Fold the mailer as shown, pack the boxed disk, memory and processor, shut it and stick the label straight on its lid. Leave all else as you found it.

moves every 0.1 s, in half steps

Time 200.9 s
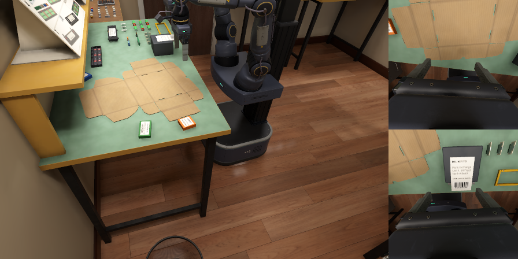C543 R475614574500600500467500594110e530558630 L491614489500600500467500594110e569561495

R502498501 L502498501
R502494501 L502494501
R502484501e498484499 L502482501e498484499
R502468501e498466499 L502466501e500466500
R502452501e498454499 L502452501e500454500
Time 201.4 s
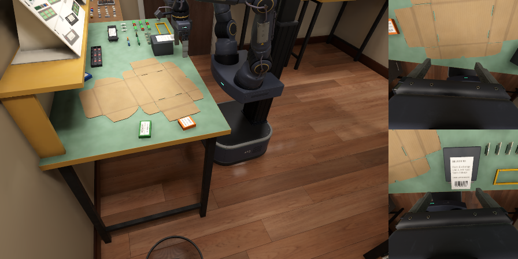C543 R475609574500600500467500594110e530555630 L491609489500600500467500594110e569558495

R502442501e499454497 L502444501e497454501
R502444501e499456497 L502444501e497456501
R502452501e498456499 L502452501e497456501
R502458501e498456499 L502456501e500456500
R502456501e498456499 L502456501e500456500
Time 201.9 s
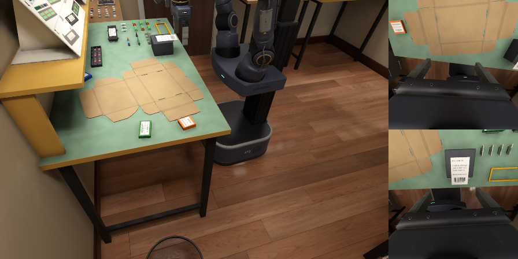C543 R475596574500600500467500594110e530543629 L491596489500600500467500594110e569546495

R503456499e498456499 L502456501e500456500
R502458501e498456499 L502458501e500456500
R502468501e500458500 L502466501e500458500
R502480501e500470500 L503480499e501472498
hold
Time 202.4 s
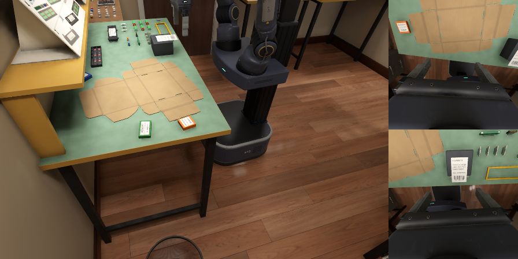C543 R475588574500600500467500594110e530533630 L491588489500600500467500594110e569535495

hold
hold
hold
hold
B504505505
B512515517
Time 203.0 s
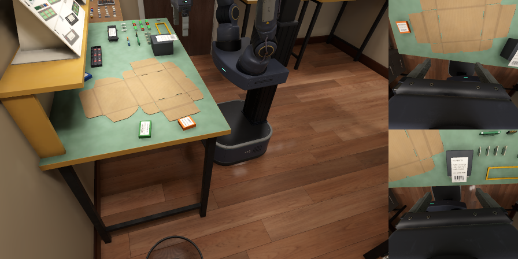C543 R475588573500600500466500594110e530533629 L492588489500600500466500594110e569535494

R500500496 B522528530
B528537540
B530541543
B528537540
B521527530
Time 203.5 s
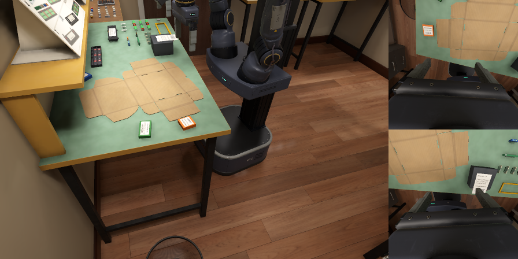C543 R470588536500600500454500589110e517533599 L497589455500600500454500589110e574535471

B511514516
hold
hold
hold
hold
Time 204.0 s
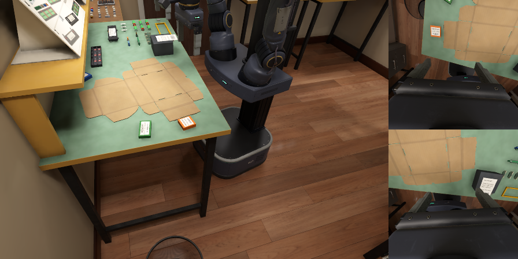C543 R470588530500600500452500588110e515533594 L500588449500600500452500588110e576535467

hold
hold
hold
R484520492500500500493 L486520500500500500493
R462544481500500500484 L466542497500500500484
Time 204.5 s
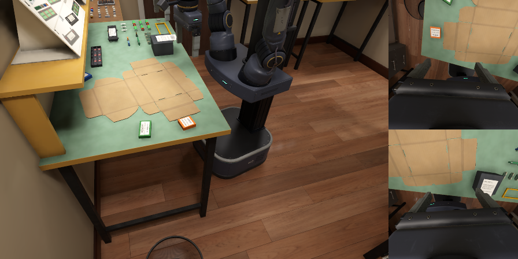C543 R467591528500600500452500588110e514533592 L498591449500600500452500588110e575535466

R444564472 L449564494
R439570469500500500474 L445570493500500500474
R437572469 L444574495
R437572469499500502491 L444572495499500502482
R438572467 L442572494
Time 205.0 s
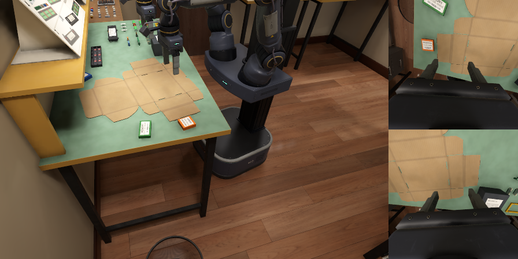C543 R451609520501600500452500588075e502538580 L483609447501600500452501588074e560541464

R436574466499500502490 L442574494499500502491
R434574465 L439574495
R435574468499500502491 L442574494501500503490
R438572467 L442572494
R441568470499500502495 L447568494499502502495
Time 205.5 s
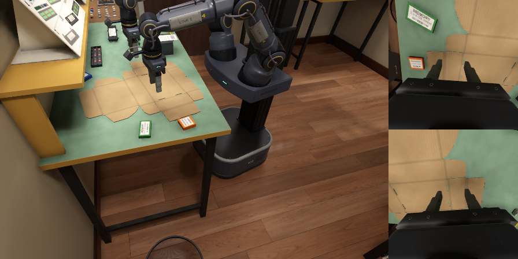C543 R434629511500600500452500588051e489550567 L467629445500600500452500588050e544552461

R450558475 L454556497
R461544483 L468542498
R480522490 L482522498
R493506496
hold
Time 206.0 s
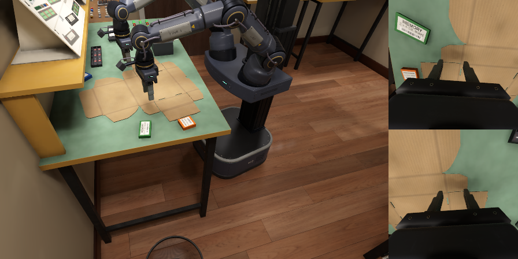C543 R427637508500600500452500588051e482559560 L461637444500600500453500588050e535559461

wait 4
R503498502 L504498500
R504496500 L504496500
hold
hold
hold
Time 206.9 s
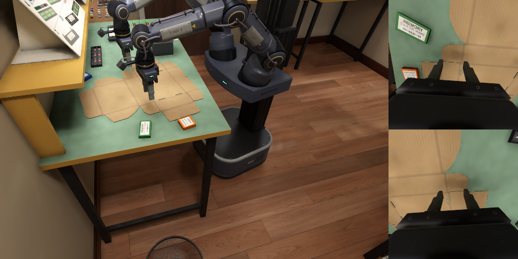C543 R427637507500600500452500588051e482558560 L461637444500600500453500588050e536559461

R496512517495500497500 L510512492505500503500
R490528531492500495500 L519528481511500505500
R489544536490500494500 L519546477511498505500
R493552526490500496500 L515554484508500505500
R496552517 L510552492
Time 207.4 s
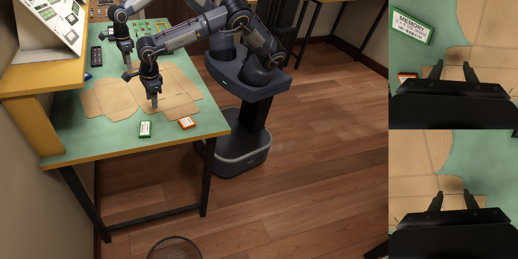C543 R425645513504600494452507588051e479560566 L464645440497600506452493588050e538561455

R501542506497500498500 L504540498
R503532499498500499500 L502530501
R502526501 L502524501
R502514501 L502514501
L502504501
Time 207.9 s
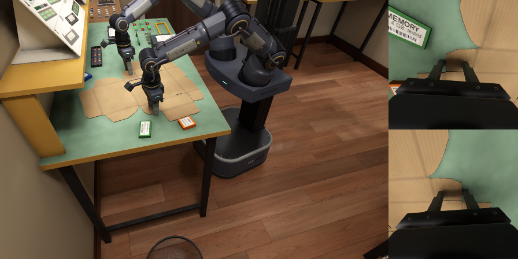C543 R425653514504600492452509587050e477563566 L465653440496600507453492588049e537563454

hold
hold
R504500493 L497500508
R508498488 L493498515
R510498485 L493498519502500501500
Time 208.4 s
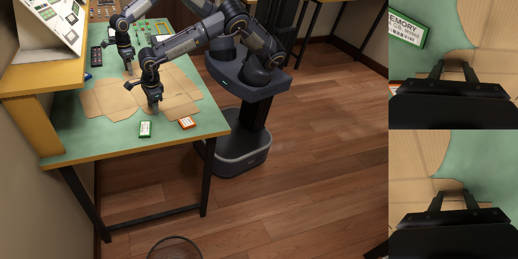C543 R425653513504600493452508588051e477563565 L464653441496600506452493588050e536563455

R509496489 L495496516
L496496514503500502500
R508494491 L497494512
R506490490494500498500 L495490511505500503500
R506484490490500496500 L495484511508500505500
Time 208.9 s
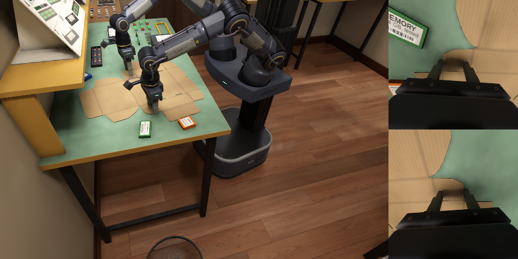C543 R425652513504600492453509588052e477562565 L464652442496600507452492587051e537563455

R508476491487500494500 L497476512512502508500
R509470489485498493500 L496470514515502510500
R511468486484498492500 L495466516518500509500
R511466483483498489500 L493466519518500509500
R512466481481500488500 L492466521518500509500
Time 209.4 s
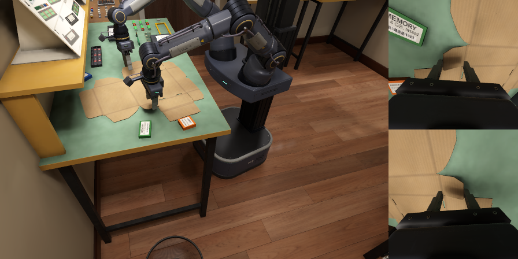C543 R426645511510598482453521586052e477561570 L463645443490598519453479586051e541562452

R513468480480500490500 L490468522519502512500
R515472476480500490500 L489472524519502512500
R513474480480500490500 L490474522520500510500
R503482499484498492500 L501482503515500507500
R492492521488498492500 L512492481513500506500
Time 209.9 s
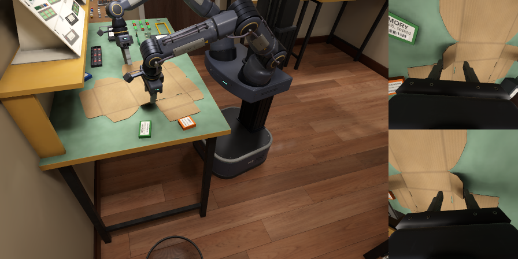C543 R427639510517593469455536582051e476561575 L462639445483594531455465582050e544561449

R484510533492500495500 L520510468510500506500
R486528529492500497500 L518528471508500505500
R494544517494500498500 L511544486
R500548504 L504548498
R508532491 L495530511
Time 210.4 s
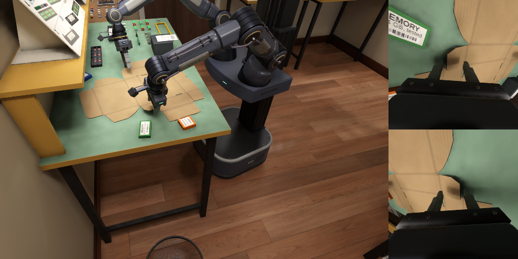C543 R425648514519591464456541580051e472565579 L465648440481591536456459580050e546566443

R513506483500500500500 L489506521
R519488470 L484488533
R522480462 L481480540
R528470452 L475472550
R531466448 L474468552
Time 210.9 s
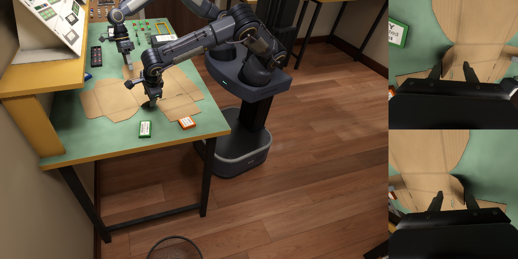C543 R429644505519592464456540580051e474563575 L459644449481592535456460580050e543564447

R529470450 L476470549
R529480454 L477480547
R527496458 L478494545
R525508457 L478504543
R521516463 L482514536
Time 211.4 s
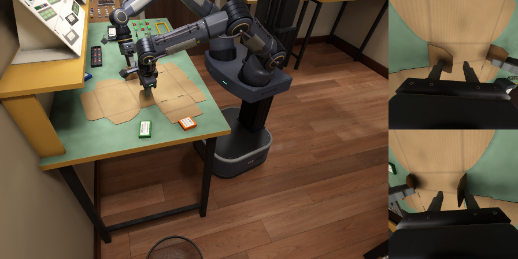C543 R436642493519592465456540580051e476562569 L453642461481592535456460580050e539563452

R518522471 L485522531
R514528478 L489528524
R511528483 L494528517
R507518493 L497516508
R503504499 L500504504
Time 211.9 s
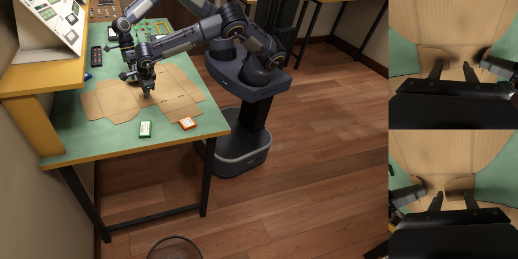C543 R438648489519591464456541580050e475565565 L451647465481592535456460580050e535566454

R501478503 L502478501
R498452506 L505452496
R496434514 L510434488
R489428524502500501500 L515428476498500499500
R475438546513500506500 L526440455489500495500
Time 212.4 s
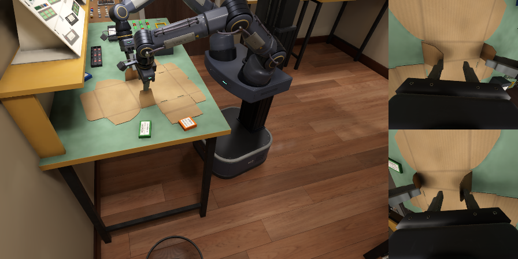C543 R436634493519592466456539581051e478560567 L453634461481592534456461581050e539561454

R466452564521500511500 L535454437480500490500
R476474549516500508500 L527474453485500490500
hold
R501500503502500501500
L502500501
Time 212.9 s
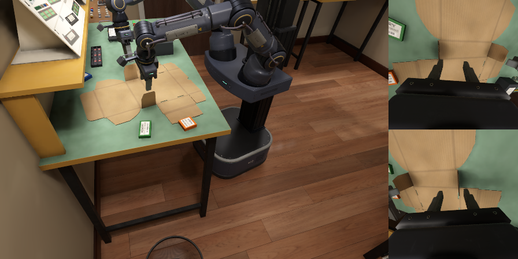C543 R432630501514596474454529584051e480558568 L457630454486595526454470584050e541558456

hold
hold
R502500501
R505500503 L507498500497500501500
R520500520503500502500 L532498499496500500500
R541498540507500504500 L559498497493500496500
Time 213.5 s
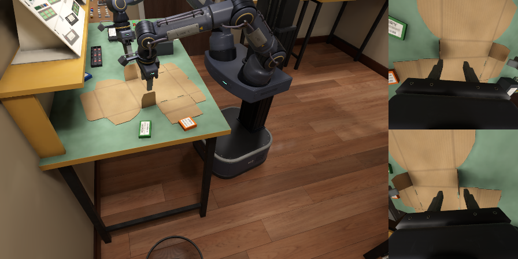C543 R433630502514596475454528584051e481556569 L459630453486596525454472584050e543556456

R559496556508500505500 L586498495492500495500
R568500565510500506500 L598500496490500494500e572454498
R571506567513500506500 L604506497489500495500
R572514565513498506500 L602512503490500494500
R570522561510500504500 L598520513490500494500
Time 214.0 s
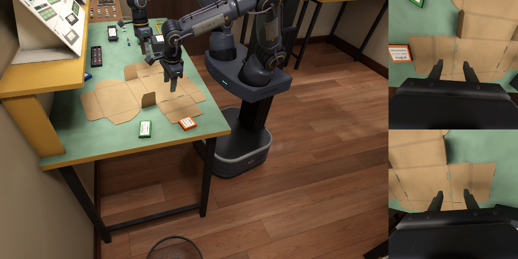C543 R450631518508598484453517586051e494543581 L484631453491598516453481586050e561544457

R571530559508500503500 L596526521492500495500
R572536558507500504500 L594534527492500495500
R572540555507500504500 L591540529493500496500
R563546550508500503500 L581548530493500496500
R554554542506500502500 L572554525493500496500
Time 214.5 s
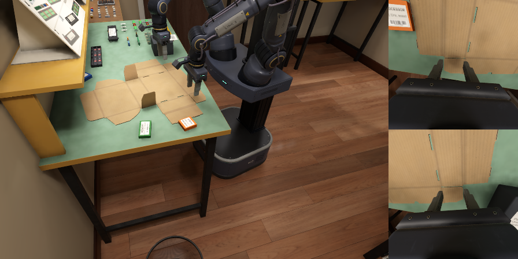C543 R468641532505599491452510587051e503537589 L507641459494599509452489587050e574538461

R533552523 L544554516
R514548509 L516550508
R502540501 L502542504
R502528501 L499528502
R502512501 L502514501
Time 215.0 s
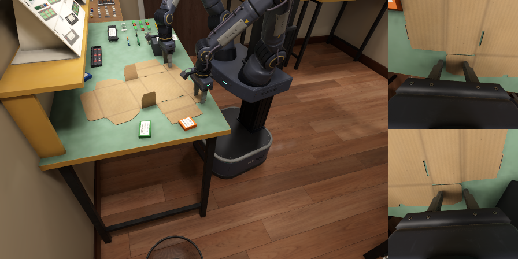C543 R472653535504600492452509587050e500539586 L512653461496600507452492587049e571539460

hold
hold
R506502494e494504501 L497502508
R510498488500500500500 L493500515
R512498484 L492498516
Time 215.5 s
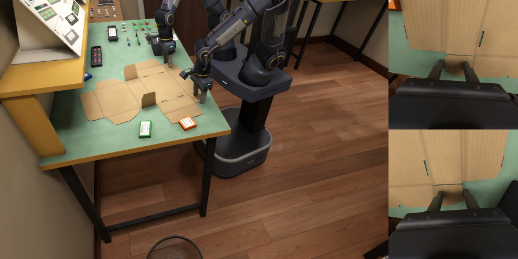C543 R473653534504600493452508587051e500539585 L512653462496600506452493587050e570539460

R509498486 L493498515
hold
R505494492 L495496511503500502500
R505490492495498497500 L496490510505500503500
R506484490492498497500 L496484510507500504500
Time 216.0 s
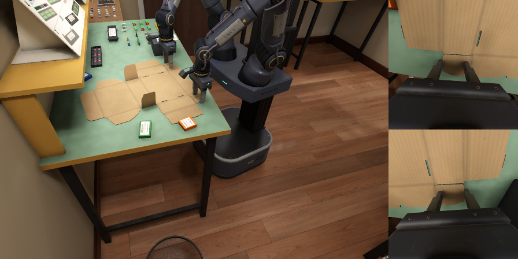C543 R473652533504600494452507587053e500539585 L512652463496600506452493587052e570539461

R506478490490500496500 L495478511508500505500
R508472488489500495500 L494474513510502506500
R509470486487500494500 L493468515512502508500
R510468485487500494500 L492468516512500508500
R512468481487500494500 L490468520512500508500
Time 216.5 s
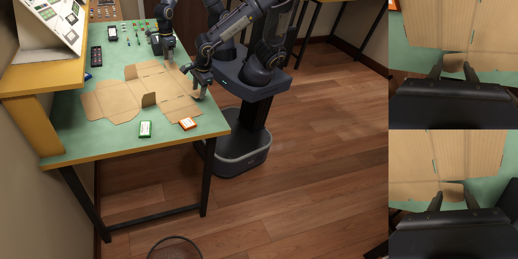C543 R474646532507599487453515587053e503538590 L511646464493599513452485587052e576538461

R513470480488498492500 L489470521512500508500
R514474478486498491500 L488474523514500509500
R512476481485500493500 L489476521514502509500
R498480503487500494500 L502482501512500508500
R486488526490500496500 L516488475508500505500
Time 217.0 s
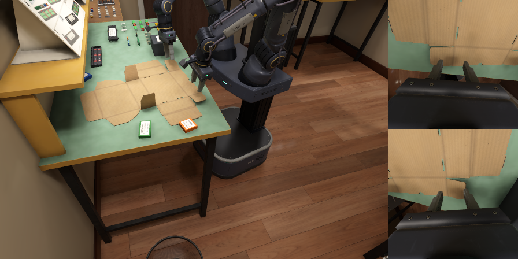C543 R475639529512597478453525585051e505537594 L509640467488597522454475585050e580537461

R483510534492500495500 L521508466510500504500
R486532529493500496500 L517530470510500504500
R492546516495500497500 L510546485
R498546506 L504548498
R507530493 L495532511
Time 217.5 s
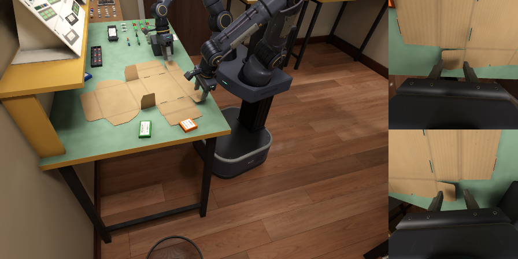C543 R472647535515595473454531583051e501539596 L513647461485595527454469583050e579540456

R513508480 L489508521
R519490470 L484488533
R524480463 L481480540501500503500
R525470457494500498500 L478470545505500503500
R528464452489500495500 L474464548510500506500
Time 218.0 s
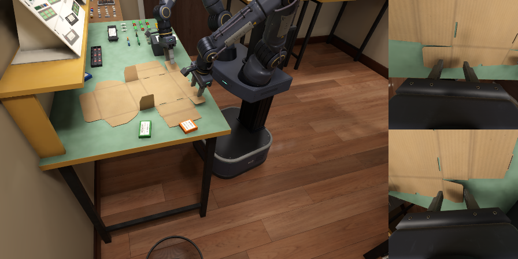C543 R477645527515595472454532583051e501539593 L508645469484595528454468583050e577539458

R526468455488500492500 L475468546512500508500
R525478457488500492500 L479478544512500508500
R524492458 L478492543
R526504459 L478504543504500500500
R523516465 L481516538
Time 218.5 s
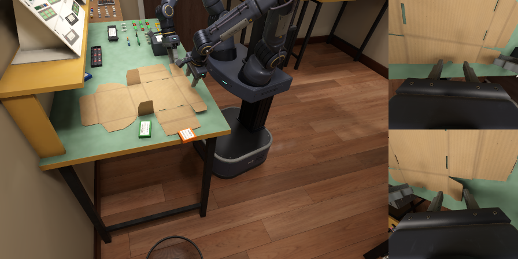C543 R483641515519592465456540580051e500539590 L502641481481592535456460580050e575539459

R517524473 L485522531
R513528480 L489528524
R510526485 L494528517
R505518492 L497518508
R504504498 L501502503
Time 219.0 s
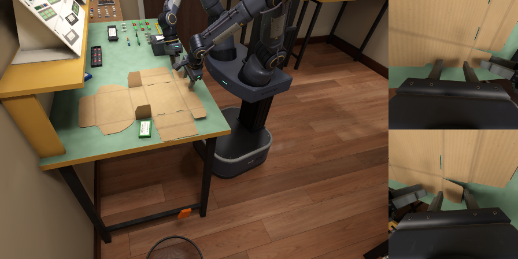C543 R486648510520592465456540580051e496541584 L499648486481591536456460580050e568541458

R501476503 L503476499
R500452507 L505452496
R495434516 L508436488
R487430525 L514430478497502501500
R474438548510500506500 L527438453487502494500
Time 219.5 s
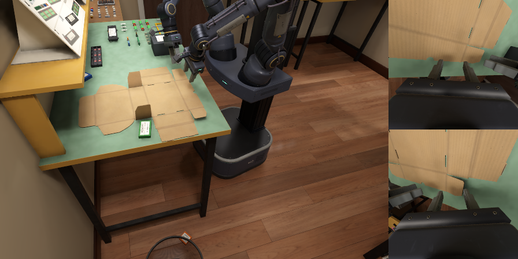C543 R484636513519592465456540580051e503538591 L500636484481592535456460580050e576538461

R466452564521500511500 L536452435479500489500
R475474546518500509500 L526474455485498490500
L511492483
hold
R502500501
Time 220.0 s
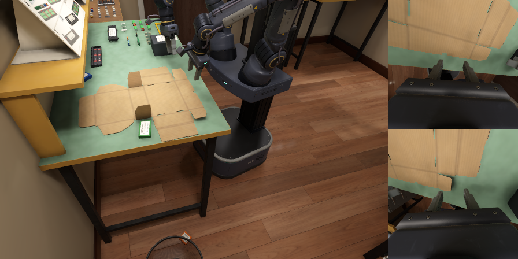C543 R479630521514596474454529584051e508535594 L505630475486596526454471584050e582536463

L502498501
hold
R506498494503504502500 L505498482497504498500
R512498481510510506500 L509498449492508497500
R518498471516514508500 L515498417490510496500
R521498466519518507500 L519498396487512494500
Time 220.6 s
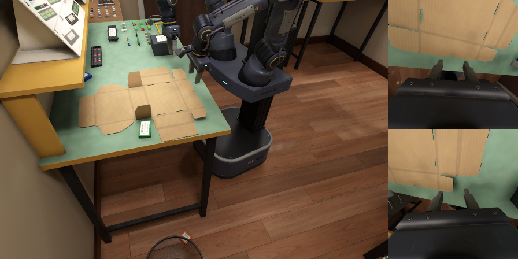C543 R481630518510598480459522588051e508535591 L506629465488597522457475587050e582536462

R519502470518518509500 L520498390485512493500
R518510476516516508500 L520498387484514495500
R515530481513512506500 L519506389484514495500
R509554489 L516518396485512493500
R505572496 L513546420489510495500
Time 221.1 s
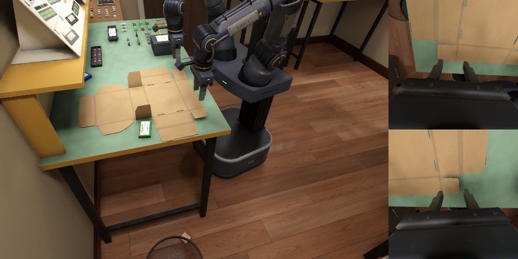C543 R485636512503600492469508595051e507536579 L511631436496599511467488594050e579539457

R502574501 L506578464
R502564501 L504594493
R500548500 L500582504
R502534501 L500558504
R502528501 L502538504
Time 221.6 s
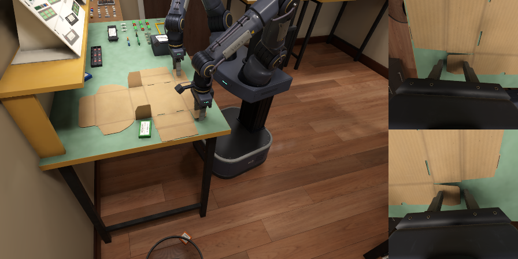C543 R485651511503600492469508595051e502540571 L512651431497600509469491595050e571545451

R502518501 L502520504
R502508501 L501506503498500499500
hold
hold
hold
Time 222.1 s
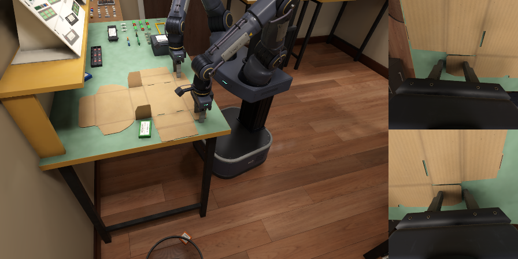C543 R485653511502600492469508595050e501540570 L512653431498600507469492595049e570545451

R504502493 L498502511
R506500487 L496498517
R506498483 L494498520
R507498485 L495498516
L497498512
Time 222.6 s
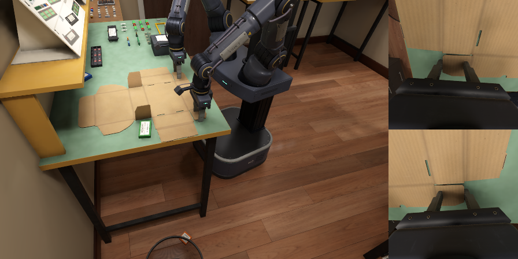C543 R486653509502600493469507595053e501541568 L511653433498600507469493595051e569545451

R504496493 L498496511503500502500
R504490493494500498500 L498490511
R504484493 L498484511505500503500
R504478493492500497500 L497478512508500503500
R505474492489498498500 L497476512511502505500
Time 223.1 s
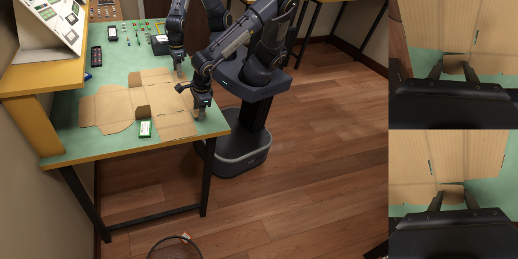C543 R486650509503599490469510595052e502540570 L511650434497599510468490594051e571544452

R505470489488498497500 L496472514511502505500
R506468487486500496500 L495468516512500503500
R507468485486500496500 L495468518512500503500
R506470483486500496500 L494470520513500506500
R507472481488500497500 L493472522513500506500
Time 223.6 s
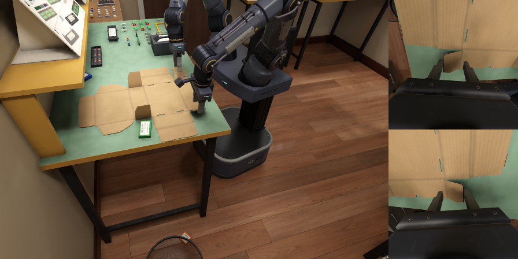C543 R487642506506598480470521593051e503538577 L510642437493598519469479593050e574543452

R507474485488500497500 L495472518511500505500
R499478509490500496500 L502478497510500504500
R491488532490500496500 L510488473508500503500
R490510539490500496500 L513510465511500502500
R491532532492500497500 L512530470508500503500
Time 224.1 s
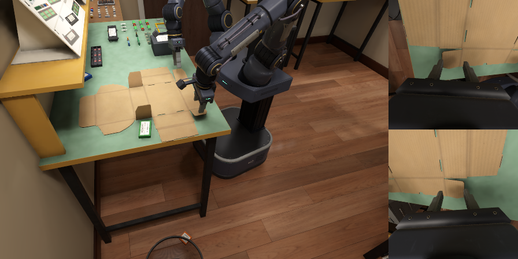C543 R486641510509596472470530591051e503537584 L511641433491596528470470591050e576544450

R494546517496500500500 L506546483505500503500
R498548506 L502548497502500501500
R505530492 L499532513
R510508480 L494508525
R513490468 L491488537
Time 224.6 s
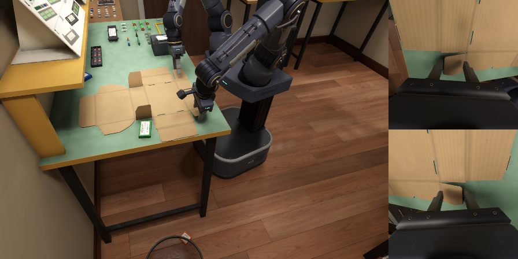C543 R486649509509595471470530590051e499540581 L511649434490595529470469590050e573548446

R514480459498500499500 L488478545
R520468446492498497500 L483470556506500502500
R521466445488500497500 L482466558512500503500
R517470451486500496500 L484468551516500505500e510498499
R516476453486500496500 L485476550514500504500
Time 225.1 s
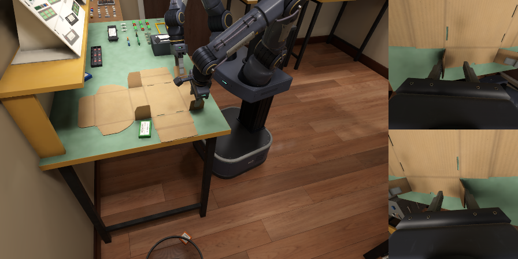C543 R490641496512593464471538588051e500539578 L507641447488592536471462588050e575545450

R516492456490500496500 L487492546508500503500
R518504457 L487504546
R515516462 L488516542502500501500
R512524470e485518467 L490522534
R508528477 L493528526
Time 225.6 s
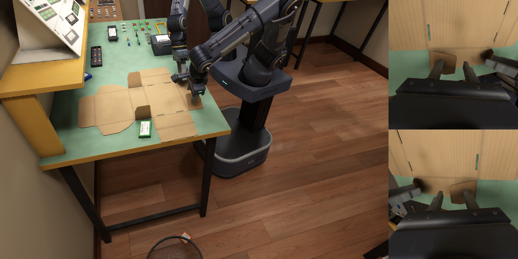C543 R494645486513591462471540587051e498542570 L503644457487591538471459587050e573545450

R505528484 L494528520
R504518493 L497518512
R503504499 L500504504
R501478503 L503476499
R500454507 L503452495
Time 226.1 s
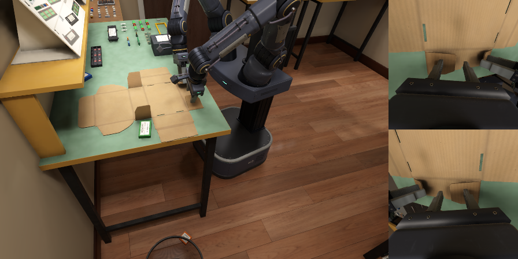C543 R494645484513591462471540587051e497543567 L503645458487591539471459587050e572546450

R498434515 L505434489
R492430528502500501500 L510432478498500499500
R483438553512500503500 L517438451486500496500
R479452570522500507500 L524452432477500492500
R484474551517500506500 L518474452483500494500
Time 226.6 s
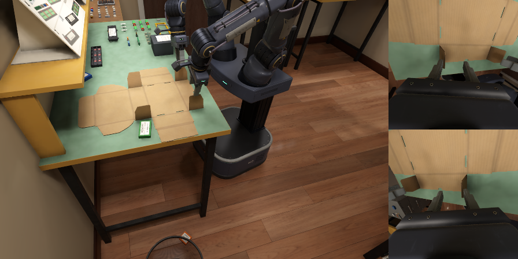C543 R491630496509595470470531590051e504537579 L507630447490595529470470590050e579541455

L508490479
hold
hold
hold
hold
R501500503 L501500503
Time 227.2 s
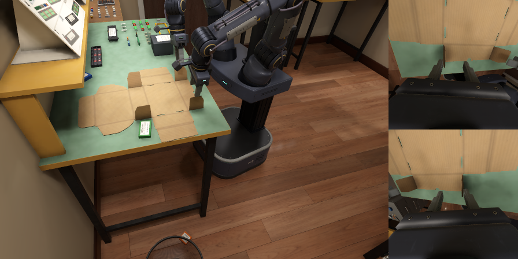C543 R490630497509596472470530591051e505537580 L507630446491596528470471591050e579541455

hold
hold
L501498503
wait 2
R477498518506500502507 L491498473494500498508
R450498537512500503519 L482496443489500498519
R427502551516500505500 L474500417486500496500
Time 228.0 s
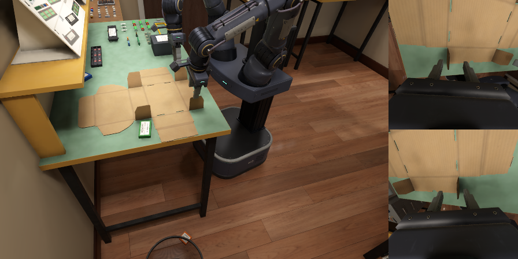C543 R485630500508597476470525592051e504537580 L505630440491597524470474592050e576542454

R426508557516500505531 L475508408484500495531
R429528564516500505500 L482528406483500494500
R440548564516500505517 L490548411483500494522
R455566559513500506500 L498566425486500496500
R467572548511500505500 L500574443488500497500
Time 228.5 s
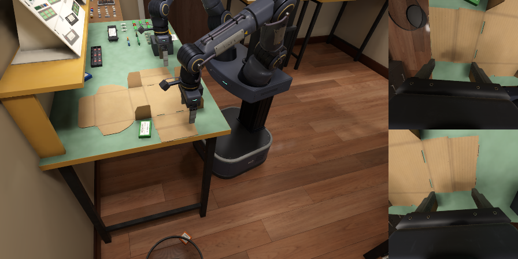C543 R468639515504599489469512594090e500540580 L501639417497599512469488594090e566550446

R483566527 L503568469
R494558510 L502558489
R502540501 L502540501
R502528501 L501528503
R501514503 L501514503
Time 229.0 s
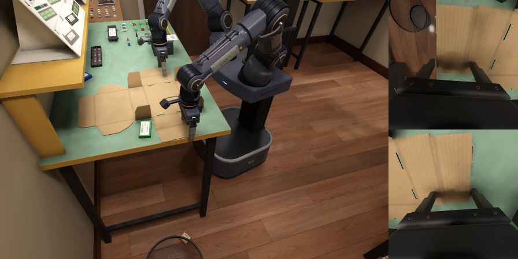C543 R466652519503600492469509595090e495543576 L501653413497600508469491595090e561555443

hold
hold
hold
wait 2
L500496500
hold
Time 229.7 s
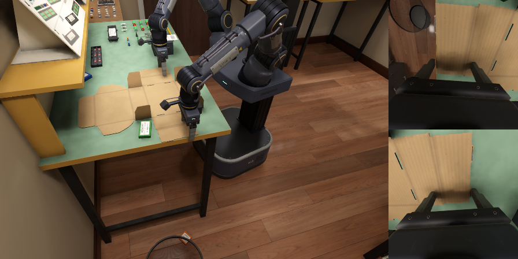C543 R466653519502600493469508595089e495543575 L501653413497600508469491595090e561556443

hold
L501498503
hold
R502504501 L500498504
R503502495 L498498511
R506500487 L496498517
R506500483 L496496517
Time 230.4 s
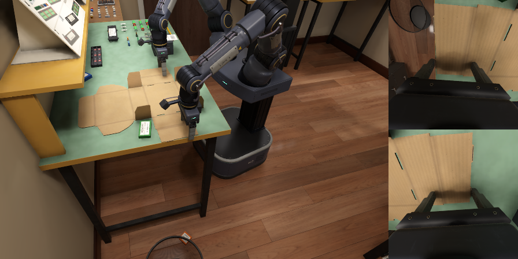C543 R466653518502600493469507595091e495544574 L500653414497600508469492595091e561555443

R507500485 L496496521
R507498485
R506496487 L494494517
R506490487 L494488517506500502507
R506480487489500498500 L493482519508500503500
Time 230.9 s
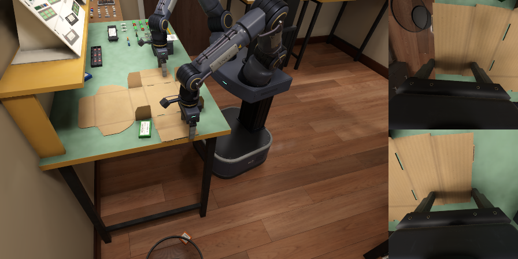C543 R466652518502600494469506595093e495544574 L501652414498600507468493594092e561554444

R507470485488500497500 L494474520510502504500
R509464482488500497500 L492468523511502505500
R510460478488498497500 L490464527513502506500
R510460473486498496500 L491464530514502504500
R513462468486500496500 L487466535514502504500
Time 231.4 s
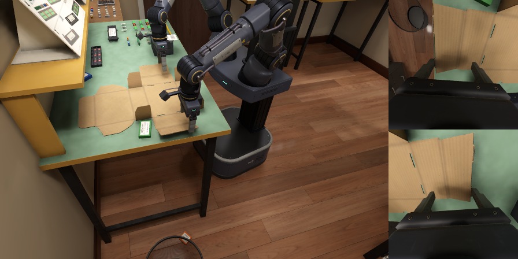C543 R467644516504599489469512594093e497541578 L500644416496599512469488594092e564552445

R513466465483500496500 L486470536514500504500
R514472464486498496500 L487476535512500503500
R510474478488500497500 L493476526510500504500
R500480507490500496500 L502480497510500504500
R490492539490500496500 L514492466508500503500
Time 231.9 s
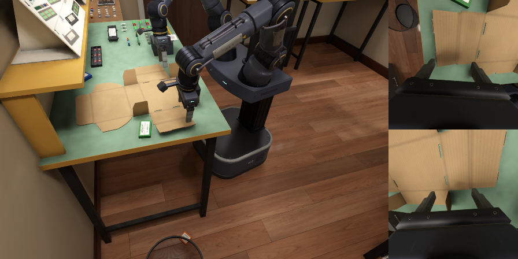C543 R469637511507598479469522593090e499540582 L498637422493598521469478593090e566551445

R484518551492500497500 L519518448506500502500
R485542550 L517542454505500503500
R491556530498500499500 L512556474
R500552507 L503552495
R505532492 L498532511
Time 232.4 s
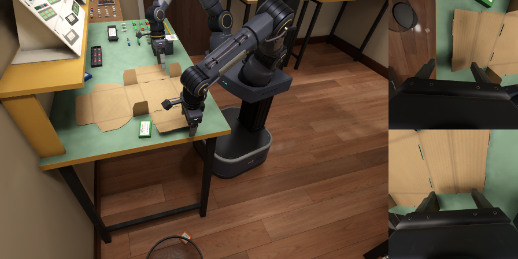C543 R466647519508597476470526592090e495542585 L501648413491597525470474592090e565558439

R508506484 L495508518
R510488478 L494486525
R510480473 L492478531
R511478467 L489476536
R515480462 L488480542
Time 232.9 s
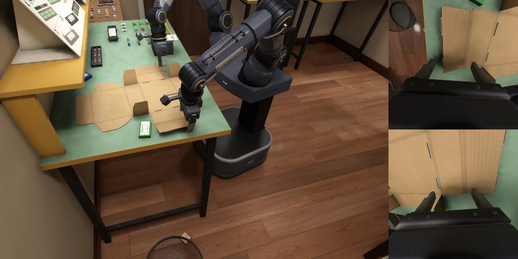C543 R468646513508597476470526592090e495542582 L499646420491597524469474592090e565555442

R517484459 L485484545
R515488458 L487488546
R514488459 L487486544
R514484466 L491482537
R512478470 L490478534
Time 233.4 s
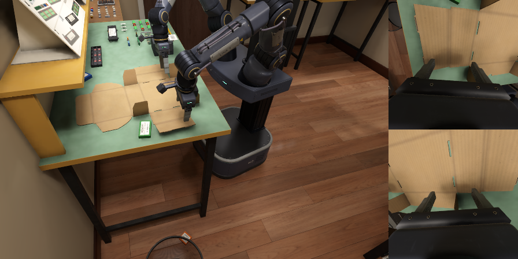C543 R472642502508597476470525592090e496542575 L495642430491597524470474592090e564551446

R510472473 L492472531
R511466471 L491466532
R513466468e502500489 L491466537
R516468460 L487468544
R515472458 L485472545
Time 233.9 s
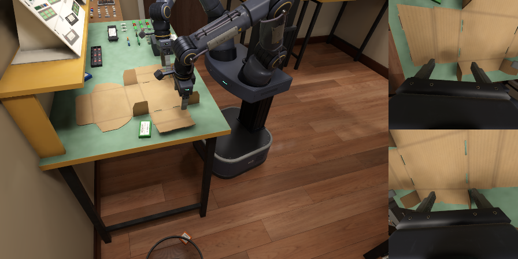C543 R474634493508597476470526592090e497542572 L492635439491597524469474592090e565547450

R511482471 L490480531
R503494495 L500494507
R491512530 L510512473
R482524558 L521524445
R476518575 L526518429
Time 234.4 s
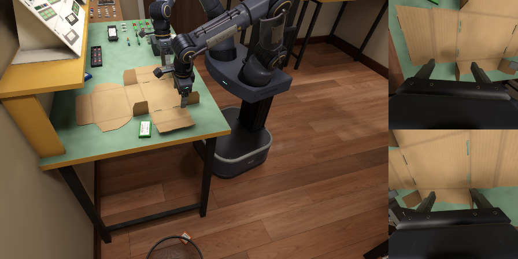C543 R474635495508597476470526592090e497542573 L493635437491597524469474592090e565548449

R476498579 L527498425
R478476571503500502500 L524476432497500498500
R482460558508500503500 L520460446492500497500
R490450534511500505500 L512450470488500497500
R497450512512500503500 L505450492486500496500
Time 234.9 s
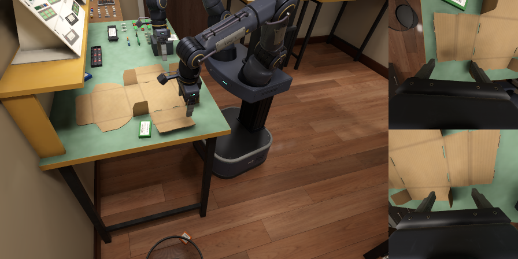C543 R469628511506598480469521593090e502538584 L498629422493598520469479593090e567549447

R503468499508500503500 L501468503
hold
R502498501502500501500 L501498503
R502500501
hold
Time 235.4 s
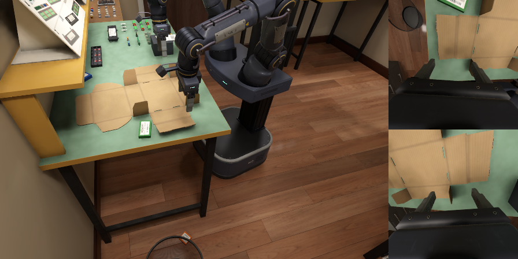C543 R469625510505599484469517594090e503538583 L498625422494598517469482593090e568547449

hold
L517496477499500494500
L533496452496500491500
L547496430494498487500
L555494421494498484500
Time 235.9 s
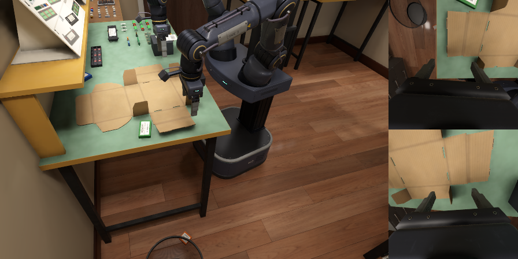C543 R469625510505599484469517594090e503538583 L503624413500599514468486594090e567549447

L557492418494498484500
L558494416492498483500
L557494418493498481500
L556492419495498482500
L545494436494498487500
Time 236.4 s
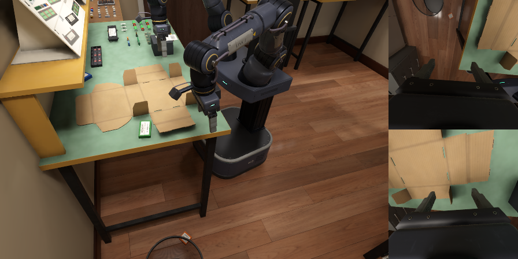C543 R469625510505599484469517594090e503538583 L518623391515598510465496593090e564555441

L535496453495498490500
L521496475
hold
hold
L501498503
hold
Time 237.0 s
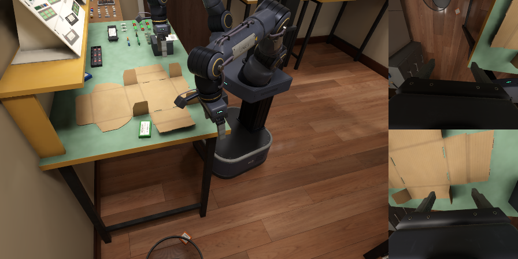C543 R469625510505599484469517594090e503538583 L523622385519598508464500593090e563558439

hold
R490506515502498501500 L482504529500500504500
R481514530504498500500 L462512559501500510500
R471522546506496502500 L447514583500500514500e518468523
R467526552508496503500 L443516589499500516500
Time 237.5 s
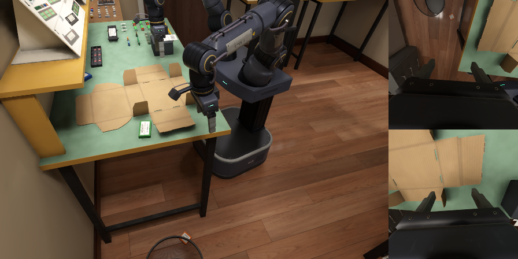C543 R464628517505599487467514593090e502538584 L514625397512599508464497593090e565554443

R466532554508496503500 L439518596501500517500
R468538551508496503500 L438522598501500517500
R477550535505496503500 L441526593501498517500
R490560520 L446536584501498517500
R498564506 L465562556500500512500
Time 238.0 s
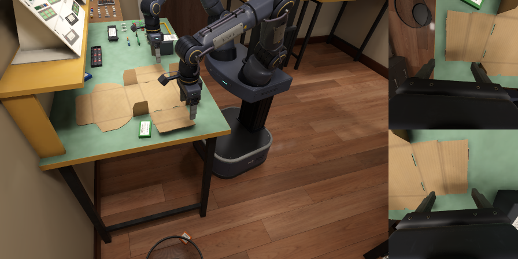C543 R458641526503600492464509593090e498541584 L499633420498600508464492593090e566548449

R500560500 L483586527
R501548498 L497588508
R503538499 L502572504
R503528499 L502546501
R502522501 L502528501
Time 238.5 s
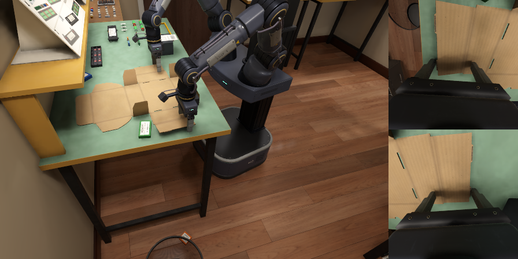C543 R458652525503600492464509593090e493544580 L498652422497600508464492593090e561552446

R501512503 L502512501
hold
hold
R504502493 L498500511
R507500485 L494496517
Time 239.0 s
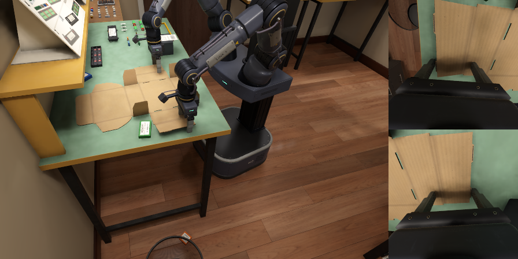C543 R459653525503600493464508593091e492544579 L498652422497600507464492593090e561553446

R508500484 L492496521
R507498485 L494496517
R507498485
R507494485 L495498516
R506488487494500498500 L495500516506500502500
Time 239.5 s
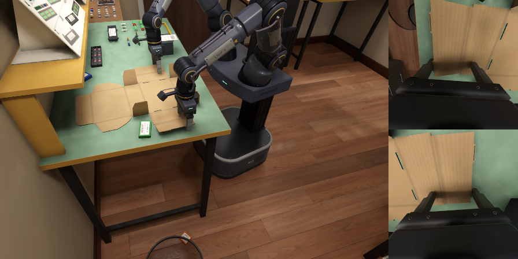C543 R459652524502600494464506593093e492544577 L497652423497600506464493593092e560552447

R507480485492500497500 L495498516508500503500
R508472484490500496500 L495494516510502504500
R509466482488498497500 L495488518510502504500
R510462478486498496500 L492478523511500505500
R512460474486500496500 L492468528511500505500
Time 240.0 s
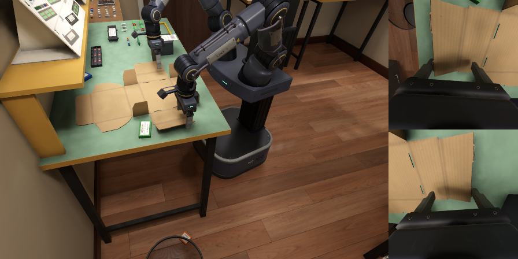C543 R459645523504599489465512593092e495543581 L497648425495599511464488592092e562552446

R514462471486500496500 L489466533513502506500
R516466467486498496500 L489468533511502505500
R514468466486498496500 L489472533511500505500
R513474473489500495500 L492476528512500503500
R502482501489500495500 L503480499510500504500
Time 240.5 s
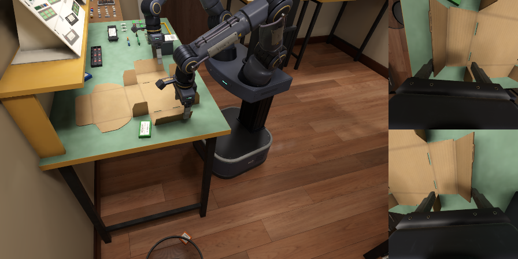C543 R462637517507598481465520592091e497541583 L494641431493598520465479591090e564550447

R490494531490500496500 L514488466510500504500
R482518550492500497500 L521508449
R484542547494500498500 L521530452506500502500
R492554528 L512540474
R498552511498500499500 L505538492
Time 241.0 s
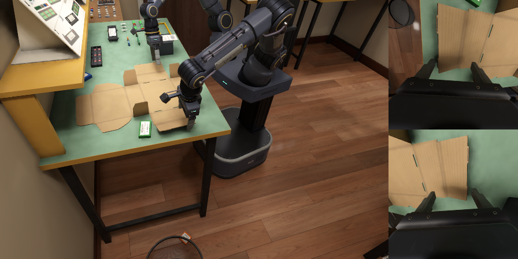C543 R458646525509597476465526590090e495543589 L498646421491597524465474590090e565554442

R502534501 L501524503
hold
hold
hold
R508502488 L500500504
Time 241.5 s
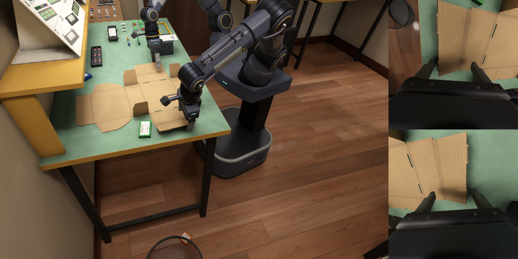C543 R458649525509597476466526590090e492544588 L498648421491597524465474590090e564555441

R512502477 L496502510499502502500
R513496473 L494496517
R510486478 L493486522
R511480476 L491478525
R515478469 L489478533503500499500
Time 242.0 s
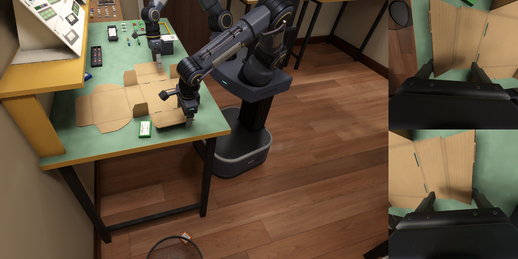C543 R461646520509597477466525591091e493543585 L496645425491597523466475591091e564553443

R517480466 L488482537
R514484466 L488486537
R516488463 L488488537
R516492463 L487492539
R517490461 L486490541
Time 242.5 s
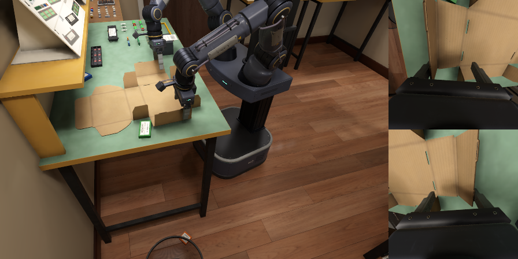C543 R464642511509597477466524591091e494543581 L493642433491597523465475591091e564551446

R517488461 L484486544
R517486461 L486480541
R517482466 L487474535
R516474467 L489468536
R517466461e500500493 L488464542
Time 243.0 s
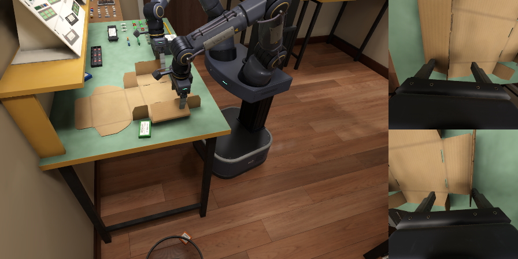C543 R467637502509597477466525591090e496542577 L490636442491597523466475590090e564548450

R518468457 L484466547
R519472455 L483472549
R514482471 L490484531
R504492493 L500494507
R491510530 L513510473
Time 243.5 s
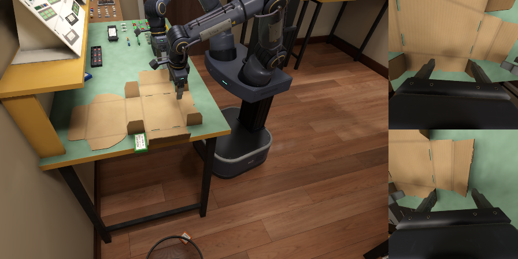C543 R470632496509597476465526590090e496542574 L488632449491597524466474590090e563546453

R481524556 L523522446
R472518574 L529518428
R472498577 L528498426
R475476569503500502500 L527476432496500500500
R481460556508500503500 L523460446492500497500
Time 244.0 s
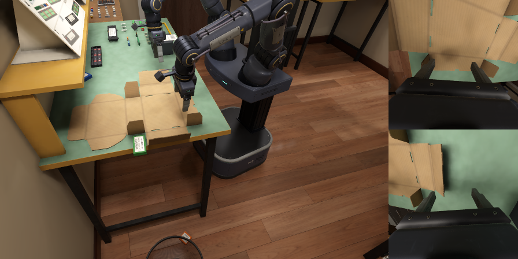C543 R463632513508597477465524591090e497541584 L494632431491597523466476591090e566548448

R490450531511500505500 L513450473489500495500
R497452512511500505500 L504452493487500494500
R502468501510500504500 L501468503
R502488501 L502488501
hold
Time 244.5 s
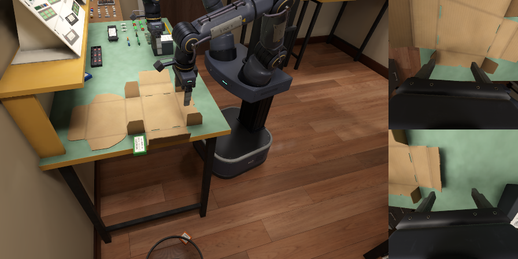C543 R462624516506599484465517592090e501538586 L495624429494598517465482592090e567546451

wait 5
L502500501
hold
hold
hold
L478510500496502500500
L452524498491506499500
R500500500 L429536495488508497500
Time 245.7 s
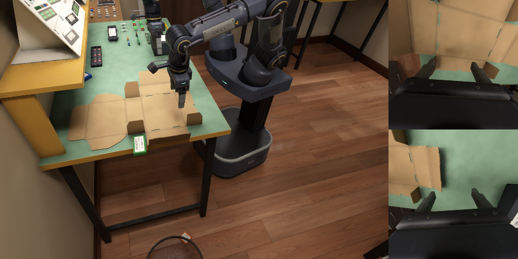C543 R462624516506599484465517592090e501538586 L488628428495599513467486594090e563548451

L422540493486508496500
L417542492486510496500
L419544493486510496500
L429554495488508497500
L444564495489506498500
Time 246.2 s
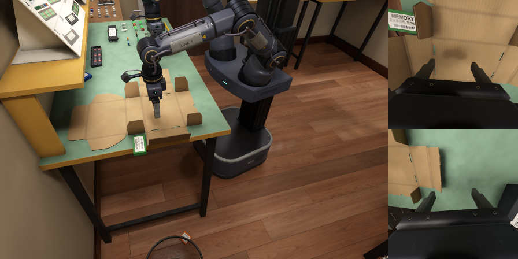C543 R462625516506599484465517592090e501538585 L468641426500600502475498597090e542561451

L469566497
L490556501
L502540501
L503526499
L501512498e501510491
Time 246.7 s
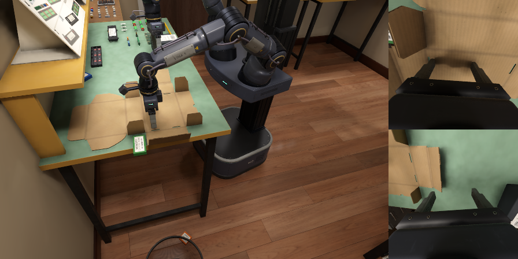C543 R462625516506599484465517592090e501538586 L465652426500600500475500597090e536568451

L502508501
hold
hold
R497500505 L502504501
R492500512500498500500 L502506504
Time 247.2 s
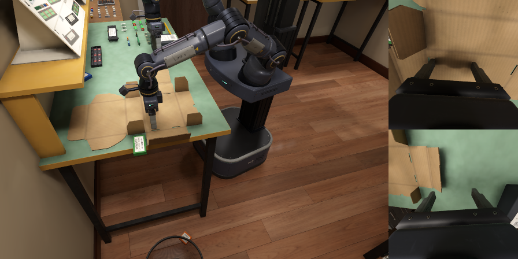C543 R462625516506599484465517592090e501538586 L465653426500600500475500597090e536569450

R489502517502498501500 L500506514
R488502519502496501500 L500506531500498500500
R484502521502496501500 L498506548500496500500
R482502524502496501500 L498506558500496500500
R481504526503496502500 L501506562500494500500
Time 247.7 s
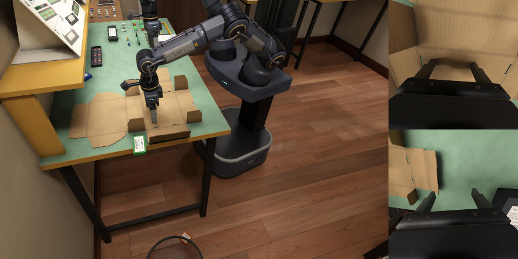C543 R458626522506599486461515591090e500539587 L465653435499600499473501596089e536566453

R480504528503496502500 L504506562501494498500
R480504528504496500500 L505506563501492498500
R479504529504496500500 L508506562500490500500
R481504526503494502500 L512506562500490500500
R480504528 L514506564500490500500
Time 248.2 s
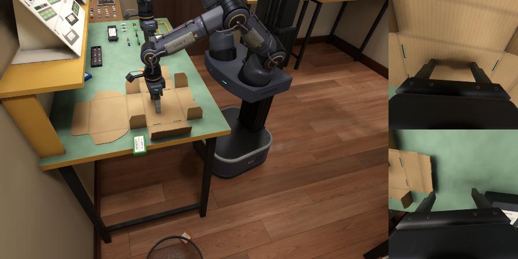C543 R452627529505599489457512590090e499540588 L466653449500600499465500594089e536560459

R481504526502496501500 L514506561501490498500
R481504526502496501500 L514506561501490498500
R484504521503496502500 L514506561503490499500
R487502520503496502500 L512506560500490500500
R488502519 L512506562500490500500
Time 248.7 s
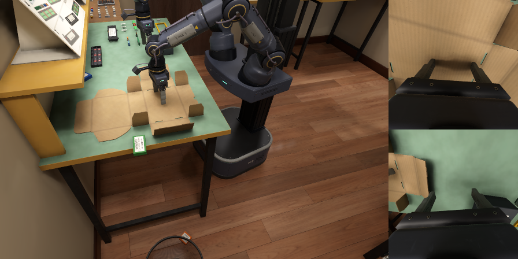C543 R447628534504600491454510588090e498540590 L469653464500600499457501590089e537555465

R489502517502498501500 L512508560503490499500
R490502512502498501500 L510506551503492499500
R494500510 L509506541500494500500
L507506523
hold
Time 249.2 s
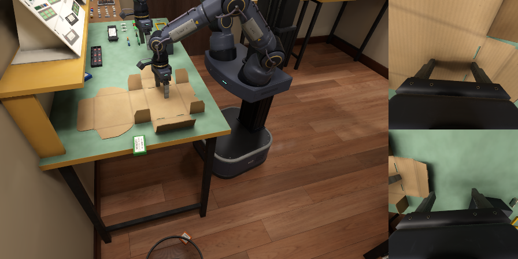C543 R445629537504600492453509588090e497541590 L470653474499600499452500588090e537553470

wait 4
R501498498
hold
hold
hold
R510500485497502498500 L503494502
R519502470494506498500 L504484498
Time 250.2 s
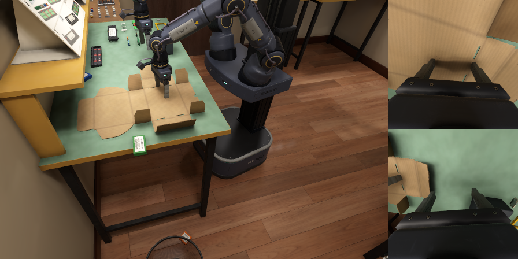C543 R446629536505600491454510588090e497541590 L471653474500600500452500588090e537553470

R526504455490510496500 L502482475500504500500
R531504448489512495500 L504486448500510500500
R532506442487514494500 L509490425500514500500
R534506439487514494500 L511488412500516500500
R532510442487514494500 L512488410500518500500
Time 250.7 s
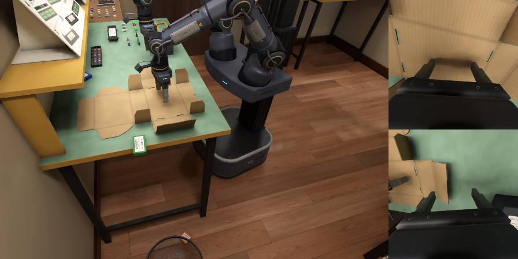C543 R453630522507598481464520591090e497541587 L472649460500600500460500592090e541553463

R530518446486514496500 L510492414500518500500
R525534457488510497500 L508504432500514500500
R518546469492506497500 L506516457500510500500
R511552483494502498500 L503520481
R505550492 L502518494
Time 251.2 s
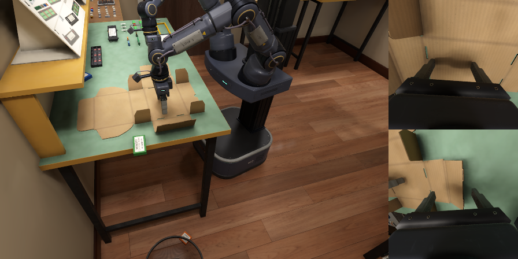C543 R458640511508596472472529591090e493543582 L473651445500600500471500596090e542556456

R504542498496500500500 L502516501
R501530498 L502512501
R500514500 L502508501
R500506500
hold
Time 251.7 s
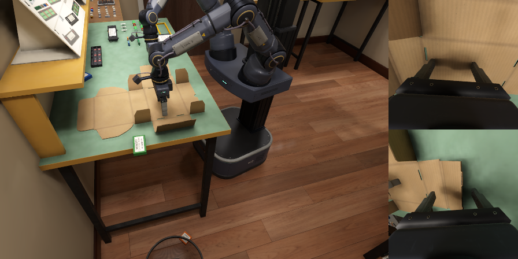C543 R458647511509595470472531591090e490546581 L473653445500600500471500596090e541557456

hold
R505502492
R508502479
R511498471
R510492469
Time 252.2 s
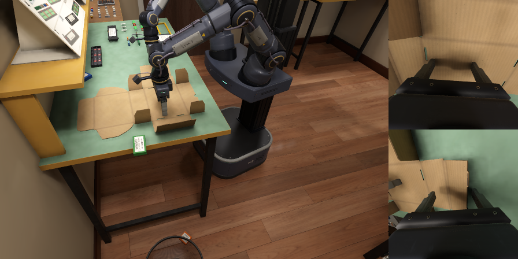C543 R460647507509595470472531591090e490546578 L473653445500600500471500596090e541557456

R513492465
R514496464
R515500462
R513504461
R511504467
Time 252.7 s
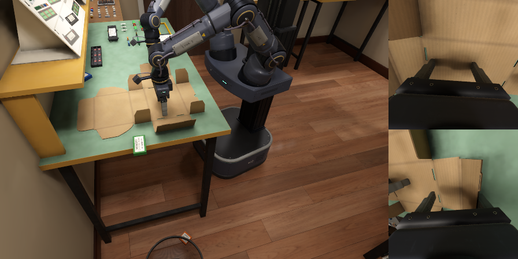C543 R462647498509595471472531591090e490547572 L473653445500600500471500596090e541557456

R510500473
R507490481
R507484485
R506478487
R506476487
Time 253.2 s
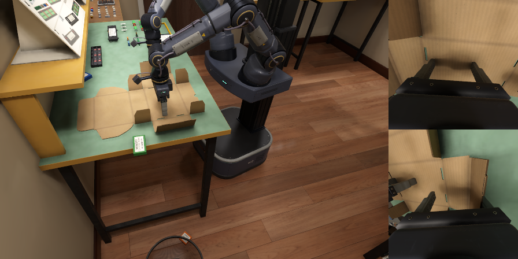C543 R464645493509595471472531591091e491547569 L473653445500600500471500596090e541557456

R506474483
R508472477
R510470473
R511472471
R512474470
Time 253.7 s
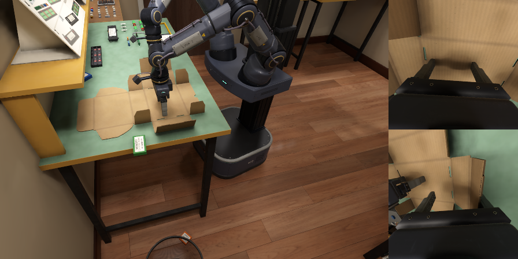C543 R465638489508595472472530591091e493546567 L473653445500600500471500596090e541557456

R512478470
R507486481
R500496500
R494510525500500500500
R487516546502500501500
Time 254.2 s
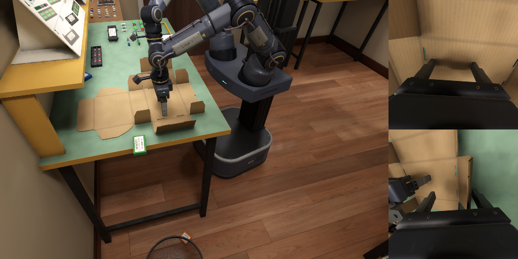C543 R466636487509595471472530591090e493546567 L473653445500600500471500596090e541557456

R483504560506500502500
R479486567508500503500
R482466562510500504500
R486452552511500502500
R492442531512500503500
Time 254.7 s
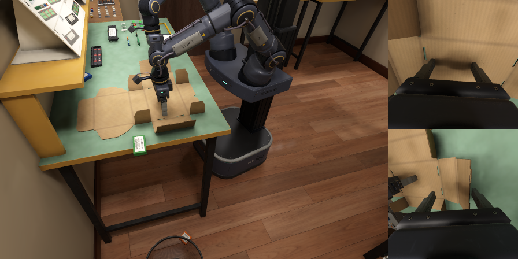C543 R461631502507597477471524593090e496542575 L473653445500600500471500596090e541557456

R499444509512500503500
R502462497510500504500
R501486498
hold
hold
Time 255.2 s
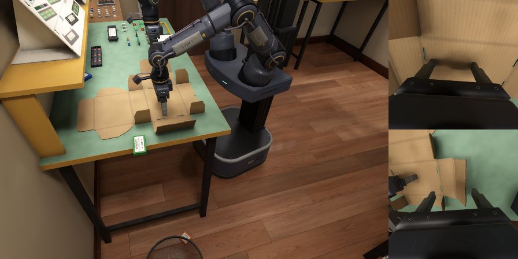C543 R461623503505599484471517594090e499540575 L473653445500600500471500596090e541557456

hold
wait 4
R506498475502500501500e490510479 L510478492503500502500
R511496445506500502500 L518446479506500502500
R517498421511498502500 L525416461510498504500
R520504413511500505500 L527410453511500505500
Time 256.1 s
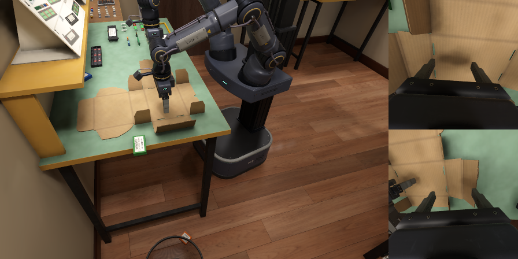C543 R463623493504599488471513595090e497543566 L476644440499600504470496595090e547554455

R518522412511500505500 L533420438516500505500
R517538414511500505500 L538436422518500505500
R514554421510500504500 L540452411520500506500
R513560428508500503500 L540462411520500506500
R510572443505500503500 L540482411523500508500
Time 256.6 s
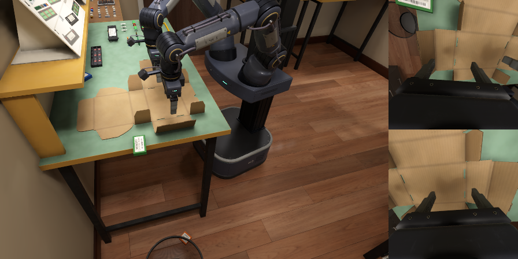C543 R466634471501600498471502596090e497556542 L485628420494598520471479593090e557555445

R507582459505500503500 L533510422530500509500
R503578481 L521550452534500510500
R500564496 L508580488530500509500
R500542504 L495580518520500506500
R501524503 L492558531510500504500
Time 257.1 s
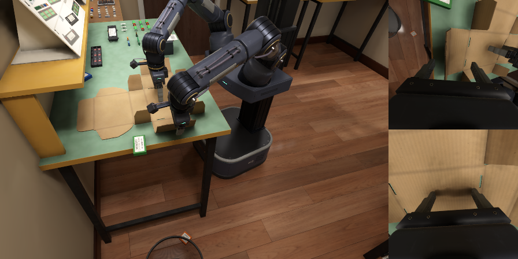C543 R467652466500600500471500596090e496565534 L490640410487589543474455585090e557570433

R501514503 L495530523
R501510503 L499508509
hold
hold
hold
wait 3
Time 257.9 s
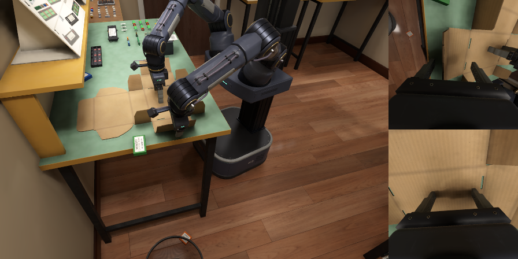C543 R467653465500600500471500596090e495565533 L489645413486588545474453585090e557570432

L495500516
L490504527
L489504529
L492500523
L495492518
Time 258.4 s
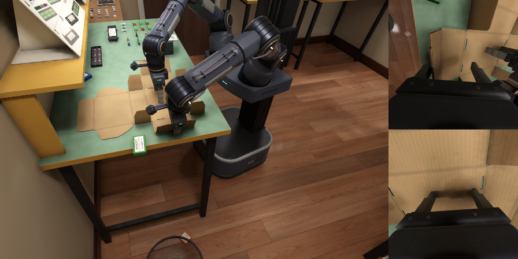C543 R467653465500600500471500596090e495565533 L487645417486588545474453585090e556569434

L498484515
L498478515
L498476515497500498500
L494474520494500498500
L494474525492500497500e503482514
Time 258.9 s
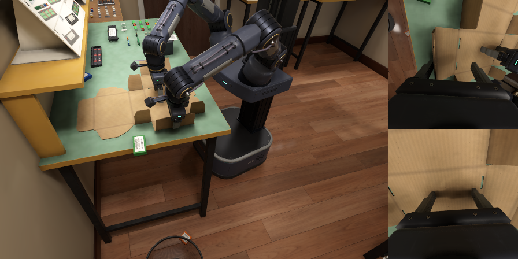C543 R467653465500600500471500596090e495565533 L486641421487590542473456586090e557565436

L492474528492500497500
L492476531492500497500
L491478532492502497500
L491480532492502497500
L492484531494500498500
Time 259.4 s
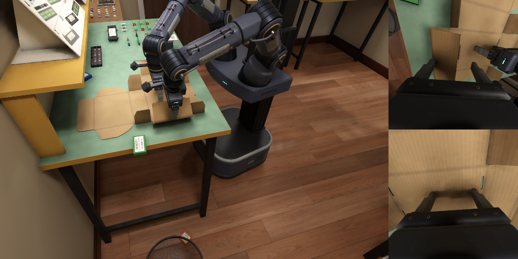C543 R467653465500600500471500596090e495566533 L484635427490593535473464589090e557559441

L493488526496500500500
hold
L501504498500500500500
L508516472498500499500
L516522449494500498500
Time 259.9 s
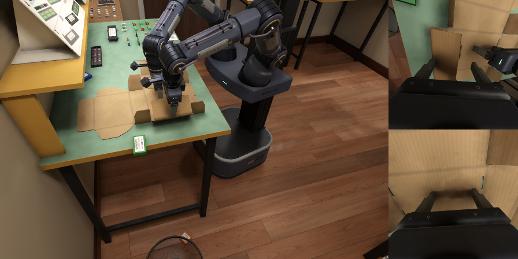C543 R467653465500600500471500596090e496566533 L484634427490595531472467590090e557558442

L520508439489500498500
L521488440488500497500
L517460451486500496500
L511442467486500496500
L504426490486500496500
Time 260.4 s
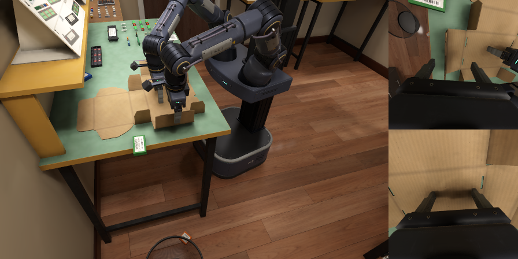C543 R467653465500600500471500596090e496566533 L488629413493597521472478593090e558558442

L500428507486500496500
L498448511490500496500
hold
hold
hold
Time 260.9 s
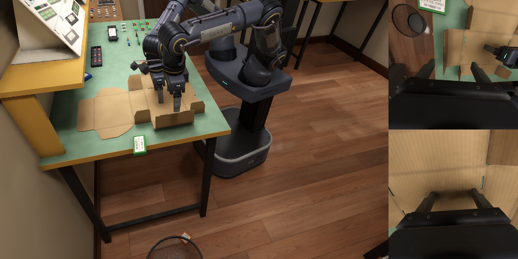C543 R467653465500600500471500596090e496566533 L488619414495599515471484594090e558554446

R506482509498500503494 L500498507495514504500
R511454516497500508485 L500496512490528505500
R517422522495500511500 L500494514487536506500
R521412527497500512474 L500494514488536507500
R532422539496500514500 L500496512488536507500
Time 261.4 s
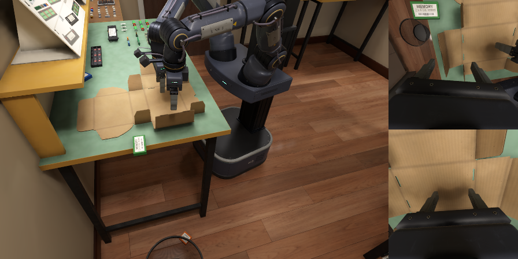C543 R470640469493600498471500596068e501555540 L488619416494599509493491599090e560552448

R545440552495500518487 L500496512488536507500
R555466563494500520500 L499496513490534505500
R561484567494500520491 L499496513488534504500
R562496570494500520500e548450562 L499496513487534506500
R561498567495500518495 L499494513488534507500
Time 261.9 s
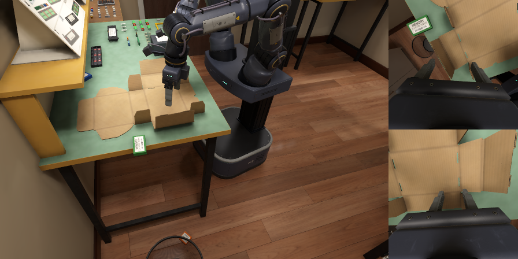C543 R484632485475597492471500596046e515538557 L487618419490600501526502597090e564548449

R552498557496500514500 L499496513488534507500
R539498544495500511500 L498498511490534505500
R520498525498500506500 L497496508493522503500
L500498504
L501498503499500502500
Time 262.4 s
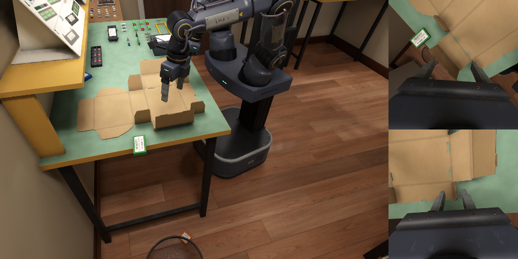C543 R492632494467594490470500596040e522533564 L487618421487599497546509588090e567546450

hold
hold
hold
hold
R493522500500500500496 L500500504496512502500
R483544496500500500480 L499500509491526504500
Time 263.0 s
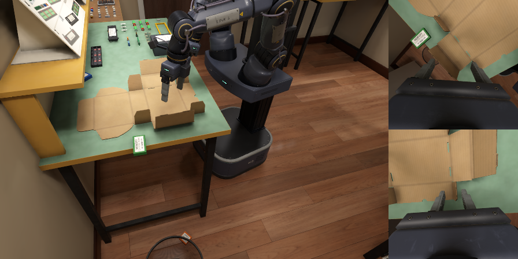C543 R492633493467594490470500596040e521534563 L487618421485599496548511587090e568546450

R484548492 L499502513490532505500
R490534489499500502460 L499500513490532505500
R496516491 L499500513490530505500
R502504494 L497500512490530505500
L497502512490532505500
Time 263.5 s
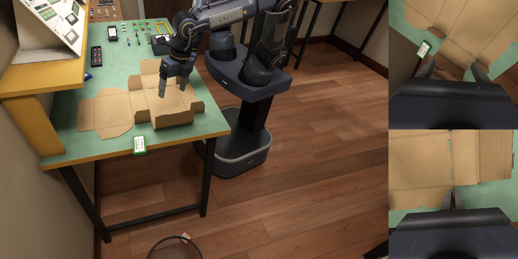C543 R489641491467594490471500596003e520536557 L486619424479597492570521568090e571544451

L499500513490530505500
L499498509492518505500
hold
L501500503500502500500
hold
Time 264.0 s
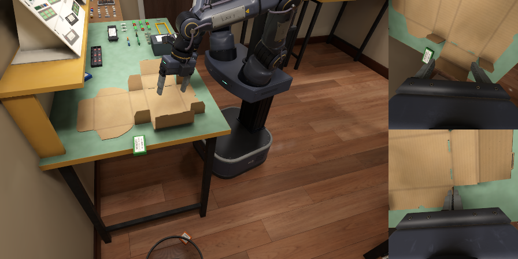C543 R489641491467594490471500596002e520536556 L485619425475596490578526556090e573544452

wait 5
R501498503
hold
hold
R498500518500498500500 L503500521
R495500535500494500500 L505500541497502501500
R490500553500492500500 L506500561496506502500
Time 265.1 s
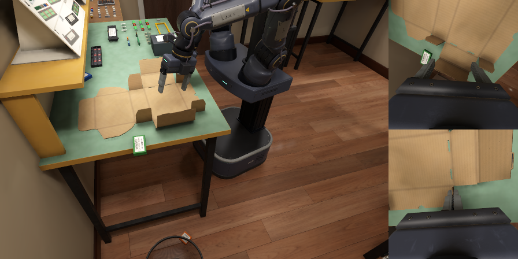C543 R488641495467594489468500595002e520535559 L486619430475596490579527555090e574543453

R487502561500492500500 L505502570493506503500
R486502567500492500500 L508504574493506503500
R486502567501490498500 L508504576493506503500
R486504567503490499500 L508504576494506501500
R485504569502490501500 L507504575496506502500
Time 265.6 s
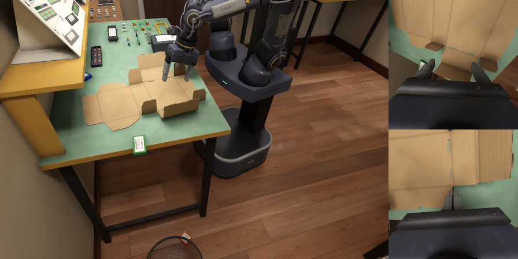C543 R485641511468594485459501591002e518532573 L488621449472595486581531549090e578538459

R485506569502490501500 L509506572496506502500
R486506567503490499500 L508504566494506501500
R487506561503492499500 L505502555494504501500
R489506550503494499500 L505502541497504501500
R491506530508498495500 L505500522
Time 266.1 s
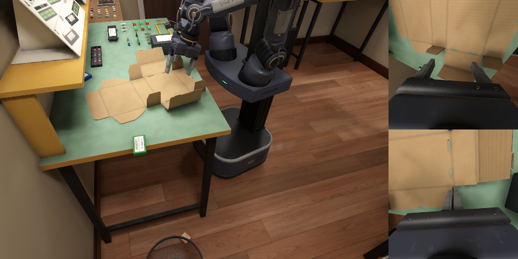C543 R482641525470594482452502588002e518531587 L489622463470594484583534545090e578536463

R491504511513500487500 L502500508
R490504501517502477500
R487504499517502470500
R486504496518502469500
R484506495520500468500
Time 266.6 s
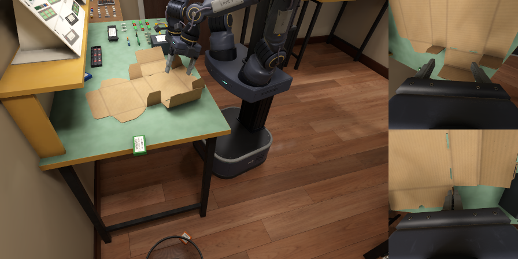C543 R479640524492600495452501588002e512533584 L489622463470594484583534545090e578536463

R485506493521500466500
R485508493519502467500
R488508492515502472500
R492510495513500480500
R493510496511500483500 L502498501
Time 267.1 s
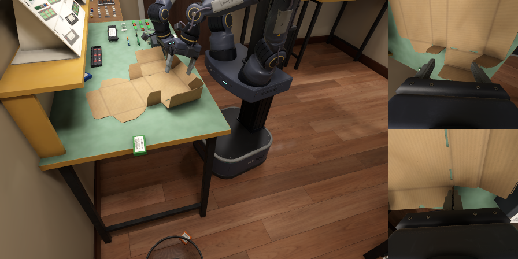C543 R476640522517598509452500588002e500540574 L489622463470594484583534545090e578536463

R493510496511500483500
R492510497509502482500
R492510497509502482500
R493512496511500483500
R492512495510500485500
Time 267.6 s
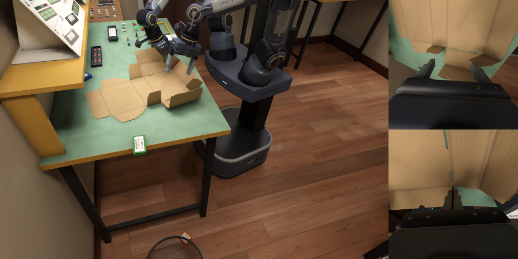C543 R473641521534592518452500588002e493546567 L489622463470594484583534545090e578536463

R488516492506500490500
R482520491503500495500
R475528487
R474532486
R475536487
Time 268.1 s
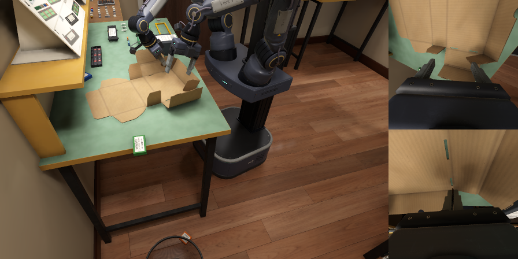C543 R469644519540589522452500588002e487553561 L489622463470594484583534545090e578536463

R479540489
R482542491
R487540494
R492532497
R498522499
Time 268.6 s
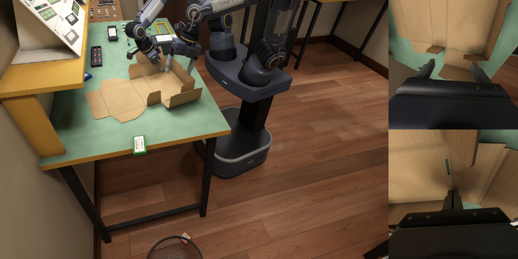C543 R465650517539590521452500588003e484557558 L489622463470594484583534545090e578536463

hold
hold
hold
L503520502500498500500
L506540502
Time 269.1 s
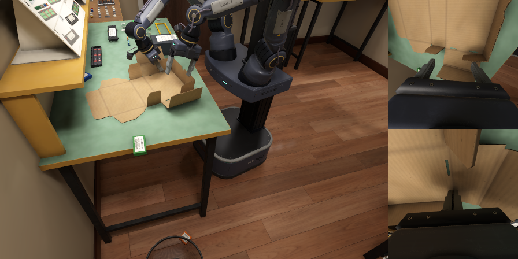C543 R465650517539590520453500588002e484557558 L489625463470594484582534545090e578536463

L503542502500498500500
R503512502 L502534501
L502522501
L503514502
R503508502 L502506501
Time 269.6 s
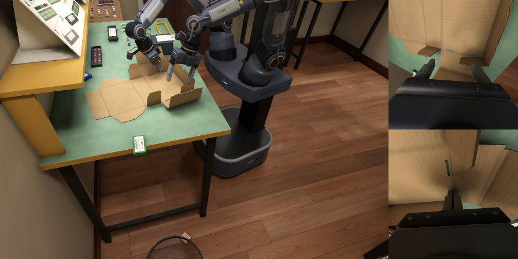C543 R465650517539590520453500588002e484557558 L490631463470594484582534546089e574537462

R503504502500500504512
R503502502
hold
hold
hold
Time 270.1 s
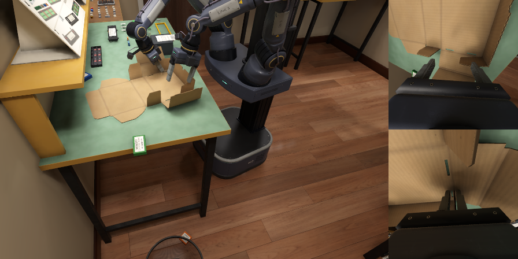C543 R465650517537591520453500588014e485556558 L490631463471594484583533546090e574538462

hold
R501496498500500500508
R501488498
R500478496500500500507
R493462493
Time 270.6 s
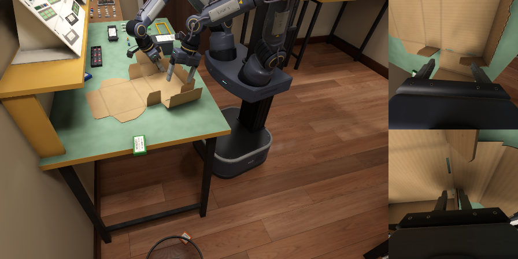C543 R465647516537591520453500588029e486556558 L490631463471594484583533546090e574538462

R478452486499500502504
R454462475498500503500
R434478463497498505504
R423494458496498507500
R421500457495498508503
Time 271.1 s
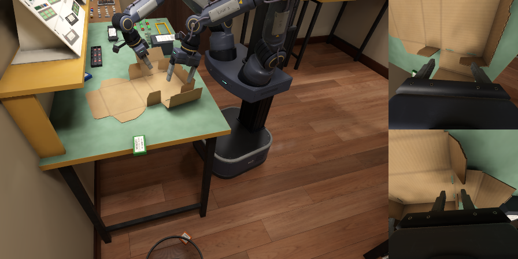C543 R450640508533592518452500588040e483562553 L490632463471594484583533546090e574538462

R431502463496500507500
R442502468496500507480
R466502486
R484500499501500503460
R498498503
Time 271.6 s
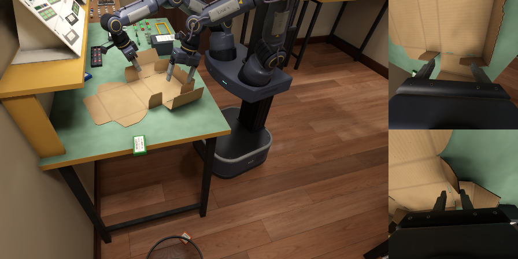C543 R440641503530594517452500588026e478573546 L490631463471594484582533546089e574537462

R503498499
hold
R503500499
R500504504500500500500
hold
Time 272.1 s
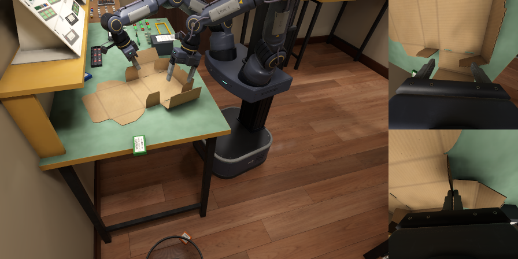C543 R440640502530594516451501587002e479573546 L490631463471594484582533546089e574537462

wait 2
R500506504
R500510504501500503500
R501510506497500508500
R505508508495500516500
R508508510489502524500
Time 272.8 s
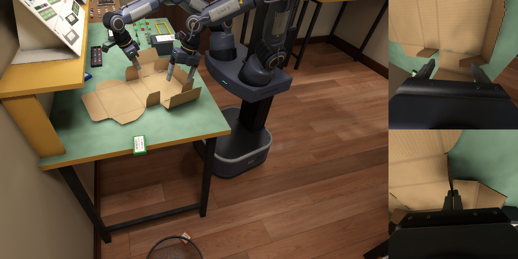C543 R441640503526596513451501587002e480568549 L490631463471594484582533546089e574537462

R511506512486502529500
R513504513484502533500
R515502514483500534500
R515502514482500536500
R514500511481500533500
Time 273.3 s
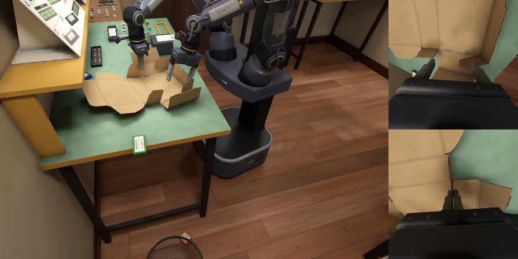C543 R444641505499600499451500587002e491550560 L490631463471594484583533546089e574538462

R512498508485500528500
R511498505485500524500
R511500505487500520500
R511500505488500519500
R510502504489500517500
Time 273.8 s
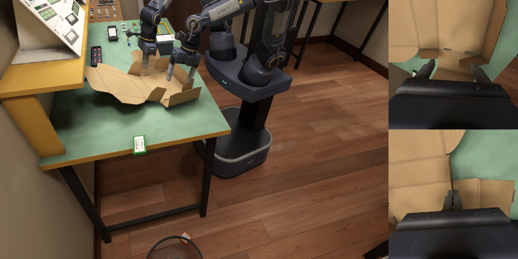C543 R447642507478597488451499587002e499542566 L490631463471594484583533546089e574538462

R510502504488500519500
R511502505488500519500
R511502505489500517500
R517506506492500512500
R522510510494498506500
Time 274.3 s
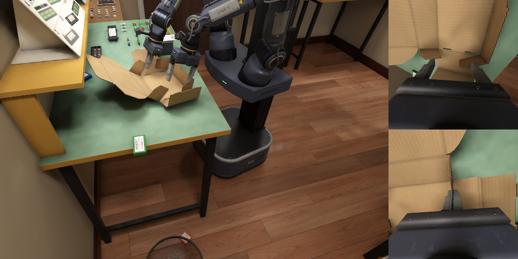C543 R449643508464591481452499588002e506538567 L490631463471594484583533546089e574538462

R525514509496498502500
R525520509
R525524509
R527532513
R526540512
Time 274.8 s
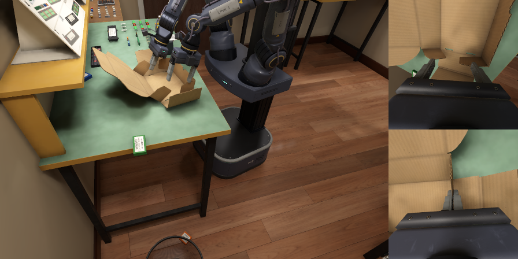C543 R453645510459589478452500588002e511536565 L490631463471594484583533546089e574537462

R523544512
R513534506
R504522500
L498510499505500492500
L498518499511500479500
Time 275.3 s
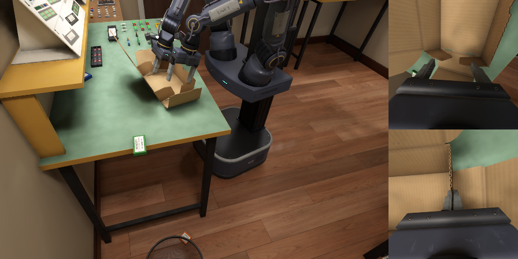C543 R456650512462590479452500587002e511537563 L490631463473595485583531546089e573538461

L497522498514500474500e456528472
L497522498514500474500
L497522498516500475500
L497522498515500476500
L497516498509500486500
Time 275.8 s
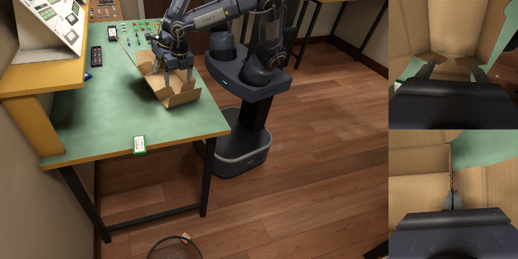C543 R456650512462590479452500587002e511537563 L489635463498600499587502549089e562545455

L498516499
hold
hold
R499504502
R499500502502500497512
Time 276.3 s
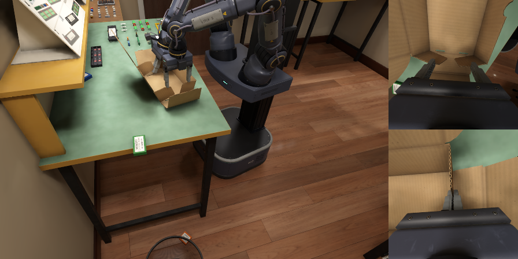C543 R456650512462590479452500587002e510538563 L489634463499600500587501549089e561546455

hold
R500500500
hold
R500498500500500500508
R501488498
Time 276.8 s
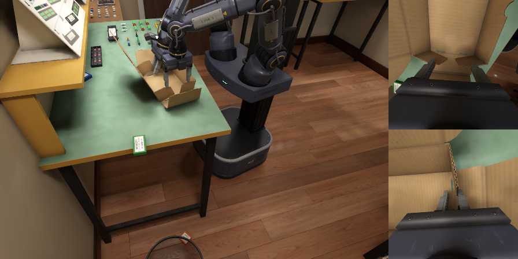C543 R456650512463591480452500588022e510538564 L489634463498600499587502549089e562545455

R504476498
R512454503
R522436514
R531418522
R528414530499500497493 L503516502503500495493
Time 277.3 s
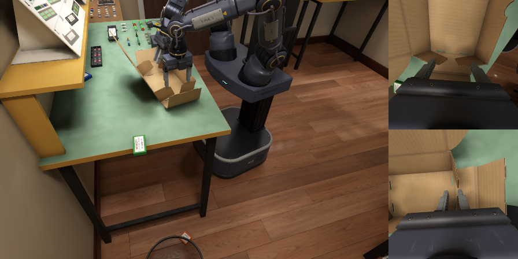C543 R461635514463590479452500587022e515533575 L489634463498600499587502549089e562545455

R507428549495498482500 L504516505502502497500
R480458568490496467488 L503514507500504496485
R457480582486494458500 L502514508
R448494581485492457497 L500514507502502497483
R444498581483492456500 L500510504
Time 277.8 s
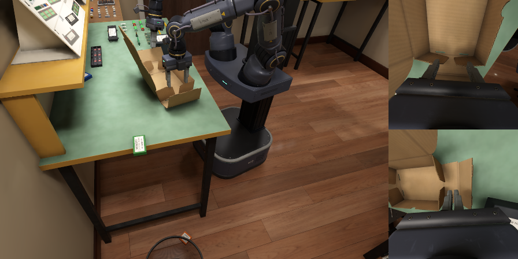C543 R453626533493595468452524584004e512534595 L489635464499600499588501547068e561546455

R447502580483492456495 L498508503
R451518573485492457500 L497508505
R460540560488494464500 L494510506
R477572533492496479500
R495592508496500491500
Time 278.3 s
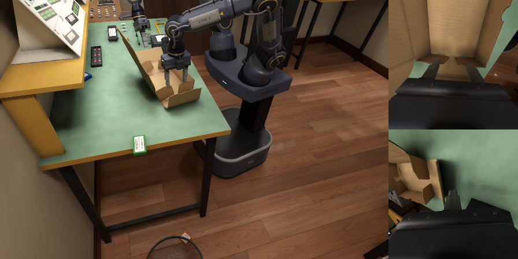C543 R443637547522588458458547578000e495543594 L487635465499600499588501547068e560546456

R505588492
R505566492
R505534496
R503512499
hold
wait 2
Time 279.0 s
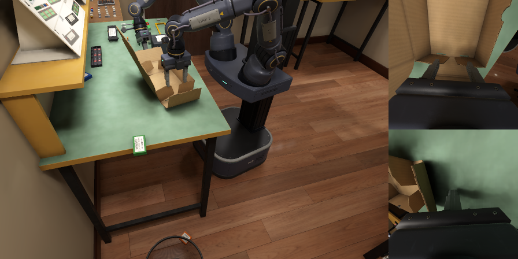C543 R444649546522588458459547578000e488548592 L487635465499600499588502547068e559546456

hold
R502498497
hold
hold
hold
R510496480 L503510499502500497490
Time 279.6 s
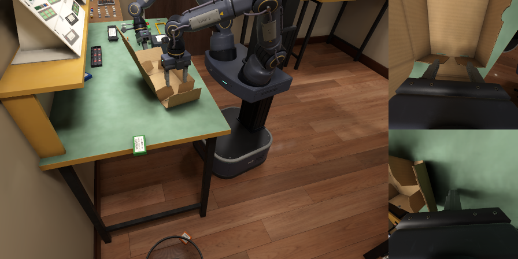C543 R444649545522588458459547578000e488548592 L487635465499600499588501547068e559546456

R520492461 L504510500504500493483
R525486454 L506512499505502492500
R523480460 L507512500505502492480
R521474463 L506512502504500493500
R521468466 L505508503504500493493
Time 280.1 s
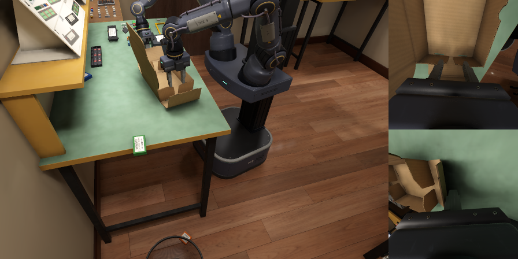C543 R450644534522588458459547578000e491545589 L488636465504600502588496547044e558547455

R519464470503500502500
R518464471507500504500 L503506502502500497496
R518466469508500505500 L503508499
R519470467508500505512 L503508499
R521474463508500505500 L503510499
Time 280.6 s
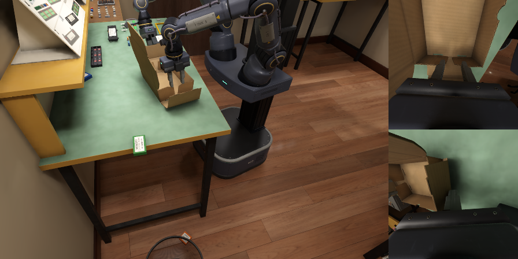C543 R454636526519592464457540581000e497541587 L488637465506600503588493547040e557548454

R522478462507500504527
R521484463507500504500 L503512499
R517492470508500503500
R511496483505500503500 L502512501
hold
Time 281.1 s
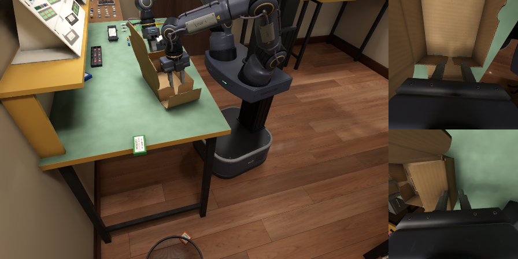C543 R458633519515594470456534583027e500539582 L488637465506600503588493547039e557548454

R502498501500500500500
hold
L503512499
L503512499500500500492
L503514499
L504514500500500500487
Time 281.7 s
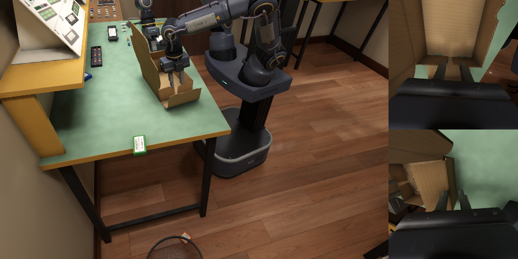C543 R458633519516594470456534583027e500539582 L488638465506600503588494547027e556548454

L504512500
L506508502
L506510502
L504512500
hold
hold
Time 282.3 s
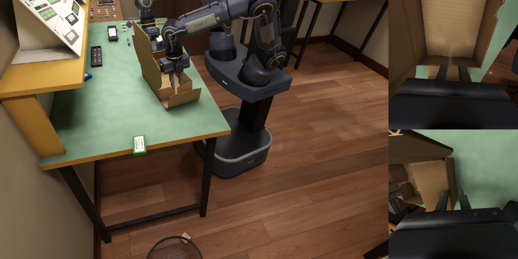C543 R458633520516594470456534583027e500539582 L488638465505600503588494547025e556548454

R505500489505500503515
R508500479510500506500
R510496478516498508500
R507494485520500510500
R512494481521500511500
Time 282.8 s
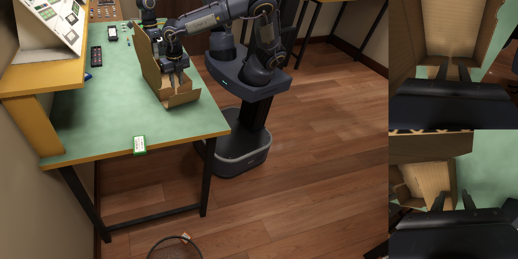C543 R459632516510598482454521586041e502539577 L488638465506600503588494547025e556548454

R513500480520500513500
R514506478520500510500
R512512481517500511500
R505516484512500515500
R498520489505500522500
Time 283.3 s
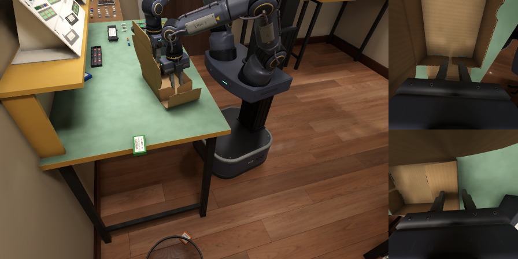C543 R461635511498600496453503588042e505539568 L488638465505600503588494547025e556548454

R490526489496502528500
R487530487489502533500
R483534487483500534500
R483536487480500535500
R483536489480500535500
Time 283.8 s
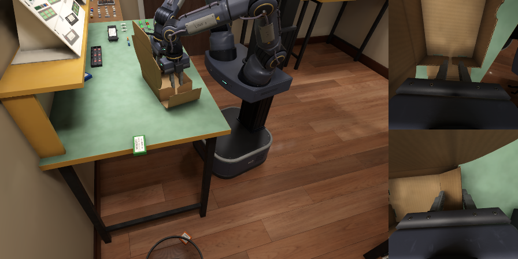C543 R457643508470594484453500588042e511537564 L488638465505600503588494547025e556548454

R483532489482500536460
R483526489482500536460
R485516490482500531460
R487512499487500520500
R491506504495498508490
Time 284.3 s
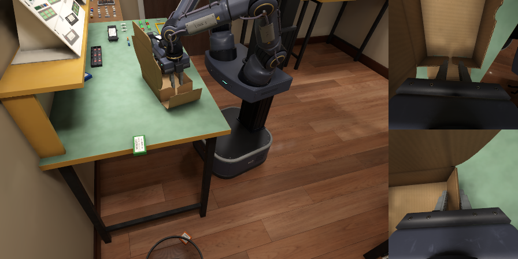C543 R453648507449581472453500588023e524538550 L488638465506600503588494547026e556548454

R492506509499500502490
R494506506499500502491
R495504504499502502494
R496500510502502501484
hold
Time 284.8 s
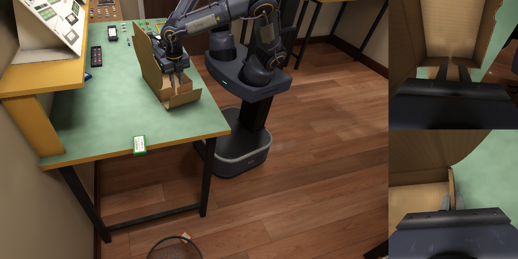C543 R452648508449581472452501588010e523539550 L488638465506600503588494547026e556549454

R497498505
hold
hold
hold
hold
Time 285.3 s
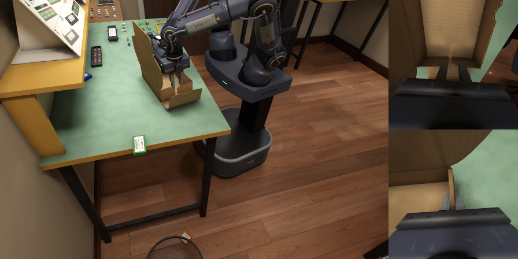C543 R452648508449581472452500588009e523539550 L488638465506600503588494547025e556548454

L503510502
hold
hold
R499506497500500500506
R500514493
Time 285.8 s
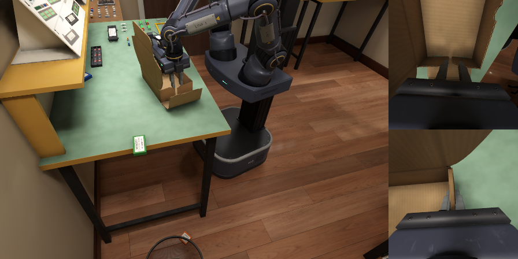C543 R452648508448581472452500588009e523539549 L488638465505600503588494547025e556548454

R499520490
R499526490
R500530493
R500530493
hold
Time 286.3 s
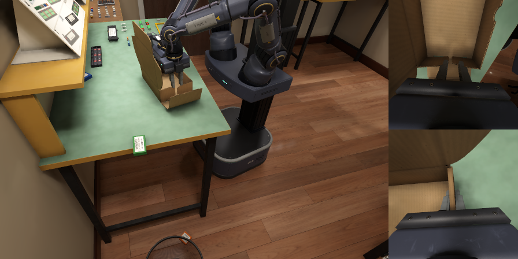C543 R452650508449582473452499588010e522539549 L488638465505600503588494547025e556549454

hold
R498522492498498503506
hold
hold
R499522490
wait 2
R499516490498500503490 L504478500
R498512492 L506448499501498498496
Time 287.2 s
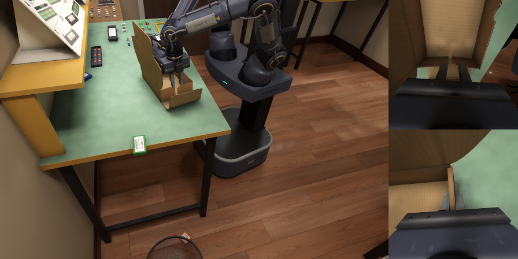C543 R452650508450582472451500587009e521539549 L489637465506600503588493547026e556548454

R498508496498500503500 L511428486504484500500
R498506496 L523434472507468500489
L533450455512454500500
L538466448514446500492
L540478440515440498500
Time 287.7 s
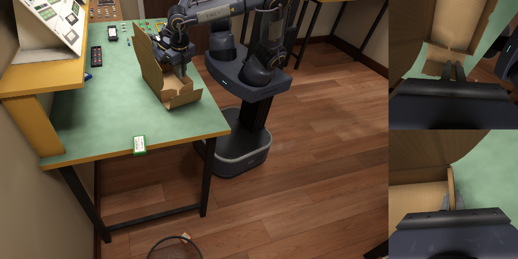C543 R452650507450582472451500587009e521539549 L494623456503599512570489570010e568544454

L536484443515438498500
L530494453517438496500
R498504499 L522502462518440495497
L515508465520442494500
L514510464520442494500
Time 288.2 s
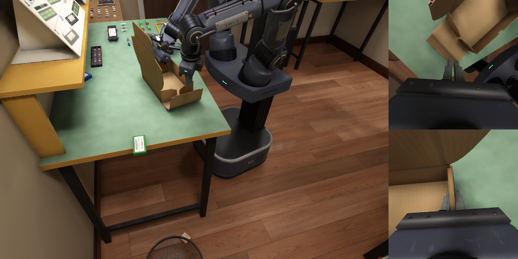C543 R452650507450582472451500587009e521539549 L501621444496596528522474594005e575543452

L513512465519442496500
L513514465519442496495
L511516467520442494500
L508520472520444494500
L507536474518450495500
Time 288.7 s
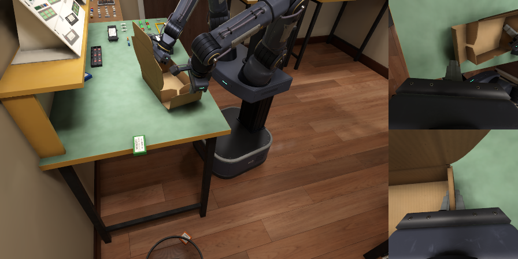C543 R452650507450582472451500587009e521539549 L504626435483590540472457586000e577545449

L507554478511464498500
L502578489506480499500
L500594500
L498588506
L498564506
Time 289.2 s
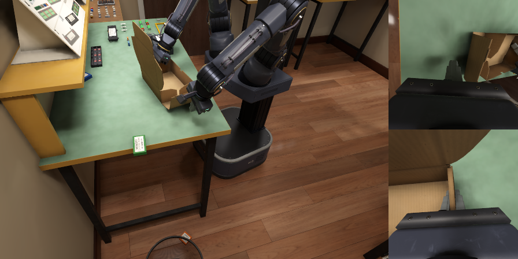C543 R452650507450582472451500587009e521539549 L504645432477588542457453577000e574551443

L498534506
hold
hold
L502498501
L500498504
L492498523
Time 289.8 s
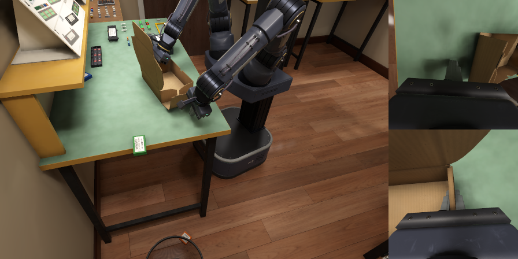C543 R452650507450582472451500587009e521539549 L504650433477588541457453577000e572552441

L481498545500498500500
L473498557
L472494556
L479478541
L488464523
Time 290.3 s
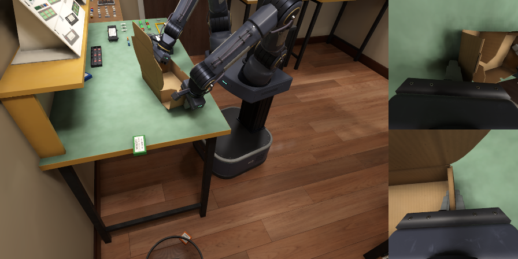C543 R452650507450582472451500587009e521539549 L498648444477588541456453577000e570550445

L492458516497500498500
L492458516493500496500
L490458520492500495500
L489462524492500495512
L486468529490500496500
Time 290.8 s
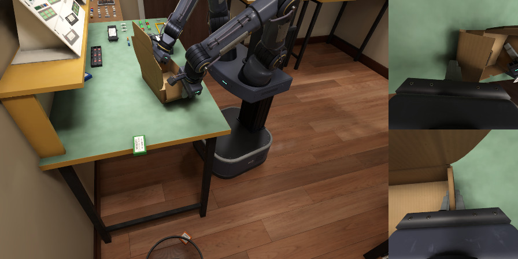C543 R452650507450582472451500587009e521539549 L496638448480591536455459579000e571545451

L483470534492500497527
L483476534493500496500
L485484528493500496500
L491490518495500497500
L497496508
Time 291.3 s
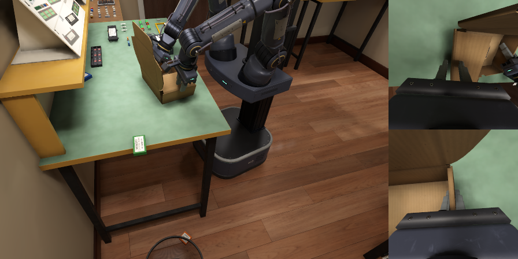C543 R452650507450582472451500587009e521539549 L492633455483594530453466582027e570542455

hold
hold
hold
hold
L494498513495500497515
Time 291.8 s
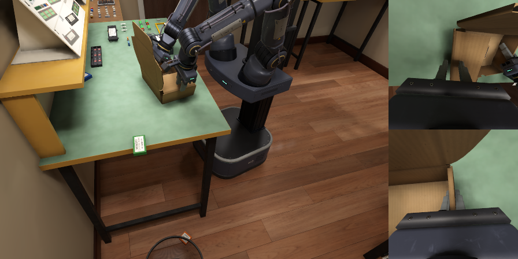C543 R452650507450582472451500587009e521539549 L492633455483594530453466581027e570542455

L489496521489500495500
L489492521484500492500
L493492515480500490500
L492494516480500487500
L490500520480500487500
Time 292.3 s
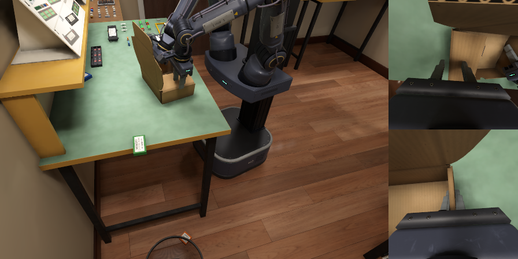C543 R452650507450582472451500587009e521539549 L490632459490598516451481585042e565541461

L489508521481500488500
L491512518481500493500
L491516511479500499500
L492518502480500506500
L486524496479500518500
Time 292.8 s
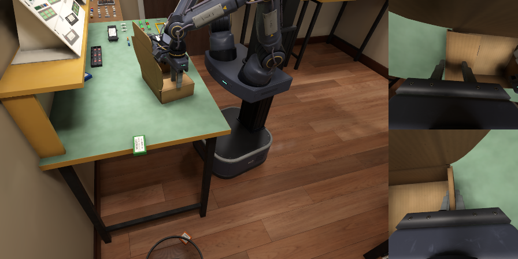C543 R452650507450582472451500587009e521539549 L487635463494600499451498587042e560540466

L482528495479500529500
L476536497480500535500
L474552496480500535500
L472566492482500536500
R497502498500500500500 L497502498500500500500
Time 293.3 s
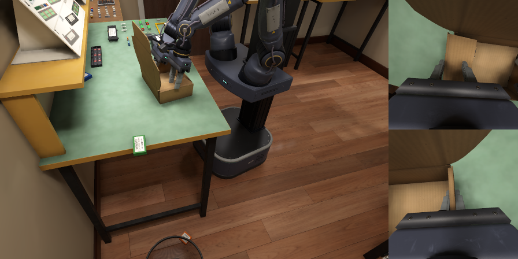C543 R452650508449582474453500588009e521540548 L485636462478596484450503586043e563537471

hold
hold
hold
hold
L500502500509502494503
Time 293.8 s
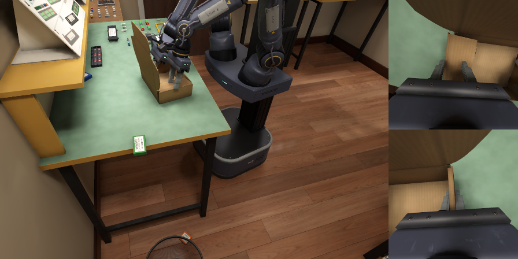C543 R451650508450582474454500589009e521540549 L484636461478596483450503586042e563537471

R500502500 L500500500516506486506
L499498502521508482500
L501496503521508482508
L504496498518506490500
L504498493515502502500
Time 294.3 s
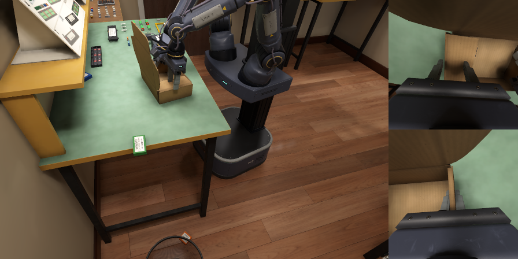C543 R451650508450582474454500589009e521539549 L484635461490599500455496589050e559541465

L503508495517502511500
L500516500519502515496
L495514504512502515500
L492508509501500513492
L490506512495500508500
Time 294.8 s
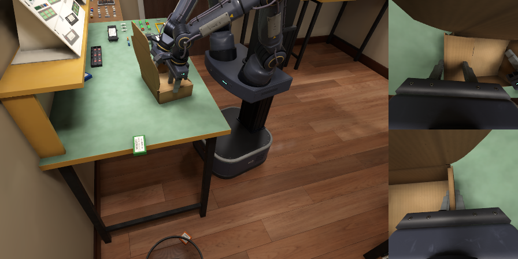C543 R451650508450582474454500589009e521539549 L483638461479597511457481588043e563541461

L490508512490500505500
L488510507482498503500
L492512502476494501500
L496510500480496502500
hold
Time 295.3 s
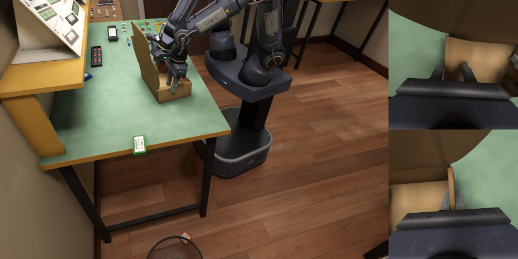C543 R451650508450583474454500589009e521539549 L481640462477597496456493589042e560540467

hold
L500500500
hold
L500500500498500499500
L501498498496500495500
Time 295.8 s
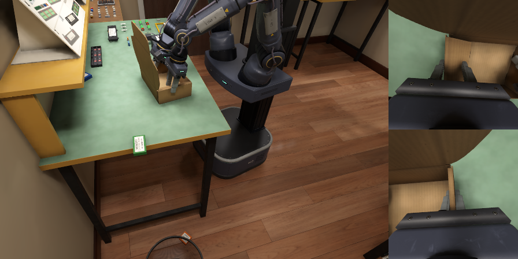C543 R451650508450583474454500589009e521539549 L481640462477597495456494589042e560540467

L500500496492498495500
L493512496486498508500
L484526495482498524500
L481536493481498533500
L480534490482498536460
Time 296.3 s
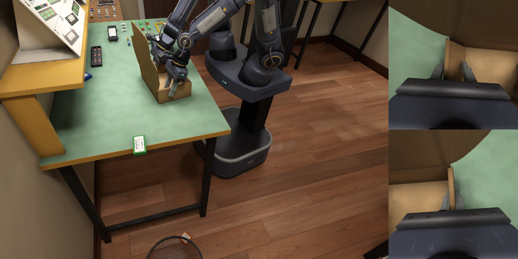C543 R451650508450583474454500589009e521539549 L478645460463591482454499589042e558539472

L484526492484500533460
L484518495483500530460
L490510494488500523500
L498500492492500512461
L504500490
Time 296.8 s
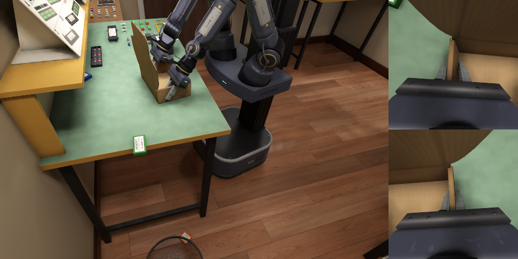C543 R451650508450583475455499589009e521539549 L476649458446580475455498589024e550539492

L506502487
L506504487
L504506490
L502504497
hold
hold
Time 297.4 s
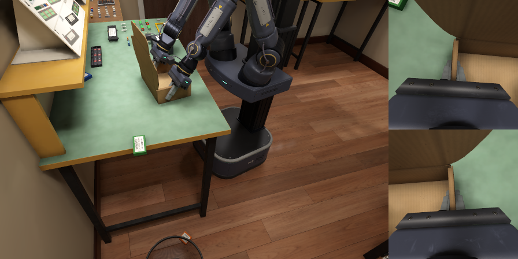C543 R451650508450583475454500589009e521539549 L477648456447580473455500589009e550538493

hold
L499510497503500499506
L497516498503502499500
L497524498
L497530498
L497530498
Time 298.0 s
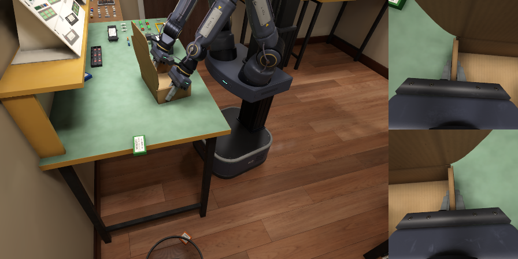C543 R451650508450583475455500589009e521540549 L477649456447581474455500589010e549539492

L497528498
hold
L497526498
hold
hold
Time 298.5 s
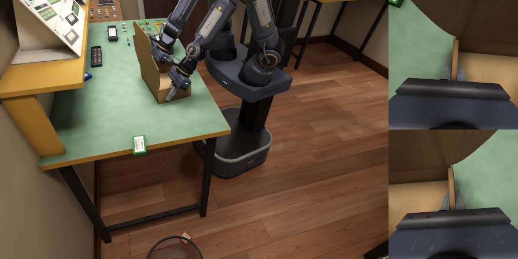C543 R451650508450583475455500589009e521540549 L477650456448581474455499589009e549539490

hold
hold
hold
R501498498499498502507 L495512497500500504507
R501492498499498502515 L495500497500500504514
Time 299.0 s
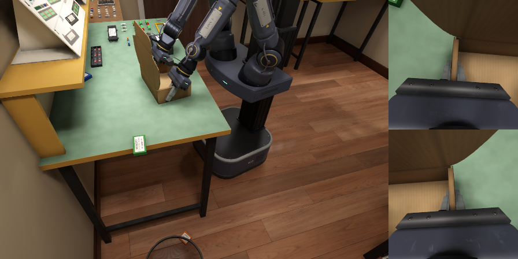C543 R451650508450583475455500589009e521540549 L477650456448582474455500589009e550539489

L495496497
hold
hold
hold
R500498500
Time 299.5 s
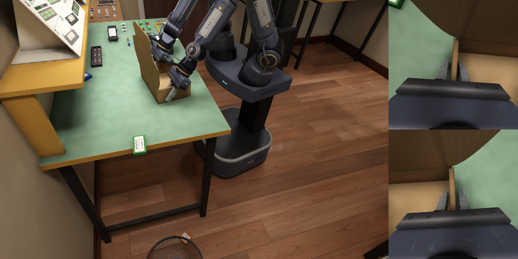C543 R451649508450582474454500589024e521539550 L476649456447581475455499589023e550539490

hold
hold
hold
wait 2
R501500503
hold
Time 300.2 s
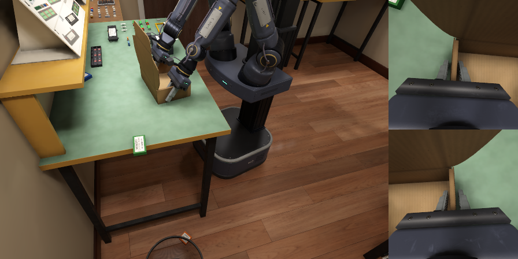C543 R451649508449582474454500589024e521539550 L476649456447581475455499589023e549539491

hold
R502500501
hold
R504494500500500500503 L501500498
R511468505 L503496499
R518436509500500500505 L504490500
R525410513 L506484502
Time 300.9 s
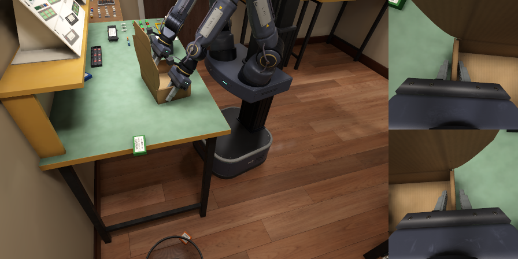C543 R454641509450582474454500589029e524536556 L477648456447581474455499589023e550538490

R524402518500498500510 L505480503500500500503
R494426532500488500500 L507478504
R456458548500476500511 L508478503
R429486556500472500500e430506584 L507478504
R420496558500470500511e432514570 L507476504
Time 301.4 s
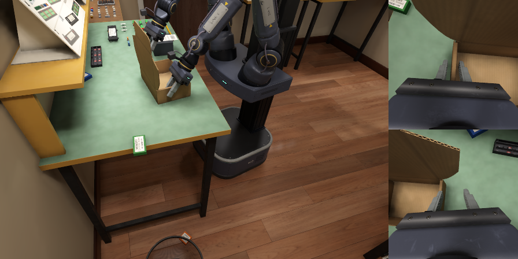C543 R445627519455582466440500580057e518531582 L478643457447581474455499589026e557536487

R422504555500468500500e437520555 L510474504
R422506555499468502517e438526548 L510476504e530492479
R421508542499464502500e434532536 L508474505e530492479
R421510521497456501500e423542524 L510474504e531494482
R422512493498448499520e410554511 L511474502500500500503
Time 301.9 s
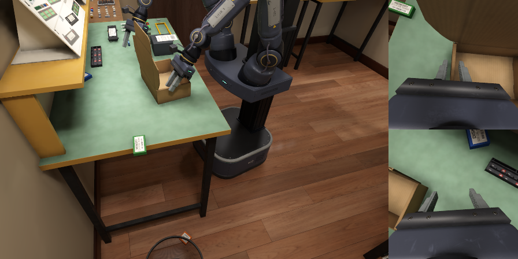C543 R424630528469582452417501555085e501539593 L480636457447581474455499589026e565533482

R426514467499440502500 L510474504
R427518451492448505514 L508474503
R419522448480470509500 L508476503
R410526455466494512500 L508478503
R400530463456510517500 L508480505
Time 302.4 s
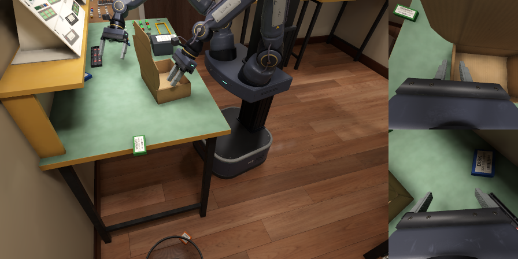C543 R403635517481571432404502529107e477558593 L482630458447581474455499589029e572532480

R395532476463524514500 L507482504
R389538484480532509500 L506484502
R404534487495532504500 L506486499
R423528491501528503500 L506490502
R449518494502520501500 L503492502
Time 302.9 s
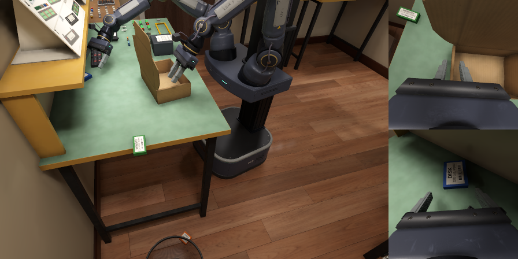C543 R378644513460560431414501550107e465576589 L483627459447581475455499589029e576531478

R478508498
L503498499
hold
hold
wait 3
L503500499
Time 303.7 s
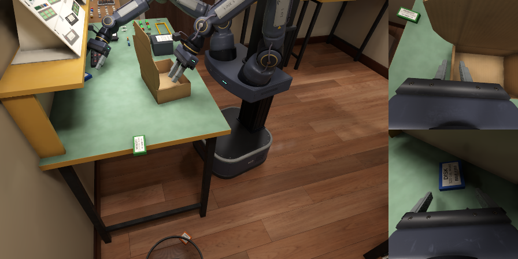C543 R376645513459560432415501553107e465578587 L483627459447581474455499589029e576531478

R503496499 L504500498
hold
hold
hold
R492510483
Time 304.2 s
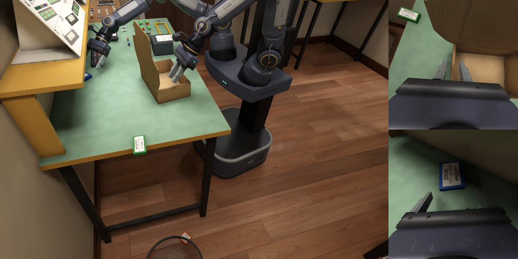C543 R376645513458560432415501553107e465578586 L483627458447581474455499589029e576531478

R479520465
R477528454
R476526459
R481520467
R487512475
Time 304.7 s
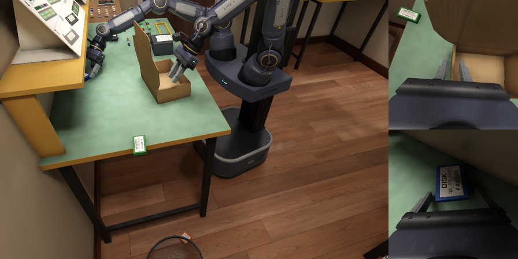C543 R370651503459561432415501553107e461589576 L483627458447581474455499589029e576531478

R494504487
hold
hold
R502500501500500500460
R502500501500500500460
R502500501500500500460
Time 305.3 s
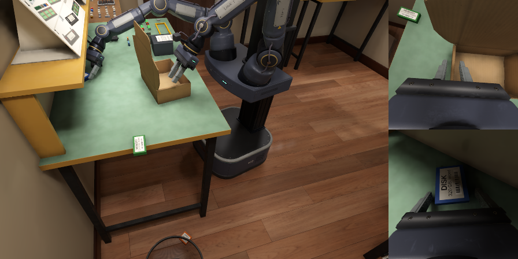C543 R369652502458561432415500553103e461591574 L483627458447581474455499589029e576531478

hold
R503500499500500500469
hold
hold
hold
R517480518498500499500 L520476487
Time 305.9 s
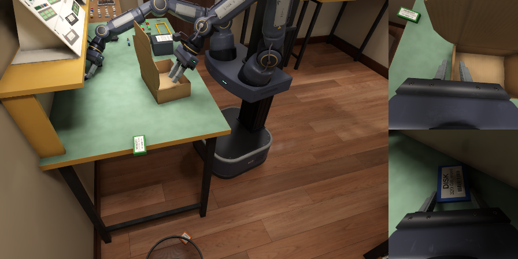C543 R369652502458560432415500553079e461591574 L483627458447581474455499589029e576531478

R532460539 L537452471501500498500
R551444561503498499500 L552430459
R571450564507494497500 L555426454502500497500
R590452552510486495500 L557424451
R603454539512482493500e552414538 L557422451502500497500
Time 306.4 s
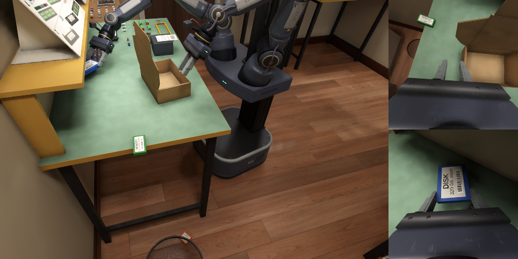C543 R384641515462564433413500549079e468570589 L495610448448582475455499589029e597532473

R608454531505482496500 L559422452500500496500
R607454533497484501500 L563424453500500496500
R605454536491484504500 L576436463502500494500
R604454542491486504500 L590452474504498493500
R595456556496496500500 L602480496505498489500
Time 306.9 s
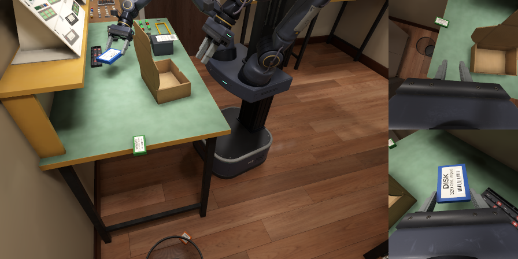C543 R411630524472563427407501537079e484554605 L513593438452585477455499589029e617536473

R584458570503506495500 L606508515507498485500
R572464581509518489500 L601532531507498485500
R570466587515528488500 L597544538507498485500
R580472560516532486500 L592548542507498485500
R590476526517534485500 L589546542507500485500e564540512
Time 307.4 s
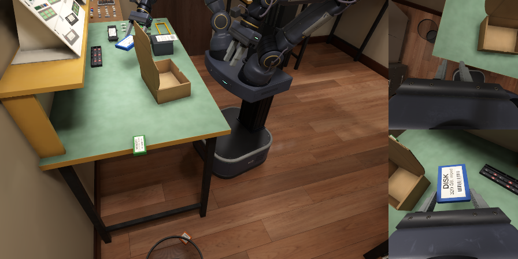C543 R432621542466571439415504553079e510538610 L539600445463591482454499589029e636545476

R591484494517530485500 L584544539506500487500e561542513
R585488474515526488500 L577540535505500489500e556542517
R579492462512524489500 L571538533505498489500
R577492461509522489500 L569536532505498489500
R580492461511522490500 L573536534505500489500
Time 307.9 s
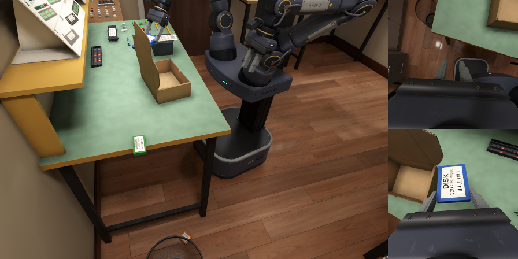C543 R454619536462582457430505572079e524533610 L559611454472595486453500588029e651556481

R582492457512526489500 L576542537508500488500
R588492447513530487500 L582550538508498484500e545552533
R582492431512528489500 L542550515508498484500
R568492415510522492500e455496433 L480540483505500489500
R543494399507516493500 L430524458504500493500
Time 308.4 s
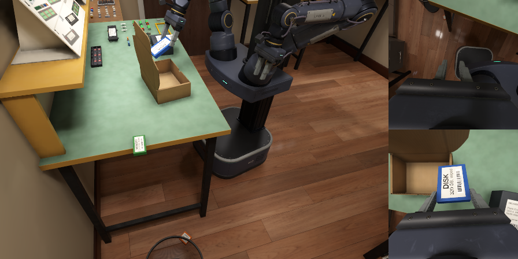C543 R474617521462589476449502586079e519532602 L570622459483598491453500588029e655560484

R524496392504512493500 L411508450
R511496398503508495500 L412500451
R507494410502506497500 L423498458
R505494439 L447496471
hold
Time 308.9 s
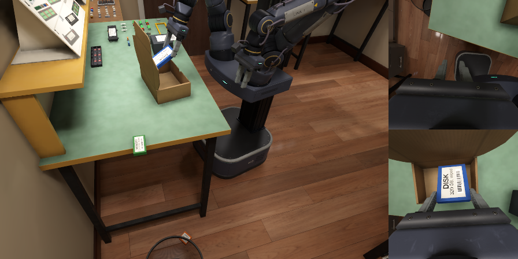C543 R478616496464592482455500589079e509535579 L551624447485599492452500588029e630541475

hold
R502498504
L499498502
hold
L499498502
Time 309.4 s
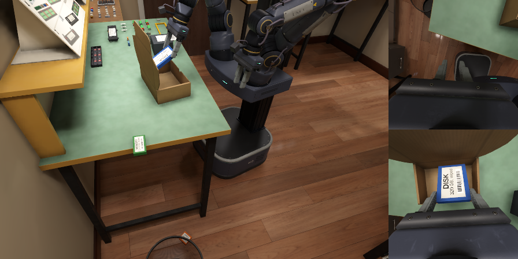C543 R478616496464592481455501589079e509535579 L550624447484598492452500588029e630541475

R498498503 L498498503
hold
L500498504
hold
hold
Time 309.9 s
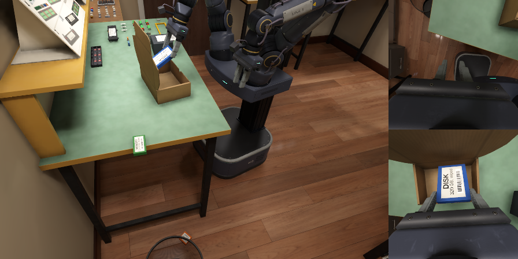C543 R477616496464592481455501589079e509535579 L550624447484598492452500588029e630541475

R497536508500502500505
R492576512
R490602512
R492600512
R497586508
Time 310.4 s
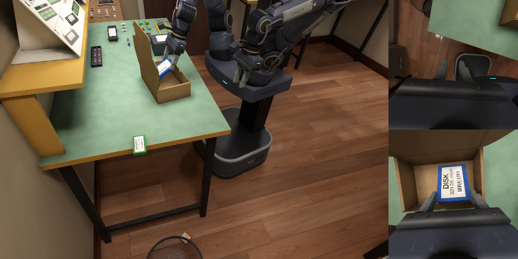C543 R475635498464592482456500590080e505537573 L550624447484598492452500588029e630541475

R501570506
R502554501
R503546502
R503536502
R501524503501500498510
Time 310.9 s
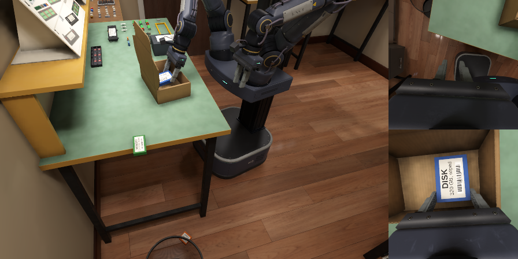C543 R476649498463591482456500590080e503540564 L550624447484598492452500588029e630541475

R499512502500500500509
hold
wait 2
R501498503
hold
hold
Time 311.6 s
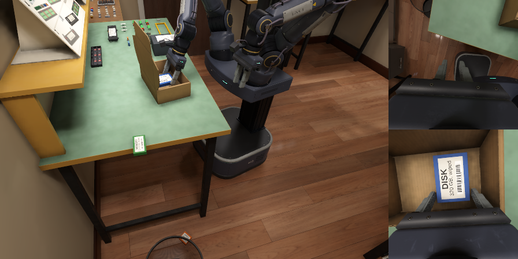C543 R475651498464591482456500590089e503541563 L550624447484598492452500588029e630541475

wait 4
L503498502
hold
hold
hold
R503468499
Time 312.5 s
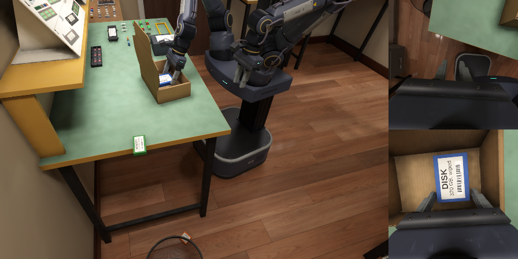C543 R475650498464591482456500590089e503541563 L550623447484598492452500588029e630541475

R506436499
R507410497
R507398497
R508392495
R508398503501500498500
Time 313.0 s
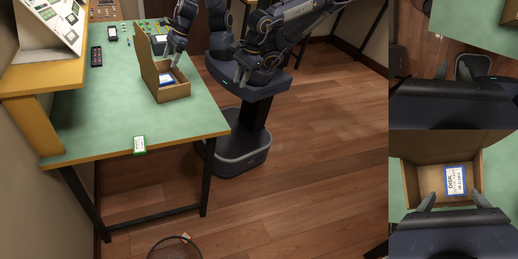C543 R477626497464591482456500590089e508536575 L550623447484598492452500588029e630541475

R506424535500498496500
R503452573502498494500
R502482601504498493500
R502498608505500492500
R501508610505500492500
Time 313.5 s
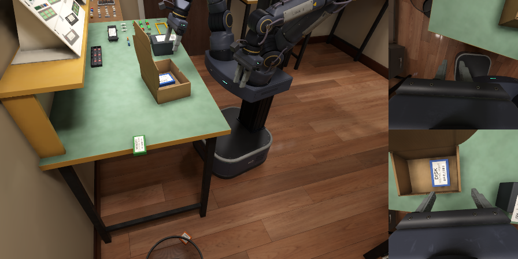C543 R478618518469594484455501589089e515532594 L550623448484598492452500588029e630541475

R501510607505498492500
R502510608505498492500
R501508610505498492500
R501508610505500492500
R501508607505500492500
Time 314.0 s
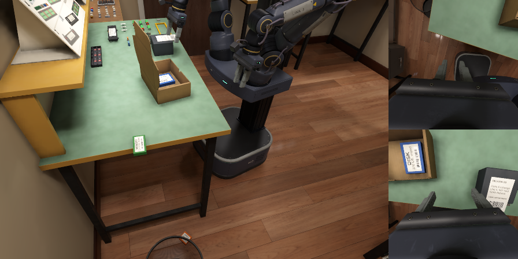C543 R478620546477596487453501588089e529533612 L550623448484598492452500588029e630541475

R501510610505498492500
R502510608504498493500
R502508605504500493500
R502508605505500492500
R501506588504498493500
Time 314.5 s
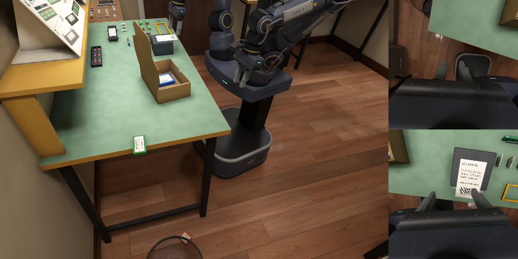C543 R478623573484598490452501588089e545536622 L550623448484598492452500588029e630541475

R500504567503498495500
R500502538 L500500500
R500500514
R499500502
hold
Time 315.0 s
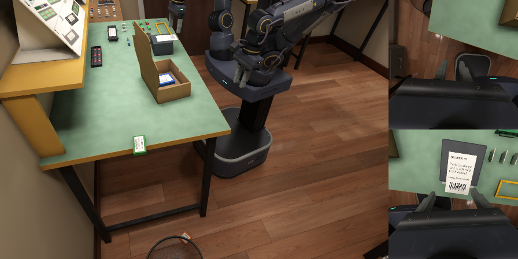C543 R478623580485598491452501588089e549536623 L550623448484598492452500588029e630541475

hold
hold
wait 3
B499502499
B498509493
R501498498 B497520485
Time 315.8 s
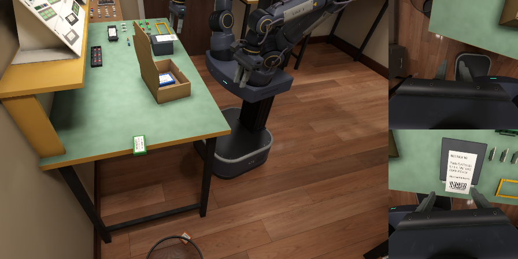C543 R480624580485598491453501588089e550536622 L550623447484598492453500588029e630541474

B496531477
R503498495 B495540471
B494549464
B493557458
B493562454
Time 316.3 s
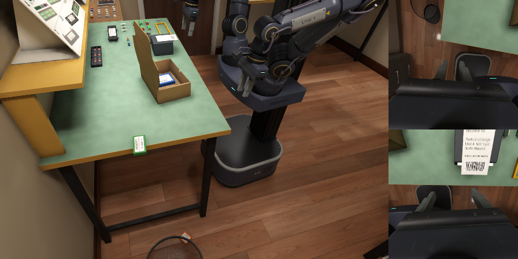C543 R498623571484598493464501593089e571536606 L551623431483598494465500594029e634541450

B492566450
B492570447
B492571447
B492571448
B493567450
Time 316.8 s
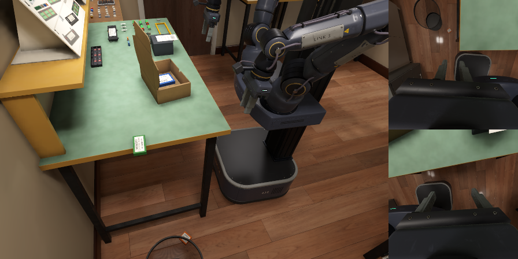C543 R523623555483598496482501598089e601536577 L549623407482598497483500599029e634541411

B493563453
B493558457
B494549464
B495541469
B496532475
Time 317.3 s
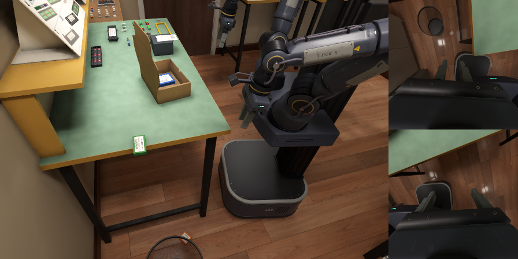C543 R539623540483598499496501600089e621536549 L545624390482598500497500600029e629541381

B497522483
B498511492
hold
hold
hold
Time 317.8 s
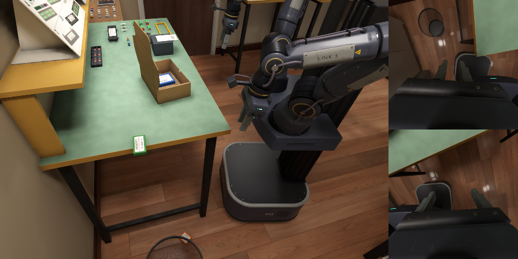C543 R542623538483598499498501600089e624536544 L544623388482598500499500600029e627541375

hold
L470504502500482500504
L438508504500464500508
L411510505500450500500
L402510504500444500504
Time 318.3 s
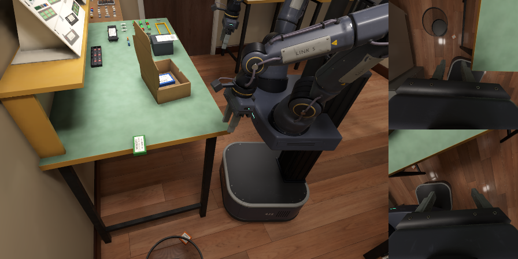C543 R542623538483598499498501600089e624536544 L530625389483598495472500596042e614535380

L397512506500440500500
L399512507500440500504
L397512506501438503500
L399512507501438503504
L400512505500440500500
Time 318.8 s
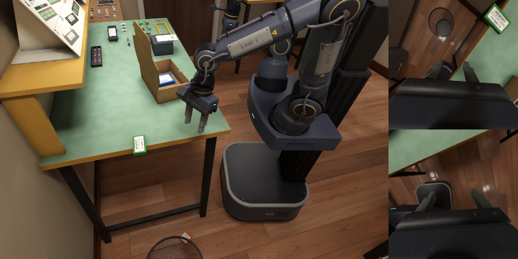C543 R542623538483598499498501600089e624536544 L503629391488599487426500567050e582533394

L400512505500440500505
L399512507499438502500
L400512508499440502504
L400512508500440500500
L400512505502440501504
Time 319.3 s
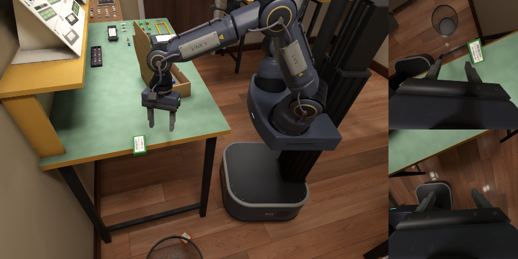C543 R541623538483598499498501600089e624536544 L477632392498599483402501518063e553544408

L401510506501440503500
L404512505499444502500
L425522507499456502500
L453528503499472502500
L481516500501486503500
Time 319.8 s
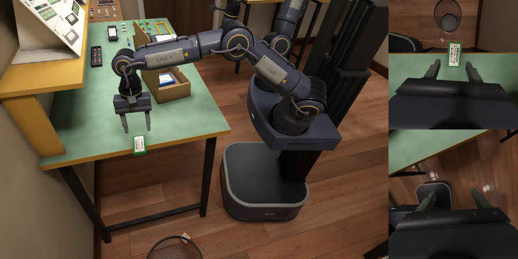C543 R541623538483598499498501600089e625536544 L458638394504598483402501479063e533565413

L496504500
hold
hold
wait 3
L499496497
hold
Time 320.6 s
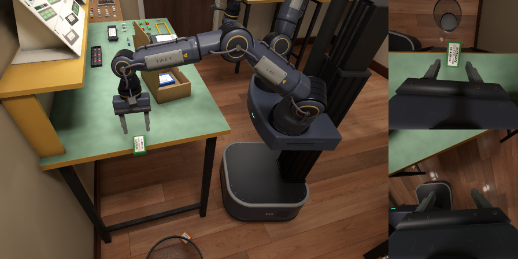C543 R542623538483598499498501600089e624536544 L457638394503599483402500478063e532566413

hold
hold
L505522496
L506544490
L506556487
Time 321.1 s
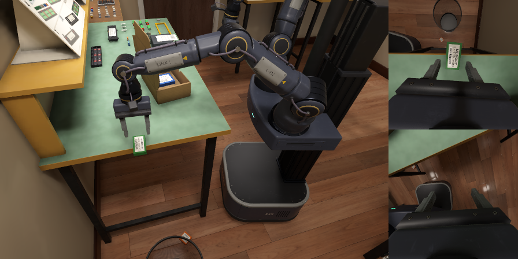C543 R542623538483598499498501600089e624536544 L458642393504598483402500478063e532567413

L506552487500500500500
L505544492
L504532493
L503516495
hold
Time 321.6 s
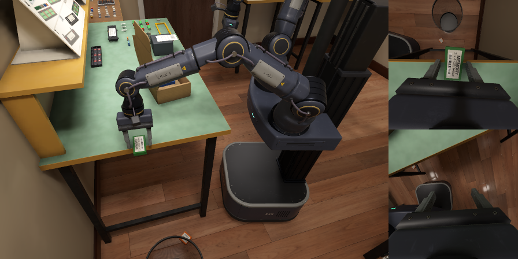C543 R541623538483598499498501600089e624536544 L459652390504598483402500478063e530569412

hold
L502496501500500500466
hold
hold
hold
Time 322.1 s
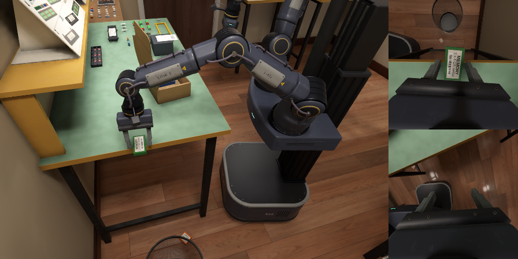C543 R542623538483598499498501600089e624536544 L459652391504598483402500478055e530569412

hold
hold
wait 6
R504498500
hold
hold
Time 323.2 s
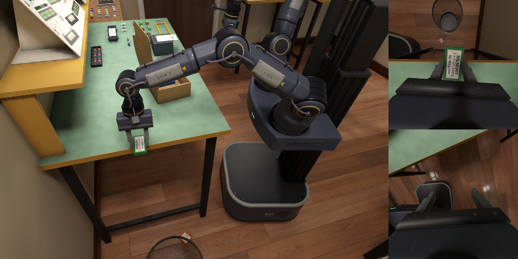C543 R542623538483598499498501600089e625537544 L459652391504598483402500478043e530569412

hold
L500468504
L501434513
L514410526500502500500
L531410536500506500500
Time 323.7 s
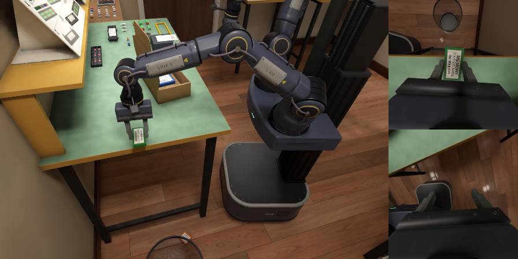C543 R542623538483598499498501600089e625537544 L459641393504599483402500479043e533565413

L553414543500510500500
L570424547500512500500
L577434551501512498500
L575438557499514497500
L570446568498520499500
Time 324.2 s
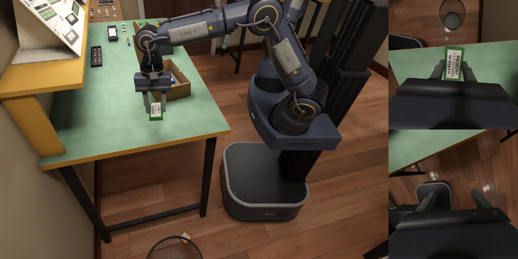C543 R542623538483598499498501600089e625536544 L476622406502599483401500489043e551546417

L566454580500528500500
L557466589501538498500
L546478596501548498500
L538488605500554500500
L534496607500554500500
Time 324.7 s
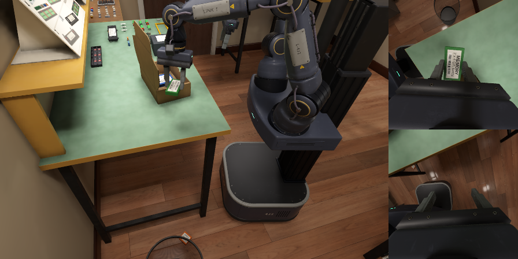C543 R542623538483598499498501600089e625536544 L489615430495598483403500526043e565537420

L531498608500552500500
L530498609500552500500
L530498609500552500500
L525502606501550498500
L511510602501552498500
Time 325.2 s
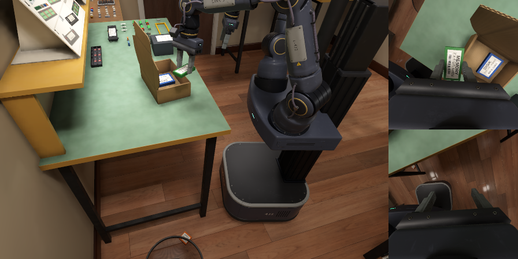C543 R542623538483598499498501600089e625536544 L496615458489598487426501567043e568536427

L489522592502552501500
L455540564502542501500
L429552538502530501500
L423552517502520501500
L431544508502514501500
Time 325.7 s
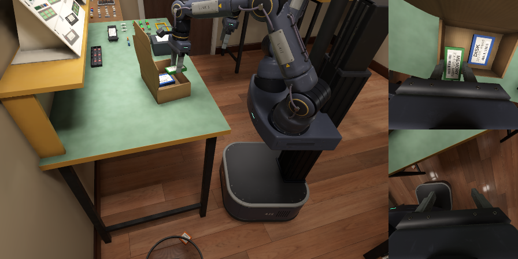C543 R542623538483598499498501600089e625536544 L484625474485599491453501588043e555546437

L458524502502508501500
L487508499
hold
hold
L498528496
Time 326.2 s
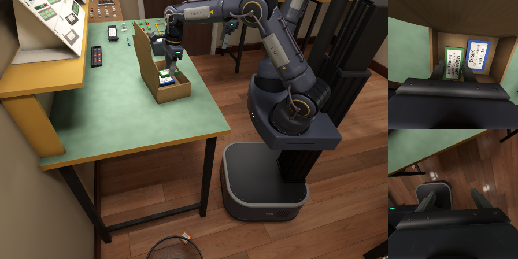C543 R542623538483598499498501600089e625536544 L479629475485599493456500590043e551550438

L496558495
L497580493
L499578497
L501566498
L501550498
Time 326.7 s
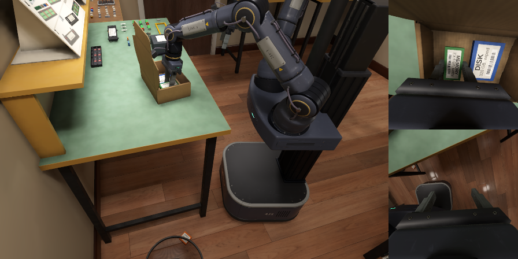C543 R542623538483598499498501600089e625536544 L478646474485599492456500590043e547555441

L501530498
L502518497500500500510
hold
hold
hold
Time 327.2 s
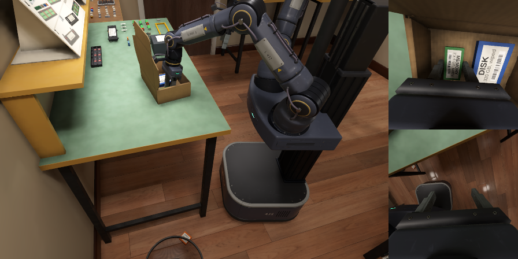C543 R542623538483598499498501600089e625536544 L478651474485599492456500590053e545557441

hold
hold
L503466499
L504432500
L506402502
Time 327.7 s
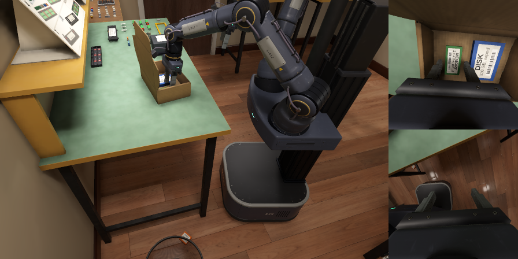C543 R542623538483598499498501600089e625536544 L478642474485599492456500590053e547554440

L510400492
L524418463501498498500
L541446431502498497504
L552472410502498494500
L555482402503496492506
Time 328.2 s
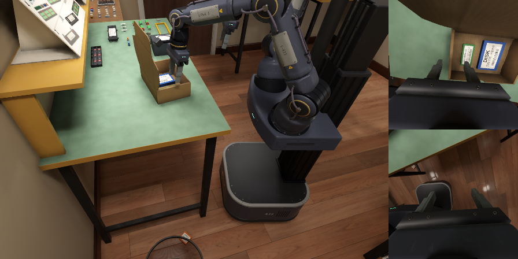C543 R542623538483598499498501600089e625536544 L487627460488599494455500589053e557543429

L555486402504496493500
L554488400504496493505
L556490401503498492500
L554492400502498494500
L551494402502496494500
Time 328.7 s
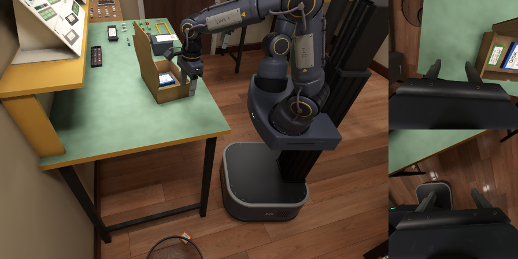C543 R542623538483598499498501600089e625536544 L501624434493600497452500588060e569535410

L551496402503496492505
L551498397503494492500
L548500398503494495503
L546504399503494495500
L544508398503492495500
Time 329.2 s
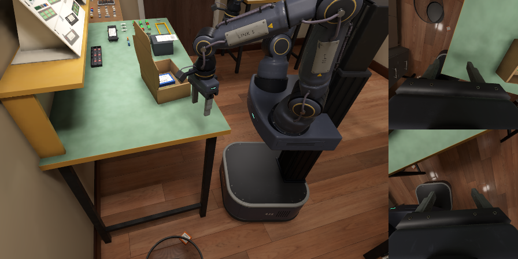C543 R542623538483598499498501600089e625536544 L513625408499600500448499585068e582532396

L543510399502492494500
L541512398502494494506
L540518400503494495500
L540528404503492495500
L536550414502490494500
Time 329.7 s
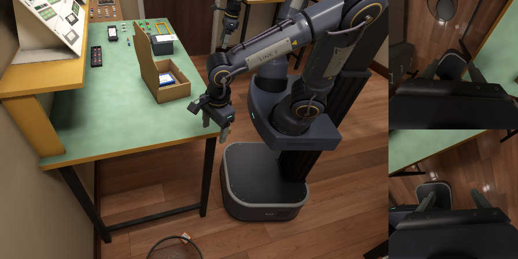C543 R542623538483598499498501600089e625536544 L523631382503600503442500581074e589533389

L527570427502490494504
L518588450503492495500
L510602469502492497500
L505606484502492497500
L502604489502492497500
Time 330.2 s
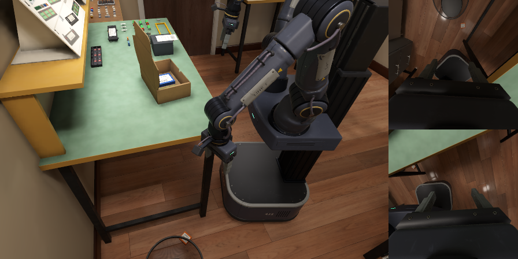C543 R542623538483598499498501600089e625536544 L526656372508600506436500577078e573538387

L502588494501494498500
L501566498500496500503
L503538499
hold
hold
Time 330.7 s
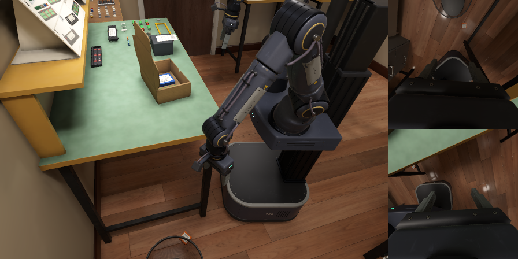C543 R542623538483598499498501600089e625536544 L526668371508599507434500575081e561544385

hold
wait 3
R503502499 L500500500
R503506499e500506500 L500506500e497508505
R502514501e500516500 L502514501e497516505
R502522501e500526500 L502522501e498524503
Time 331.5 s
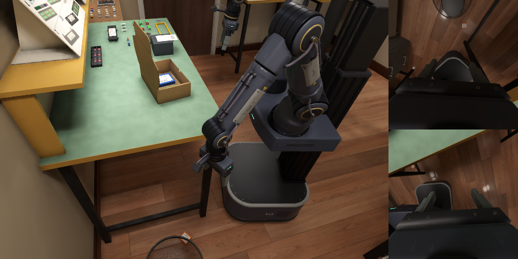C543 R542626538483598499498501600089e625538544 L526670371508599506434501575081e561546386

R502530501e500532500 L502528501e500532500
R503536499e500538500 L503536499e500538500
R503544499e498542499 L503544499e498544499
R501550498e496542500 L500550500e494548498
R502550501e496542500 L500550500e494548498
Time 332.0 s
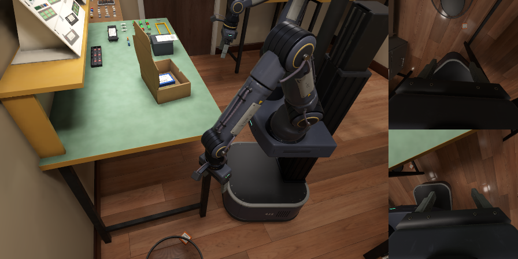C543 R542637538483598499498501600089e624547543 L526681371508599507434501575081e560556386

R502548501e497544501 L500548500e497548498
R502542501e500544500 L503542499e500544500
R503542499e500544500 L502540501e500542500
R502542501e500542500 L502540501e500542500
R500542500e500542500 L502542501e498544499
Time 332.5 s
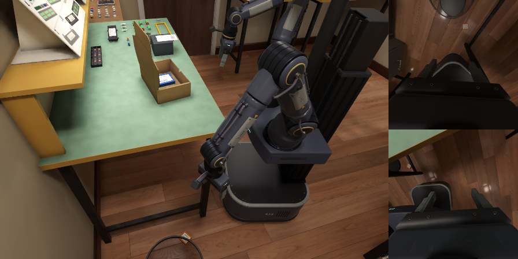C543 R542649538483598499498501600089e624558544 L526693371508599506434500575081e560567385

R500540500e500544500 L503540499e500542500
R503542499e500544500 L503542499e500544500
R503540499e503544499 L500540500e500542500
R502540501e503544499 L500540500e500544500
R502542501e500544500 L500542500e500544500
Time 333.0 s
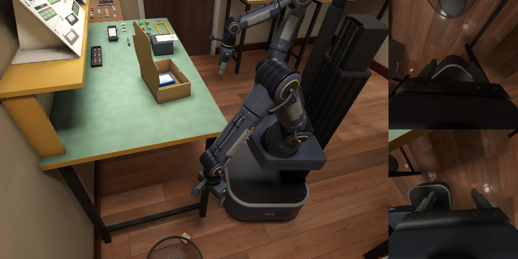C543 R542660538483598499498501600089e624570543 L526704371508599507434501575081e560579385

R502542501e500544500 L502542501e500544500
R501544498e498542499 L502544501e498544499
R500542500e500542500 L502542501e500544500
R502542501e500544500 L503542499e500544500
R502542501e502544501 L503542499e500544500
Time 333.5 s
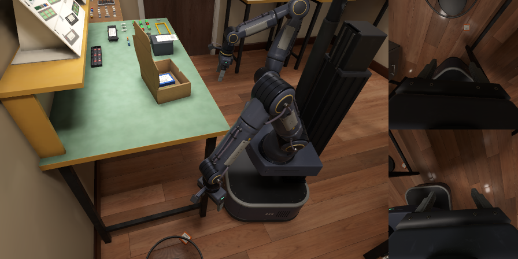C543 R542671538483598499498501600089e624581543 L527715371508599506434501575081e560590385

R503542499e500544500 L500542500e500544500
R503544499e500544500 L500542500e498544499
R502542501e500544500 L500540500e500542500
R500542500e500544500 L502542501e500544500
R500542500e500544500 L502542501e500544500
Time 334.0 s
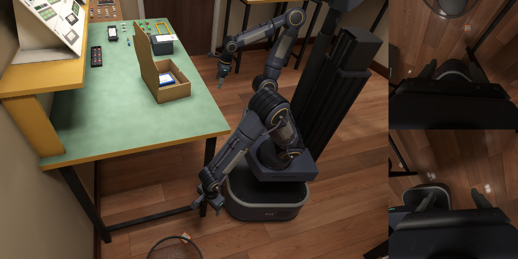C543 R542682538483598499498501600089e624592544 L526727371508599506434501575081e560601385

R503542499e500544500 L502542501e500544500
R502540501e502544501 L500540500e500542500
R502540501e500542500 L500540500e500544500
R500542500e500542500 L501540498e500544500
R501540498e500542500 L503540499e501542498
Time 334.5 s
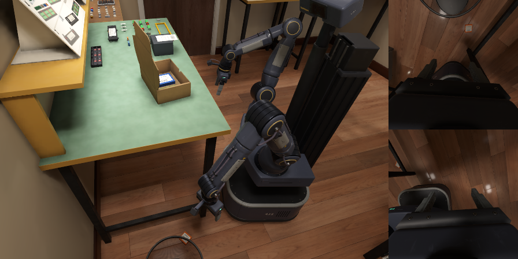C543 R542694538483598499498501600089e624603544 L526738371508599506434501575081e560612385

R503540499e500542500 L502540501e501542498
R502540501e501542498 L500540500e500542500
R502540501e500544500 L500540500e500544500
R500536500e503544499 L500536500e503540502
R500528500e506542502 L502528501e508534503
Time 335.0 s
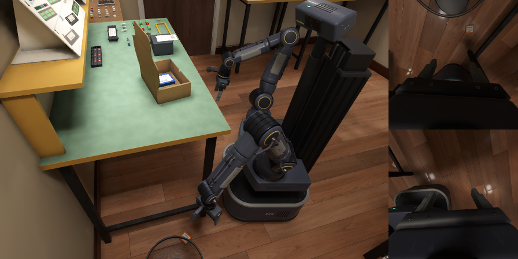C543 R542704538483598499498501600089e624614543 L526748371508599506434500575081e560623385

R502522501e504532500 L502520501e506526502
R502512501e502518501 L500512500e503516499
Le498506499
hold
L503500499
hold
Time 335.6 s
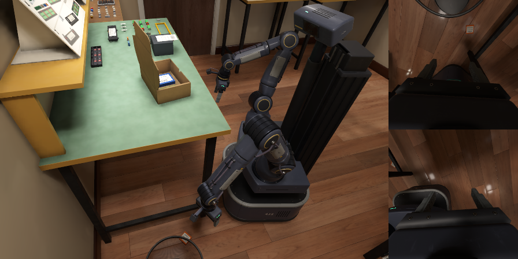C543 R542706538483598499498501600089e625619544 L526750371508599506434500575081e561627386

hold
L494530506500498500500
L488562511500496500500
L484582514500494500500
L481586514501494503500
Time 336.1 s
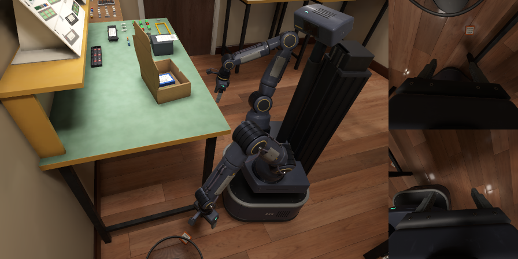C543 R542706538483598499498501600089e625619544 L524763374508599507432501573081e552633385

L481588514501494503500
L483590515499494502500
L481590514499494502500
L480588516499496502500
L479588515499494502500
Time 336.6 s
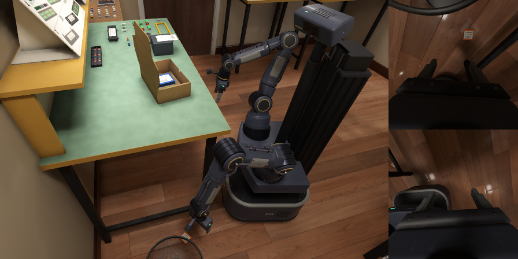C543 R542706538483598499498501600089e625619544 L519787377507600507428500570081e537652383

L475588517499494502500
L471588515498494503500
L467584515497496505500
L464584515497498505500
L460582515497496505500
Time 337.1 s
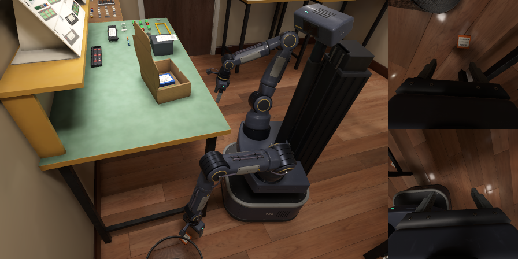C543 R542706538483598499498501600089e625619544 L511810381504600505426500567081e526673385

L458580514494496506500
L455580514494496506500
L455580514494498506500
L459580512497498505500
L474574507498498503500
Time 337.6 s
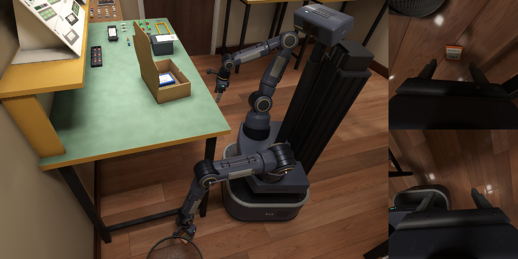C543 R542706538483598499498501600089e625619544 L499831385501600501424500565081e521695393

L489564502
L499536502
L500512500
hold
hold
hold
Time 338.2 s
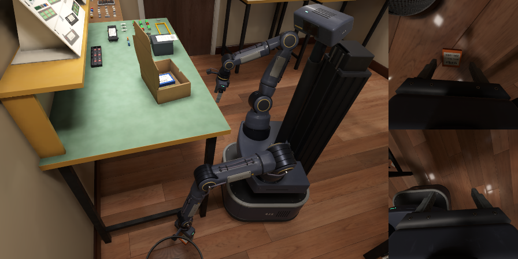C543 R542706538483598499498501600089e625619544 L499838385500600501423500564081e521705394

L501518498
L500536496
L503546495
L500540496499500502500
L502532497
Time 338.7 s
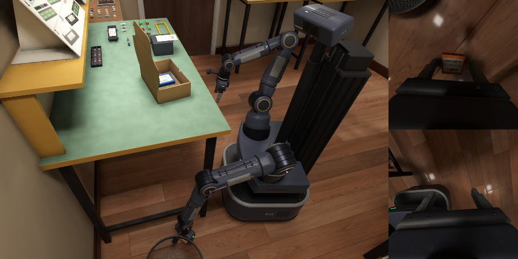C543 R542706538483598499498501600089e625619544 L499847384500600500423500564081e523713394

L501522498
L501512498
hold
L501506498499502502460
L500504500499502502460
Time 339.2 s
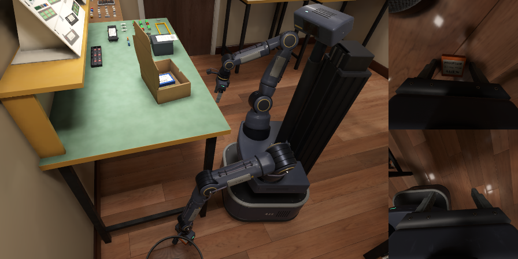C543 R542706538483598499498501600089e625619544 L499848384500600500424500565081e523716394

L500504500500500500460
L501506498500500500500
hold
L501506503501502503471
L506506499500500500500
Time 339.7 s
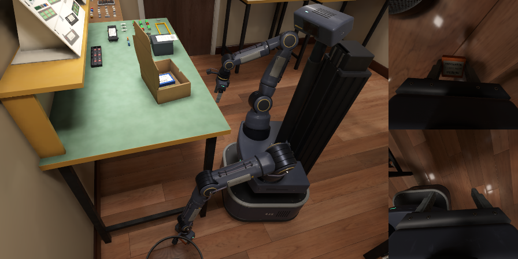C543 R542706538483598499498501600089e625619544 L499848384500600500424500565052e523716394

hold
hold
hold
L503480499
L503454499
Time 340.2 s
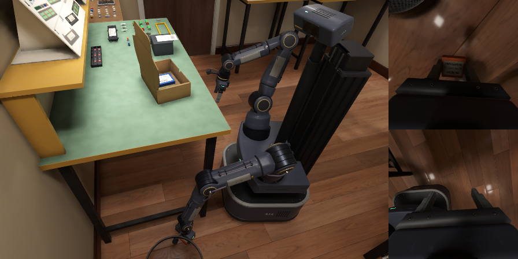C543 R542706538483598499498501600089e625619544 L500846384500600500424500564052e523715394

L498422499
L503406499
L514402497503502499500
L526406493504502498500
L538410489505502496500
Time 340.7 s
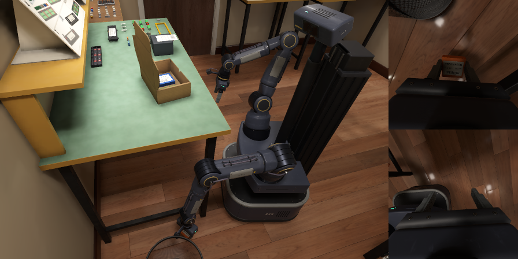C543 R542706538483598499498501600089e625619544 L503823383500600501424500565052e521691391

L546412484506502494500
L550414482506504494500
L547416482506504494500
L544414483504504493500
L541410484503504495500
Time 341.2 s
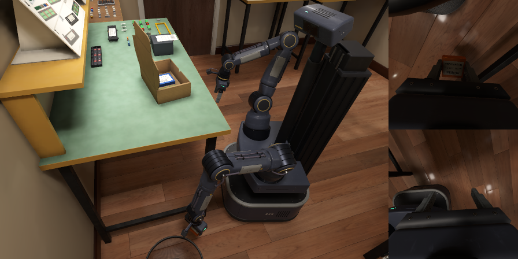C543 R542706538483598499498501600089e625619544 L515800378505600505426500568052e529668383

L533406485502506497500
L527408487501506498500
L523404486500506500500
L520404487500506500500
L519404488500506500500
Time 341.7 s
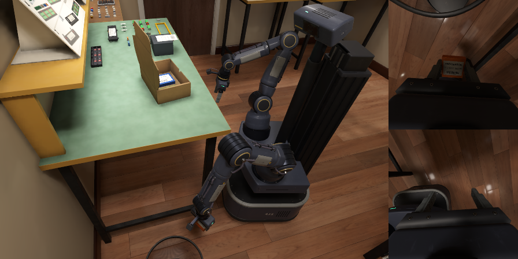C543 R542706538483598499498501600089e625619544 L521775375505600506430500572052e541645383

L517404487501506498500
L516404489501506498500
L515402491500506500500
L513404494498506499500
L512400493497510501500
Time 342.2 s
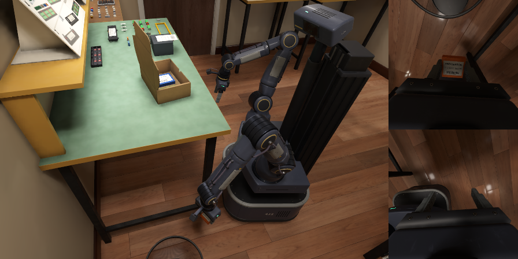C543 R542706538483598499498501600089e624619544 L525750372506600505434500576052e559628386

L509402494498512503500
L508402495498514503500
L506402499498516503500
L503400499497518505500
L501400498497518505500
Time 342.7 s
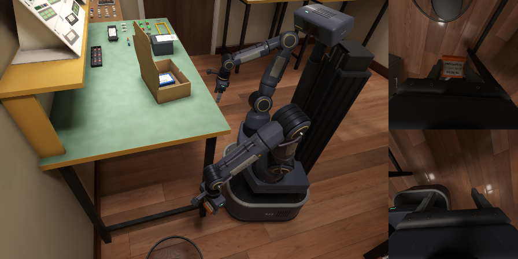C543 R542706538483598499498501600089e624619544 L527724372502600502446499584052e581617388

L503402499495516504500
L503416499496514502500
L502434501498512503500
L500462500
hold
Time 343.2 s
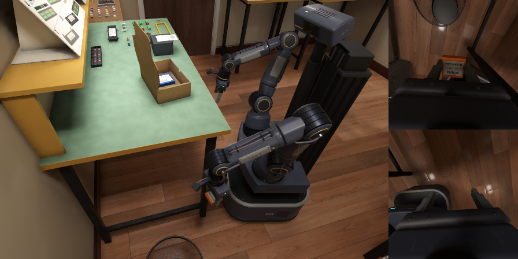C543 R542706538483598499498501600089e625619544 L527708371500600500454500589052e596615386

hold
hold
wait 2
L501500503
hold
L499500502
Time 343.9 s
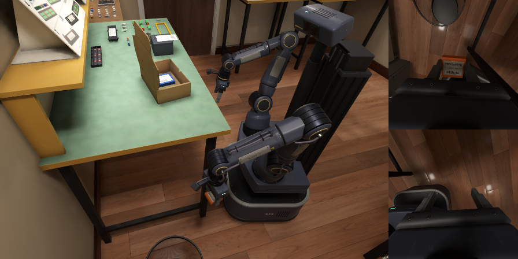C543 R542706538483598499498501600089e625619544 L527708372500600500454500589052e596615386

L500500500
hold
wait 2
R503492499e500494500 L500492500e499492502
R503484499e500484500 L500484500e499484502
R500476500e500476500 L500474500e500476500
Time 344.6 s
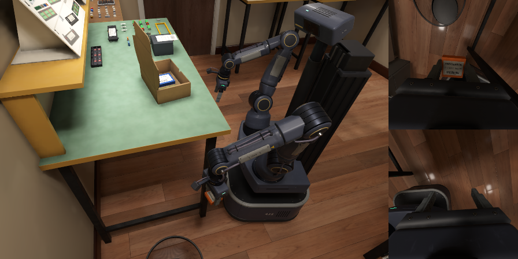C543 R542704538483598499498501600089e625617544 L527707372500600500454500589052e596613386

R500470500e498468499 L502468501e500470500
R500462500e498462499 L502462501e500462500
R502454501e500458500 L500454500e500456500
R502448501e504458500 L501448498e503456499
R500448500e504458500 L501446498e504456500
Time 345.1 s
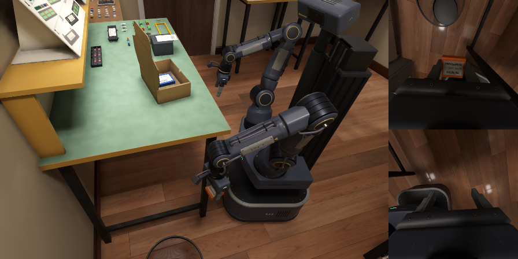C543 R542694538483598499498501600089e625608544 L527696372500600500454500589052e596604386

R500450500e502458501 L502450501e503458499
R500456500e500458500 L502456501e500458500
R502456501e500458500 L502458501e498458499
R503458499e500458500 L500458500e498458499
R502456501e500456500 L501454498e500456500
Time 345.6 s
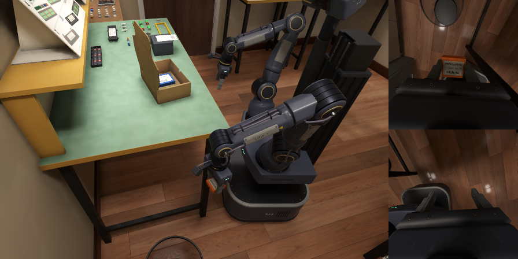C543 R542682538483598499498501600089e626597544 L527684372500600500454500589052e597593386

R500460500e498456499 L500458500e499456502
R500456500e500456500 L502456501e500456500
R501458498e500456500 L502458501e498458499
R502454501e500458500 L503454499e500458500
R502456501e500456500 L500454500e500456500
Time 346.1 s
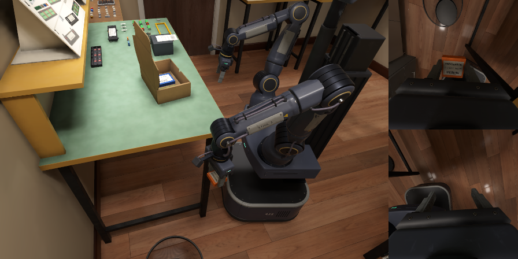C543 R542670538483598499498501600089e625585544 L527673372500600500454500589052e597581386

R500458500e500456500 L500458500e498458499
R500456500e500456500 L500456500e500456500
R502456501e500458500 L502456501e500458500
R502458501e500458500 L502456501e500458500
R501460498e500458500 L502460501e497458501
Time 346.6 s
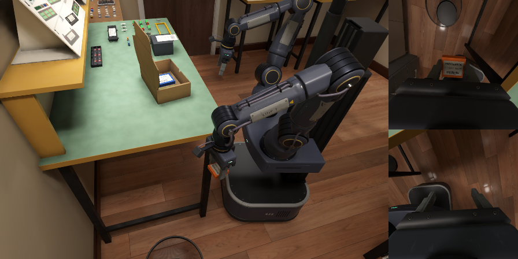C543 R542659538483598499498501600089e625574544 L527661372500600500454500589052e597570386

R501458498e500458500 L500458500e500458500
R502456501e500458500 L500456500e500458500
R502456501e500458500 L501454498e500458500
R502458501e500456500 L502458501e500458500
R500458500e500456500 L502458501e500456500
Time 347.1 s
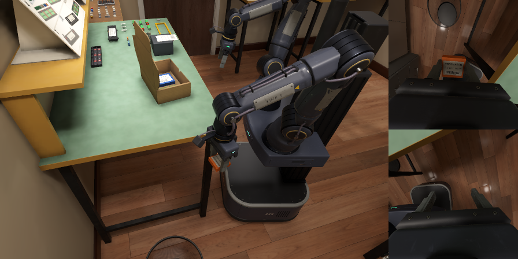C543 R542648538483598499498501600089e625563544 L527651372500600500454500589052e596559386

R500456500e500456500 L502458501e500456500
R500456500e500458500 L500454500e500458500
R503458499e500458500 L501456498e500458500
R503458499e500456500 L503456499e500456500
R502456501e500456500 L502458501e500456500
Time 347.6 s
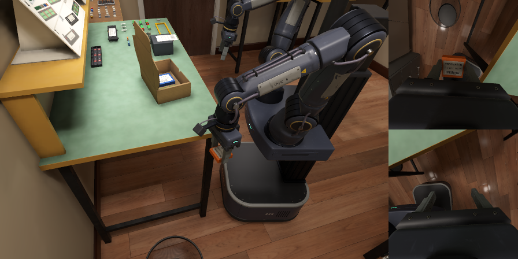C543 R542637538483598499498501600089e625552544 L527639372500600500454500589052e596548386

R500454500e500458500 L502454501e500458500
R500454500e500456500 L500454500e500456500
R502458501e500456500 L500458500e497456501
R502464501e497456501 L500464500e494456501
R502472501e496458500 L502470501e494460501
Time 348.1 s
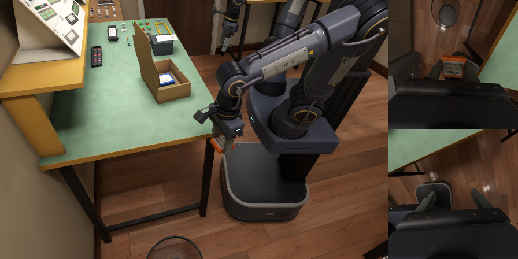C543 R542626538483598499498501600089e625540544 L527629372500600500454500589052e596536386

R501480498e496470500 L503478499e497472501
R501486498e498486499 L503486499e500486500
hold
R502496501
hold
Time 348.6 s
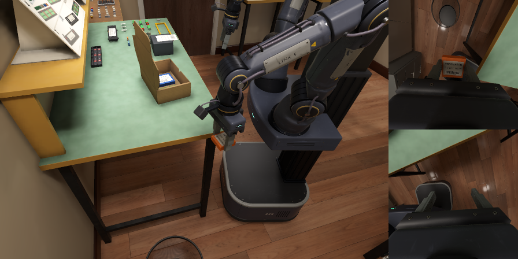C543 R542623538483598499498501600089e625536544 L527626372500600500454500589052e596532386

hold
hold
B501496504
B504486514
R501500503 B509474528
B514462541
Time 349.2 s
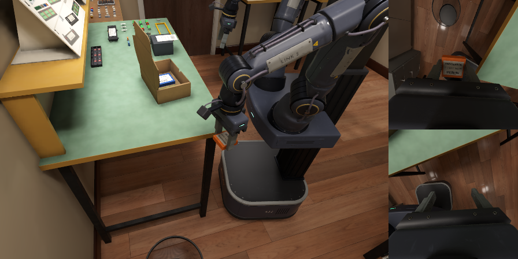C543 R538623540482598498494501600089e620537549 L529626373500600500451500587052e597532391

B518451552
B521444560
B522440565
B523438568
B522441565
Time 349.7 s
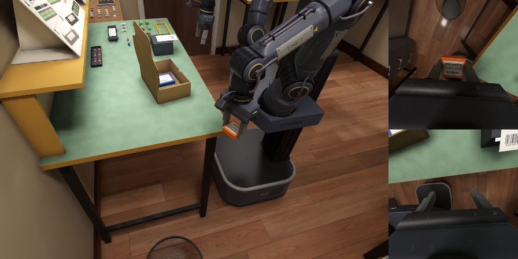C543 R511623550484598494473501596089e589536575 L538626385500600500433500574052e601532416

L501500498 B522443562
B518452552
B514460542
B510472530
B505484517
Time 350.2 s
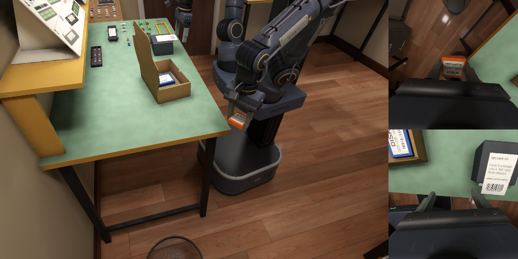C543 R487624553485598491456501590089e560536592 L543626395500600500421500561052e599532437

hold
hold
hold
hold
hold
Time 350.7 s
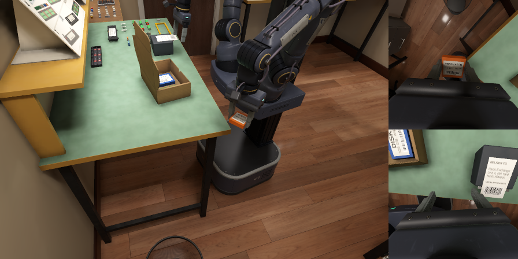C543 R486623552485598491455501590089e558536592 L543626395500600500420500561052e599532438

hold
hold
L480500528500504500500
L459500557500508500500
L442502579500510500500
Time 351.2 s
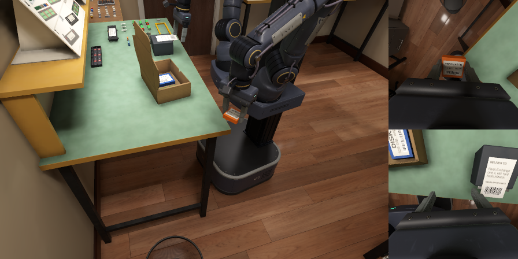C543 R486623552485598491455501590089e558536592 L538626403500600500423500563052e598532438

L438502586500510500500
L434502593500512500500
L434500589500512500500
L434502589502512501500
L432502592502512501500
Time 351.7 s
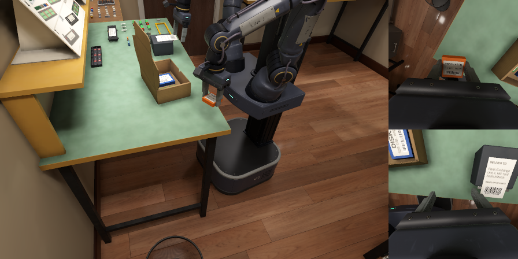C543 R486623552485598491455501590089e558536592 L520627426500600500430500571052e589532440

L431502594502512501500
L432502592502512501500
L436502590502512501500
L435502591500512500500
L433502590500512500500
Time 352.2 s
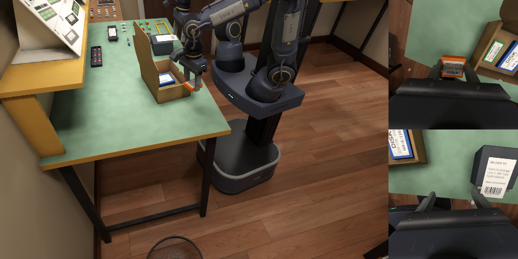C543 R486623552485598491455501590089e558536592 L502628450501600500438501578052e573533445

L433502590502514501500
L436502590501514503500
L433500590501512503500
L432500592500512500500
L433502590500512500500
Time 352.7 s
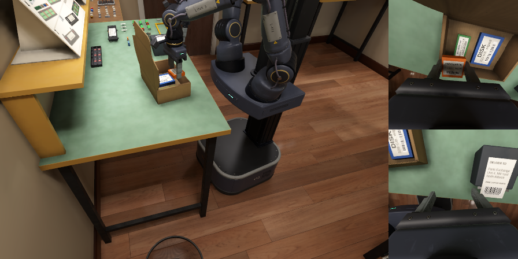C543 R486623552485598491455501590089e558536592 L484628473501600500447501585052e556537456

L435502591502512501500
L437502588502512501500
L442502579502510501500
L452502564499508502500
L473500539501506503500
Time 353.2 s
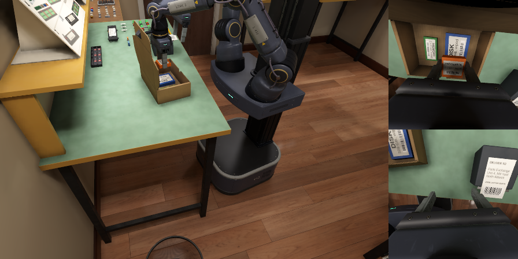C543 R486623552485598491455501590089e558537592 L469629494500600500455501589052e541547468

L492498516
hold
L502498497500500500500
hold
hold
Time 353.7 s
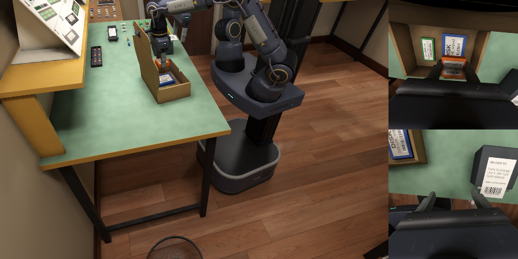C543 R486623552485598491455501590089e558537593 L469629494500600500456500590052e540548469

hold
hold
L504498498
L504496498
L504496498
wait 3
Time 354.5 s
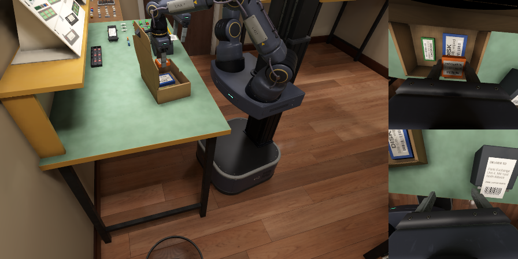C543 R486623552485598491455501590089e558537592 L469629494500600500456500590052e540547469

L499536497
L497572498
L498588496
L499574497
L503550499
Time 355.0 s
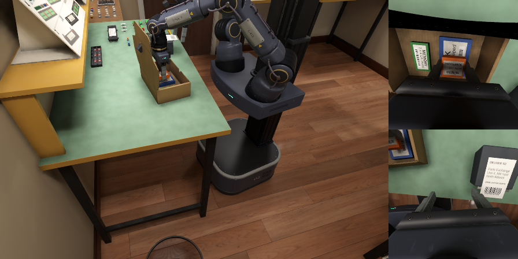C543 R486623552485598491455501590089e558537592 L468646494500600500456500590052e535552470

L503528499500500500513
L503510499
hold
hold
hold
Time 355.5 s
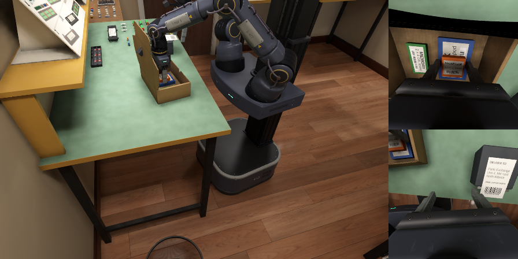C543 R486623552485598491455501590089e558537593 L468648494500600500456500590065e533553470

hold
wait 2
R482492495496486502496 L503464499
R461484490491472504490 L504428500
R448476486488462504500 L508402498501502503500
R440474486488458504487 L511394490502508504496
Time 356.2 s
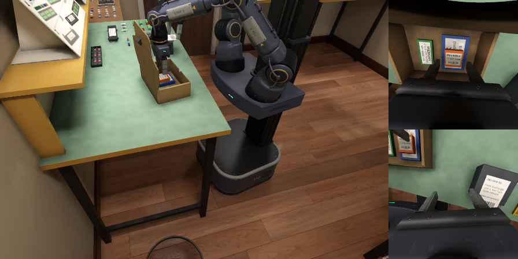C543 R477620550486597482438505578074e554536591 L469634493499600500457500590065e538549469

R439474485488456504500 L515394472504524509500
R439474485487456506494 L519402451505540518493
R439474485486454508500 L524406440508548521500
R440474486487454506495 L525406438508550521496
R440474486487456506500 L524408440506550520500
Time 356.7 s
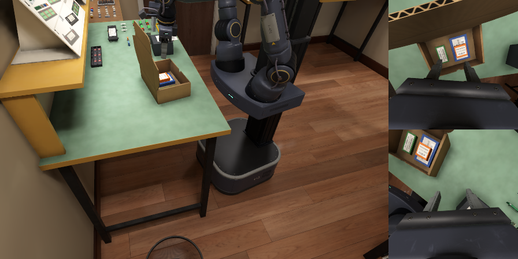C543 R461614547493594466412510547063e539533583 L474608481485598509494490599054e555538455

R442474487487456506494 L526410441506550520497
R440474486487454506500 L527406439508550521500
R444476483487456506494 L526408441506550520496
R447476478487456506500 L525408438506552520500
R453476473487456506495 L525412438508554521496
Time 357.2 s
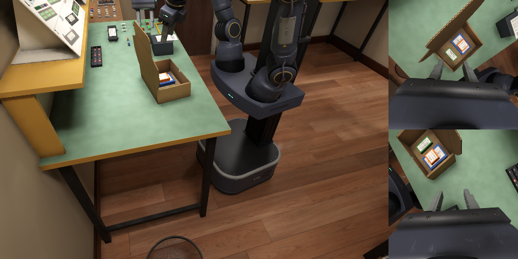C543 R445608542505589454401509507046e520535573 L480585465474593525541487590043e572534441

R460474463487458506500 L519432436508554524500
R465474451487460506496 L511460434508556524497
R471476437488460504500 L497504427507554523500
R480478428488462504496 L483548425506550520497
R487480423490466505500 L475578432505542518500
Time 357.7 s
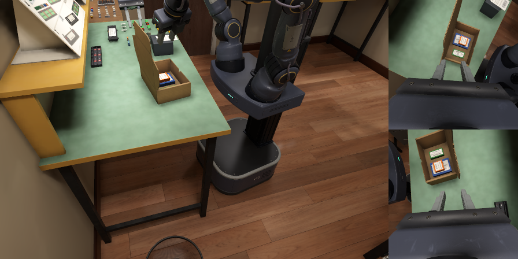C543 R437602528519584449404504471038e505541565 L479584447473586544579494561037e574537432

R493480429491472504500 L474582443506536516500
R497484441493476503500 L479574456504528512500
R498490458494482501500 L483554468502520508500e466524479
R501494477496490502500 L492530483501512506500
R502496494497498501497 L499510494
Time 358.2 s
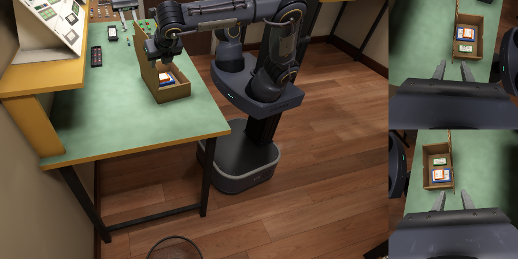C543 R436599516526582449411500455038e498545560 L474599438475582552590499544037e566544424

L503500499499500502500
R502498501
hold
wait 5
L503498502
hold
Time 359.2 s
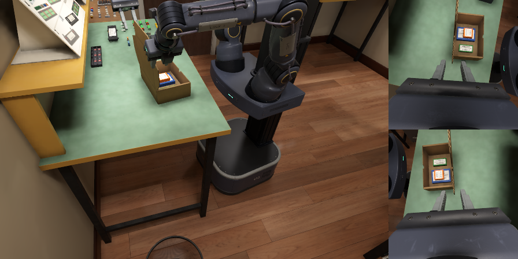C543 R436599516526582449410501456035e498545560 L475599438475582552590500544037e566544424

hold
hold
R511526483500500500497 L492526516500500500495
R519550467500500500483 L483552534500500500481
R522560462 L481562540
R517550470 L487550532
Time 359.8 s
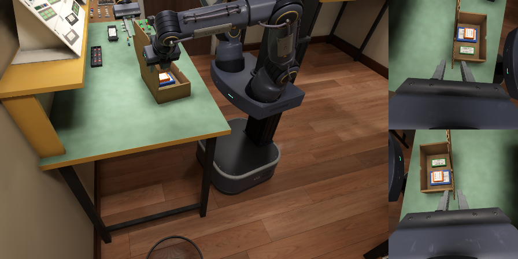C543 R438607511526582449410501456018e498545559 L472607443475582552590499544035e563545424

R512530481 L494530520
hold
hold
R502498501502500501482 L502496501500500500482
R502498501 L502498501
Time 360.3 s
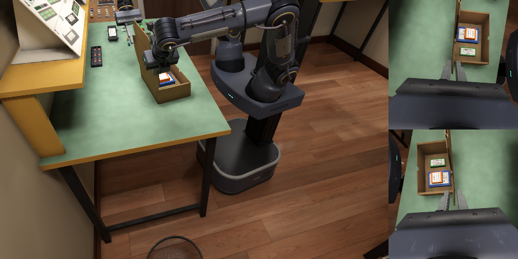C543 R440611508526582449410501456018e498545558 L471611446475582552590499544004e562546424

R502498501500500500500
hold
hold
hold
hold
hold
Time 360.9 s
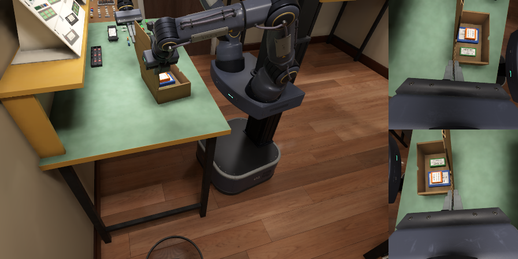C543 R440611508526582449410501456002e498545558 L471611446475582552590499544002e562546424

R506498502500516500500 L506500502500484500500
R512498503500532500500 L510500504500468500500
R516498505500546500500 L514498509500454500500
R517498504500554500500 L512498510500446500500
R518498502500560500500 L513500513500440500500
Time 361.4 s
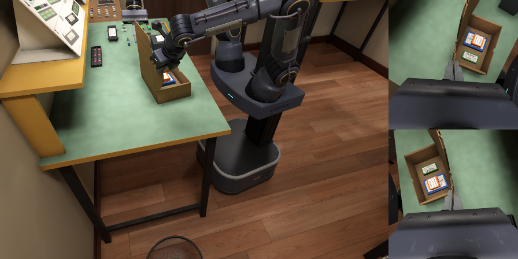C543 R442611509506582443401500490002e508539563 L473611447458582540569500573002e571540428

R519498500500560500500 L512500515499440497500
R520498498501562498500 L510500514499438497500
R519498496501562498500 L509500515499438497500
R520498494500562500500 L508500517499436497500
R519498493502562501500 L505500518499438497500
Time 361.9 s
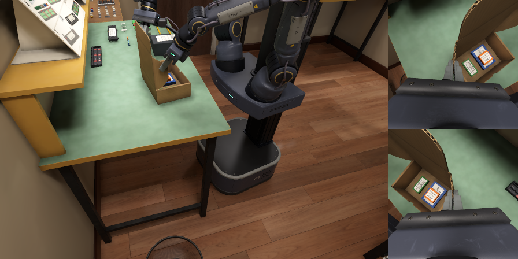C543 R447611508475582449410500544002e525533571 L475611451444582511519500598002e580533440

R517500492500558500500 L504502517499442497500
R513500491500554500500 L502502515501448498500
R510498492500542500500 L501500513501458498500
R507498493500532500526 L501500510501466498526
R506498494500516500500 L501500506501482498500
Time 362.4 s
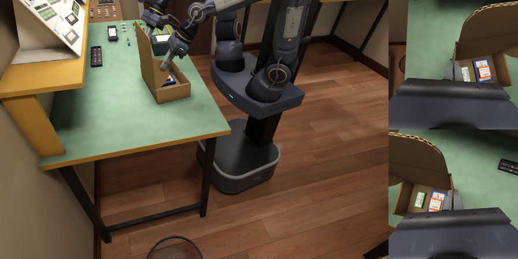C543 R449611506457582463435500576003e531531572 L475611455444582488480500598002e579530453

hold
hold
R503498499500500500500 L502500501500500500500
hold
R503494502500498500504 L504494500500502500504
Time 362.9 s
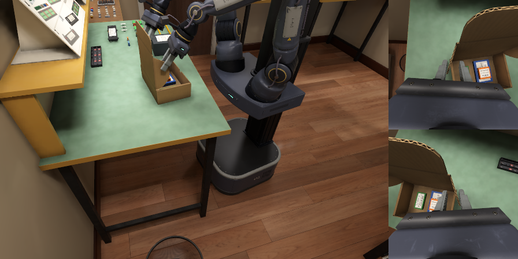C543 R449611506456582463435500576033e531531572 L475611454444582488479500598033e578530453

R509476515500484500500 L517476496500516500500
R511458531500468500504 L531456489500532500504
R506450539498456499500 L537450479502544501500
R497456538496448500500 L529456473503552502500
R481476526491444499500 L509476468505556508500
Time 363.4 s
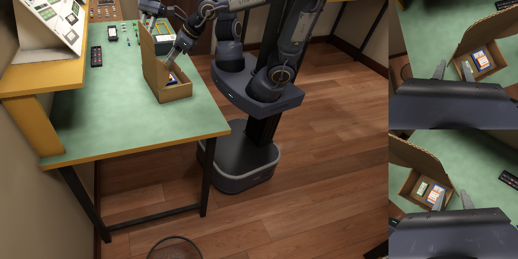C543 R450601514472581449413502550037e534532578 L481601450443581509513498599037e589531443

R466496516487442501500e449500446 L493496462507558512500
R457508508485444502500 L484508459507556512500
R455508507485444502504 L482510458509556513504
R456510510485444502500 L482508458508556514500
R458510511485444502505 L484510459509556515505
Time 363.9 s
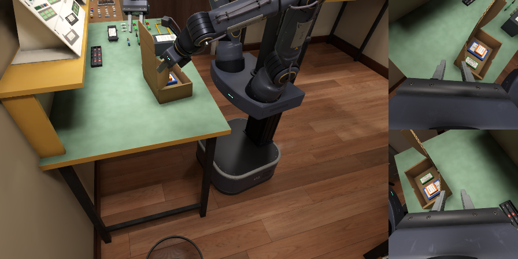C543 R438603517502573432400504502037e515536564 L477603439447573543559496581037e582535433

R458510514485444502500 L484510459509558515500e429540452
R458510514485444502506 L485510457508556514504
R463510514486448500500 L487510461507552512500
R468510513486454500500 L491508466507546512500
R481506507491472499500 L496506476505528508500
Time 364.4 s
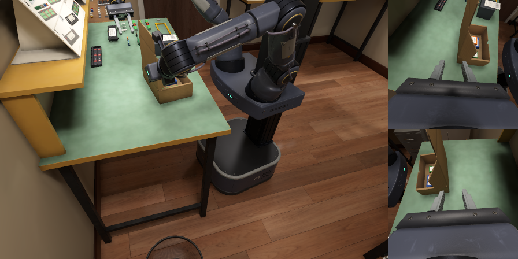C543 R428607520533564431410501457043e488555559 L473606429466565568589499546043e564547421

R496502502497490501500
L506496502500502500500
L503498502
hold
hold
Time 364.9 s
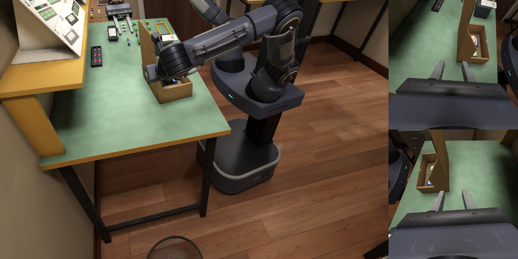C543 R428606520534564432410501456043e485557559 L473606429467564569590499544043e562549419

hold
R524514485498502503500 L499518523498500503500
R544534469497502505500 L497536546498502506500
R552542459497502505500 L496544559498502506500
R546540461500502504500e526474486 L495540556498502503500
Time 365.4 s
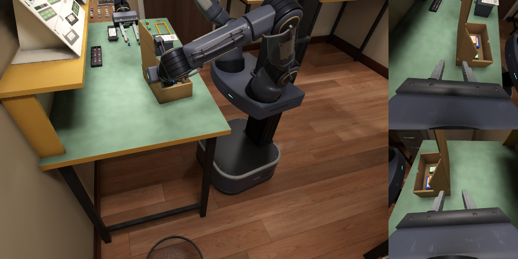C543 R436614514532564430410497457043e491552559 L472613438465564569590503543043e562548420

R540526474 L503526544
R535510489 L513510532
R531500496 L517500525
R528498494 L514496526
R525498490 L509498527
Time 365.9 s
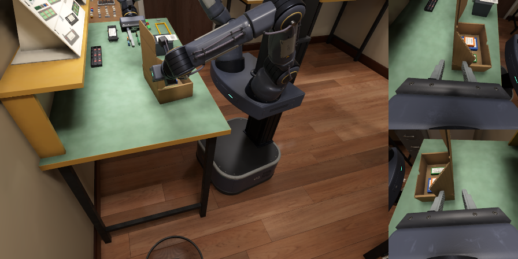C543 R443616511531564430410497457043e497546558 L474616446466564568590503543043e564546422

R526498486 L505498529
R524498485 L502498527
R522498481 L499498528
R518498479 L496498526
R517498477500500500497 L493500526500500500497
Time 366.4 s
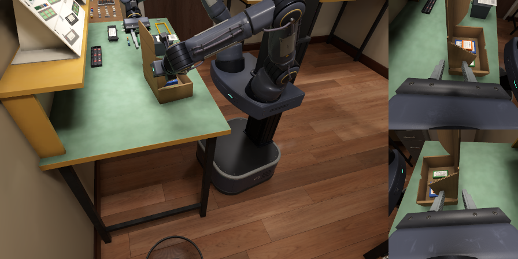C543 R448616506531565430410497457043e500544558 L474616452466564568591503542043e564545424

R515498476 L491500525
R513498475498500499493 L491500525500498500493
R509498475 L488498523
R508498477500500500492 L487498520502500501492
R505498477 L487498517
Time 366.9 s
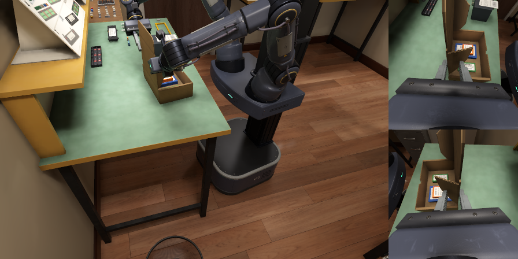C543 R451616500531565430410497457028e501543557 L471616458465564569590503543028e562545425

R505498477500500500491 L488498516500500500491
R501498479 L487498513
R499498483500500500480 L486498510499500502490
R497500486 L486500508501500503480
R498500489 L489500502
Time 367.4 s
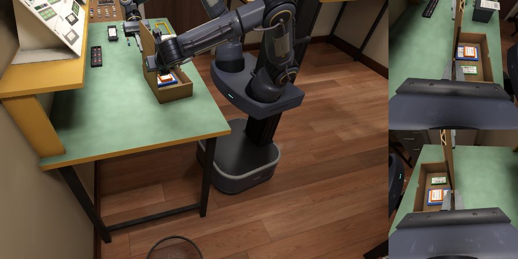C543 R450616497532565431410497456006e500544555 L467616460466564568591503542006e559546426

R498500489 L492500505
R501500491497502501500 L496500507500498500500
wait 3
R504500493498502499540
R504500493498502499540
R504500493498502499540
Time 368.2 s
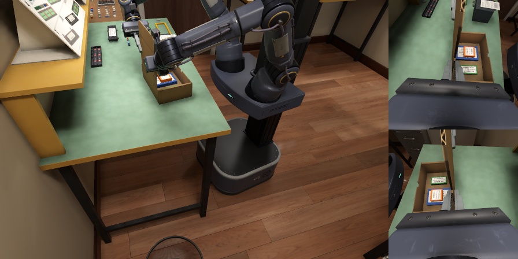C543 R449616496532565431410497456006e500544555 L467616459466564569591503542006e558547426

R504500493498502499540
R504500493498502499540
R503498499499502502528
hold
hold
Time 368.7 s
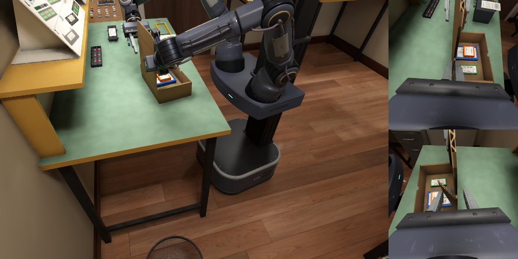C543 R450616495531564430410496457050e500544555 L466616460465564568590503543005e559546426

R506496509500500500524
R517488525
R516474546501502498517
R501454562
R489444559500500500497
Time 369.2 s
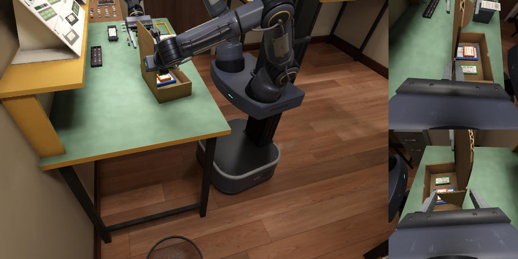C543 R451611503531564430409497458081e504541560 L466616460465564568590503543005e559546426

R488446537500500504500e509494508
R489450517500500504494
R489448510500500504500
R488434504498500506500
R488412490497500512491
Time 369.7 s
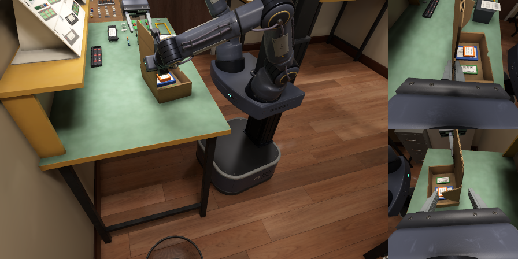C543 R448596509528565430410493458075e507540562 L466616460465564568590503543005e559547426

R486396474498500518483
R484398462499500516500
R486422439498500511500
R490458411
R500486388499500502500
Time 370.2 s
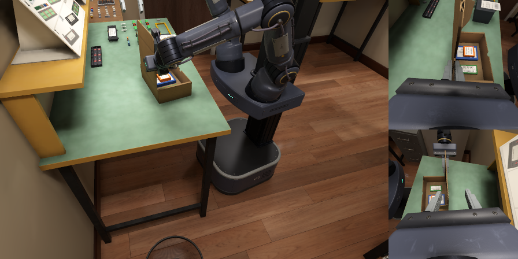C543 R444575496521567429411483458058e507539558 L466616460465564568590503543005e558547426

R513494383e490506444
R519496396e497504448
R519496417
R513498446
hold
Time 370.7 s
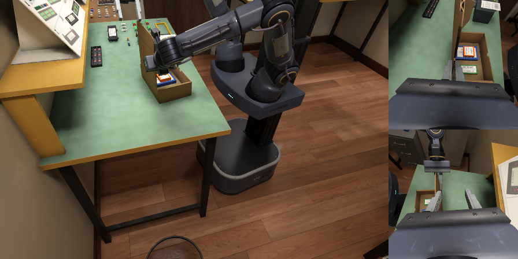C543 R447575472521567429411483458058e506540547 L466616460465564568590503543005e558546426

R502498497
hold
hold
R502524504500498500500
R505546508500494500500
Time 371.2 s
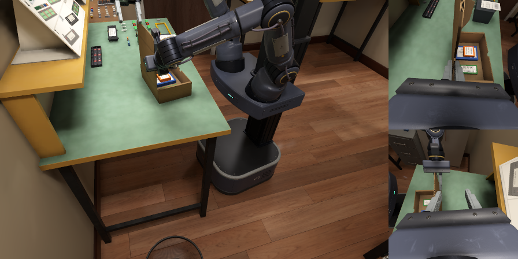C543 R447578472522567429411483457058e506540547 L466616460465564568590503543005e558546426

R512544510
R520526513
R530512517
R536510518
R539516520
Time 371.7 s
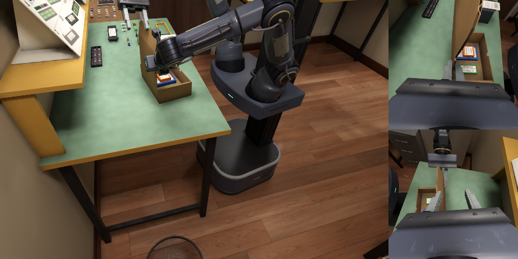C543 R453583475522567429412482456057e510538551 L467616460466564568591504542006e559546426

R541526521
R536538518
R531548515 L495498497
R521552511
R512552508
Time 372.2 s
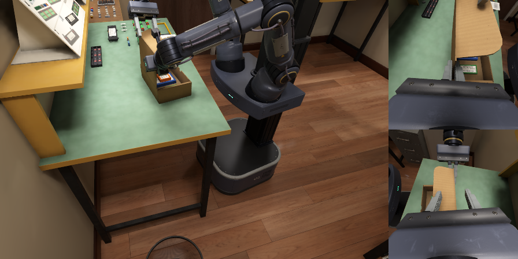C543 R461593479523567429412483456057e514535557 L467616460466564569591503542006e558547426

R505546503
R500538500
R498524499e494504487
R498512499
R502498501
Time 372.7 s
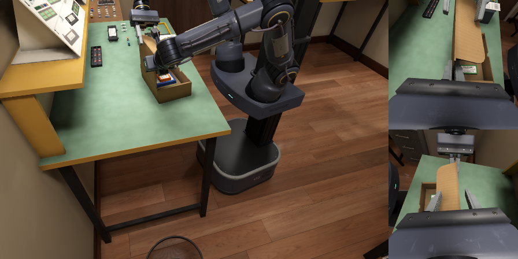C543 R461600479523567429412483455058e513536556 L466616460466564569590503542005e558547426

R505486503
R505478503
R503478502
R503486502
hold
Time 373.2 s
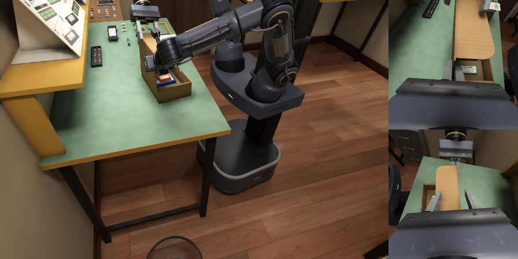C543 R462595480523567429412483455057e515535557 L466616460465564569590503542005e558547426

hold
R501500498
hold
hold
L503500499500500500540
L502500501500500500540
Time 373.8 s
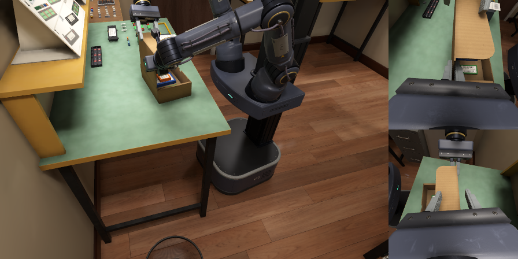C543 R461595480523567429412483455057e515535557 L466616460466564569591503542007e558547426

L502498501500498500540
L502498501500498500536
hold
hold
L503498502500500500524
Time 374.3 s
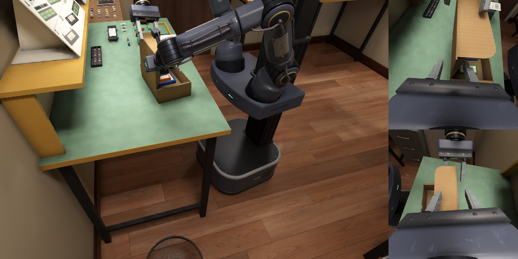C543 R461596479523567429412483455057e515535557 L466616460465564568590503543056e559547426

L519492503500498500500
L537482498500498500516
L547464478500498500500
L544452457500498500500
L524468451497498498500
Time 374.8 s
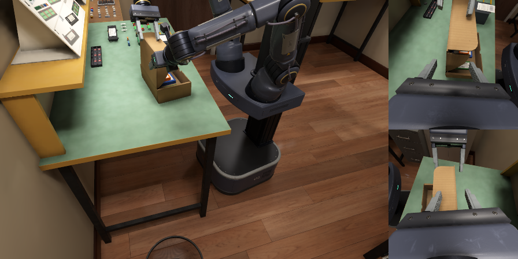C543 R462595479523567429412483455057e515535557 L475608454464564567589503545080e568542426

L505492456496500495500
L491508461495500492500
L484502462495500492500
L461478464
L434458465501500498500e436530500
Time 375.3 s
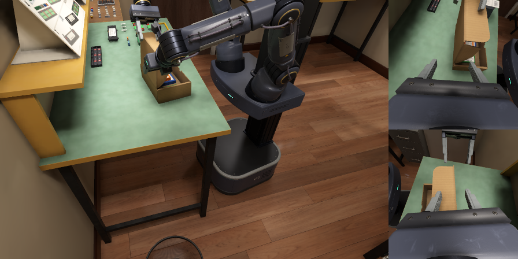C543 R461595479523567429412483455057e515535557 L469606444467568565589500545080e563545425

L422482469
L427522473502500501500
L450550482
L473554490
L490534496
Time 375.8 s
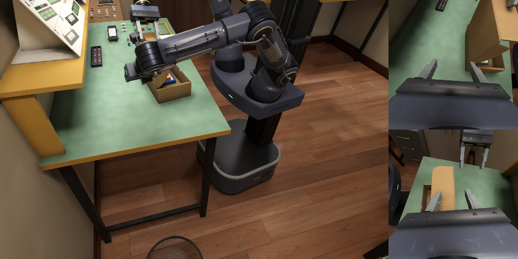C543 R461596479523567429412483455057e515535557 L455613439468567566590500544080e548556423

L498512499
L500500500502500501500
hold
hold
hold
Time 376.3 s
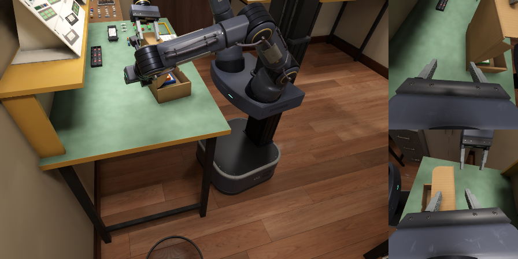C543 R461595479523567429412483455057e515535557 L455614438467567567590500544080e547557422

L488516519499500502511
L472536537499500502525
L458554554
L454560558500500500527
L458562563
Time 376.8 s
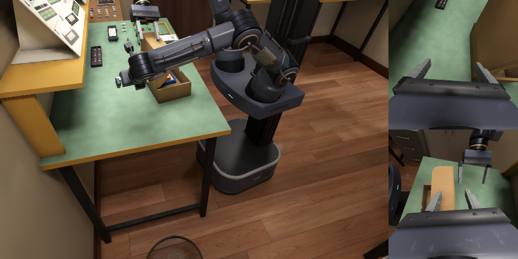C543 R461596479523567429412483455057e515535557 L446626450467567567590500544110e540562425

L461564565500500500500
L466564568
R507502504 L469566568
R531518518505502503500 L476558560
R557538529510504506500 L482548550
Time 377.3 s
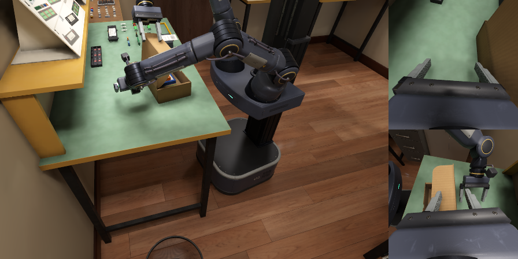C543 R465598482521569431412483456058e517534559 L437642466468567567590500544110e529571430

R567550533512506508500 L499526535
R558554528512504508500 L514508519
R545556522515502507500 L521498508e508484503
R537560516515502507500 L516498505
R526560512515502507500 L510498504
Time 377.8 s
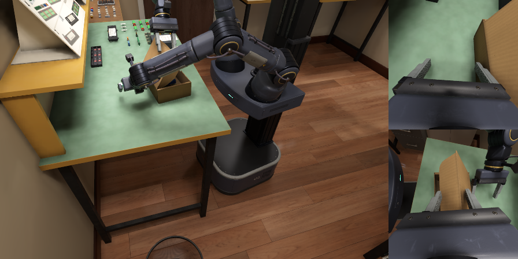C543 R478612488515577438412482457058e525532566 L440645470467567567590500544110e529570432

R519558507516504508500
R514554504517504511497
R511550502513504513500
R506542502508504517496
R504534500505504522508
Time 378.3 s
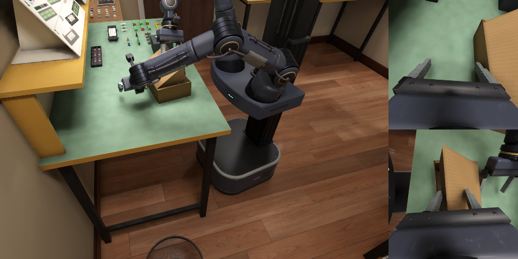C543 R481624489503584447413476457057e526532566 L440644470467567567590500544109e529570432

R504526500502504523500
R504520500500504522500
R508516503498502522500
R511510505496502521500
R516498505500502507500
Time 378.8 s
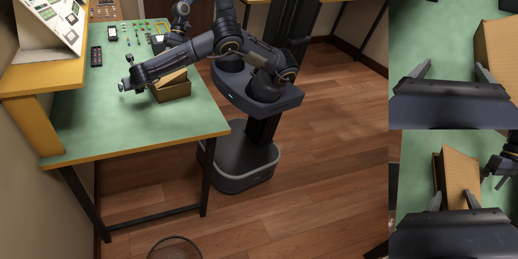C543 R483629490485583446418459460058e530531569 L440645470467567567590500544110e529570432

R517486506508502491500
R522482510517502480500
R527486513523502475500e505494482
R526502512521502475500e495494466
R519518507517502477500e487498456 L499498497
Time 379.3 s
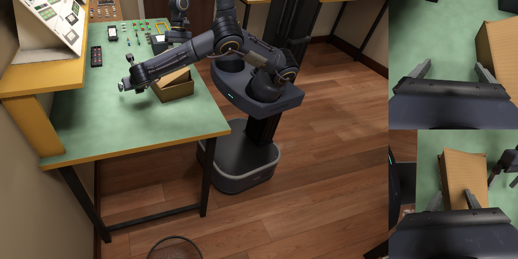C543 R488627492500591459412481457057e531530567 L440644470467567567590500544110e529570432

R513528506513500483500 L492492486
R510530504511500486500 L486482470
R506526502507500493500 L497464456
R504524500 L517450447
R504522500 L526440441
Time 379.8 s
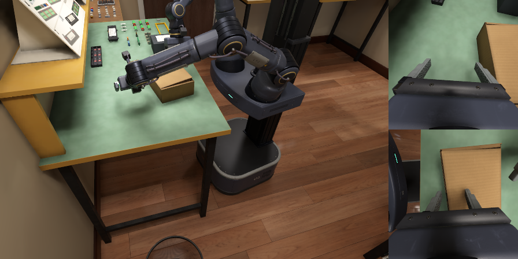C543 R490634493508594466411491456057e528531559 L440636460467567567590500544110e531569429

R504520500 L527444443
R502514501 L521456456
R502508501 L516464467
L511480483
hold
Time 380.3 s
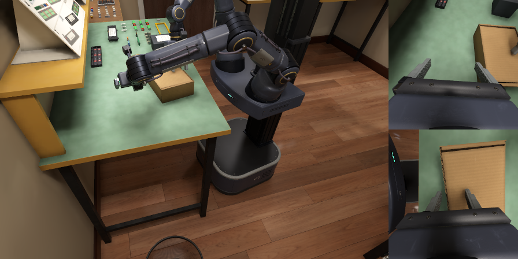C543 R490636493508594466411491456057e527531558 L444628451467567567590500544110e537564426

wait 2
L502498501
R502494501 L504496498500500500490
R502468501 L514480485
R501440503498502499500 L528462468500500500476
R499438509492512490500 L541446455
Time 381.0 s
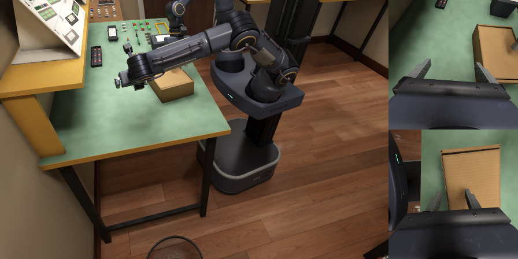C543 R490630493508593465410491456057e529531562 L447624448467567567590500544106e540562424

R496454514485524479496 L549442453500500500474
R494472517479536470500 L563448469
R494484517477540466493 L576460492498502499500
R495490518475542465500 L588472511497502498500e571442512
R493492519473542464500 L591482520495498497500
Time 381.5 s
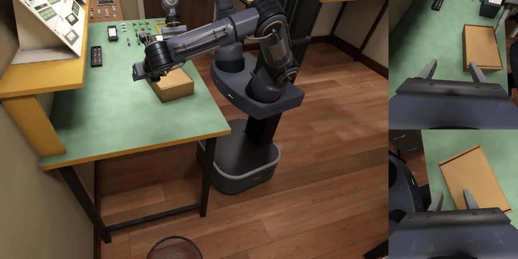C543 R488623497517582445402511486050e530531570 L464613442468568566590500544080e556550423

R490492522473542464500 L591494513495484492500
R488492523474542462495 L589502498495470485500
R488492523474542462500 L590508481494458480500
R488492523473542464500 L590510474492454479500
R488492523475542465500 L589514469492452476500
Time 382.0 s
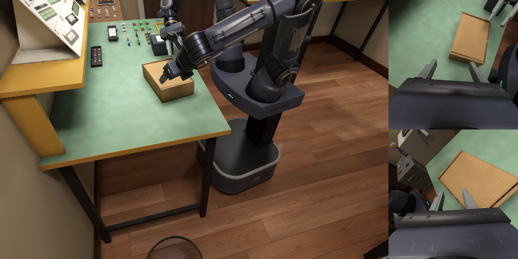C543 R485621503515560422411543516045e528532573 L487613441460575552574493567080e579537430

R485492524476544463495 L591514465492450476500
R485492524476542463500 L591514465492450476500
R485492524473542464497 L590514467492450479500
R484492525473544464500 L592514466492450479500
R483492527475542465500 L592514466492450476500
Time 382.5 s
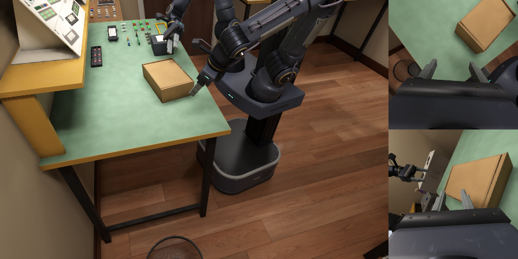C543 R480619509497538407441574532037e526533574 L510617432458586528534487593080e602533438

R483494527475542465500 L591512468492450476500
R482494529473542464495 L592514466492450476500
R482494529473542464500e489502495 L595514466493450477500
R482494529475542465497e493500496 L594514467493450477500
R481496530474544462500 L596512469492450476500
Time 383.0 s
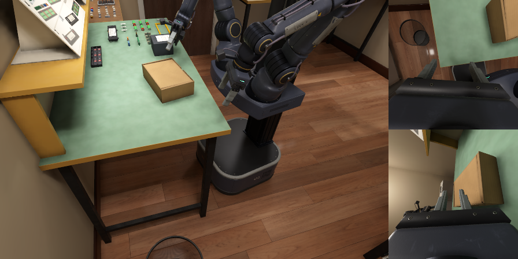C543 R475618516471521407480594527029e524534573 L534621423469595505487491599080e620535445

R481496533473544464500 L592510471492452476500
R481498533475542465500 L578510474494460480500
R483496530477538466500 L561508479495470485500
R490498520485524479500 L535504489496482491500
R497500508495510492497
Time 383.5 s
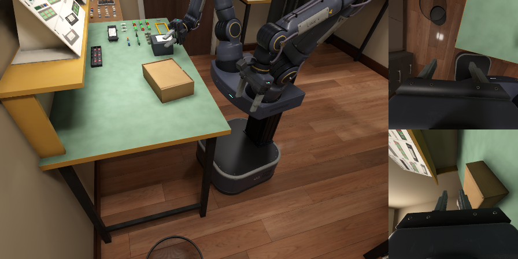C543 R471617524446515417515599508029e525534575 L552623417484598492456500590080e627536451

R500500500
hold
hold
hold
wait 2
B496500497
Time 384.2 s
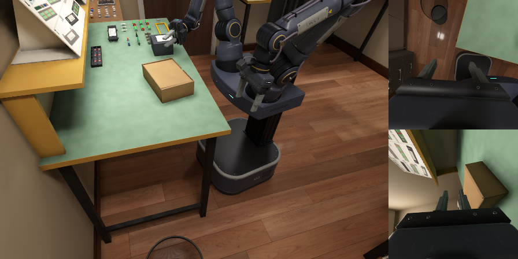C543 R471617524445515418516598508026e526533576 L552623417485598492456500590080e627536451

B484502488
B469504477
B455506466
B447507461
B446507459
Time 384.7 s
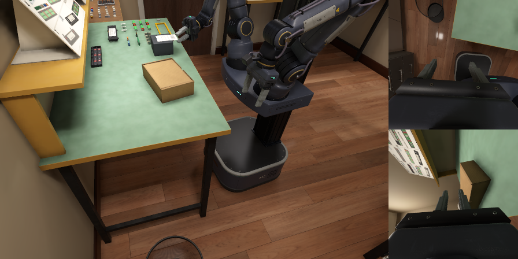C543 R488617540438515423516598506026e548533586 L559623426484598493464500593080e638536453

B452506464
B465504473
B480502485
hold
hold
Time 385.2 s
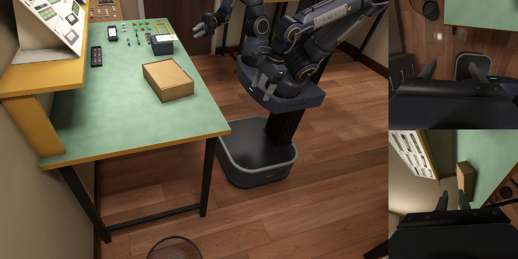C543 R506617553432515428517598505026e568533594 L567623433483598495472500596080e647536454

hold
hold
R501500506
R491510532
R479520563
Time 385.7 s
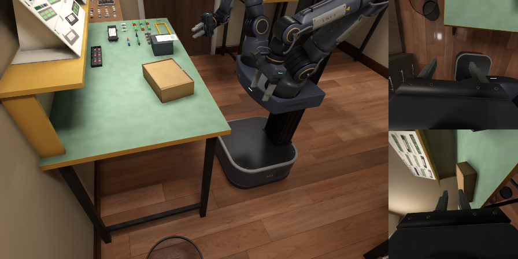C543 R504618555432515428517598505026e566534593 L567623433483598495471500596080e647536454

R473530587
R471532598
R467536607
R467534604
R468534603
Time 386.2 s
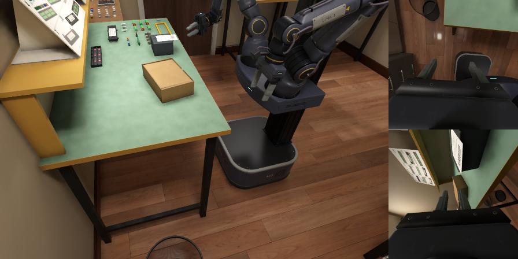C543 R496626580432516428517598505026e544544595 L567623433483598495471500596080e647536454

R468534596e434562529
R462526552499502502500
R460518508
R471506489
R490502494
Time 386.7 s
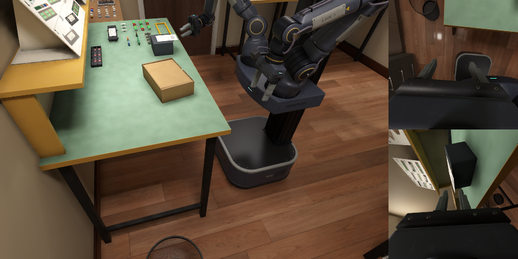C543 R487633591432515428516599505026e534554599 L567623433483598495471500596080e647536454

hold
hold
hold
R488500485
R473504471
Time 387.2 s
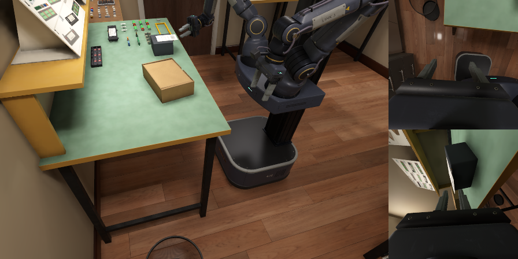C543 R485633589432515429516599505026e533554598 L567623433483598495471500596080e647536454

R467506462
R470506465
R477502473
R483502482
R492502490
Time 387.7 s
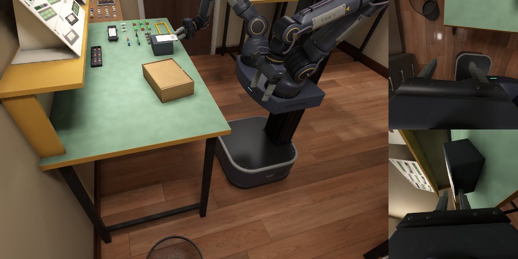C543 R478635582432515429516599505026e531554595 L567623433483598495471500596080e647536454

hold
hold
R503498499500500500474
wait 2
R502498501
hold
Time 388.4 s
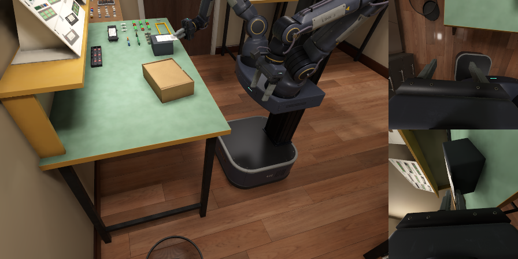C543 R478635582432515429517599505005e531554594 L567623433483598495471500596080e647536454

hold
hold
hold
hold
R502490501 L474498512498512499494
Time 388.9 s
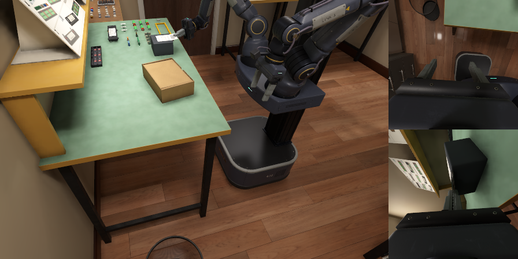C543 R478634582431514428515599504000e531554595 L566623433483598495472500596080e647536454

R503472502e521476490 L446498525499524497487
R507454504 L424500534498532496500
R510446504 L417500537498536496480
R512442489501498498500 L409498539498540496500
R514446464501496498500 L409498539498540496485
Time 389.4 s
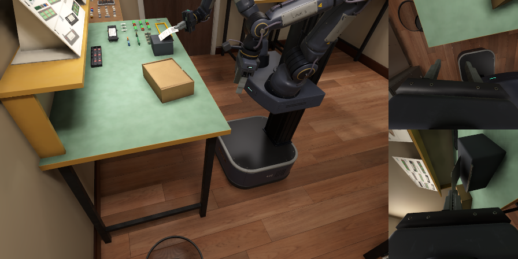C543 R480622581432516428517598505000e541546593 L545623442486599497503503600054e627533447

R512466429501494498500 L410498540498540496500
R508486401501492498500 L410498540498540496493
R506496386501492498500 L408498541497540498500
R506496386501492498500e515484469 L409498539497540498493
R509498389502492497500 L410498540497540498500
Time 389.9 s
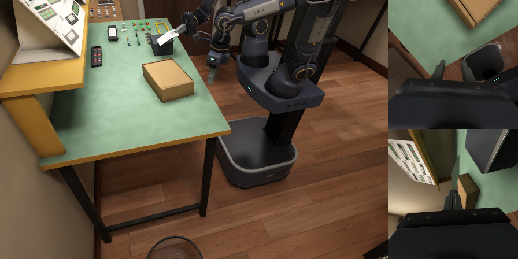C543 R481619555437517424518598507000e550539587 L521623453490599499539505592039e602534444

R508498387500490496500 L409498539498540496492
R508498387500490496500 L409498539498540496500
R508498387501492498500 L409498539498540496493
R507498388501492498500 L412498539497538498500
R507498388502492497500 L412498539497538498493
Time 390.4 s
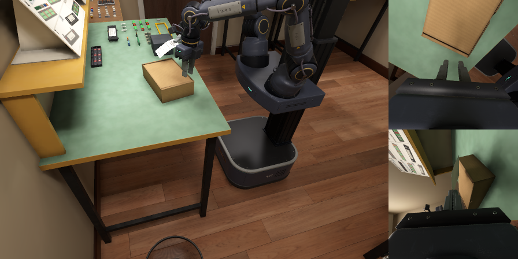C543 R483619525444520420521597510000e550537579 L497623463494600499569505573018e577543447

R507498388502492497500 L412498539498540496500
R508496387501492498500e492502442 L410498537498540496495
R507498400501492498500 L421498535497534498500
R507500414501494498500 L432498533497528498500
R503518450 L450500534498516499500
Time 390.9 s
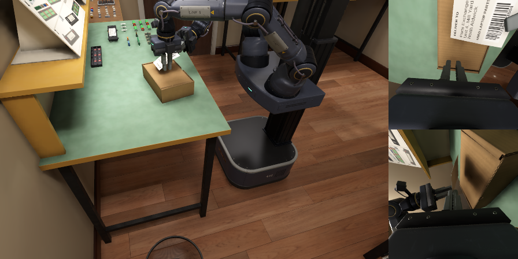C543 R484619499450522417522597512000e548537566 L476622472498600498587503548012e555557456

R501538479 L460504544
R499548497 L461506554
R498546499 L460506560
R499534497 L464506553
R500524496 L473504539
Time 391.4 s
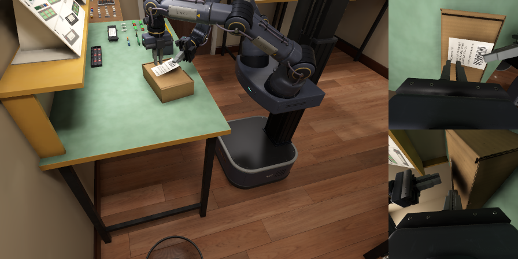C543 R483630498450522417522597512000e540544558 L466624486498600498588503548012e545568468

R501512498 L486502522
hold
R503498499
hold
hold
L503524499
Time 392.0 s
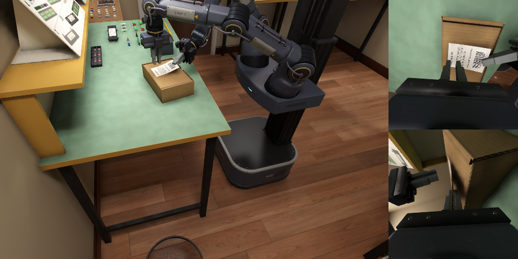C543 R483631497450522417522597512000e539545557 L465625487497600498588503548012e543571471

L504548500
L504554500
L503540499
L501526498
L501518498
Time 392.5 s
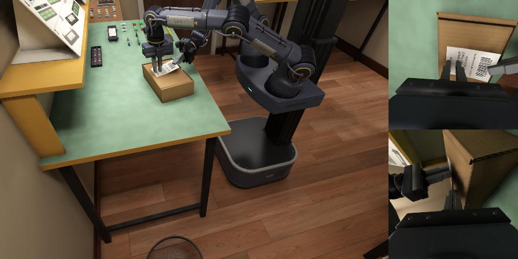C543 R483631497450522417522597512000e539545557 L465635487497600498588503548012e542572469

L503510499
R502500501500500500514
hold
hold
hold
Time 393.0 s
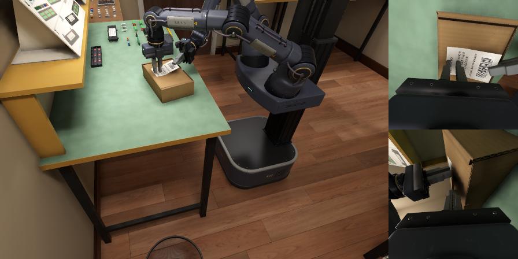C543 R483631497450522417522597512000e538545557 L465636487497600499588503548012e542572469

hold
R503498499
hold
hold
R517488525
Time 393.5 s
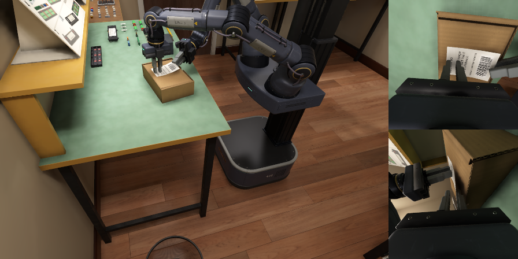C543 R483631497450522417522597512014e538545557 L465636487497600498588503548012e542572469

R532480554500498500510 L503506499
R544476576 L504494500
R548476581500500500516 L510482504
R546478569 L526474514
R537482554 L544478523
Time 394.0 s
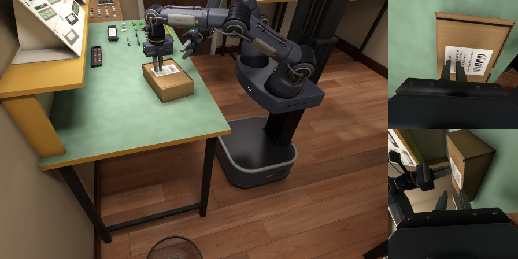C543 R493626514450522417522597512030e546539571 L467633489497600498588503548012e544569469

R521490530 L543498522
L529520514
L515528507
L504520500
L503510499
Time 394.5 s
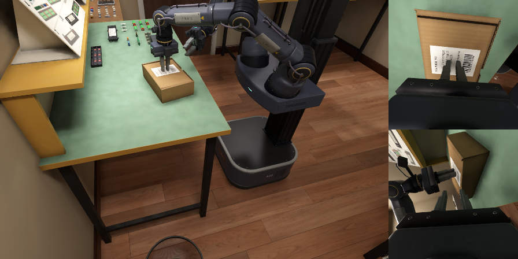C543 R496625518450522416522597512030e549537574 L473636492497600498588503548012e548564467

L503506499
L504494500
L511482502
L527474513
L544478523
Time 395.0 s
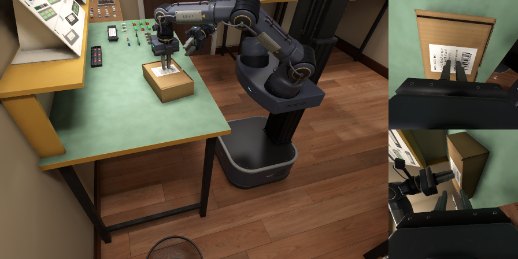C543 R495625518450522416522597512030e549537574 L475633493497600498588503548012e549561467

L543500522
L529520514
L514528504
L504520500
L503510499
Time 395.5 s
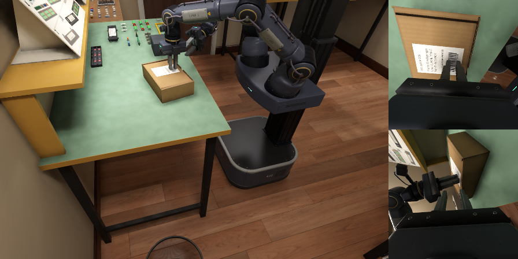C543 R496625518450522416522597512030e548537574 L481636496497600498588503548012e552558466

hold
hold
hold
R501492510500500500505 L503480499500500500506
R500484522500500500512 L506452494500500500515
R501474529 L517434473
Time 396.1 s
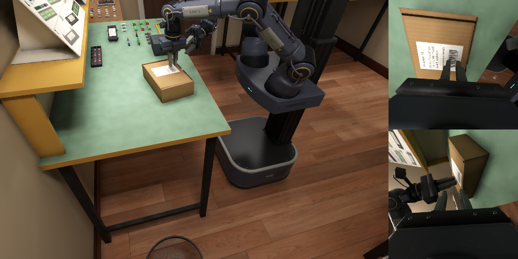C543 R495623521450522416522597512030e550537576 L482630496497600498588503548012e553556466

R500472533500500500520 L532438447500502500524
R500470538 L541448424
R500468538500500500507 L545458417500500500516
R499470535 L545462417
R500476531500500500503 L544464424500500500505
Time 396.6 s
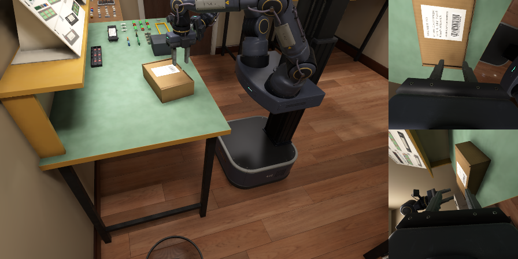C543 R495616530450522416523597512060e560534585 L492619476497600498588504547050e566547455

R499480523 L537470434
R501486517 L528480452
R501492510 L515488472
hold
hold
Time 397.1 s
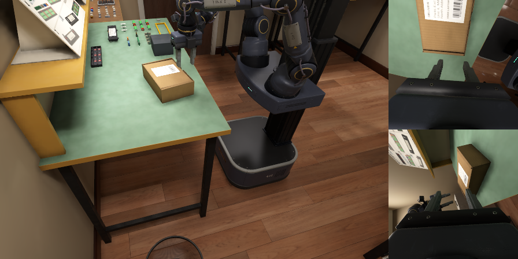C543 R494613534450522416523597512060e564533588 L497615468497600498588503547050e574543449

hold
hold
hold
hold
hold
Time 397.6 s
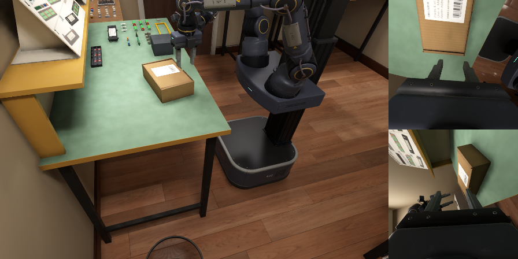C543 R495613533450522416523597512060e564533588 L497615468497600498588503547050e574543449

hold
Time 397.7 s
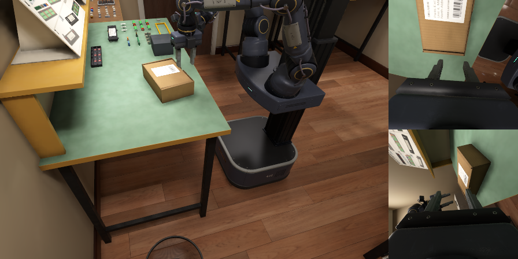C543 R495613533450522416523597512060e564533588 L497615468497600498588503547050e574543449

R502498501
done
